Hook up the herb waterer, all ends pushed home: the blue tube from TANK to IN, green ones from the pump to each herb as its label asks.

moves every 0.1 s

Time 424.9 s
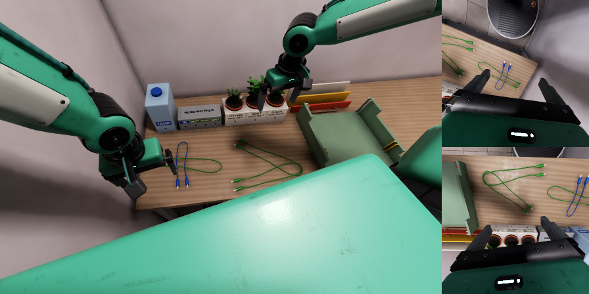C558 R547606358500600499405500469110e619505320 L457605293500600500405500469110e432464264

R499499498 L499499498
B500498499
B500492497
R500499499 L500500499 B499484494
B499476490
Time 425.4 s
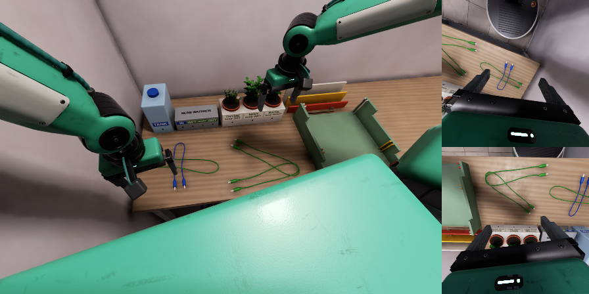C558 R548606358501600499405500469110e619505320 L457605293501600500405501469110e432464264

L504499500 B498468486
B498461484
B497454481
B497449479
B497444477
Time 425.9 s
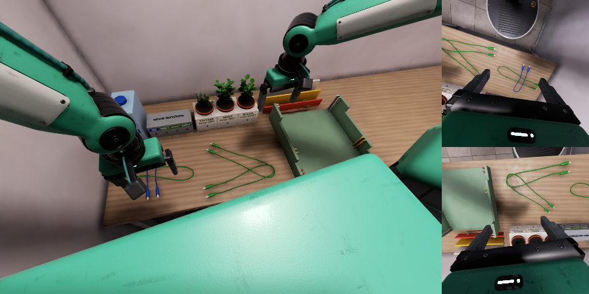C558 R548606358500600499405500469110e615505320 L457605293500600500405500469110e429464263

B497440475
R501499499 B496437473
B495434472
B496432472
B496432472
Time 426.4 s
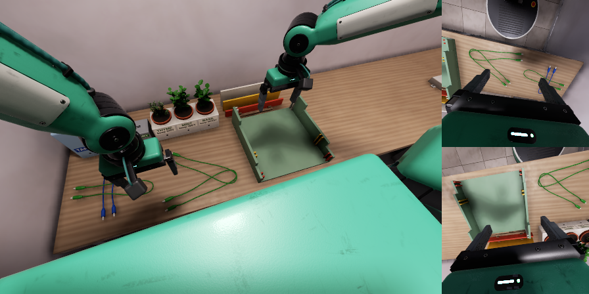C558 R548606358500600499405500469110e614505320 L457605293500600500405500469110e428464262

B496434472
B496435473
B496437474
B496442476
B497447478
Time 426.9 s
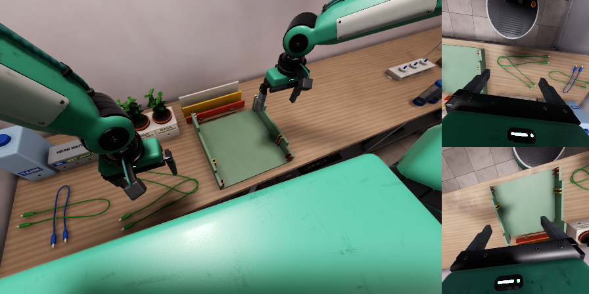C558 R547606358500600499405500469110e614505320 L456605292500600499405500469110e428464262

B497451480
B498457482
B498464485
B499472488
B499479491
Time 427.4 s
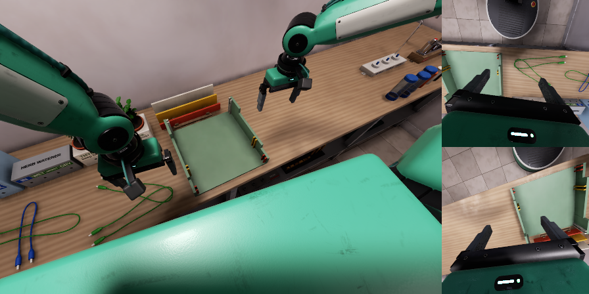C558 R547606358500600499405500469110e616504320 L456605292500600500405500469110e429464263

B499488495
hold
hold
hold
hold
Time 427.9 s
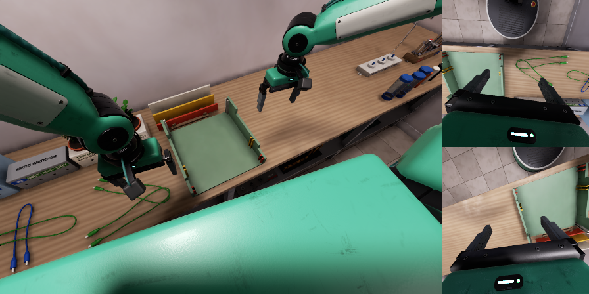C558 R547606358500600499405500469110e619504320 L457605293500600500405500469110e432464264

hold
hold
hold
hold
hold
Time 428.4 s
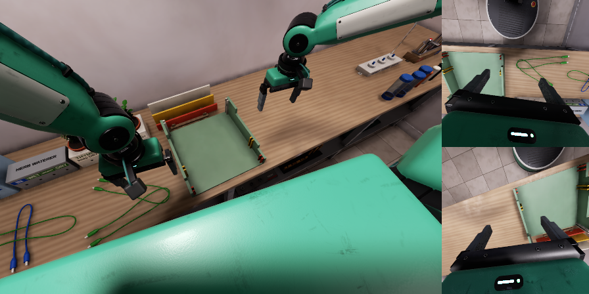C558 R547606358500600499405500469110e618505320 L457605293500600500405500469110e432464264

hold
L501500499
L504501499499501499500
L506502498498502498500e486507511
L506504499497503498500e481510514
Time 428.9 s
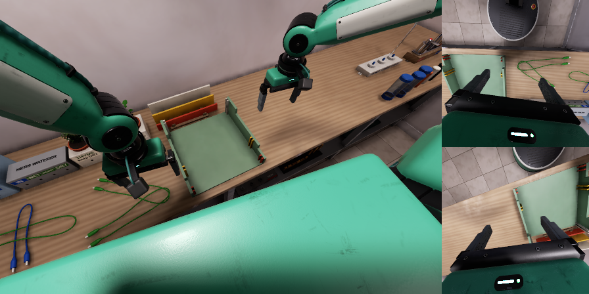C558 R547606358500600499405500469110e618505320 L458606293502600497404501471110e429465266

L507505500497503497500e479513516
L509505500497504497500e476516518
L510505501497504497500e472518520
L511506502497504496500e469523522
L512506505498503495500e466527522
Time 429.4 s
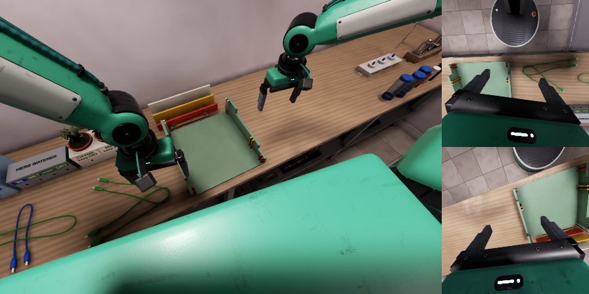C558 R547606358500600499405500469110e619505320 L464609294507599491403505478110e417474275

L511507507498503495500e464532522
L509508511499502496500e462537523
L508508514500501496500e460541521
L506508517501499496500e460545519
L503510520502497496500e459549516
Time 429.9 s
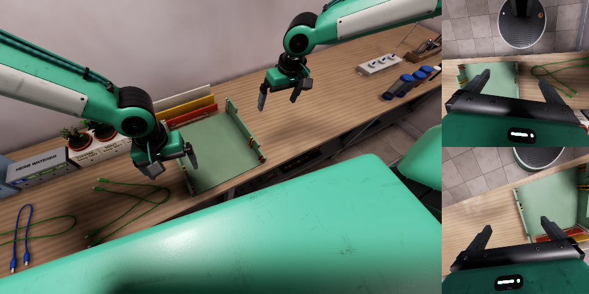C558 R548606358500600499405500469110e619505320 L469613302515598490403513479110e397493286

L498512524503495496500e458553512
L493514528504492497500e459556507
L488515530505490498500e460557502
L482518531506488499500e463559498
L476521531506485500500e465560493
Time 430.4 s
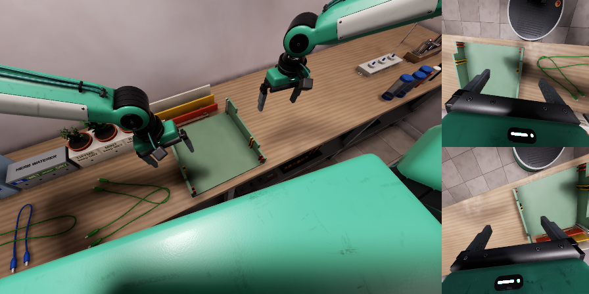C558 R548606358500600499405500469110e619505320 L464622318520598501409519463110e376523289

L469524530505483502500e467559488
L461526528504481503500e472556484
L454528524504480505500e473552479
Re496499503 L449530519504479506500e476551476
L445532514504479507500e479547473
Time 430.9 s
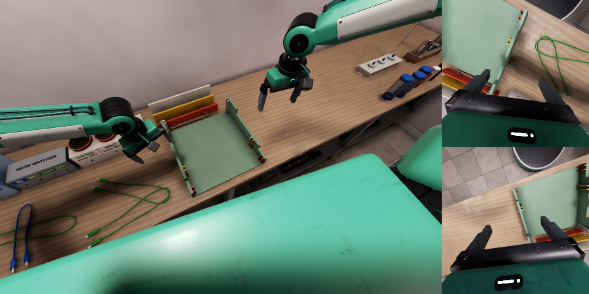C558 R548606358500600499405500469110e619505319 L441637332509599513427516434110e361552280

L441532508503479509500e482544471
L439532502502479510500e484539470
L439531497502479510500e487534470
L441528492501480510500e489529471
L444524488500482510500e491524473
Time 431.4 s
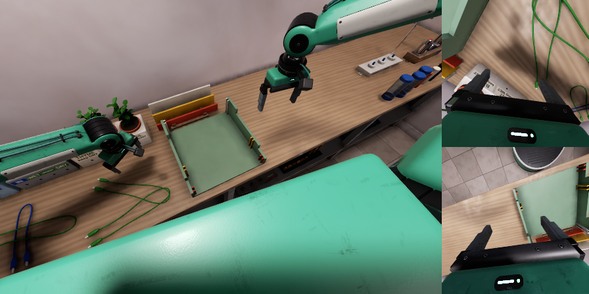C558 R548606358500600499405500469110e619504320 L408654332486598515455507411110e352571263

L447522485500484510500e493520475
L452519483500486510500e494516477
L457516483500487509500e496514480
L465512484500490508500e497511483
L472508486500492507500e498508487
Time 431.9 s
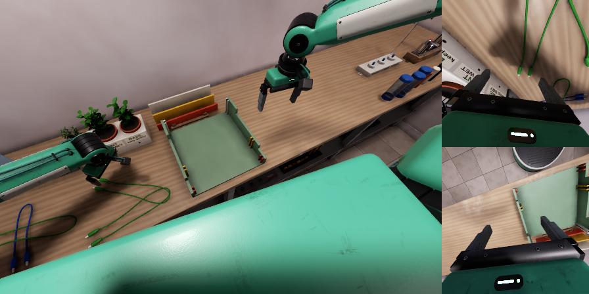C558 R548606358500600499405500469110e619505320 L385663325468594509476501403110e349580251

L479506488500494505500e499507491
L487503492500496503500
R501499499 L494501496
hold
hold
hold
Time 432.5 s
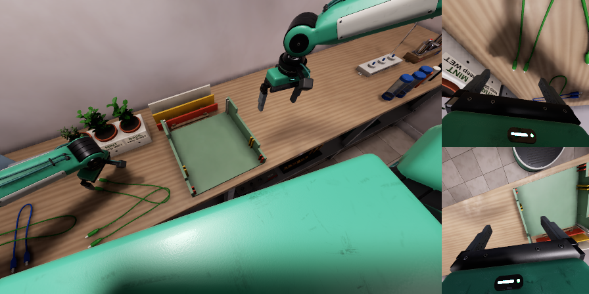C558 R548606358500600499405500469110e619505320 L380664322464593507481500402110e348581247

L501499499
hold
L502498498
hold
hold
hold
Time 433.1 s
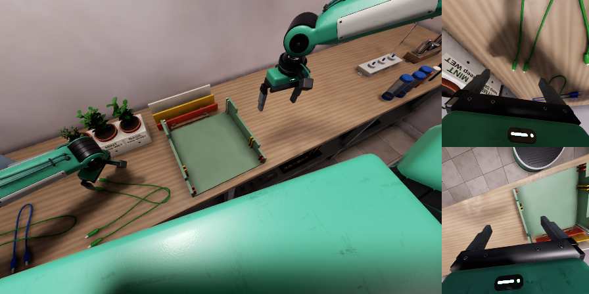C558 R548606358500600499405500469110e619505320 L380664322464593507481500402110e348581247

L496507500500500501479
L492516501500500501460
L490520501500500500460
L489520501500500500460
L489521501500501500466
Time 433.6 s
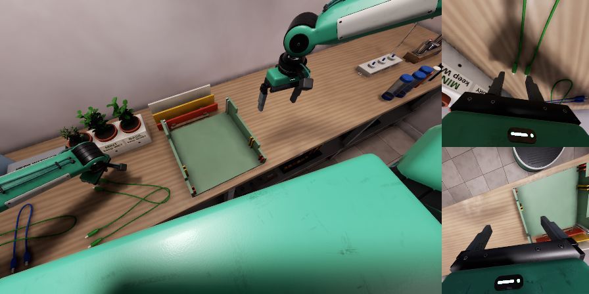C558 R548606358500600499405500469110e619505320 L376673323463593507481500402037e349584247

L490521501500501500483
L490520501
L491519501e504506504
L491517501e504505505
L492516500e504506504
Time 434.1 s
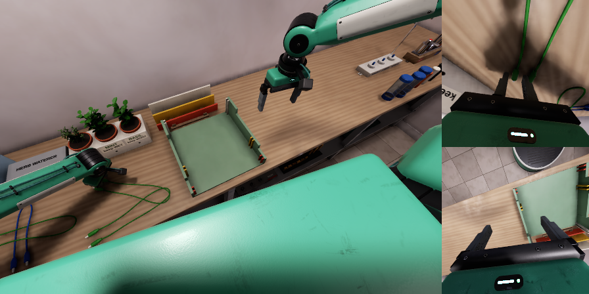C558 R548606358500600499405500469110e619505320 L371684324463593507480500402030e351588248

L496515499e504507504
L499512499
L500507499
L500507499500500500470
hold
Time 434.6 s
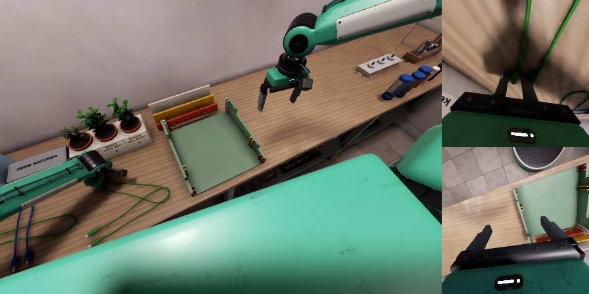C558 R548606358500600499405500469110e618505321 L369687325463592508480501402018e351589249

hold
hold
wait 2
L500496498
L500486498499501500500
L498477500500507500500
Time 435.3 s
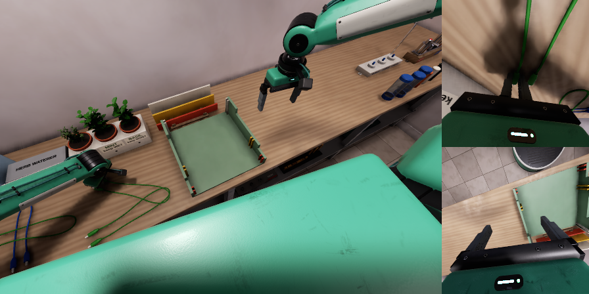C558 R548606358500600499405500469110e619505320 L370684324463592507480500402013e351588248

L498476500500515500500
L497482500500523500500
L496490502500529500500e492486488
L495496503500532500500e492484489
L495497503500532499500
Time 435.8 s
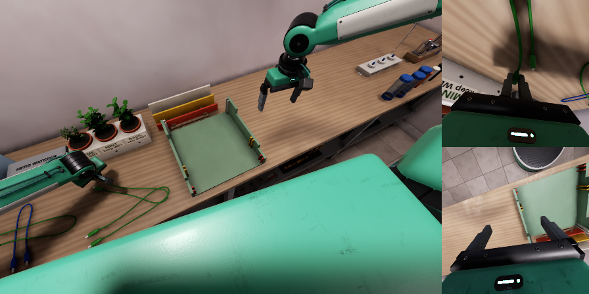C558 R548606358500600499405500469110e619505320 L368677326469592523440499420013e346580241

L496499502499531499500
L496500503500529500500
L494502507500522500500
L492504511500515500500
L492506514500507500500
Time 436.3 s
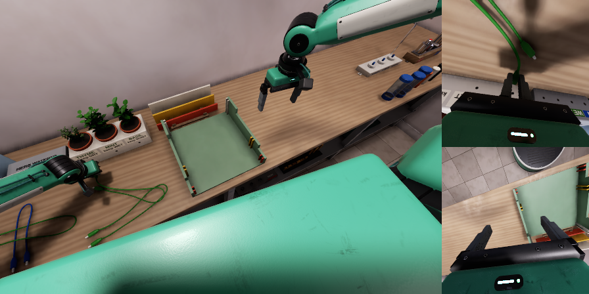C558 R548606358500600499405500469110e619505320 L365678329482593533411499454013e344577238

L494507514
L497505509
L498501504
hold
L500499499
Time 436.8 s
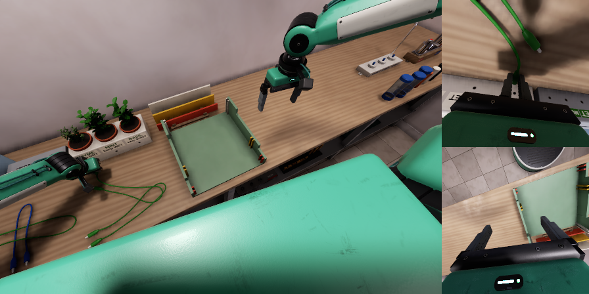C558 R548606358500600499405500469110e619505320 L363680333483593533410499456013e346578241

hold
hold
hold
L496498503
L491496507501501500500
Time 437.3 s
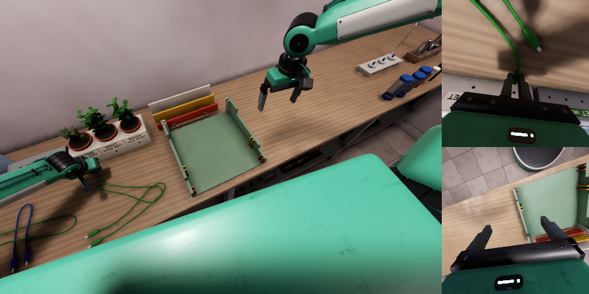C558 R548606358500600499405500469110e619505320 L362680334483593534410500456013e346578241

L490496509e501496508
L491497509
L493498509
L494498508
L496498508
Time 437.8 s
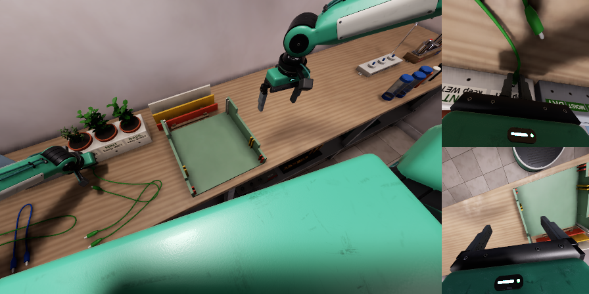C558 R548606358500600499405500469110e619505320 L357679339483592534410500456013e346577244

L496499509
L495499511501500501500
L493498513503500501500
L491497517504500502500
L490496519505500502500
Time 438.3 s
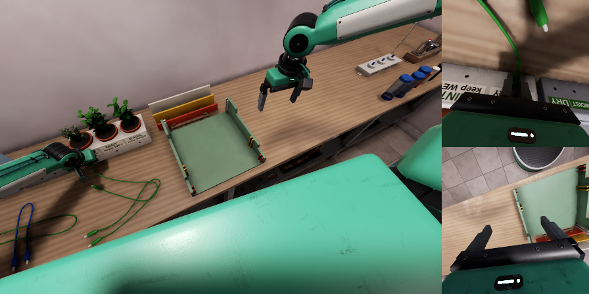C558 R548606359500600500405500469110e618505321 L355679344483592534410499457013e347578249

L490496519
hold
L493497512504500502500
L496498507503500501500
L498499504501500501500
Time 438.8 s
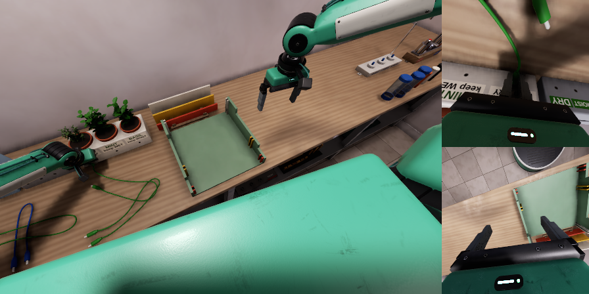C558 R548606359500600499405500469110e618505321 L355679344483592534410500456013e347579249

L499499501501500500500
L500499501501500500500
hold
hold
L502500499500500500500
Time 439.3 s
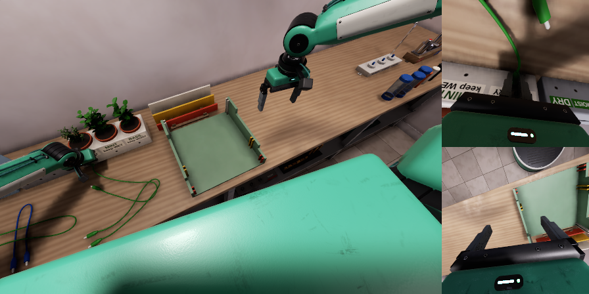C558 R548606358500600499405500469110e619505320 L355679343483592534410500456013e347578247

L503500496499500499500
L504500495
hold
hold
L504500495499500499517
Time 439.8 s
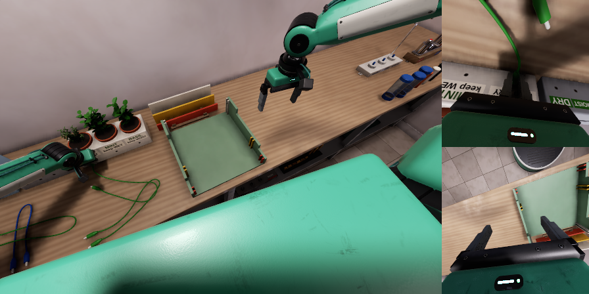C558 R548606358500600499405500469110e620505319 L356679343483592534410500456015e347578246

hold
hold
L500499499
hold
hold
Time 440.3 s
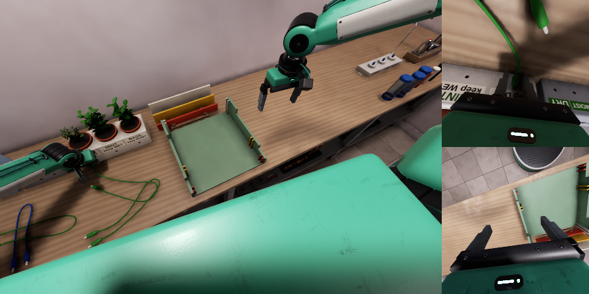C558 R548606358500600499405500469110e619505320 L356680342484593533410500456030e347578246

hold
hold
L503491494
L506484488e495490492
L508479483
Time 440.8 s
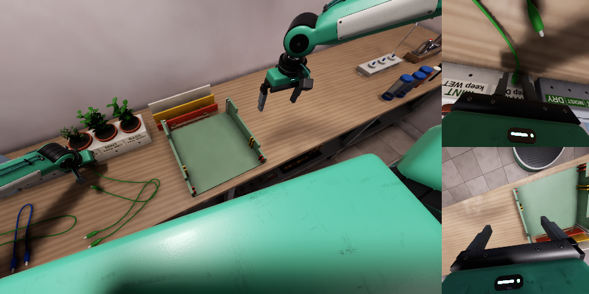C558 R548606358500600499405500469110e619505320 L358676339484593533410500456030e346576244

L510478481500499500500
L510481480500493500500
L511487479500487500500
L512494477500479500500
L513498476500474501500
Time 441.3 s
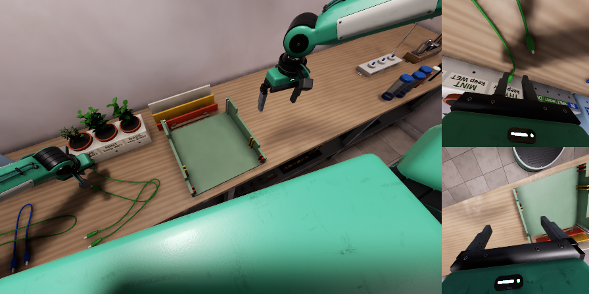C558 R548606358500600499405500469110e619505320 L363669328477593529423500436030e343573236

L515501475500472501500e502506503
L515503474500472500500e502506504
L513504476500474500500
L511505479500477500500
L508504484500484500500
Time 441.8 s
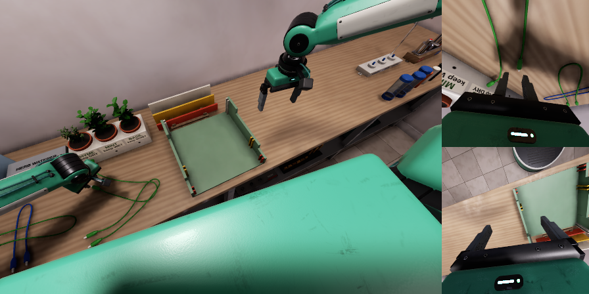C558 R548606358500600499405500469110e619505320 L370671316466593515460500408030e344577237

L505502489500490500500
L503500494500494500500
L502500498500497500500
L501500499
hold
hold
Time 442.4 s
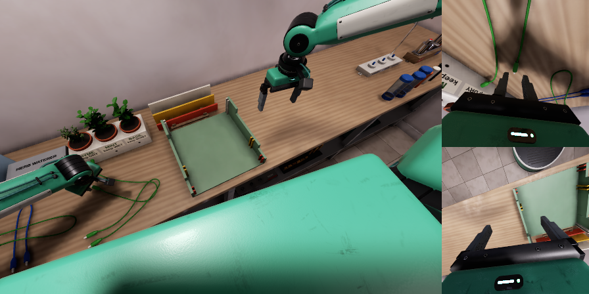C558 R548606358500600499405500469110e619505320 L371671314465593512467500406030e345578237

L497509499
L494519500500501500500
L493523501
L492521502
L493518501501501500500e503505506
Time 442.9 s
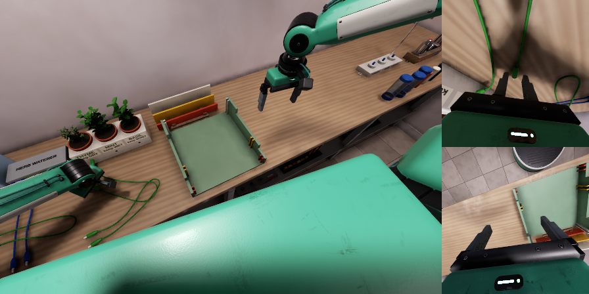C558 R548606358500600499405500469110e619505320 L368680315465593512466500406030e346582238

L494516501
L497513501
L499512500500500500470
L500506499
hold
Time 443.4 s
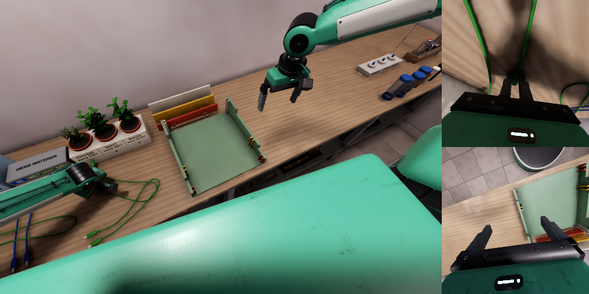C558 R548606358500600499405500469110e619505320 L366686316465593514465501406013e347584240

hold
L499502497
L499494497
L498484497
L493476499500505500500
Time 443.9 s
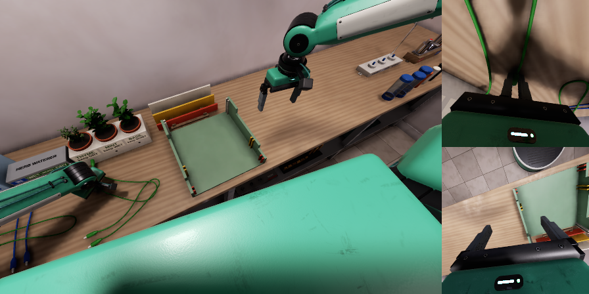C558 R548606358500600499405500469110e619505320 L366684315465593513465500406013e347583239

L487476499500511500500
L479483499500519500500
L473490499500526500500e492480481
L469495499500529500500
L468496500500529500500
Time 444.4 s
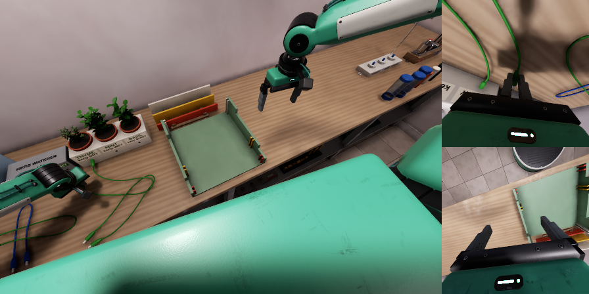C558 R548606358500600499405500469110e619505320 L354676316472593525433500426013e342573229

L472499501500528500500
L475500503500525500500
L479502506500518500500
L482504510500510500500
L488506513
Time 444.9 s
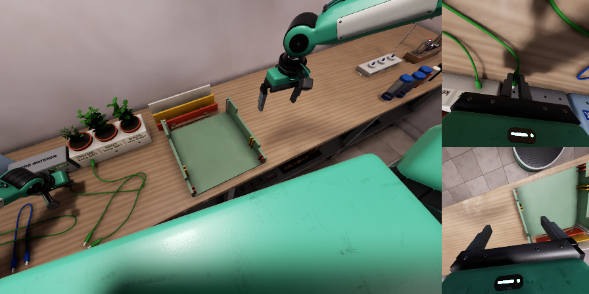C558 R548606358500600499405500469110e619505320 L341677319484593534410500455013e341570226

L493506512500501501500
L497504508
L499501503
hold
L500499499
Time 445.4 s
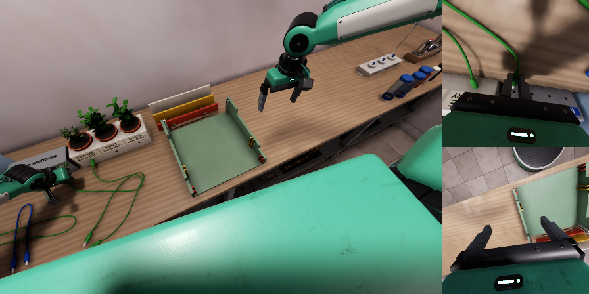C558 R548606358500600499405500469110e619505320 L339679322483593534410500456013e342572229

hold
L501499500
hold
hold
L498500501497500498500
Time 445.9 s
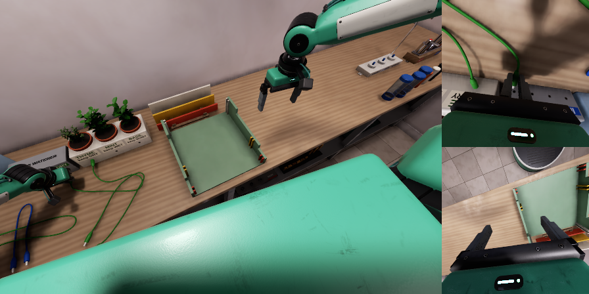C558 R548606358500600499405500469110e619505320 L339679323483593534410500456013e342572229

L495501503495500497500
L494501506494500497500e503500519
L494501506494500497500e503500519
L495499508e503501516
L496499508
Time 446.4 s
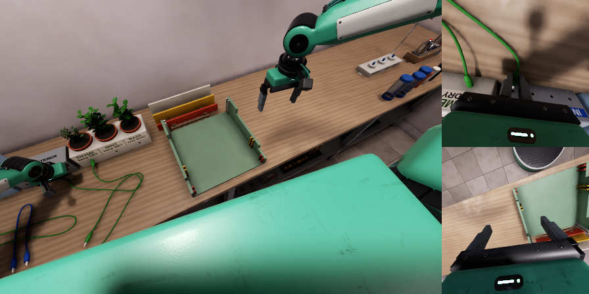C558 R548606358500600499405500469110e619505320 L336681326488596525410500456013e343572236

L496498508500500500500
L496499507
L496499508
L497499509
L497499508
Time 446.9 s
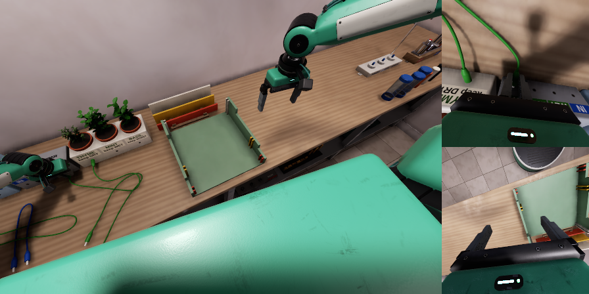C558 R548606358500600500405500469110e619505321 L333681330488596524410500456013e344574241

hold
hold
L500500501
L503500496
L504500495
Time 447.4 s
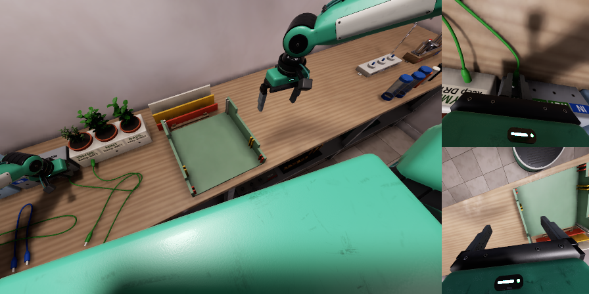C558 R548606358500600499405500469110e619505320 L334681329488596525410500456013e344573239

hold
L502499499
L500499504
L497499508
L496499510
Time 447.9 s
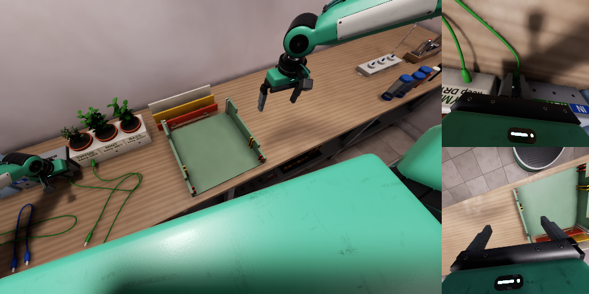C558 R548606358500600500405500469110e619505320 L333681330488596524410500456013e344574240

L497499509
hold
hold
L499498502
L502497497
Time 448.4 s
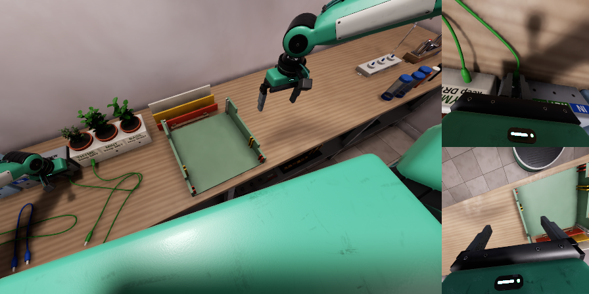C558 R548606359500600499405500469110e619505321 L333681330489597523410500456013e344574241

L503497495
L504496495
L502496499
L499496505
L497497509
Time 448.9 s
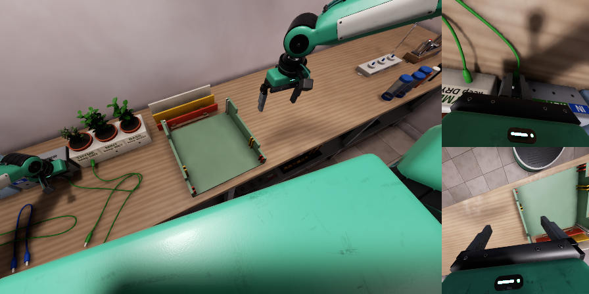C558 R548606358500600500405500469110e619505320 L334680329488596524410500456013e344573239

L495497512e502500512
hold
hold
hold
hold
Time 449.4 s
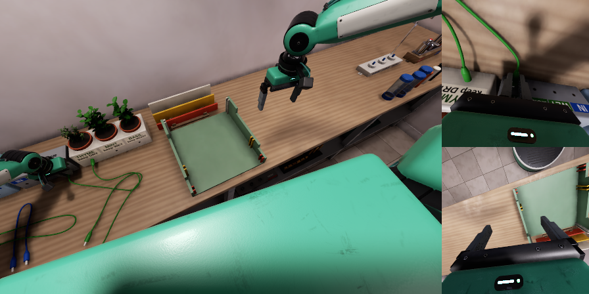C558 R548605358500600499405500469110e619504320 L333680330489597523410500456013e344573242

L500499502
L503500497
L506502491
L509503487502500501500
L513502483503501501500
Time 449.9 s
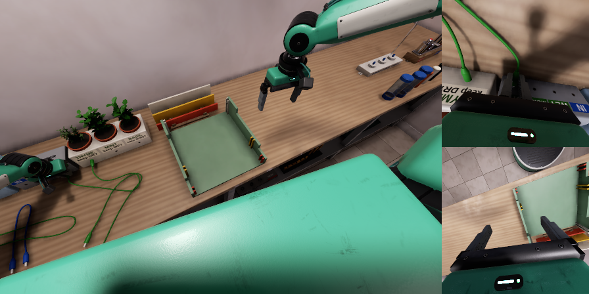C558 R548605358500600499405500469110e620504319 L334680328486595527410500456013e344572237

L517500480504501501500
L517497482504501502500
L509494493504500502500
L504498497502500501500
L501500500501500500500
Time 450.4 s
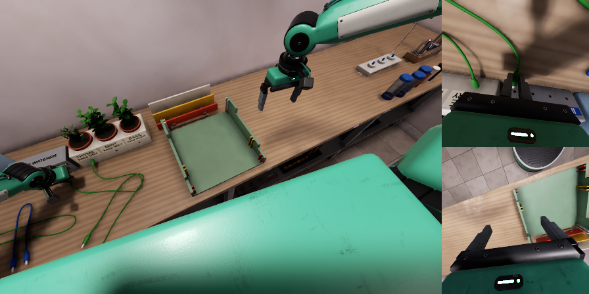C558 R548605358500600500405500469110e619504320 L339679323484593533410500457013e342571231

L501500500501500500500
hold
hold
hold
hold
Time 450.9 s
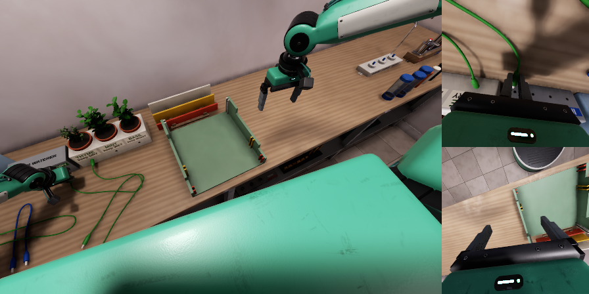C558 R548605358500600499405500469110e620504320 L339679323484593534410501457013e342571230

hold
hold
hold
L499498500497500499500
L497498501494500498500
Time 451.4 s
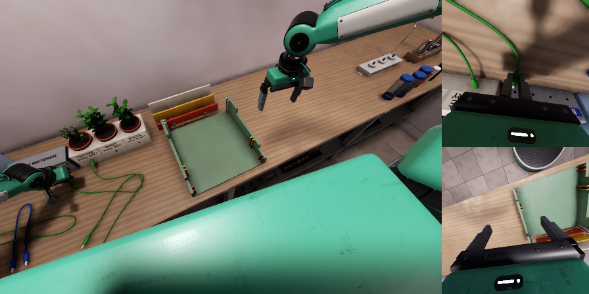C558 R548605358500600499405500469110e620504320 L339679323485593532410500457013e342571231

L495498503490500496500
L493499504489500495500e504498524
L494498505490499495500
L496498503492499496500
L497498504
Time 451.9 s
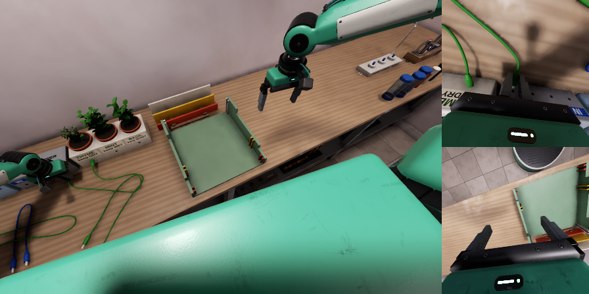C558 R548606358500600499405500469110e619504320 L336679325492598516410500456013e344571240

L496498506
L496498508
L496499509
L496499509
L496498509501500501500
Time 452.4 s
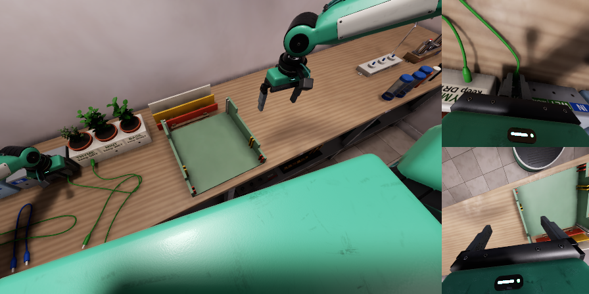C558 R548606358500600499405500469110e619505320 L334679329493599514410500456013e345572244

L496498508
L497499506
hold
hold
L495498510503500501500
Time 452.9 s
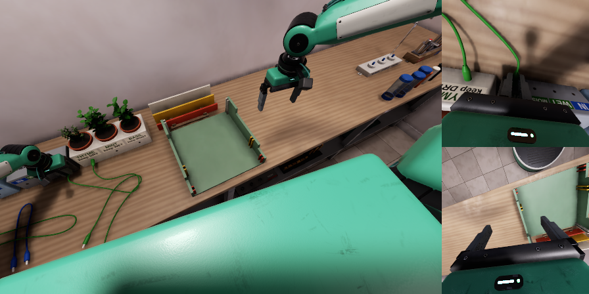C558 R548606358500600499405500469110e619505321 L333679330493599514410499456013e345573246

L493497514504500502500
L492496517505500503500
L491496517506500503500
L491496518508500503500
L491497518509500504500
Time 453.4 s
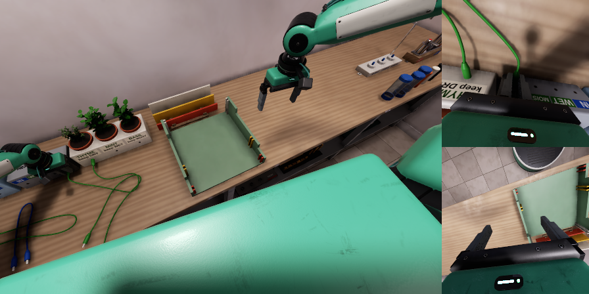C558 R547606359500600500405500469110e618505322 L332679333492599515410500456014e345574248

L492497517509500505500
L492497516508500504500
L492497515505500502500
L493496515503500501500
L493496515502500501500
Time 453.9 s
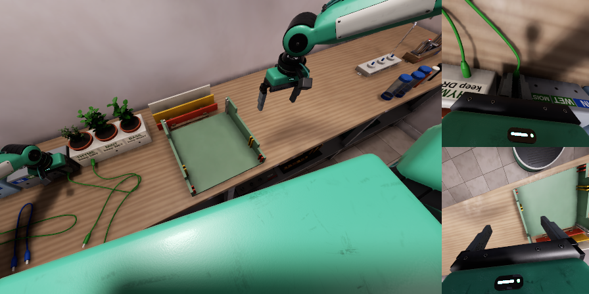C558 R547606359500600500405500469110e618505322 L331679333491598517410499456013e345574248

L493495515501500500500
L493494515501500500500
L494494515502500500500
L494494514504500502500
L494495514507500503500
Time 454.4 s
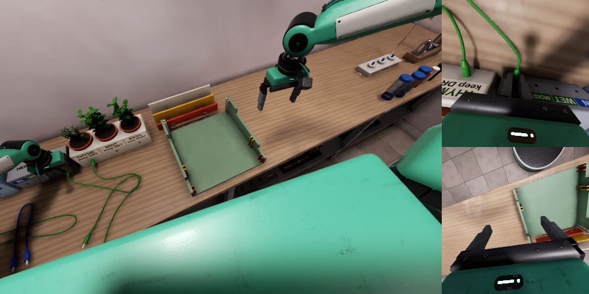C558 R548606359500600499405500469110e618505321 L331679333494599511410500456013e346575250

L494495514508500504500
L494496513508500504500
L496497509506500503500
L499498503504500502500e498496497
L501499499502500501500
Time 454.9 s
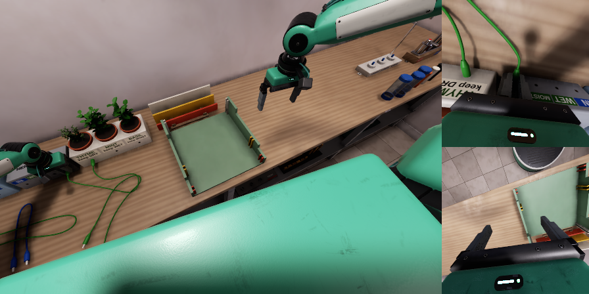C558 R548606359500600499405500469110e619505321 L332679333492599514410499456013e346574248

L503499496501500500500
L504499496
L504499496
hold
L504499496499500499500
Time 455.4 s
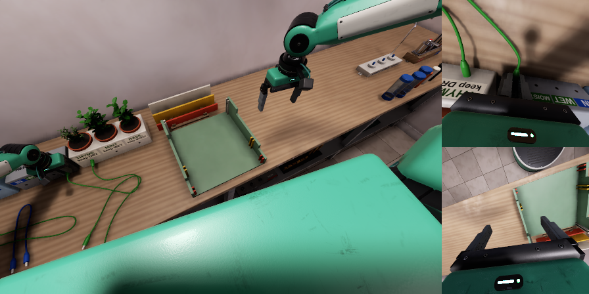C558 R548606358500600499405500469110e620504319 L332679331492598515410499456013e346573245

hold
hold
L503499495499501499517
hold
L503499495499500500500
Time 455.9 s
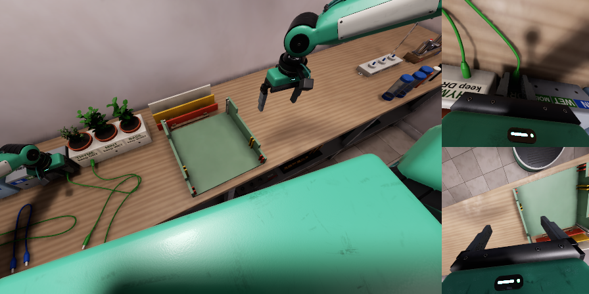C558 R548606358500600499405500469110e620504319 L333679331493599515410500456030e346573245

hold
hold
hold
hold
L504491493
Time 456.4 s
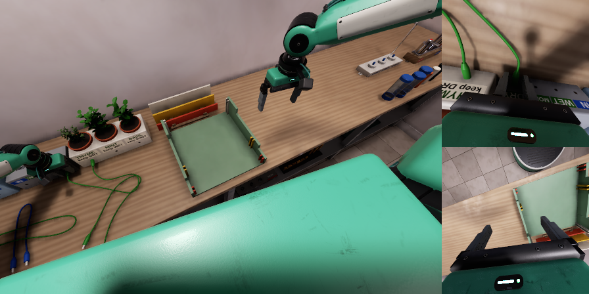C558 R548606358500600499405500469110e620505320 L333679331493599514410500456030e346573245

L507482486
L510476481
L513476479
L513481479500504500500
L513488481500509500500
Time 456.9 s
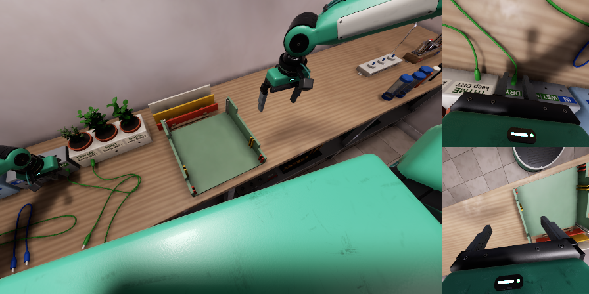C558 R548606358500600499405500469110e619505320 L338669322492599515409499458030e342566234

L512494485499517499500e498494489
L510497488499525499500e498493492
L512498485500530500500
L516497481500531500500
L517496478499531500500
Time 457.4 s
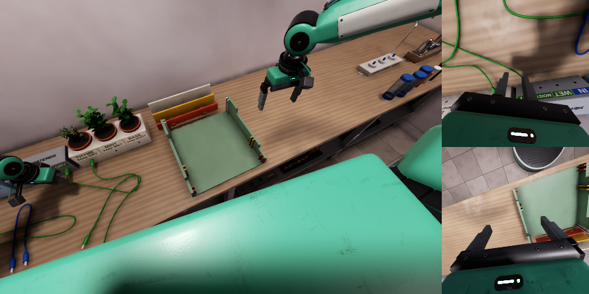C558 R548605358500600499405500469110e620504319 L344666314500599516400499502030e340563225

L518497478499531500500
L518498479499531500500
L518498479499531500500
L518498478500531500500e500496490
L518497478500531500500
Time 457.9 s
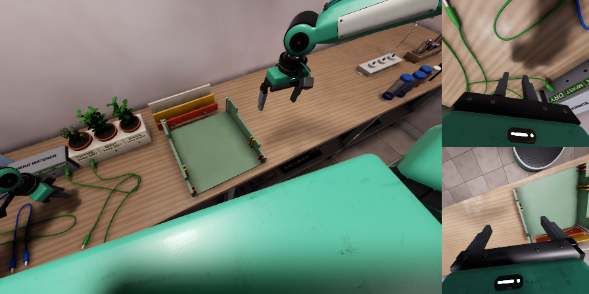C558 R548606358500600499405500469110e620504320 L353666302507599513417499556030e340562217

L518498478499531500500
L518499478499531500500
L518499478499531499500
L517499478499531499500
L517500478500531500500
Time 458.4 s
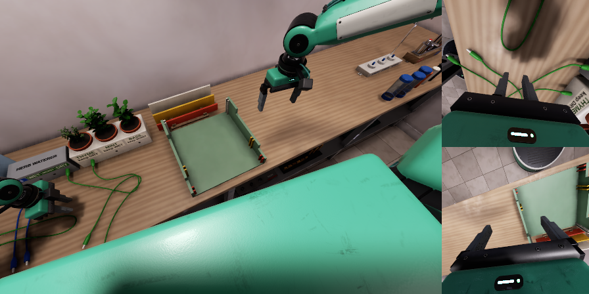C558 R548606358500600499405500469110e619505320 L362666291513599505462500592030e340561211

L518501479500531500500
L518501479500531500500
L517501478500531500500
L517502478500531500500e500498498
L517502479500531500500e500498500
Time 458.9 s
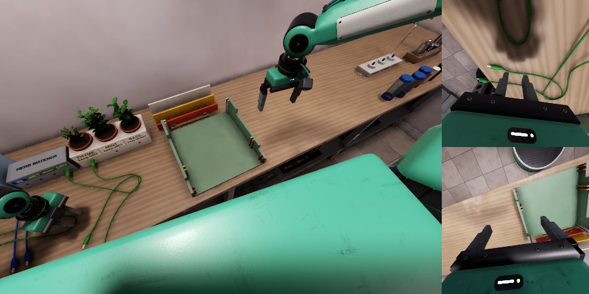C558 R548606358500600499405500469110e619505320 L371667280513599498519500598030e340560207

L518502479500531500500
L518503478500531500500
L517503478500530500500
L517504477500531501500
L517504478500531501500
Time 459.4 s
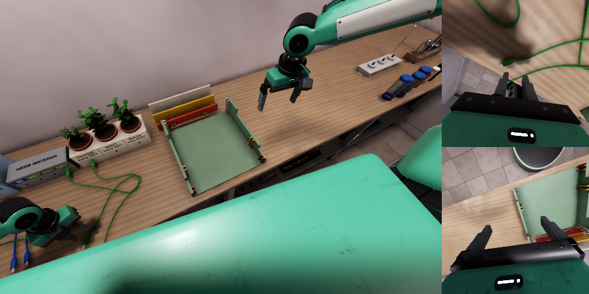C558 R548606358500600499405500469110e619505320 L380669268509599491569500572030e340561205

L518504479500531500500
L518504478500530500500
L517504478500530500500
L516503480500528500500
L514503482500525500500e500502505
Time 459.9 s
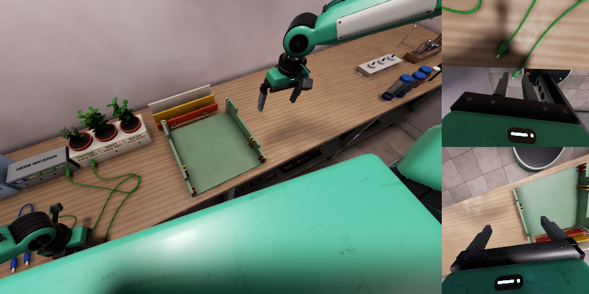C558 R548606358500600499405500469110e619505320 L389672257503599488597500524030e341562205

L510502487500518500500e499499506
L507500492500512500500e500501504
L504500495500506500500
L502500497500503500500
hold
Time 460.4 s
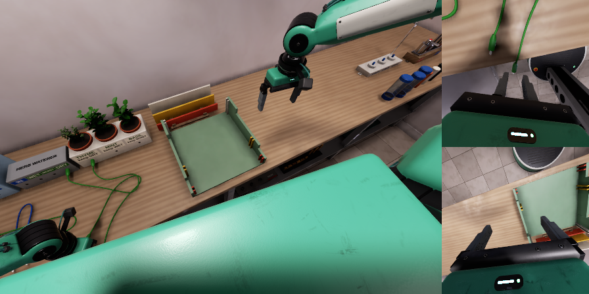C558 R548606358500600499405500469110e619505320 L392672253500599488600500503030e340562206

hold
hold
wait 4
L500509497502497500497
L499519495503494500496
L500524493503493500500
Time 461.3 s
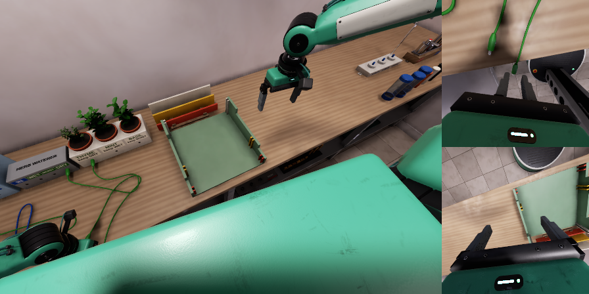C558 R548606358500600499405500469110e619505320 L392677252500599490600500507026e340563206

L500523495503494500500
L500521496
L501519497
L501516499
L500512499
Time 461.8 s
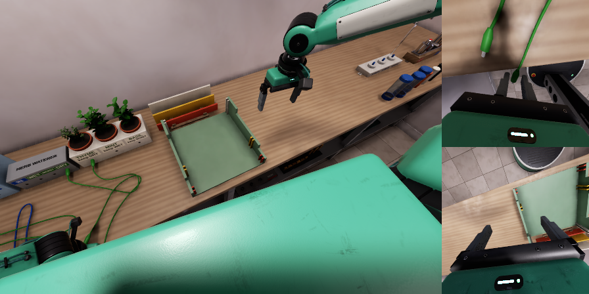C558 R548606358500600499405500469110e619505320 L392688251501600492599500513026e341568211

L500507499
hold
hold
L501499500500500500474
L501499500
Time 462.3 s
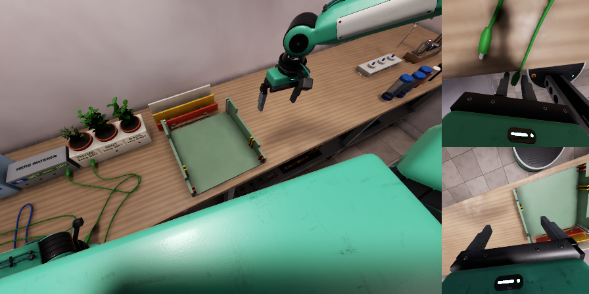C558 R548606358500600499405500469110e619505320 L392690251501600492599500513018e341569212

hold
hold
hold
hold
L500488499
L501477501
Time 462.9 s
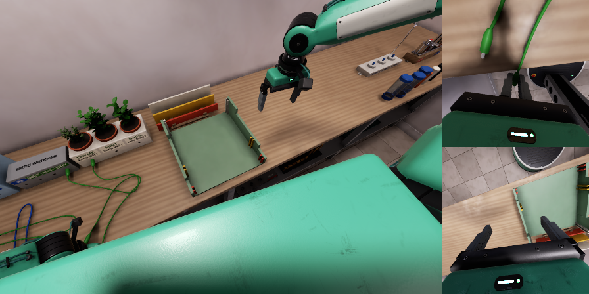C558 R548606358500600499405500469110e619505320 L392687251501600492599500513013e341568211

L505473506500497500500
L508474512499492500500
L509480515499483499500
L509486516498474498500
L510489518498470498500
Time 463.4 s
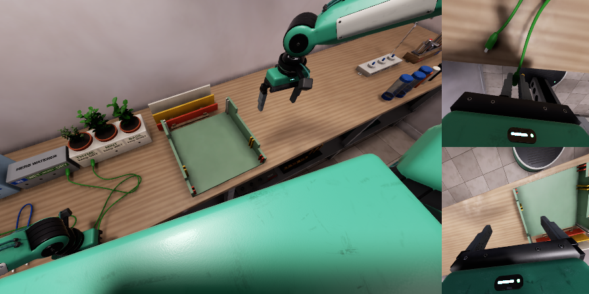C558 R548606358500600499405500469110e619505320 L395676258506599491591499541013e340565209

L512488521498469498500
L513488523498469498500
L513488524498469498500
L514489526498469499500
L513490527498469499500
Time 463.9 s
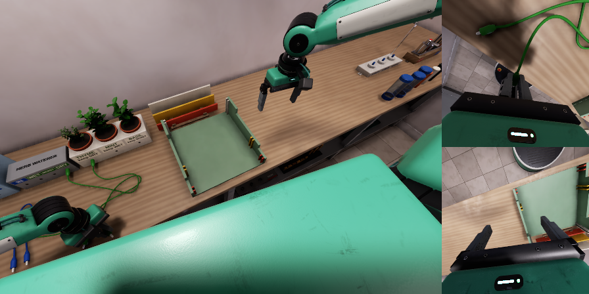C558 R548606358500600499405500469110e619505320 L402670271514599492554499584013e340567216

L513491529499469498500e501503521
L513492530499469498500
L513494532500469497500
L513495533501469497500
L512496535501469497500
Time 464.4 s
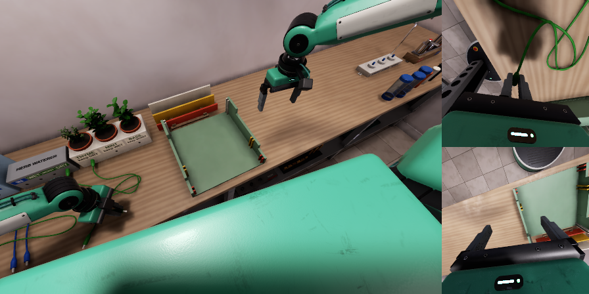C558 R548606358500600499405500469110e619505320 L409667289521598501499499600013e341570226

L512497536501469498500
L512498537501469498500
L511499539502469497500
L510500538502469497500e507511524
L508501536501468498500
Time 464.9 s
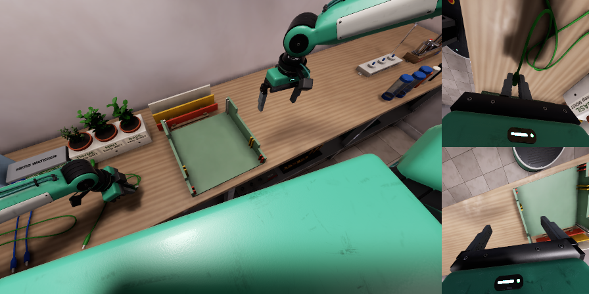C558 R548606358500600499405500469110e619504320 L415667309521597515445499583013e344576237

L506502536502468498500
L505503534502469498500
L503504533503469499500
L502505533503469499500
L500505531503469500500
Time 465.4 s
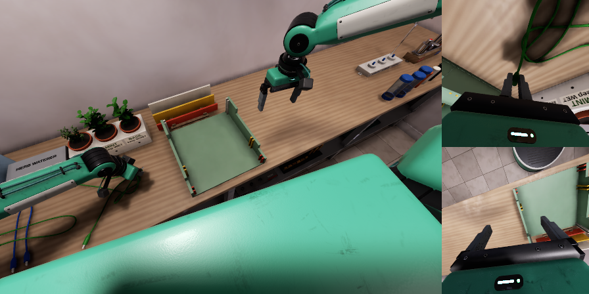C558 R548606358500600499405500469110e619505320 L417669328511595528408499539013e349585247

L498506530504468500500e514517520
L497507529504468500500
L496507529504469500500
L496507526503469500500
L496506523503470500500
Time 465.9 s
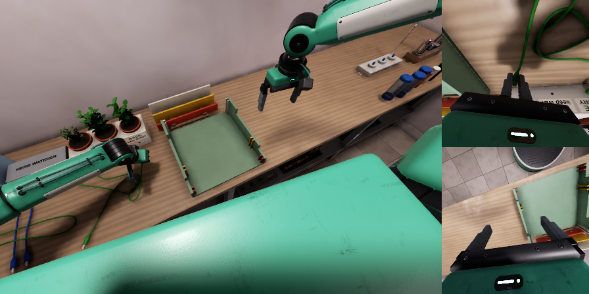C558 R548606358500600499405500469110e619505320 L415673343493594534402499482013e358595257

L497505518503473500500
L497504515503477500500e515511515
L495506518502487500500
L492508523501496500500
L492509521
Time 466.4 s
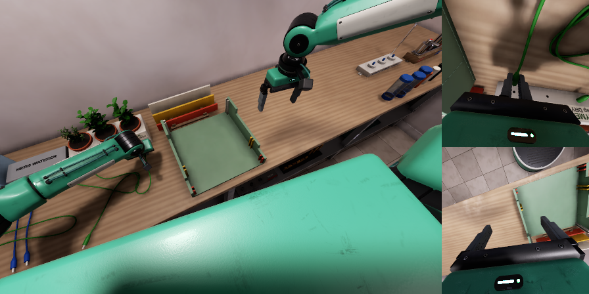C558 R548606358500600499405500469110e619505320 L412678354484593534410500456013e365601264

L493507515
L496504508
L497501503
hold
hold
hold
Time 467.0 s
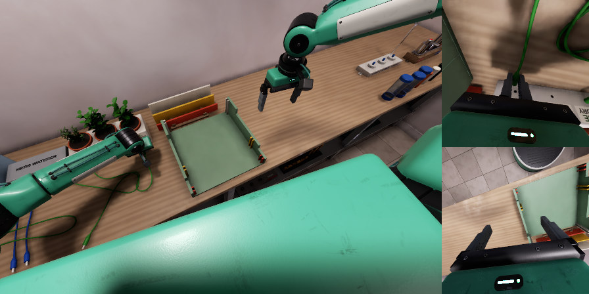C558 R548606358500600499405500469110e619505320 L411679358484593534410500457013e367601266

L494500502499499500500
L489500504
L489500506499500500500
L492500507499500500500
L494499508
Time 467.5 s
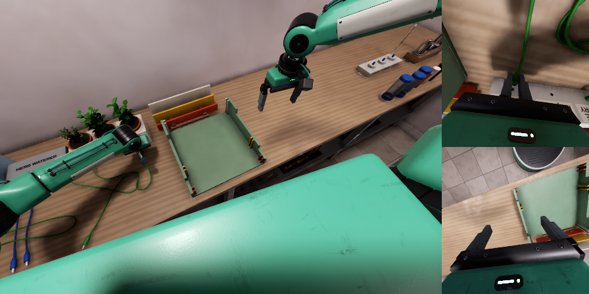C558 R548606358500600499405500469110e619505320 L407680361484593532410500456013e367601268

L495498508
L496498508
L495499508
L494499510501500500500
L493498512503500501500e503497508
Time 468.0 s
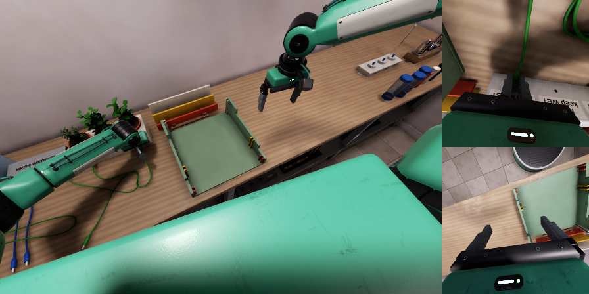C558 R548606358500600499405500469110e619505320 L404680365484593532410500456013e369601270

L492496514504500502500
L490495516504500502500
L491495514504499502500
hold
L493496509503500501500
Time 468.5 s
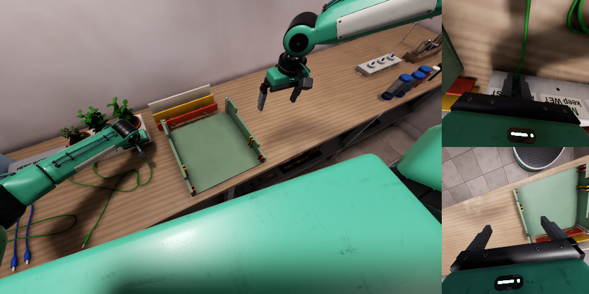C558 R547606359500600500405500469110e618505321 L403680368483593533410499456013e369600273

L496497504501500500500
L498498500500500499500
L500499496499500499500
L501499496
hold
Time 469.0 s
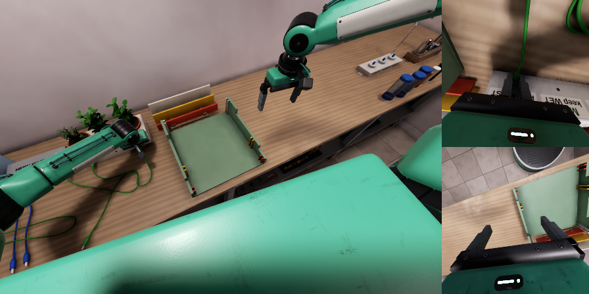C558 R548606358500600499405500469110e619504319 L404680366484593532410500456013e369600270

hold
L501499497499500500517
hold
hold
hold
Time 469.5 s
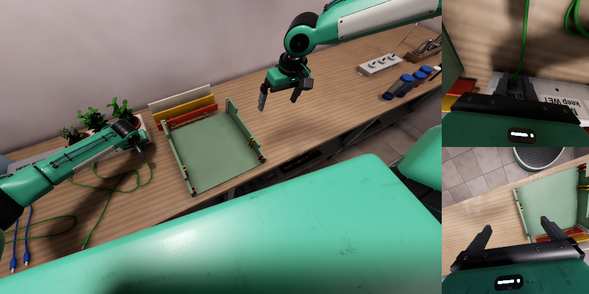C558 R548606358500600499405500469110e619504319 L404680366484594531410499456030e369600271

L501495496
L504486490
L506479483
L506475477
L504478475500503500500e485489487
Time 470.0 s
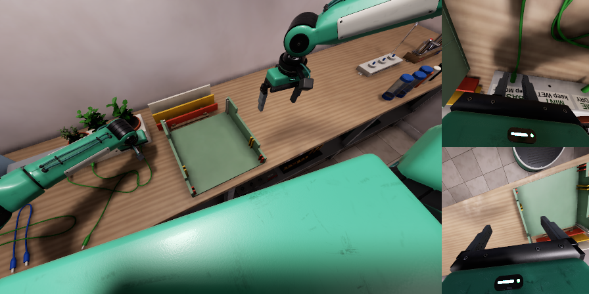C558 R548606358500600499405500469110e619504319 L406672360484594531410499456030e365597267

L500485478500508500500e485488485
L497492481500516500500e485489483
L496496483500524499500e484488481
L494497482500530499500e482486479
L493496478500532499500e481483476
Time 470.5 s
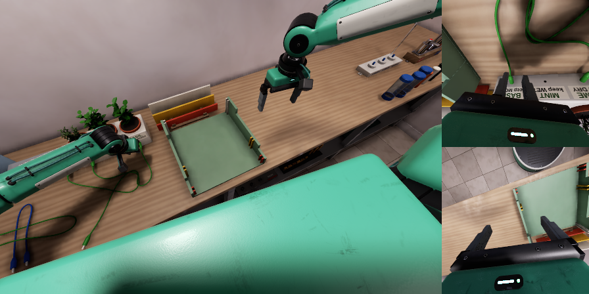C558 R548606358500600499405500469110e619505319 L405668350496593535401500489030e355590256

L491496474500532500500
L491496473500532500500
L491497472499533499500
L491496473500533499500
L491496473500533499500
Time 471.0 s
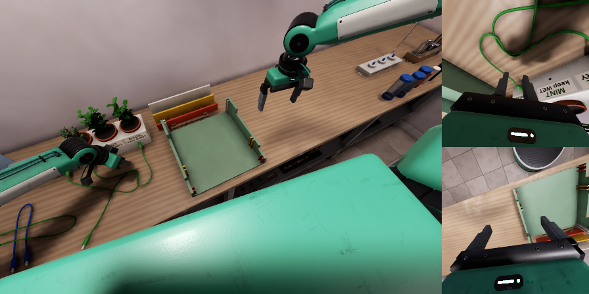C558 R548606358500600499405500469110e619505320 L400666336517593531412500547030e347581243

L492497473500533500500
L492497473500533500500
L492498472500533500500e495489489
L491498472500533500500
L491498473500533500500
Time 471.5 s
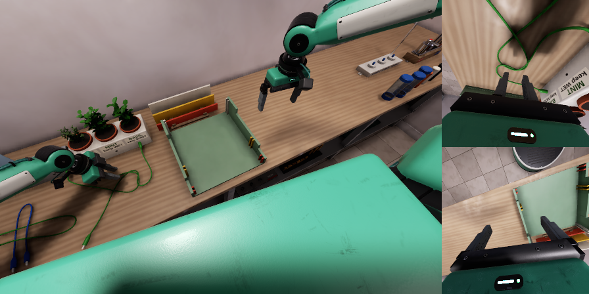C558 R548606358500600499405500469110e619505320 L395665322532593516454500589030e343575234

L491499473500533499500
L491500473500533499500
L491500472499533500500
L492500472499533500500
L491501473500533500500
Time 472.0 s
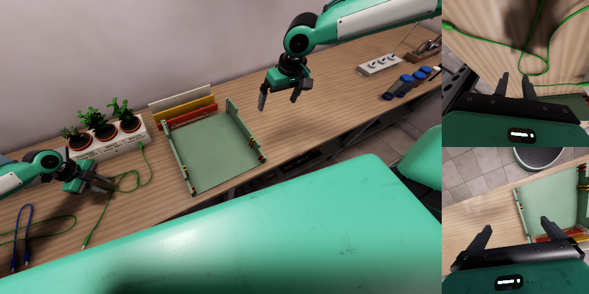C558 R548606358500600499405500469110e619505320 L390665308536593494514501599030e343574230

L491502473500533500500e499495501
L491502473500532500500
L491502473499532499500
L491503472499533499500
L491503473500533500500
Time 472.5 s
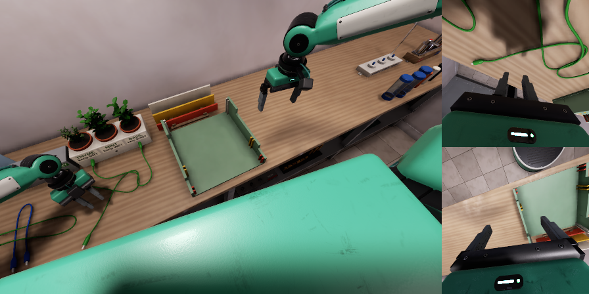C558 R548606358500600499405500469110e619505320 L385667293527593474568501574030e342573229

L491503473500532500500
L491503473500532500500
L491504473500533500500
L491504473499533500500
L491503474499531500500e499496496
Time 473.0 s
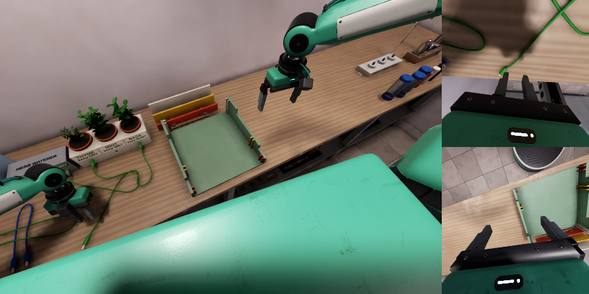C558 R548606358500600499405500469110e619505320 L380670279508593463598501522030e342572226

L492503475500529500500e499495494
L493502480500523500500
L496501486499516499500
L497501492500510500500
L499500495500505500500
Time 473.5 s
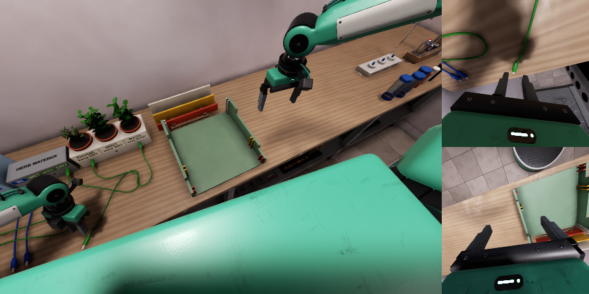C558 R548606358500600499405500469110e619505320 L376671271494593463599500484030e341570222

hold
hold
hold
L500510495500501500500
L500520491500503500500
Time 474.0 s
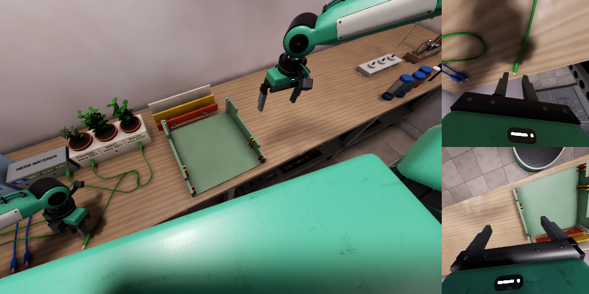C558 R548606358500600499405500469110e619505320 L376674269493592463598500481030e341571222

L500523489501503500500
L499522489501502500500
L498520490
L499517491
L500514495
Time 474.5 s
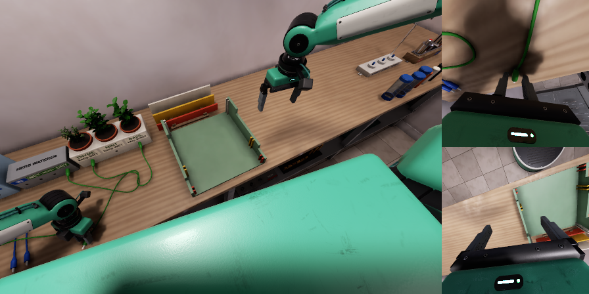C558 R548606358500600499405500469110e619505320 L375685264492593463598500479030e342575222

L500512498500500500470
L500507500
hold
L500504498
L500502498
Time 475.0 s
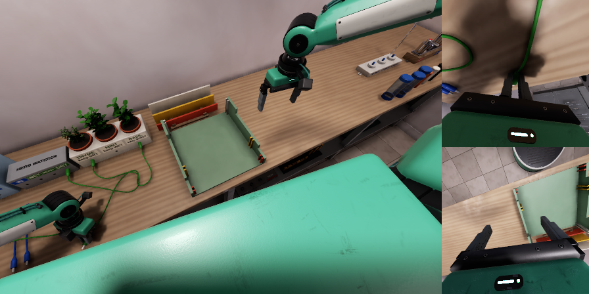C558 R548606358500600499405500469110e619505320 L375687265492593463598500479013e342576223

L500493498
L500482499
L499473504500496500500
L498471508500490500500
L498477508500481500500
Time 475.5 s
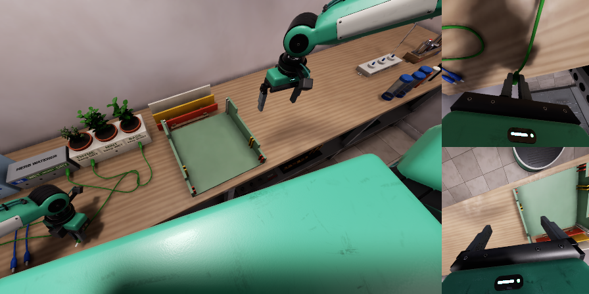C558 R548606358500600499405500469110e619505320 L374676267496593463599500489013e341572220

L498484509500473501500e498491497
L498487509500469500500
L498487510500468500500
L497487511500468500500
L496486512500469500500
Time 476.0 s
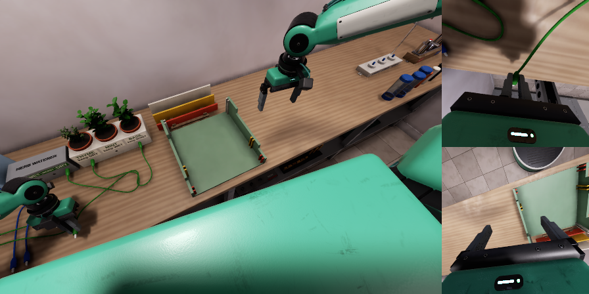C558 R548606358500600499405500469110e619505320 L373669272517593466589500545013e341568216

L495487512501469500500
L494489512501469500500
L492491512500468500500
L491492513500468500500
L489494513500469501500
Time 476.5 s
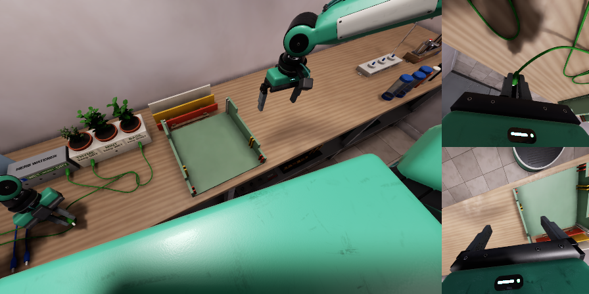C558 R548606358500600499405500469110e619505320 L369664279533593481550500587013e341565210

L487495513500469501500
L486497513500468500500
L484499513501469500500e500495495
L482501513501469500500e500495496
L481502513501469501500
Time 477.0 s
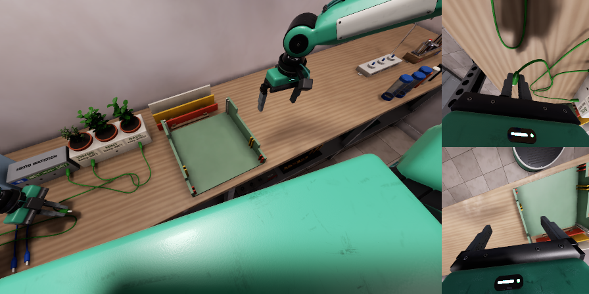C558 R548606358500600499405500469110e619505320 L360664287538593503493500600013e341563207

L481503513500469501500
L481503513500468500500
L481504513500468500500
L481505512500469501500
L482505512500469501500
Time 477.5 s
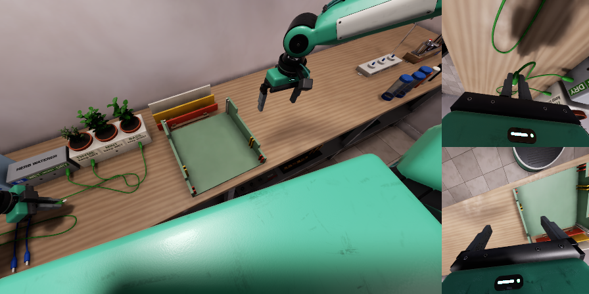C558 R548606358500600499405500469110e619505320 L349667294530593522439500579013e341563205

L483504512501468500500
L484505513501468500500
L484506512500469501500
L485506512500469501500
L485506512500468500500e499502510
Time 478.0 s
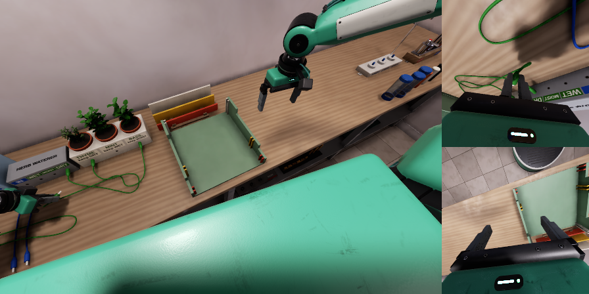C558 R548606358500600499405500469110e619505320 L340670301512593536405500533013e341565206

L486506512500468500500e499503512
L486506513500468501500e499504514
L488506511500468501500
L490505510500468500500
L491505507500470500500
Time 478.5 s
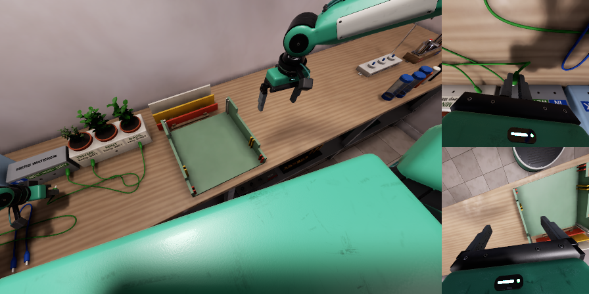C558 R548606358500600499405500469110e619505320 L333674308491593536403500475013e341567212

L492504507501474500500
L490506512501484500500
L487509516500493500500
L489509517
L493507515
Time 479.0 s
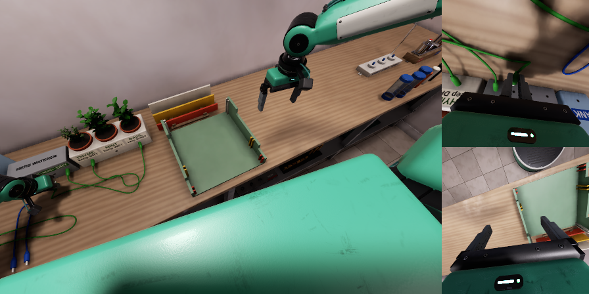C558 R548606358500600499405500469110e620505320 L328679315484593534410500456013e341572220

L496503509
L498500504
L500499500
hold
hold
hold
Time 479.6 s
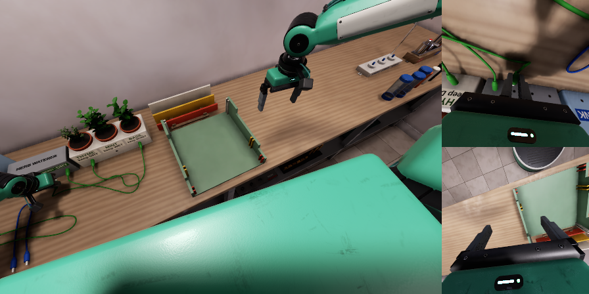C558 R548606358500600499405500469110e619505320 L327679317484593534410500457013e342573223

L495499504500499501500
L491499508
L491498510
L493498510e501501514
L496498510
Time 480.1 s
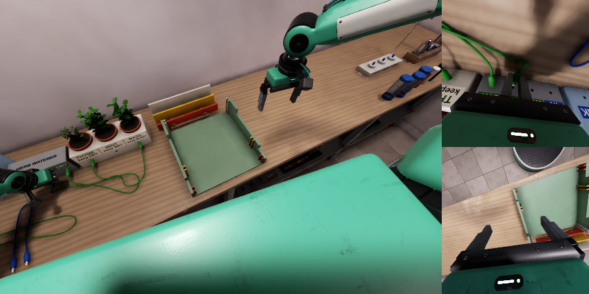C558 R548606358500600499405500469110e620505320 L323679321483593534410500456013e342574227

L496499510
L495499511
L494498513502500501500
L492497517504500502500
L491496519505500502500
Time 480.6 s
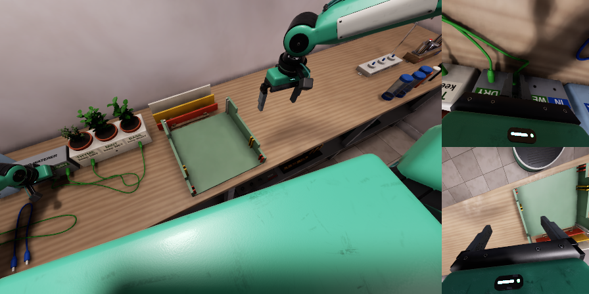C558 R548606358500600500405500469110e619505321 L321679326483593534410500456013e342575232

L490496519
L492496515
L494497511503499502500
L497498505502499501500
L500499501501500500500
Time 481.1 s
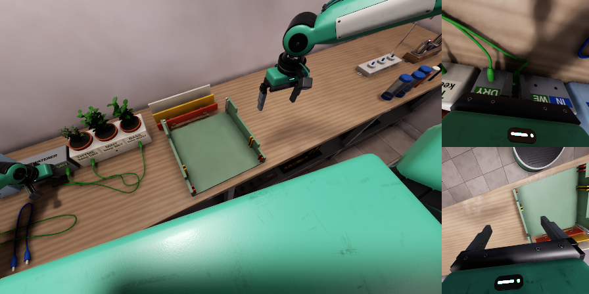C558 R548606359500600499405500469110e618505321 L320679327483593533410499456013e343576233

L502500499500500500500
L502500499
L502500499
hold
hold
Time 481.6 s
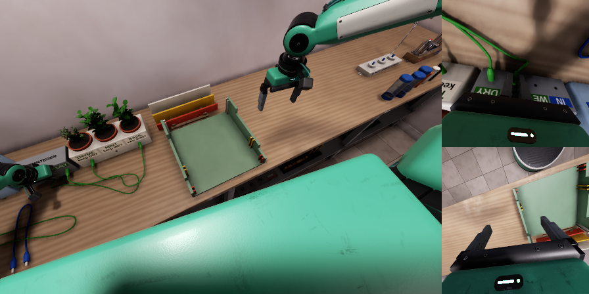C558 R548606358500600499405500469110e619504320 L321679326483593533410499456013e343575231

L502500499500500499517
hold
hold
hold
hold
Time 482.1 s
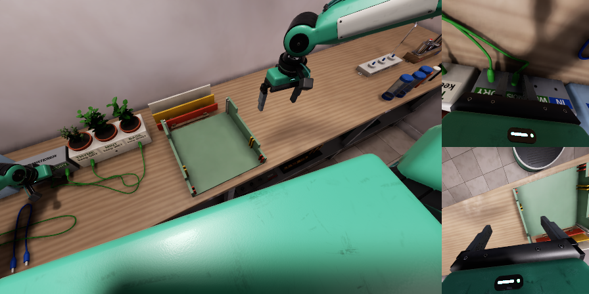C558 R548606358500600499405500469110e620504320 L321680326484593533410500456030e343575231

hold
L501497498
L504491494
L506483488
L507477482
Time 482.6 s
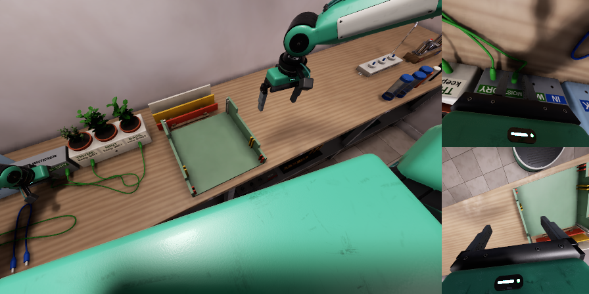C558 R548606358500600499405500469110e620504320 L322675322484593533410500456030e342573227

L507476478
L504479476500497500500
L500483474500492500500
L494486467500483500500
L489487458500476500500
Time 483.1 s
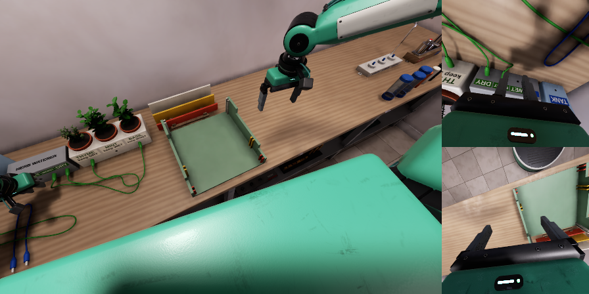C558 R548606358500600499405500469110e620504320 L322666307478593530419500441030e341566213

L486488450500472500500
L484488446500470500500
L481490447500470501500
L478495451500470501500
L475501456500469500500
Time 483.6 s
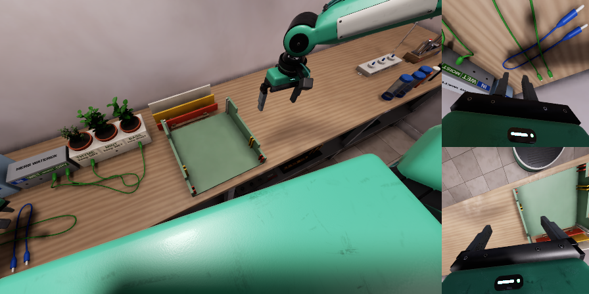C558 R548606358500600499405500469110e619505320 L311662281465593514462500407030e342559197

L473505459500469500500
L470510462500470500500
L468513467500471500500
L470514471500473500500
L473513475500475501500e497507514
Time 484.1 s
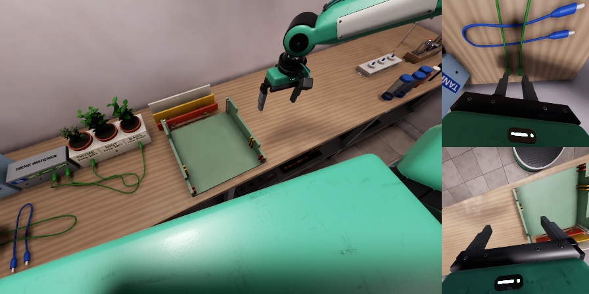C558 R548606358500600499405500469110e620505320 L294668263463593494515500401030e342560197

L481509481500482501500e498504511
L488504489500489501500
L494502493500494500500
L498500496500497500500
hold
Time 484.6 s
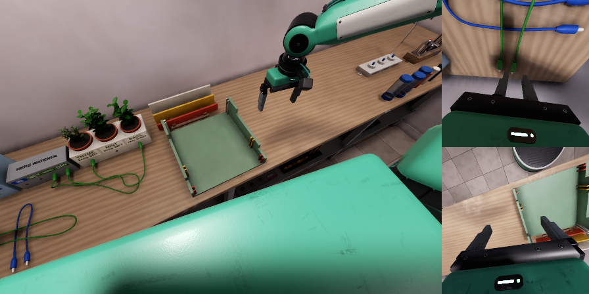C558 R548606358500600499405500469110e619505320 L289671259464593488531500405030e342561200

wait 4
L502498500
hold
hold
hold
L497508499500501500500
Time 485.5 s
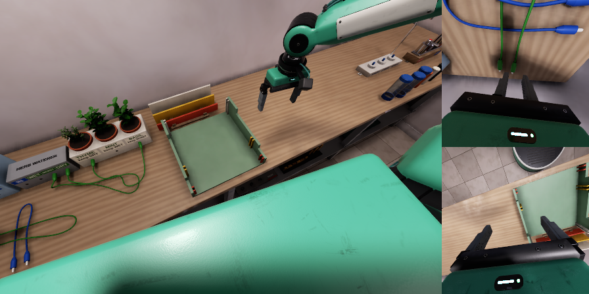C558 R548606358500600499405500469110e619505320 L289671259464593488531500405030e342561200

L493518499
L491523499500501500500
L490521499500501500500
L492519498
L494516497
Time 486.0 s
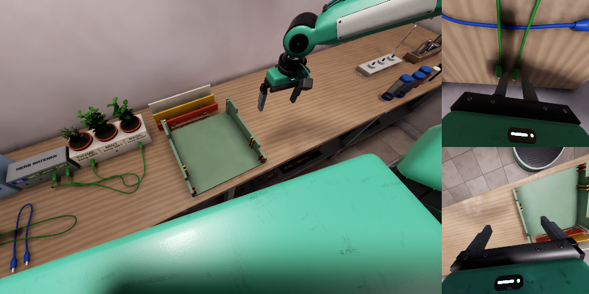C558 R548606358500600499405500469110e620505320 L284682258464593489529499404030e341568207

L497513498
L500510499500501501470
L501506499
L502502498500500500500
hold
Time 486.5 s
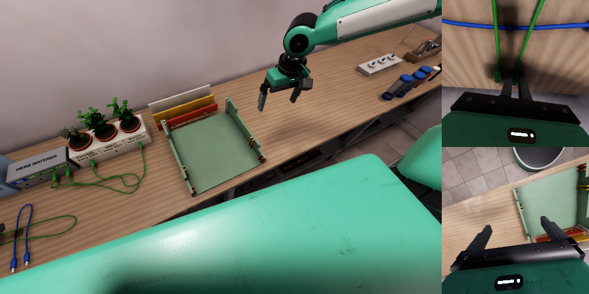C558 R548606358500600499405500469110e619505320 L283687258463592489529500404013e341570209

L501500498
L502491498
L503480498
L509470501500503500500
L518466504500509500500
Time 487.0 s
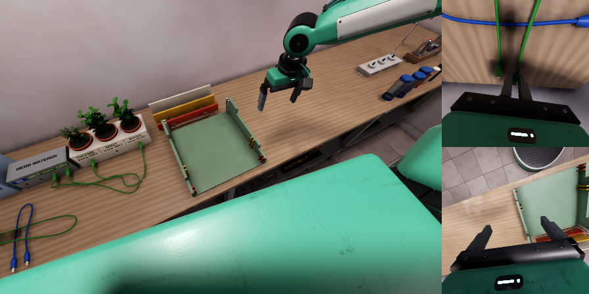C558 R548606358500600499405500469110e620505320 L285680258464593490527500404013e342566204

L528465508500518500500
L537467511500525500500
L543472516500530500500
L545478523500531499500
L544488532500531499500
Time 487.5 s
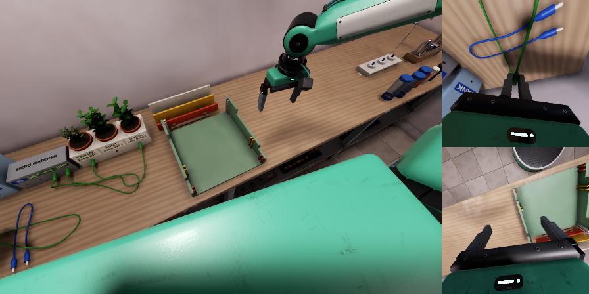C558 R548606358500600499405500469110e619505321 L304664266463593507482500402013e343556191

L541497538500531499500
L535506543500531500500
L527512546500531500500
L516517547500531500500e494516532
L507519546500531499500
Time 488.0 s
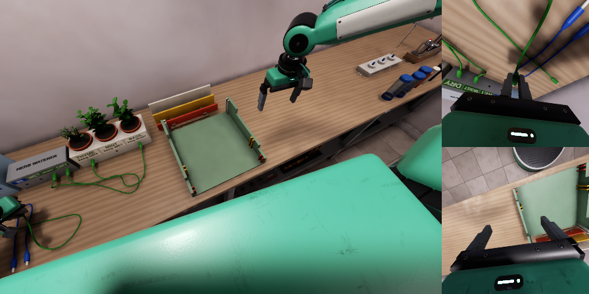C558 R548606358500600499405500469110e619505320 L320668289473593525431499428013e341561200

L499516540500528500500
L497516532500524500500
L495513527500516500500
L494512524
L493510520
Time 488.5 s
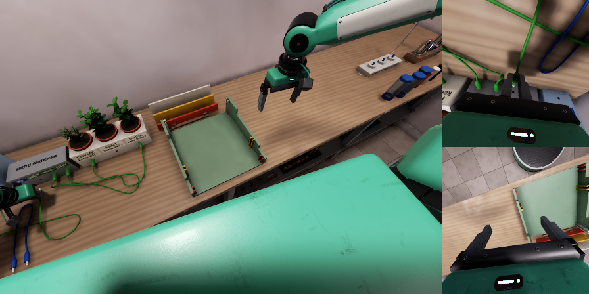C558 R548606358500600499405500469110e620505320 L318677307484593533410500456013e341569215

L494507515
L496503509
L498501504
L500499500501501500500
hold
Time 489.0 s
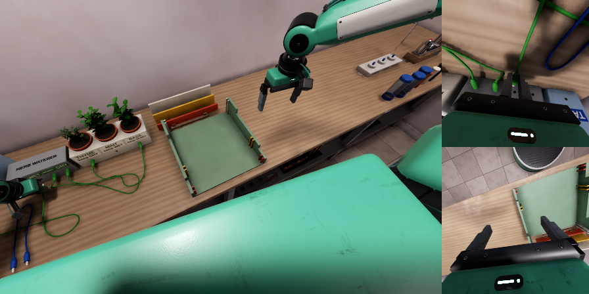C558 R548606358500600499405500469110e620505320 L316680311484593533410500456013e341572220

hold
hold
L495498504500499501500
L490497507
L490497509e501501512
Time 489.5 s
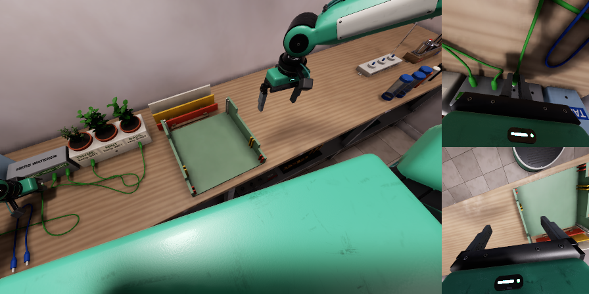C558 R548606358500600499405500469110e619505320 L314679313483593534410500456013e342572222

L493497509e501501512
L495498509e501503513
L496498509
L495498511501500501500
L494498513503500501500
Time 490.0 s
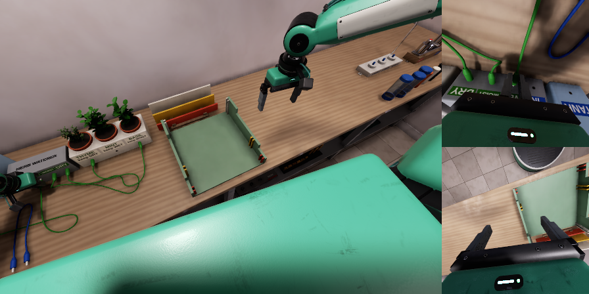C558 R548606358500600499405500469110e619504320 L310679318483593533410499456013e342573227

L493496517504500502500
L491495518505500503500
L491494519
hold
L495495510504500502500
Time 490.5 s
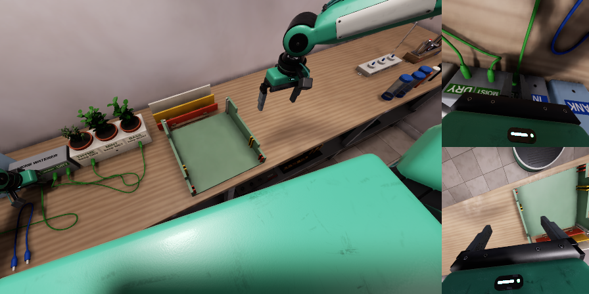C558 R548606359500600500405500469110e618505321 L309679321483593534410499456013e342575231

L498496505502500501500
L500497501501500500500
L502498498500500500500
L503498498
L503498499500500500500
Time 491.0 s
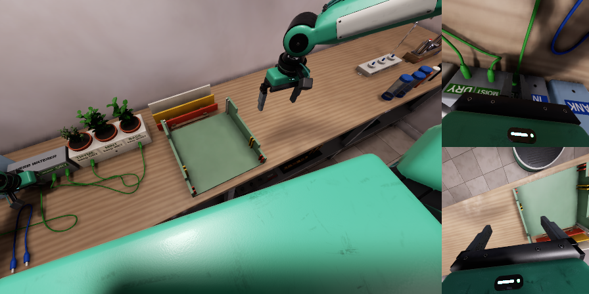C558 R548606358500600499405500469110e620504320 L309679319483593533410499456013e343574228

hold
hold
L503498499500500499517
hold
hold
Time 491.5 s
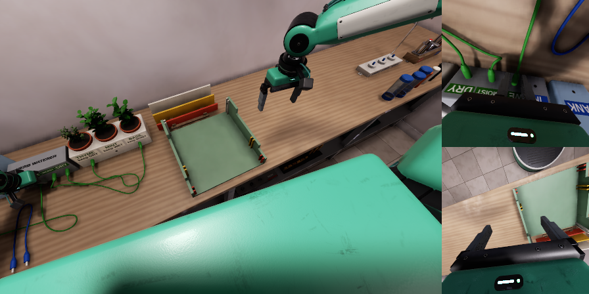C558 R548606358500600499405500469110e620504320 L310679319483593533410500456030e343574228

hold
L501498498
L504491493
L507482486
L509475480
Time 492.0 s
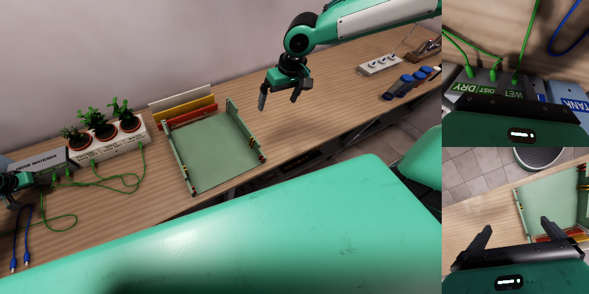C558 R548606358500600499405500469110e620504319 L311676316484593533410500456030e342571223

L510475476500502500500
L509481478500508500500
L507488482500515500500
L505494485500523500500
L504496485500530500500
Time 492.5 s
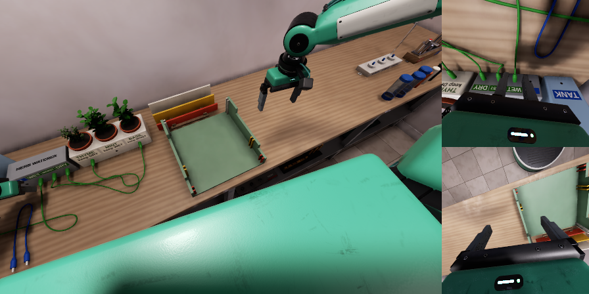C558 R548606358500600499405500469110e619505320 L315667307490593536403499475030e340565211

L504496482500532500500
L505496479500533499500
L506496477500534500500
L506496478500533500500e500496496
L506496478500533500500
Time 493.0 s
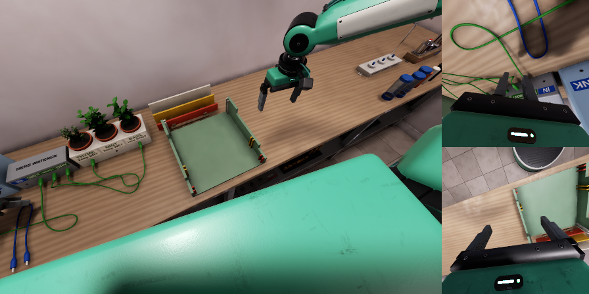C558 R548606358500600499405500469110e620505320 L317666296513593535406500535030e341563205

L505496479500533500500
L505499477500534500500
L505499478500534500500
L506499477500533500500
L505499478500533500500
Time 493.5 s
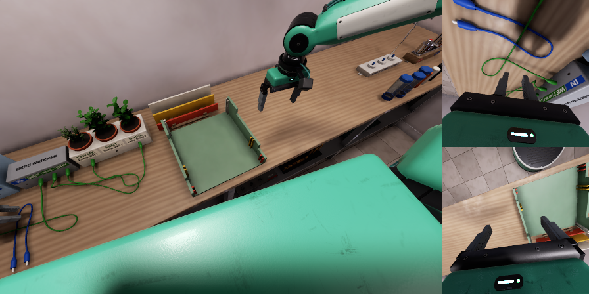C558 R548606358500600499405500469110e620505320 L319666284530593521443500582030e341564204

L505501477500533500500
L505502477500533500500
L505502478500532500500
L505503478499532500500
L505504477499533500500
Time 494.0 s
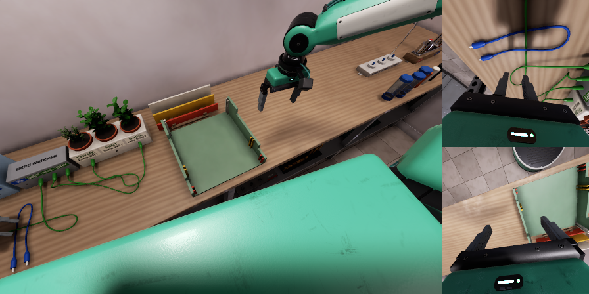C558 R548606358500600499405500469110e620505320 L321667272537593500500500600030e341565205

L505504477500533500500e499499505
L505504477500533500500
L504503478500532500500
L504504479500530500500
L504503481500527500500
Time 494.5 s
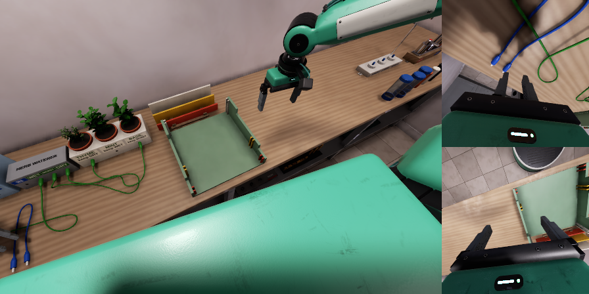C558 R548606358500600499405500469110e619505320 L322670261531593479557500583030e341564205

L504502485500520500500
L503501490500513500500
L501500495500507500500
L501500498500503500500
hold
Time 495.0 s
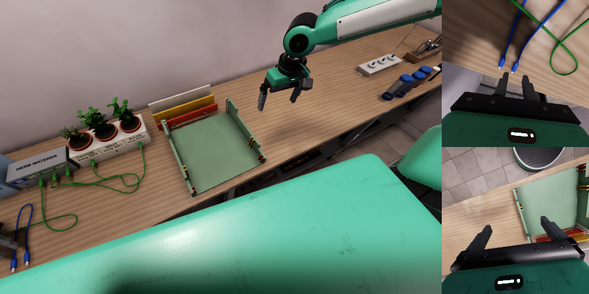C558 R548606358500600499405500469110e619505320 L323671256525593472574500567030e341564204

hold
hold
L503508497
L505518494
L506522493
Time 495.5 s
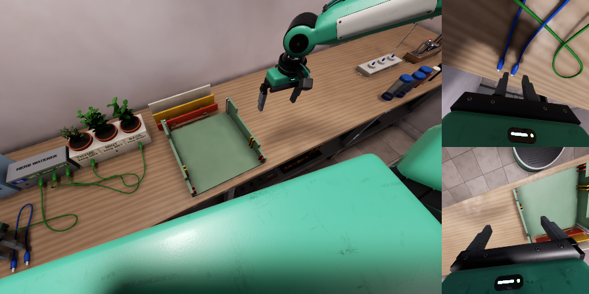C558 R548606358500600499405500469110e619505320 L324677255525593472574500568030e341565205

L506521492
L506519493
L505516494
L503513496
L502511498500499501470
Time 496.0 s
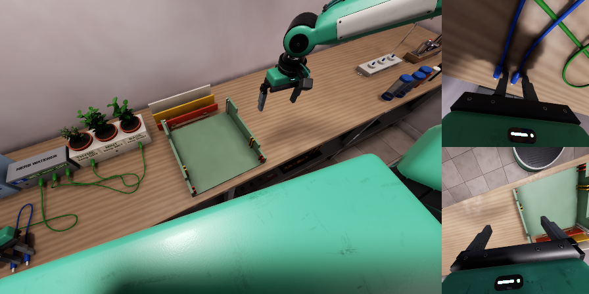C558 R548606358500600499405500469110e619505320 L326686252525593472574500568030e342569207

L501506500
hold
hold
L500500498
L500491498
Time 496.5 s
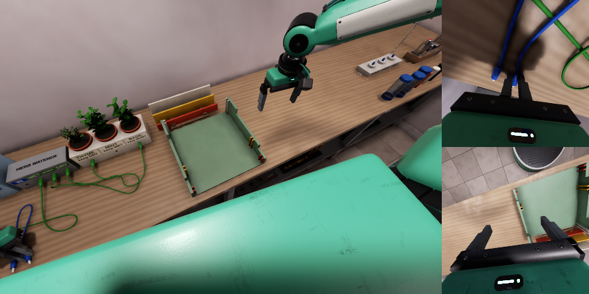C558 R548606358500600499405500469110e619505320 L326686252525593473573500568013e341570207

L501480499
L504472505500496500500
L508471510500491500500
L510476514500482500500
L509482514500473500500
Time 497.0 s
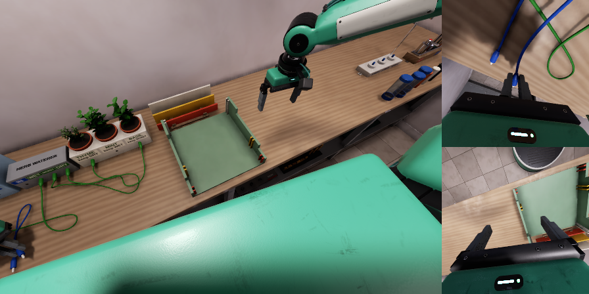C558 R548606358500600499405500469110e619505320 L329674257530593478559501581013e341564202

L510485517500469499500
L511485519500469500500
L511485520500469500500
L509486521501469500500
L507488521501469500500
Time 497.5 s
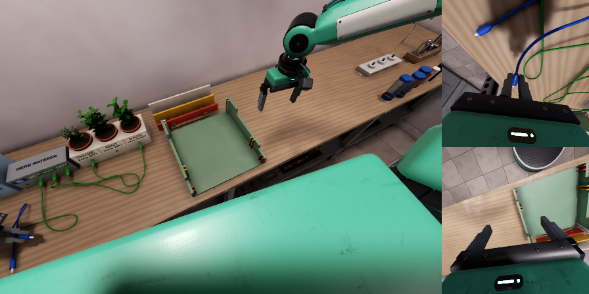C558 R548606358500600499405500469110e619505320 L334667268537593498504500600013e342561198

L504490521500468500500
L500492522500469500500
L497493522500469500500
L494495522500469501500
L492497522501468501500
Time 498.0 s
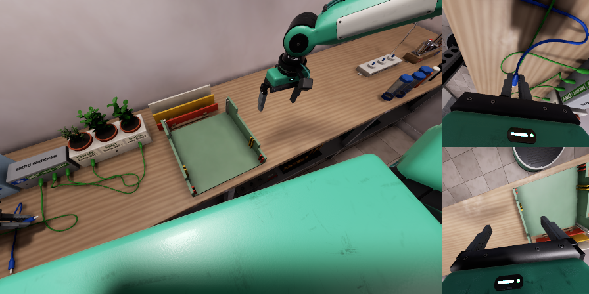C558 R548606358500600499405500469110e619505320 L332664280532593519449500586013e342560197

L490499522501468501500
L488501520500469500500e498501507
L487503518500469500500e498501509
L485504518500469501500
L483506515500468501500
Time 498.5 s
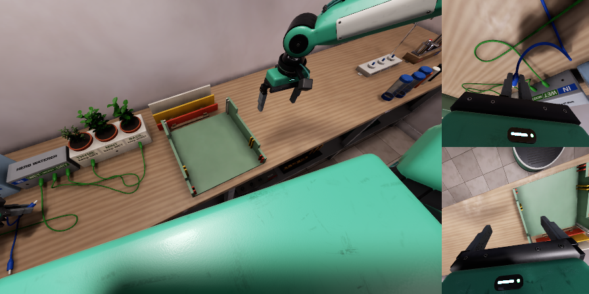C558 R548606358500600499405500469110e619505320 L325666291516593533410500543013e342561199

L482507512500468500500
L481509510501469500500
L480511510500469501500
L480511509500468501500
L481510508500469501500
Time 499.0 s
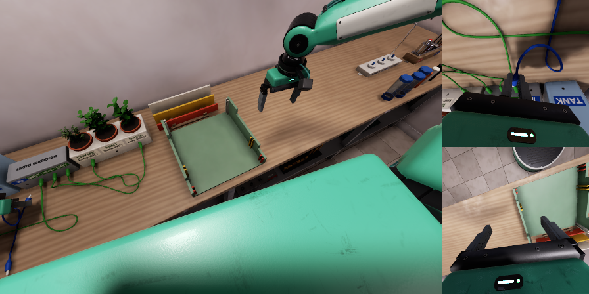C558 R548606358500600499405500469110e619505320 L314672297495593537401500486013e341564204

L484508506500471500500
L487507505500474500500
L487508509500483501500e499507520
L486511513500493501500
L487509516501498500500
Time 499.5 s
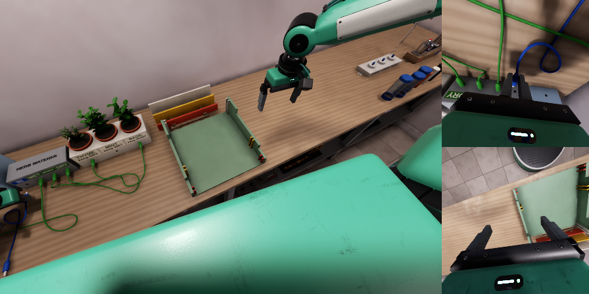C558 R548606358500600499405500469110e619505320 L306677302484593533410500457013e341568213

L492508513
L496503509
L499500504
L501499501
hold
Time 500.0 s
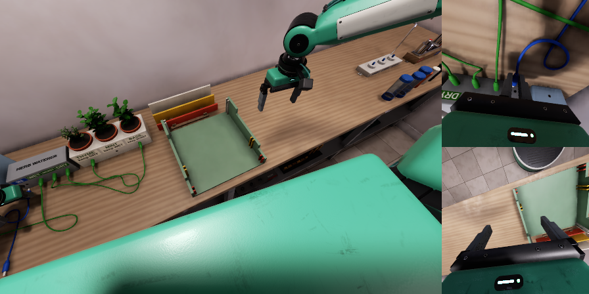C558 R548606358500600499405500469110e619505320 L304679306483593534410500457013e341571218

hold
hold
L495499502
L489499505
L490499508
L494499509
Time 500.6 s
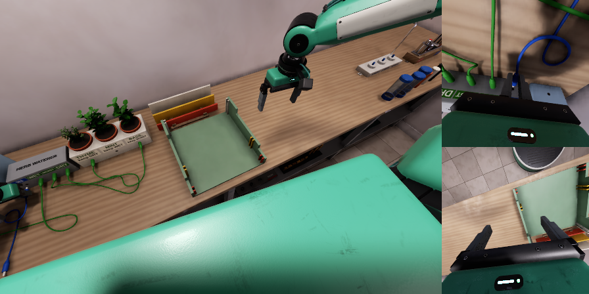C558 R548606358500600499405500469110e619505320 L301679308484593534410500457013e342573221

L496499510
L495498510
L495498511501500501500
L494497513502500501500
L492497517504500502500
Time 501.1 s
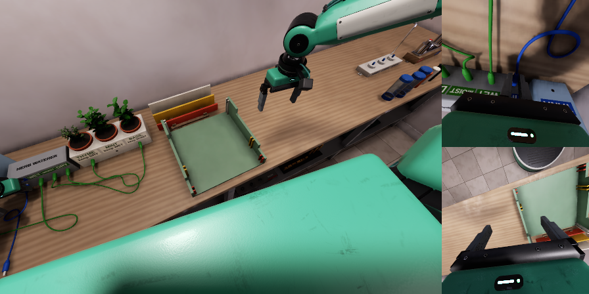C558 R548606358500600499405500469110e619505320 L298680313484593534410500457013e342575226

L491496519
L491495519505499503500
L493495515
L495496510504499502500
L497497505502499501500
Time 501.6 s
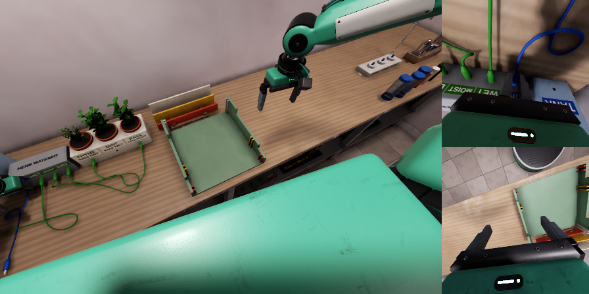C558 R547606359500600499405500469110e618505322 L297680315484593533410500456013e342577229

L500498501501500501500
L502499498500500500500
hold
hold
L502499500500500500517
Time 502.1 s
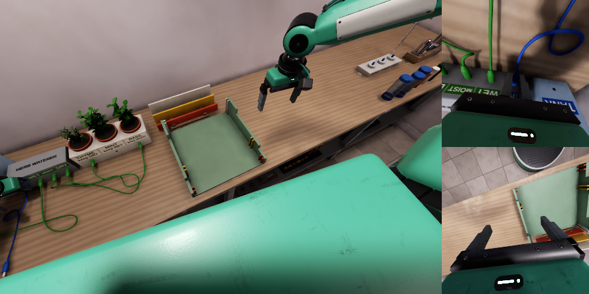C558 R548606358500600499405500469110e619505320 L298680313483593533410500456013e343576226

hold
L502499499
hold
L501497497
L504490493e498491493
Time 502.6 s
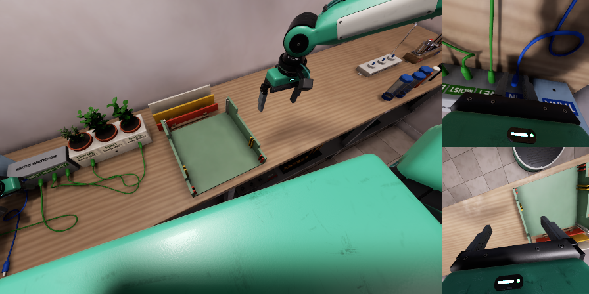C558 R548606358500600499405500469110e620505320 L298680313484593533410500456030e343576226

L507481487e496483484
L507475481
L506474477500499500500
L503478477500492500500
L500484479500483500500
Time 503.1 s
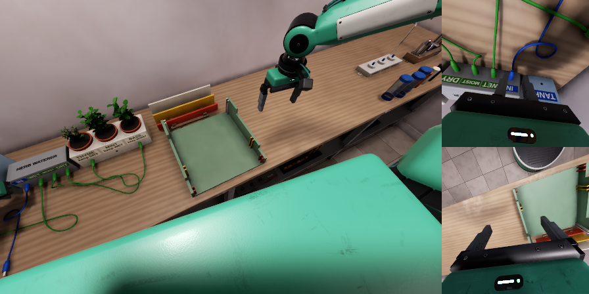C558 R548606358500600499405500469110e619505320 L300669304482593532412499452030e341566214

L496488478500475500500
L492489475500470500500
L490490472500467500500
L489493470500467500500
L489497470501467501500
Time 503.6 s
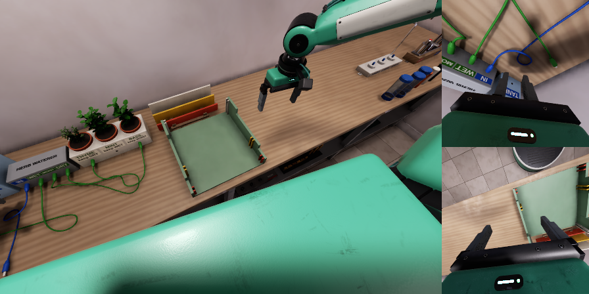C558 R548606358500600499405500469110e619505320 L296664290468593518449499414030e341563206

L489501470500467501500
L488507470500468500500
L488511470500468500500
L488512472500469501500
L489511475500473501500e499504510
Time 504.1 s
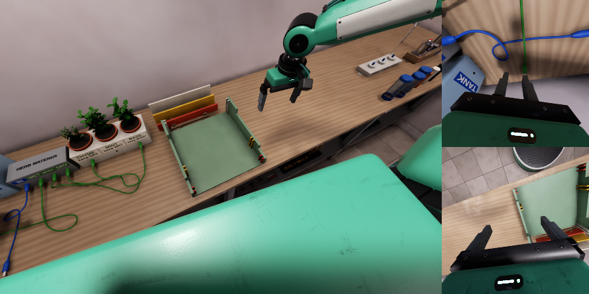C558 R548606358500600499405500469110e619505320 L289668275463593497507500400030e341564206

L492508481500480500500
L496503488500487500500
L499501493500493500500
L500500497
L501499498500499500500
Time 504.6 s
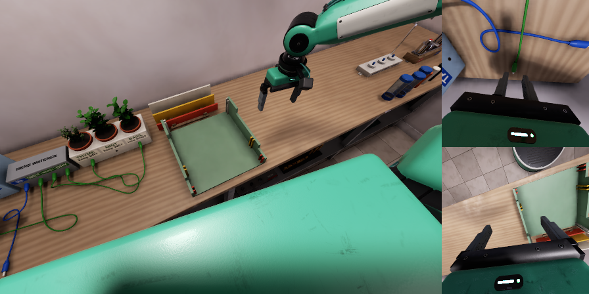C558 R548606358500600499405500469110e620504320 L286671269464593489529500404030e341564208

L501499499
hold
hold
L497508499500501501500
L493518498
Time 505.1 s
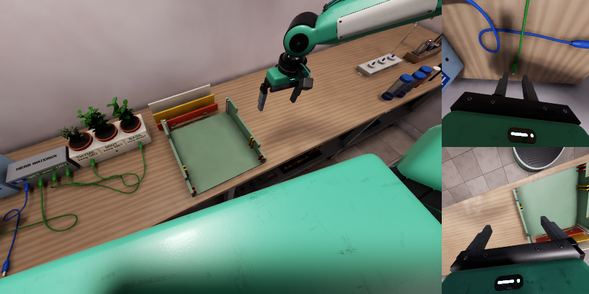C558 R548606358500600499405500469110e619504320 L285674269464593489529500404030e341565209

L491522498501501500500
L491521498501501500500
L492518497
L495516497
L498513498
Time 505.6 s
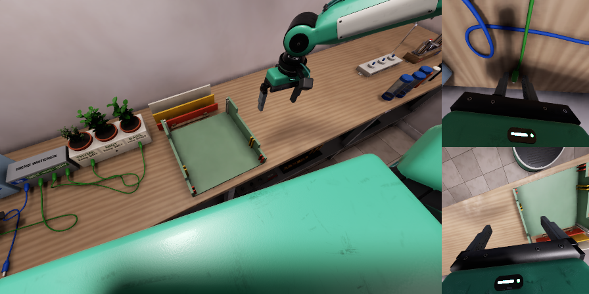C558 R548606358500600499405500469110e620504320 L280685267464593490528500404030e342572215

L500510499500500501470
L501506499
L501502499500500500500
hold
L501500499
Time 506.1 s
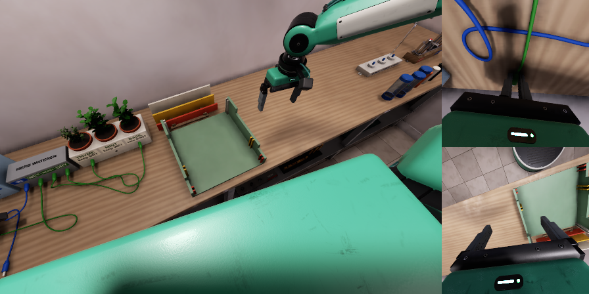C558 R548606358500600499405500469110e619505320 L280686268463593490528500404013e341574217

L501491499
L502479499
L510468500500503500500
L519462500500508500500
L530461501500516500500
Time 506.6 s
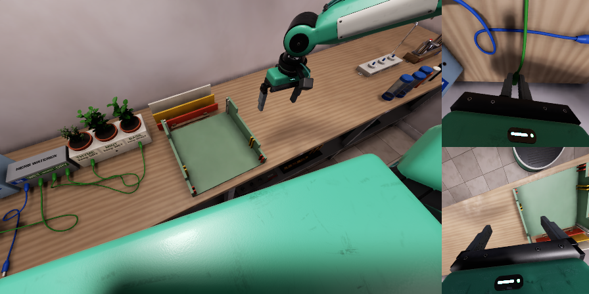C558 R548606358500600499405500469110e620504320 L285673268463592493520500402013e341566208

L539462503500523500500
L546467507500524500500
L551473511500523499500
L554480516500520499500
L554486520500518500500
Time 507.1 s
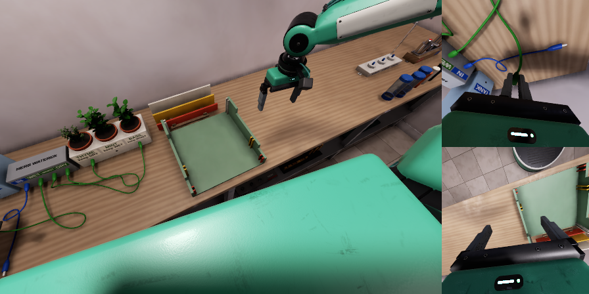C558 R548606358500600499405500469110e619505320 L311659274463592508479500402013e343556192

L555493523500516500500
L555496524500515500500
L554499525500514499500
L554501526500513499500e495509522
L553503528499513500500e495512528
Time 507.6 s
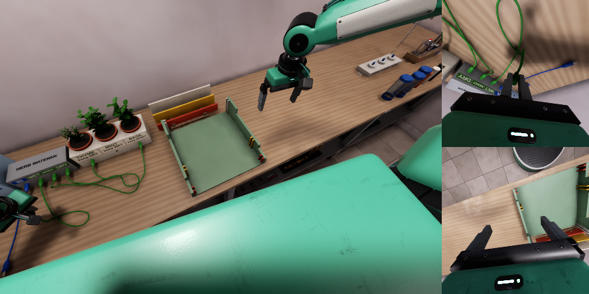C558 R548606358500600499405500469110e619505320 L340658287466593518454500411013e342559197

L551504530500513500500e496515532
L550507532500513500500e497518537
L547508534500514500500e498517540
L545510537500514500500
L542512539500514500500
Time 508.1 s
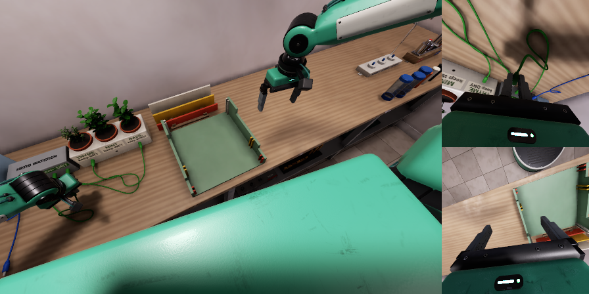C558 R548606358500600499405500469110e619505320 L365663305471593525433499425013e341568216

L539514541500515499500
L536515543501515499500e509520548
L533516545501515500500e511517549
L531517545500515500500
L528515541500516500500
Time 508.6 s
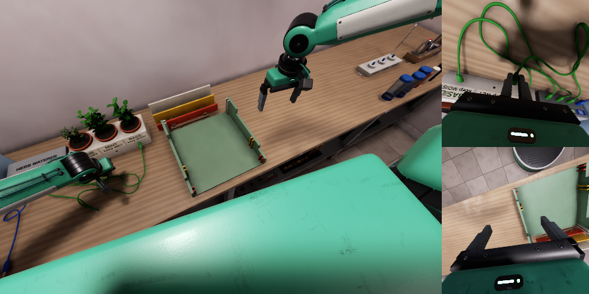C558 R548606358500600499405500469110e619505320 L383672329480593531415500447013e345578241

L522514535500515500500
L514512530501509500500
L506511526
L499510521e509504520
L495508516e507503515
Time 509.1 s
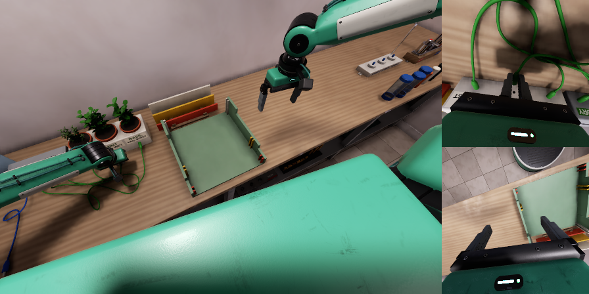C558 R548606358500600499405500469110e619504320 L388679344483593534410500457013e352583255

L496504509
L498501503
hold
L500499499
hold
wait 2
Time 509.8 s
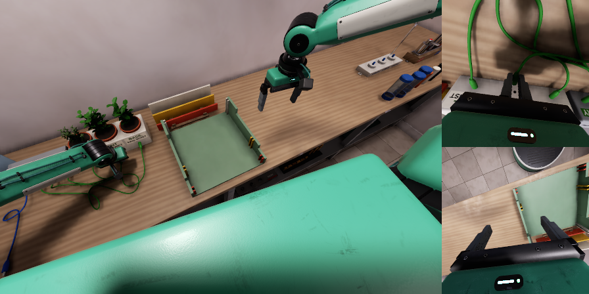C558 R548606358500600499405500469110e619505320 L387680345483593534410500457013e353584257

hold
L499499499
L499500498
hold
L500499499
hold
L499499500
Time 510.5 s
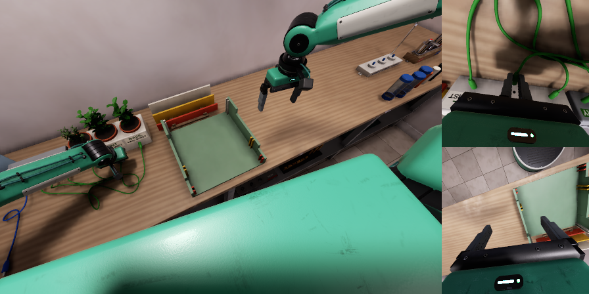C558 R548606358500600499405500469110e619504320 L386680345483593534410500457013e353584256

L494499503
L490498507
L490498509
L493498509499499500500
L494499509
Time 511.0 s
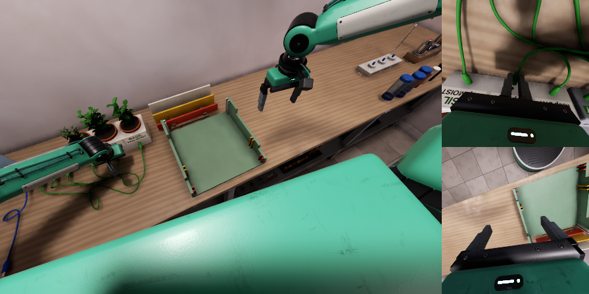C558 R548606358500600499405500469110e619504320 L382679349483593533410500456013e353583258

L495499510500500500500
L494499511502500500500
L493498513502500501500
L490497518504500502500
L489497519504500502500e504499508
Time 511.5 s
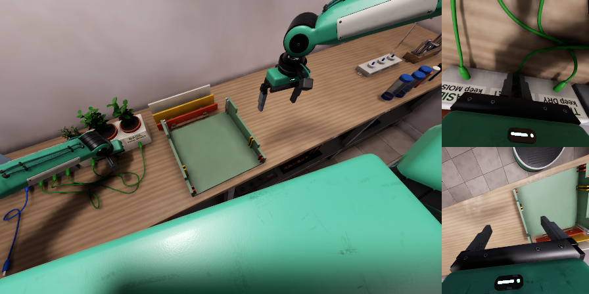C558 R548606358500600500405500469110e619505321 L380679354483593534410499456013e354584262

L489497519505500502500e504499509
hold
L493497510503500501500
L495498505502500500500
L498499500501500500500
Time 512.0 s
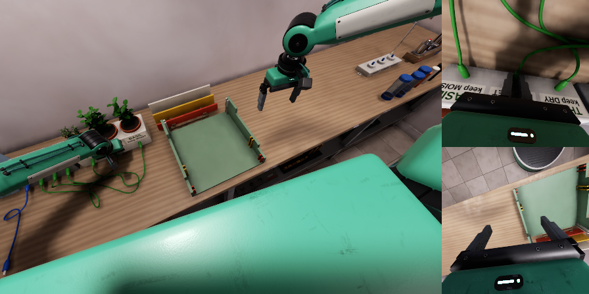C558 R547606359500600499405500469110e618505321 L380679355484593534410500456013e355583263

L500500497500500500500
L500500497
L501500497499500500500
hold
hold
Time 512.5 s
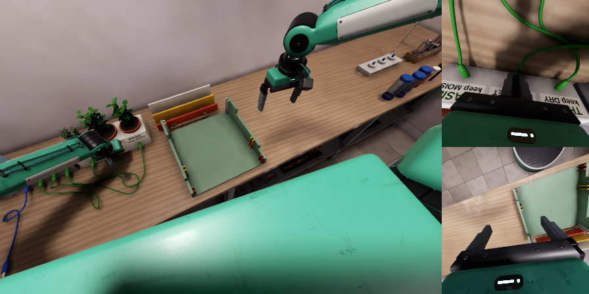C558 R548606358500600499405500469110e619504319 L380679354483593534410500456013e355583261

L500501498499500499517
hold
L500500498500500500500
hold
L501497498
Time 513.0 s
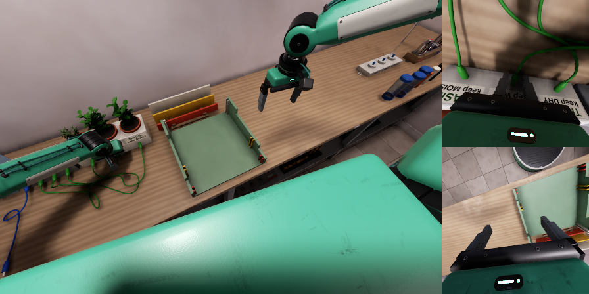C558 R548606358500600499405500469110e619504320 L380680354484593533410500456030e355583261

L504490493
L506482487
L506477481
L504476477500499500500
L500480476500496500500e490487485
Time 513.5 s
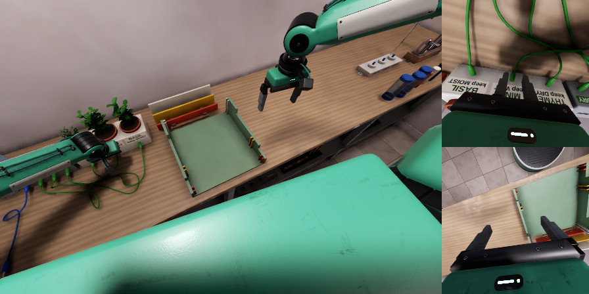C558 R548606358500600499405500469110e619505320 L382671346483593533410500456030e350579254

L495486477500492500500e492491486
L490491475500483500500e494497486
L486494471500475501500e495501485
L481494465500471501500e495500483
L478493459500469501500e493498477
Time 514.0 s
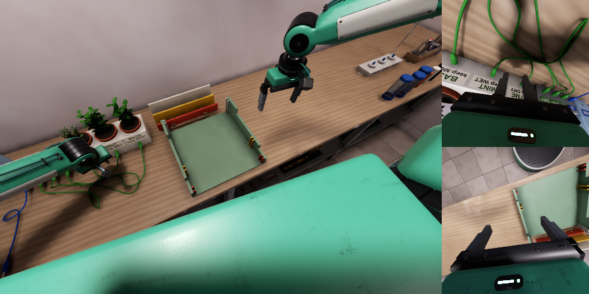C558 R548606358500600499405500469110e619504319 L376666332473593526430499428030e346577245

L476492456500469501500e493496476
L476492456501469501500e494495477
L476493457501468501500
L476494457500468501500
L476494459500469501500
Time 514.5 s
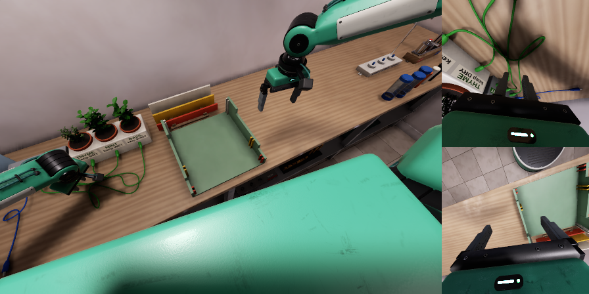C558 R548606358500600499405500469110e619505320 L363663309462592507482500402030e343574231

L475495460500469501500
L475497461500469501500
L474499462500469501500
L473501463500469501500
L473501464499469501500e498491484
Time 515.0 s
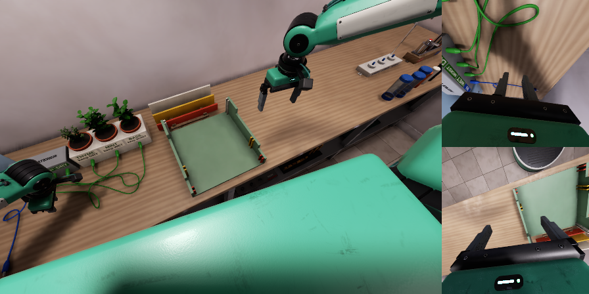C558 R548606358500600499405500469110e619505320 L348662289463592484539500408030e341571218

L473502465499469501500
L473504466499469501500
L472506467499469501500
L472506468499469501500
L471507470499469501500
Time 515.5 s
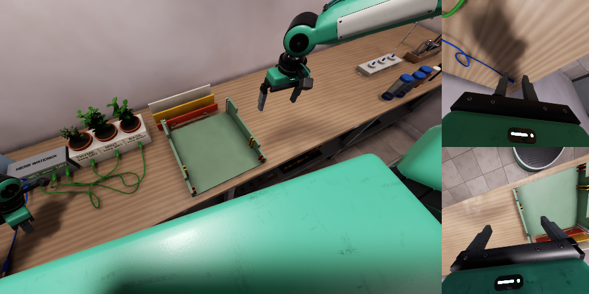C558 R548606358500600499405500469110e619505320 L333665272477591465583499445030e341567211

L471508470499469501500
L471509470500469500500
L472508471500470501500
L473507472499472501500
L476506476499475501500
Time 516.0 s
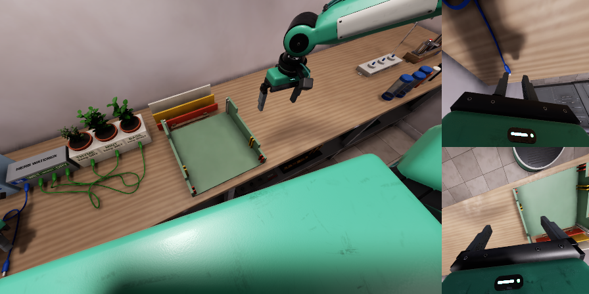C558 R548606358500600499405500469110e620505320 L317670257500590456600499498030e341567207

L483504482500481501500
L490502489500488501500
L495501494500494500500
L498500497
hold
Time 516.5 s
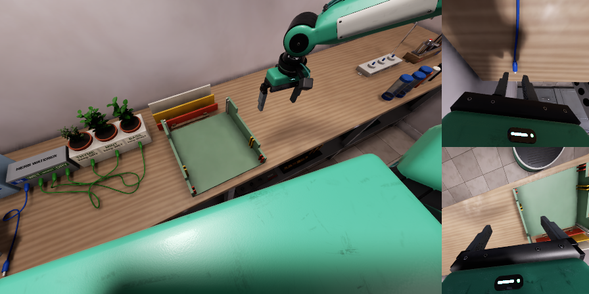C558 R548606358500600499405500469110e620505320 L311672251509590457598500519030e341568207

hold
hold
hold
L502498500
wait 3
L502508495500499501500
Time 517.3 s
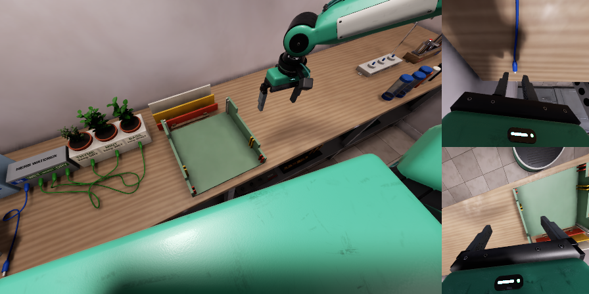C558 R548606358500600499405500469110e620505320 L312671251508590457598500519030e341568206

L503518490500498501500e500504505
L503522488
L502521489
L503519489
L503516491
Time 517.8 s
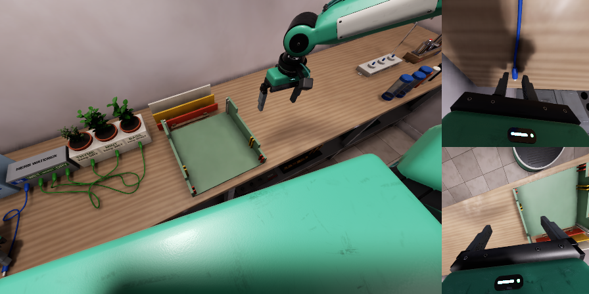C558 R548606358500600499405500469110e620505320 L313682246509590457598500520030e342571208

L502513494
L502511497500500500470
L501506499
hold
L498503499
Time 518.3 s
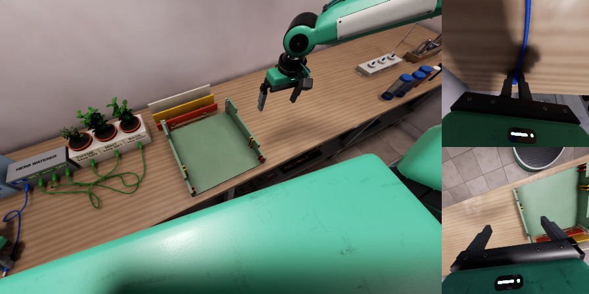C558 R548606358500600499405500469110e618505320 L313686245509590457598500521013e341573210

L498501499
L498492499
L499481499
L497472502501504500500
L496469505500510500500
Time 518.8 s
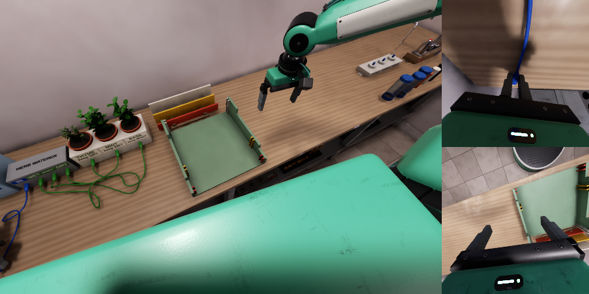C558 R548606358500600499405500469110e620504320 L312680245508590457598500518013e342569206

L494474507500519500500
L493480507500527500500
L491482508499531500500
L490482509500531500500
L490483510500531500500
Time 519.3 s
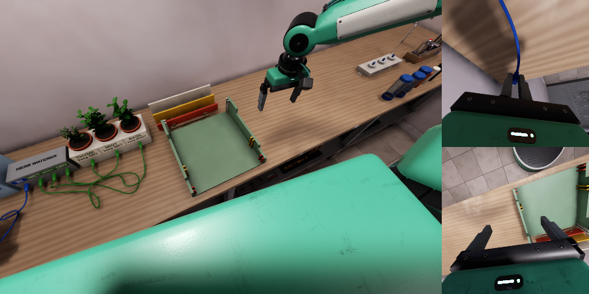C558 R548606358500600499405500469110e620504320 L307669250487590458596500471013e342564202

L489485511500531500500
L488487513500532500500
L488489515500532500500
L488492516500531500500
L488494517500531500500
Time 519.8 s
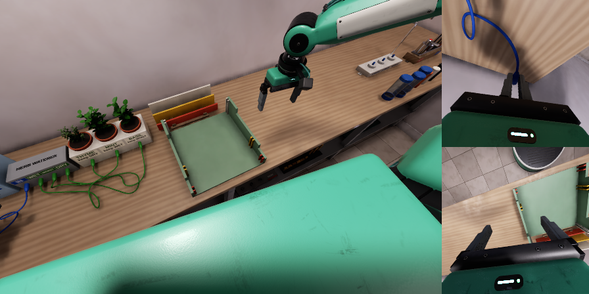C558 R548606358500600499405500469110e619505320 L301663257466590472563500423013e342561198

L488497519500531500500
L487499520500532500500
L487501520500532500500
L488503520501531500500
L489505520501531500500
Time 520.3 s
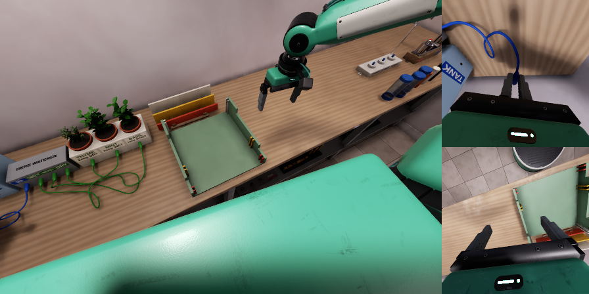C558 R548606358500600499405500469110e619505320 L294663268456590496510500400013e342561197

L490506519500532500500e499501504
L491507518500532500500e499500505
L491508518500531500500
L492509517500531500500
L493510516500532500500
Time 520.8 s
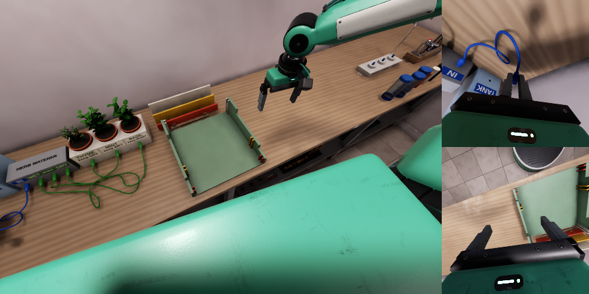C558 R548606358500600499405500469110e619505320 L288668279461590520453500412013e342562200

L494510514500531500500
L495510513500530500500
L496508511500528500500
L497507512500527500500
L495509514500520501500
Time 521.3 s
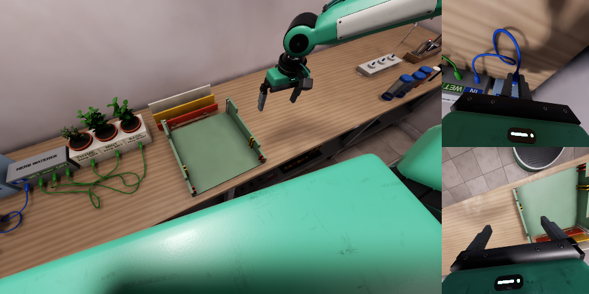C558 R548606358500600499405500469110e620505320 L285674286477590537415500448013e342567205

L494511517500510501500
L493510517500504500500
L493507516
L496504510
L499502504
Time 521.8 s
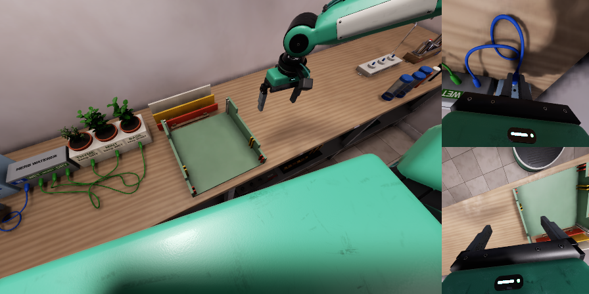C558 R548606358500600499405500469110e620505320 L281679294481590539410500456013e343576215

L500499501
hold
hold
hold
L496498503
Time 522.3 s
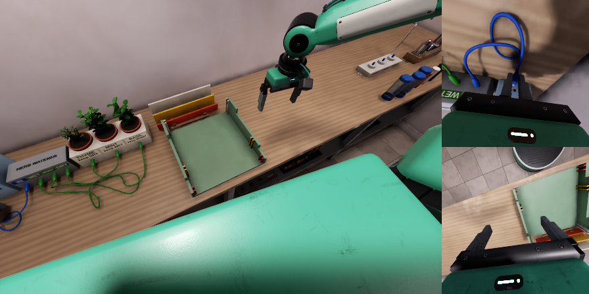C558 R548606358500600499405500469110e620505320 L281680294481590539410500456013e342576215

L491498507e502505515
L491498509
L493497509
L495498508
L496498508
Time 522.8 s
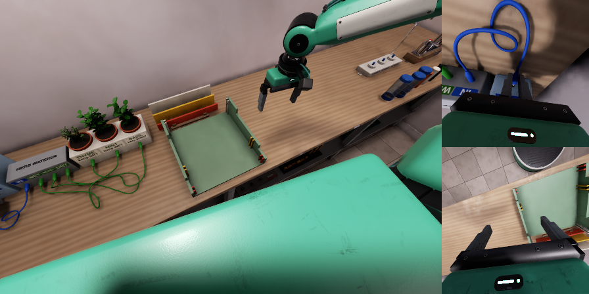C558 R548606358500600499405500469110e620505320 L276680299481590539410500456013e343579222

L496498508
L497498509
L496497511501500501500
L493496515503499502500
L491495517504499502500
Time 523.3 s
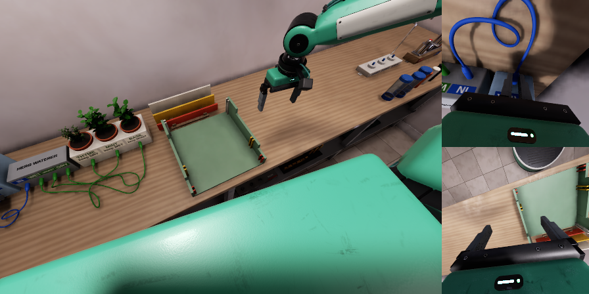C558 R548606358500600500405500469110e619505321 L274680303482590539410500457013e344583229

L490494519505499503500
L490494519
L491494515
L493495510505499503500
L496497505504499503500
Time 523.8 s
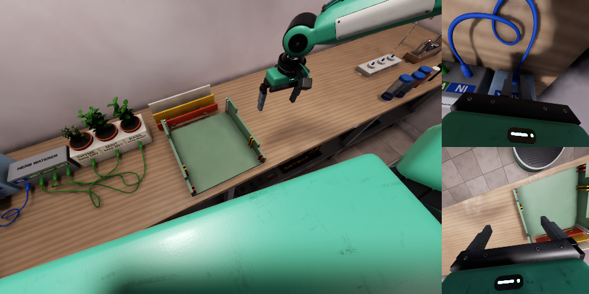C558 R548606359500600499405500469110e618505322 L273680305482591538410500457013e345584232

L498498501502499502500
L501498499501499501500
L501499499
hold
hold
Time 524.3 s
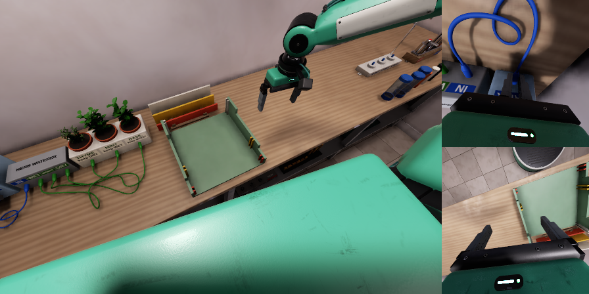C558 R548606358500600499405500469110e619505320 L274680303481590538410500456013e345583228

L499497505502500501500
L496496510503500502500
L494495514504500502500
L492495516505499503500
L491495516507499504500
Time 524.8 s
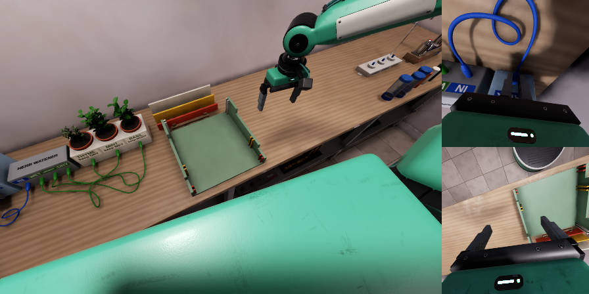C558 R548606359500600500405500469110e618505322 L273680305482590538410500457013e345584232

L491495516508499505500
L491495516508499505500
L491496516508499505500
L491496516508499505500
L491496516508499504500
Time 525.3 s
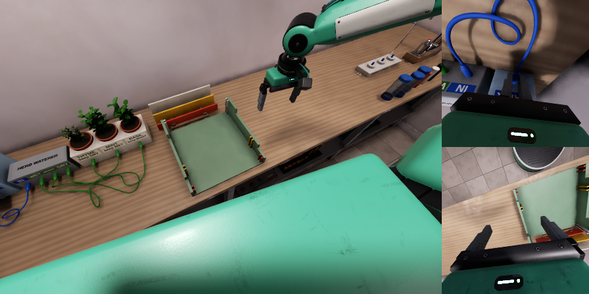C558 R547606359500600500405500469110e618505322 L273680305480588542410500457013e344585230

L491496517505499503500
L491495517502499502500
L491495517501499501500
L491494517501499501500
L491493517501499501500
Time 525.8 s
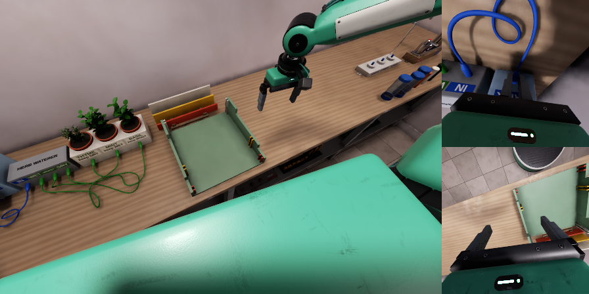C558 R547606359500600500405500469110e618505322 L273680305482591537410500456013e345585233

L492493517501499501500
L492493516504499503500
L492494516507499504500
L492494516509499505500
L492495515509499505500e500500499
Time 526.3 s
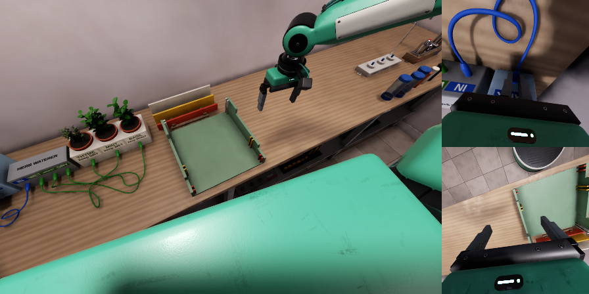C558 R547606359500600500405500469110e618505322 L273680305482591537410500456013e345585234

L494496511507500504500
L497497506504500503500
L499498502502499502500
L501499499
L502499499501500501500
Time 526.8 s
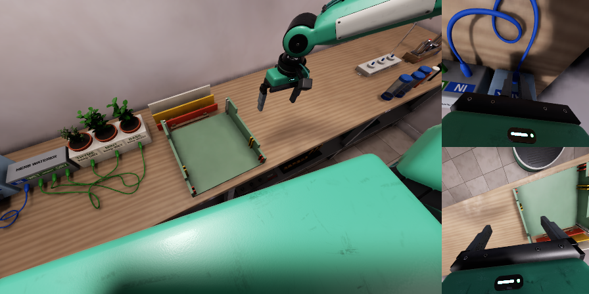C558 R548606358500600499405500469110e619505320 L274680304481591538410499456013e345583229

hold
L502499500501500500500
hold
hold
L501499498500500500517
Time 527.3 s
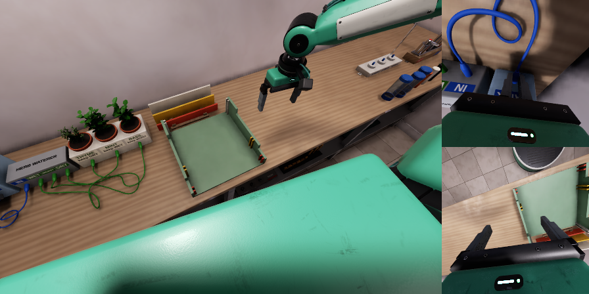C558 R548606358500600499405500469110e620505320 L274680304481590538410500456013e345583229

hold
hold
L501498499
hold
hold
L503497497501500500500
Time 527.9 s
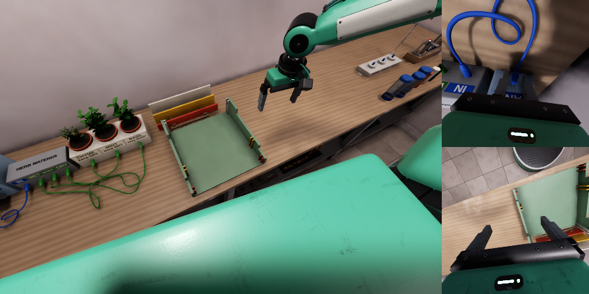C558 R548606358500600499405500469110e620505320 L274680303481590538410500456030e345583229

L505497495501501500470
L504498495
hold
hold
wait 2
L499497504502500501500
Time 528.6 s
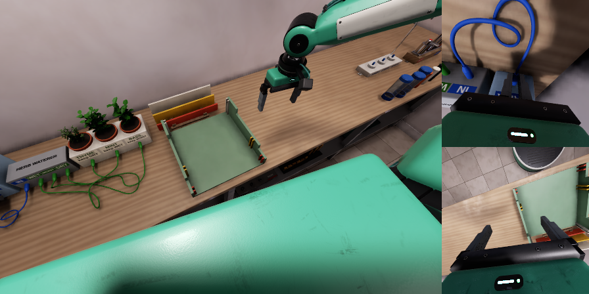C558 R548606358500600499405500469110e620505320 L275680302481590539410500456013e344582226

L497496508503500501500
L494495513503500502500
L492494516504499503500
L492494516506499504500
L492495516508499504500
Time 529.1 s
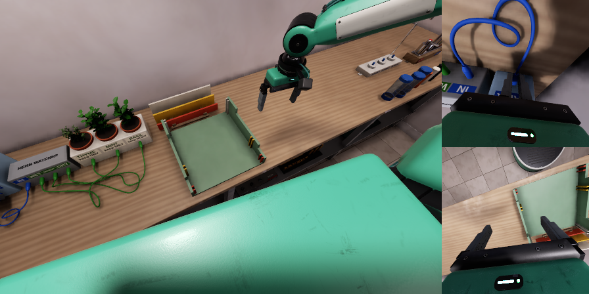C558 R548606359500600500405500469110e618505322 L274680304482590540410500457013e344584230

L491495516508499504500
L492495516508499504500
L492496515507499505500
L493496515507499504500
L493496515504499502500
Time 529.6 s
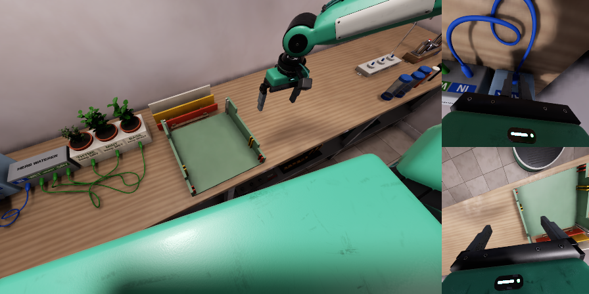C558 R547606359500600500405500469110e618505322 L273680305480588544410500457013e344584228

L493495515501499501500
L493494515500499501500
L493494515501499501500
L494493515500499500500
L494493515500499500500
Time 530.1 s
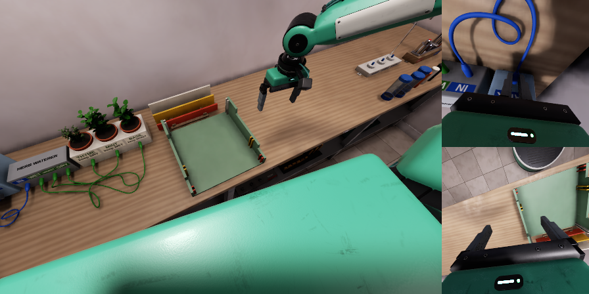C558 R548606359500600500405500469110e618505322 L273680305483591537410500457013e345584232

L494493515504500502500
L494494514507500504500
L494494514509499505500
L494494513509499505500
L496496509506500503500
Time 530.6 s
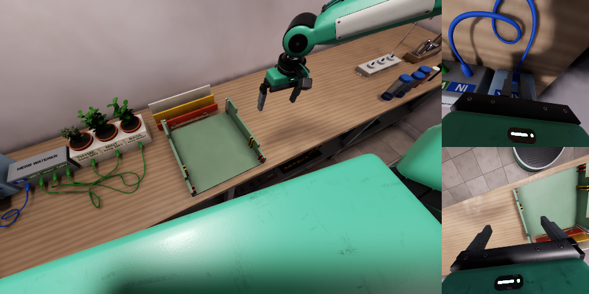C558 R548606359500600500405500469110e618505322 L273680305482590539410500457013e345584231

L499497504503500502500
L502498500502499501500e497494495
L504499496500500500500
L504499496
hold
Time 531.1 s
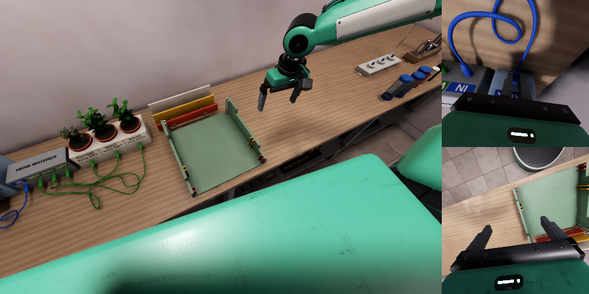C558 R548606358500600499405500469110e620505320 L274680303481590539410500456013e345582227

hold
L504499497500500500517
hold
hold
hold
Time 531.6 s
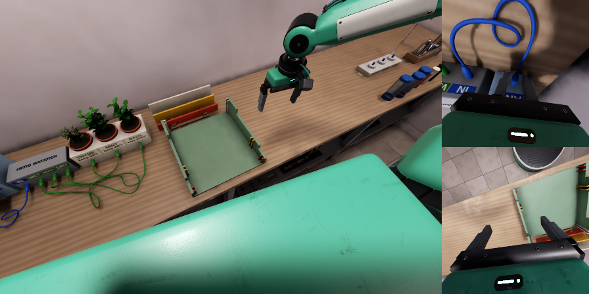C558 R548606358500600499405500469110e620505320 L275680302481590539410500456030e344582227

hold
hold
hold
hold
hold
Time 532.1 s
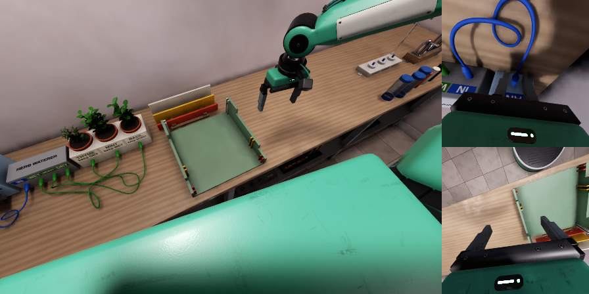C558 R548606358500600499405500469110e620505320 L275680302481590539410500456030e344582227

hold
L504490494
L507482488
L509475482500500500500
L511473479
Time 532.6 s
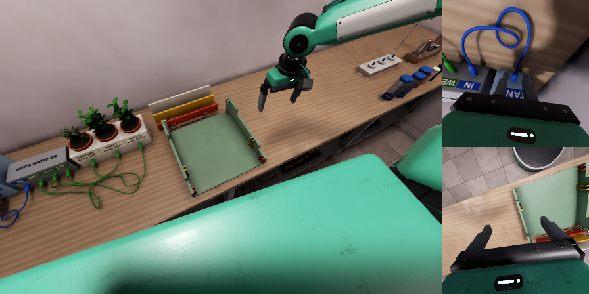C558 R548606358500600499405500469110e620505320 L277674298481590539410500456030e342575218

L511472478
L512472477
L515468473
L517463468
L518460465
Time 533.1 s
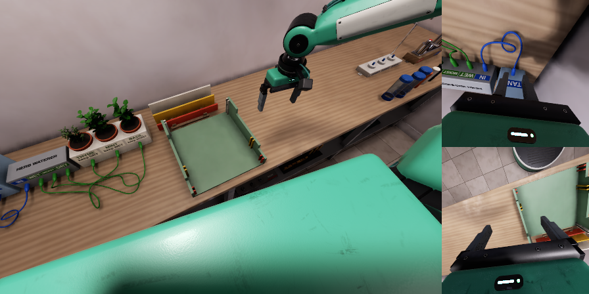C558 R548606358500600499405500469110e620505320 L283658285481590539410500456030e342560198

L519460464
L518462466
L516466469500500499500
L512474477e511488473
L508483486e508494483
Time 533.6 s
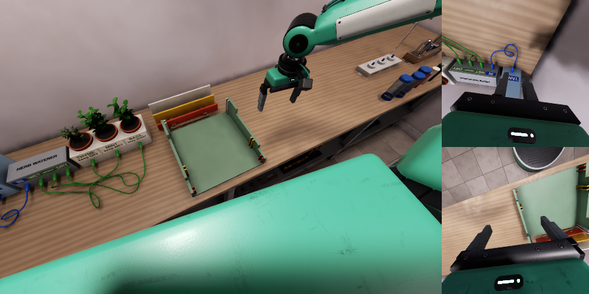C558 R548606358500600499405500469110e619505321 L291640268481590539410500456030e348547178

L505491493
L503495496
L501497498
hold
hold
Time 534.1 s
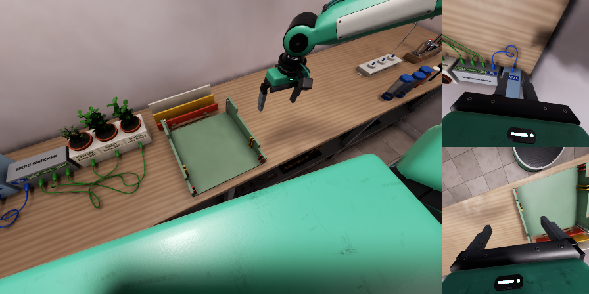C558 R548606358500600499405500469110e619505320 L292637266482590539410500456030e349545175

hold
hold
hold
hold
hold
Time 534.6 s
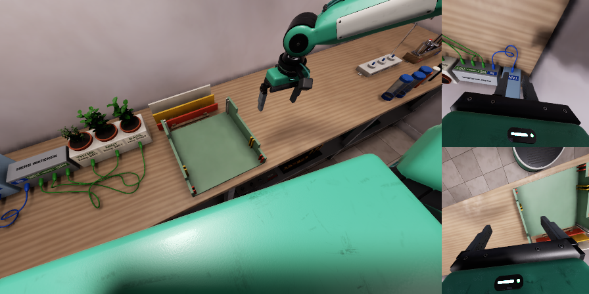C558 R548606358500600499405500469110e619505320 L292637266482590539410500456030e349545176

hold
hold
hold
hold
hold
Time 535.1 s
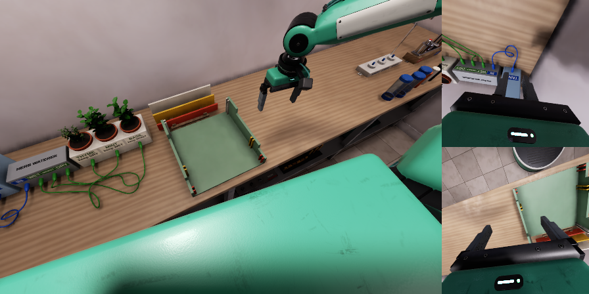C558 R548606358500600499405500469110e619505320 L292637266482590539410500456030e349545176

done
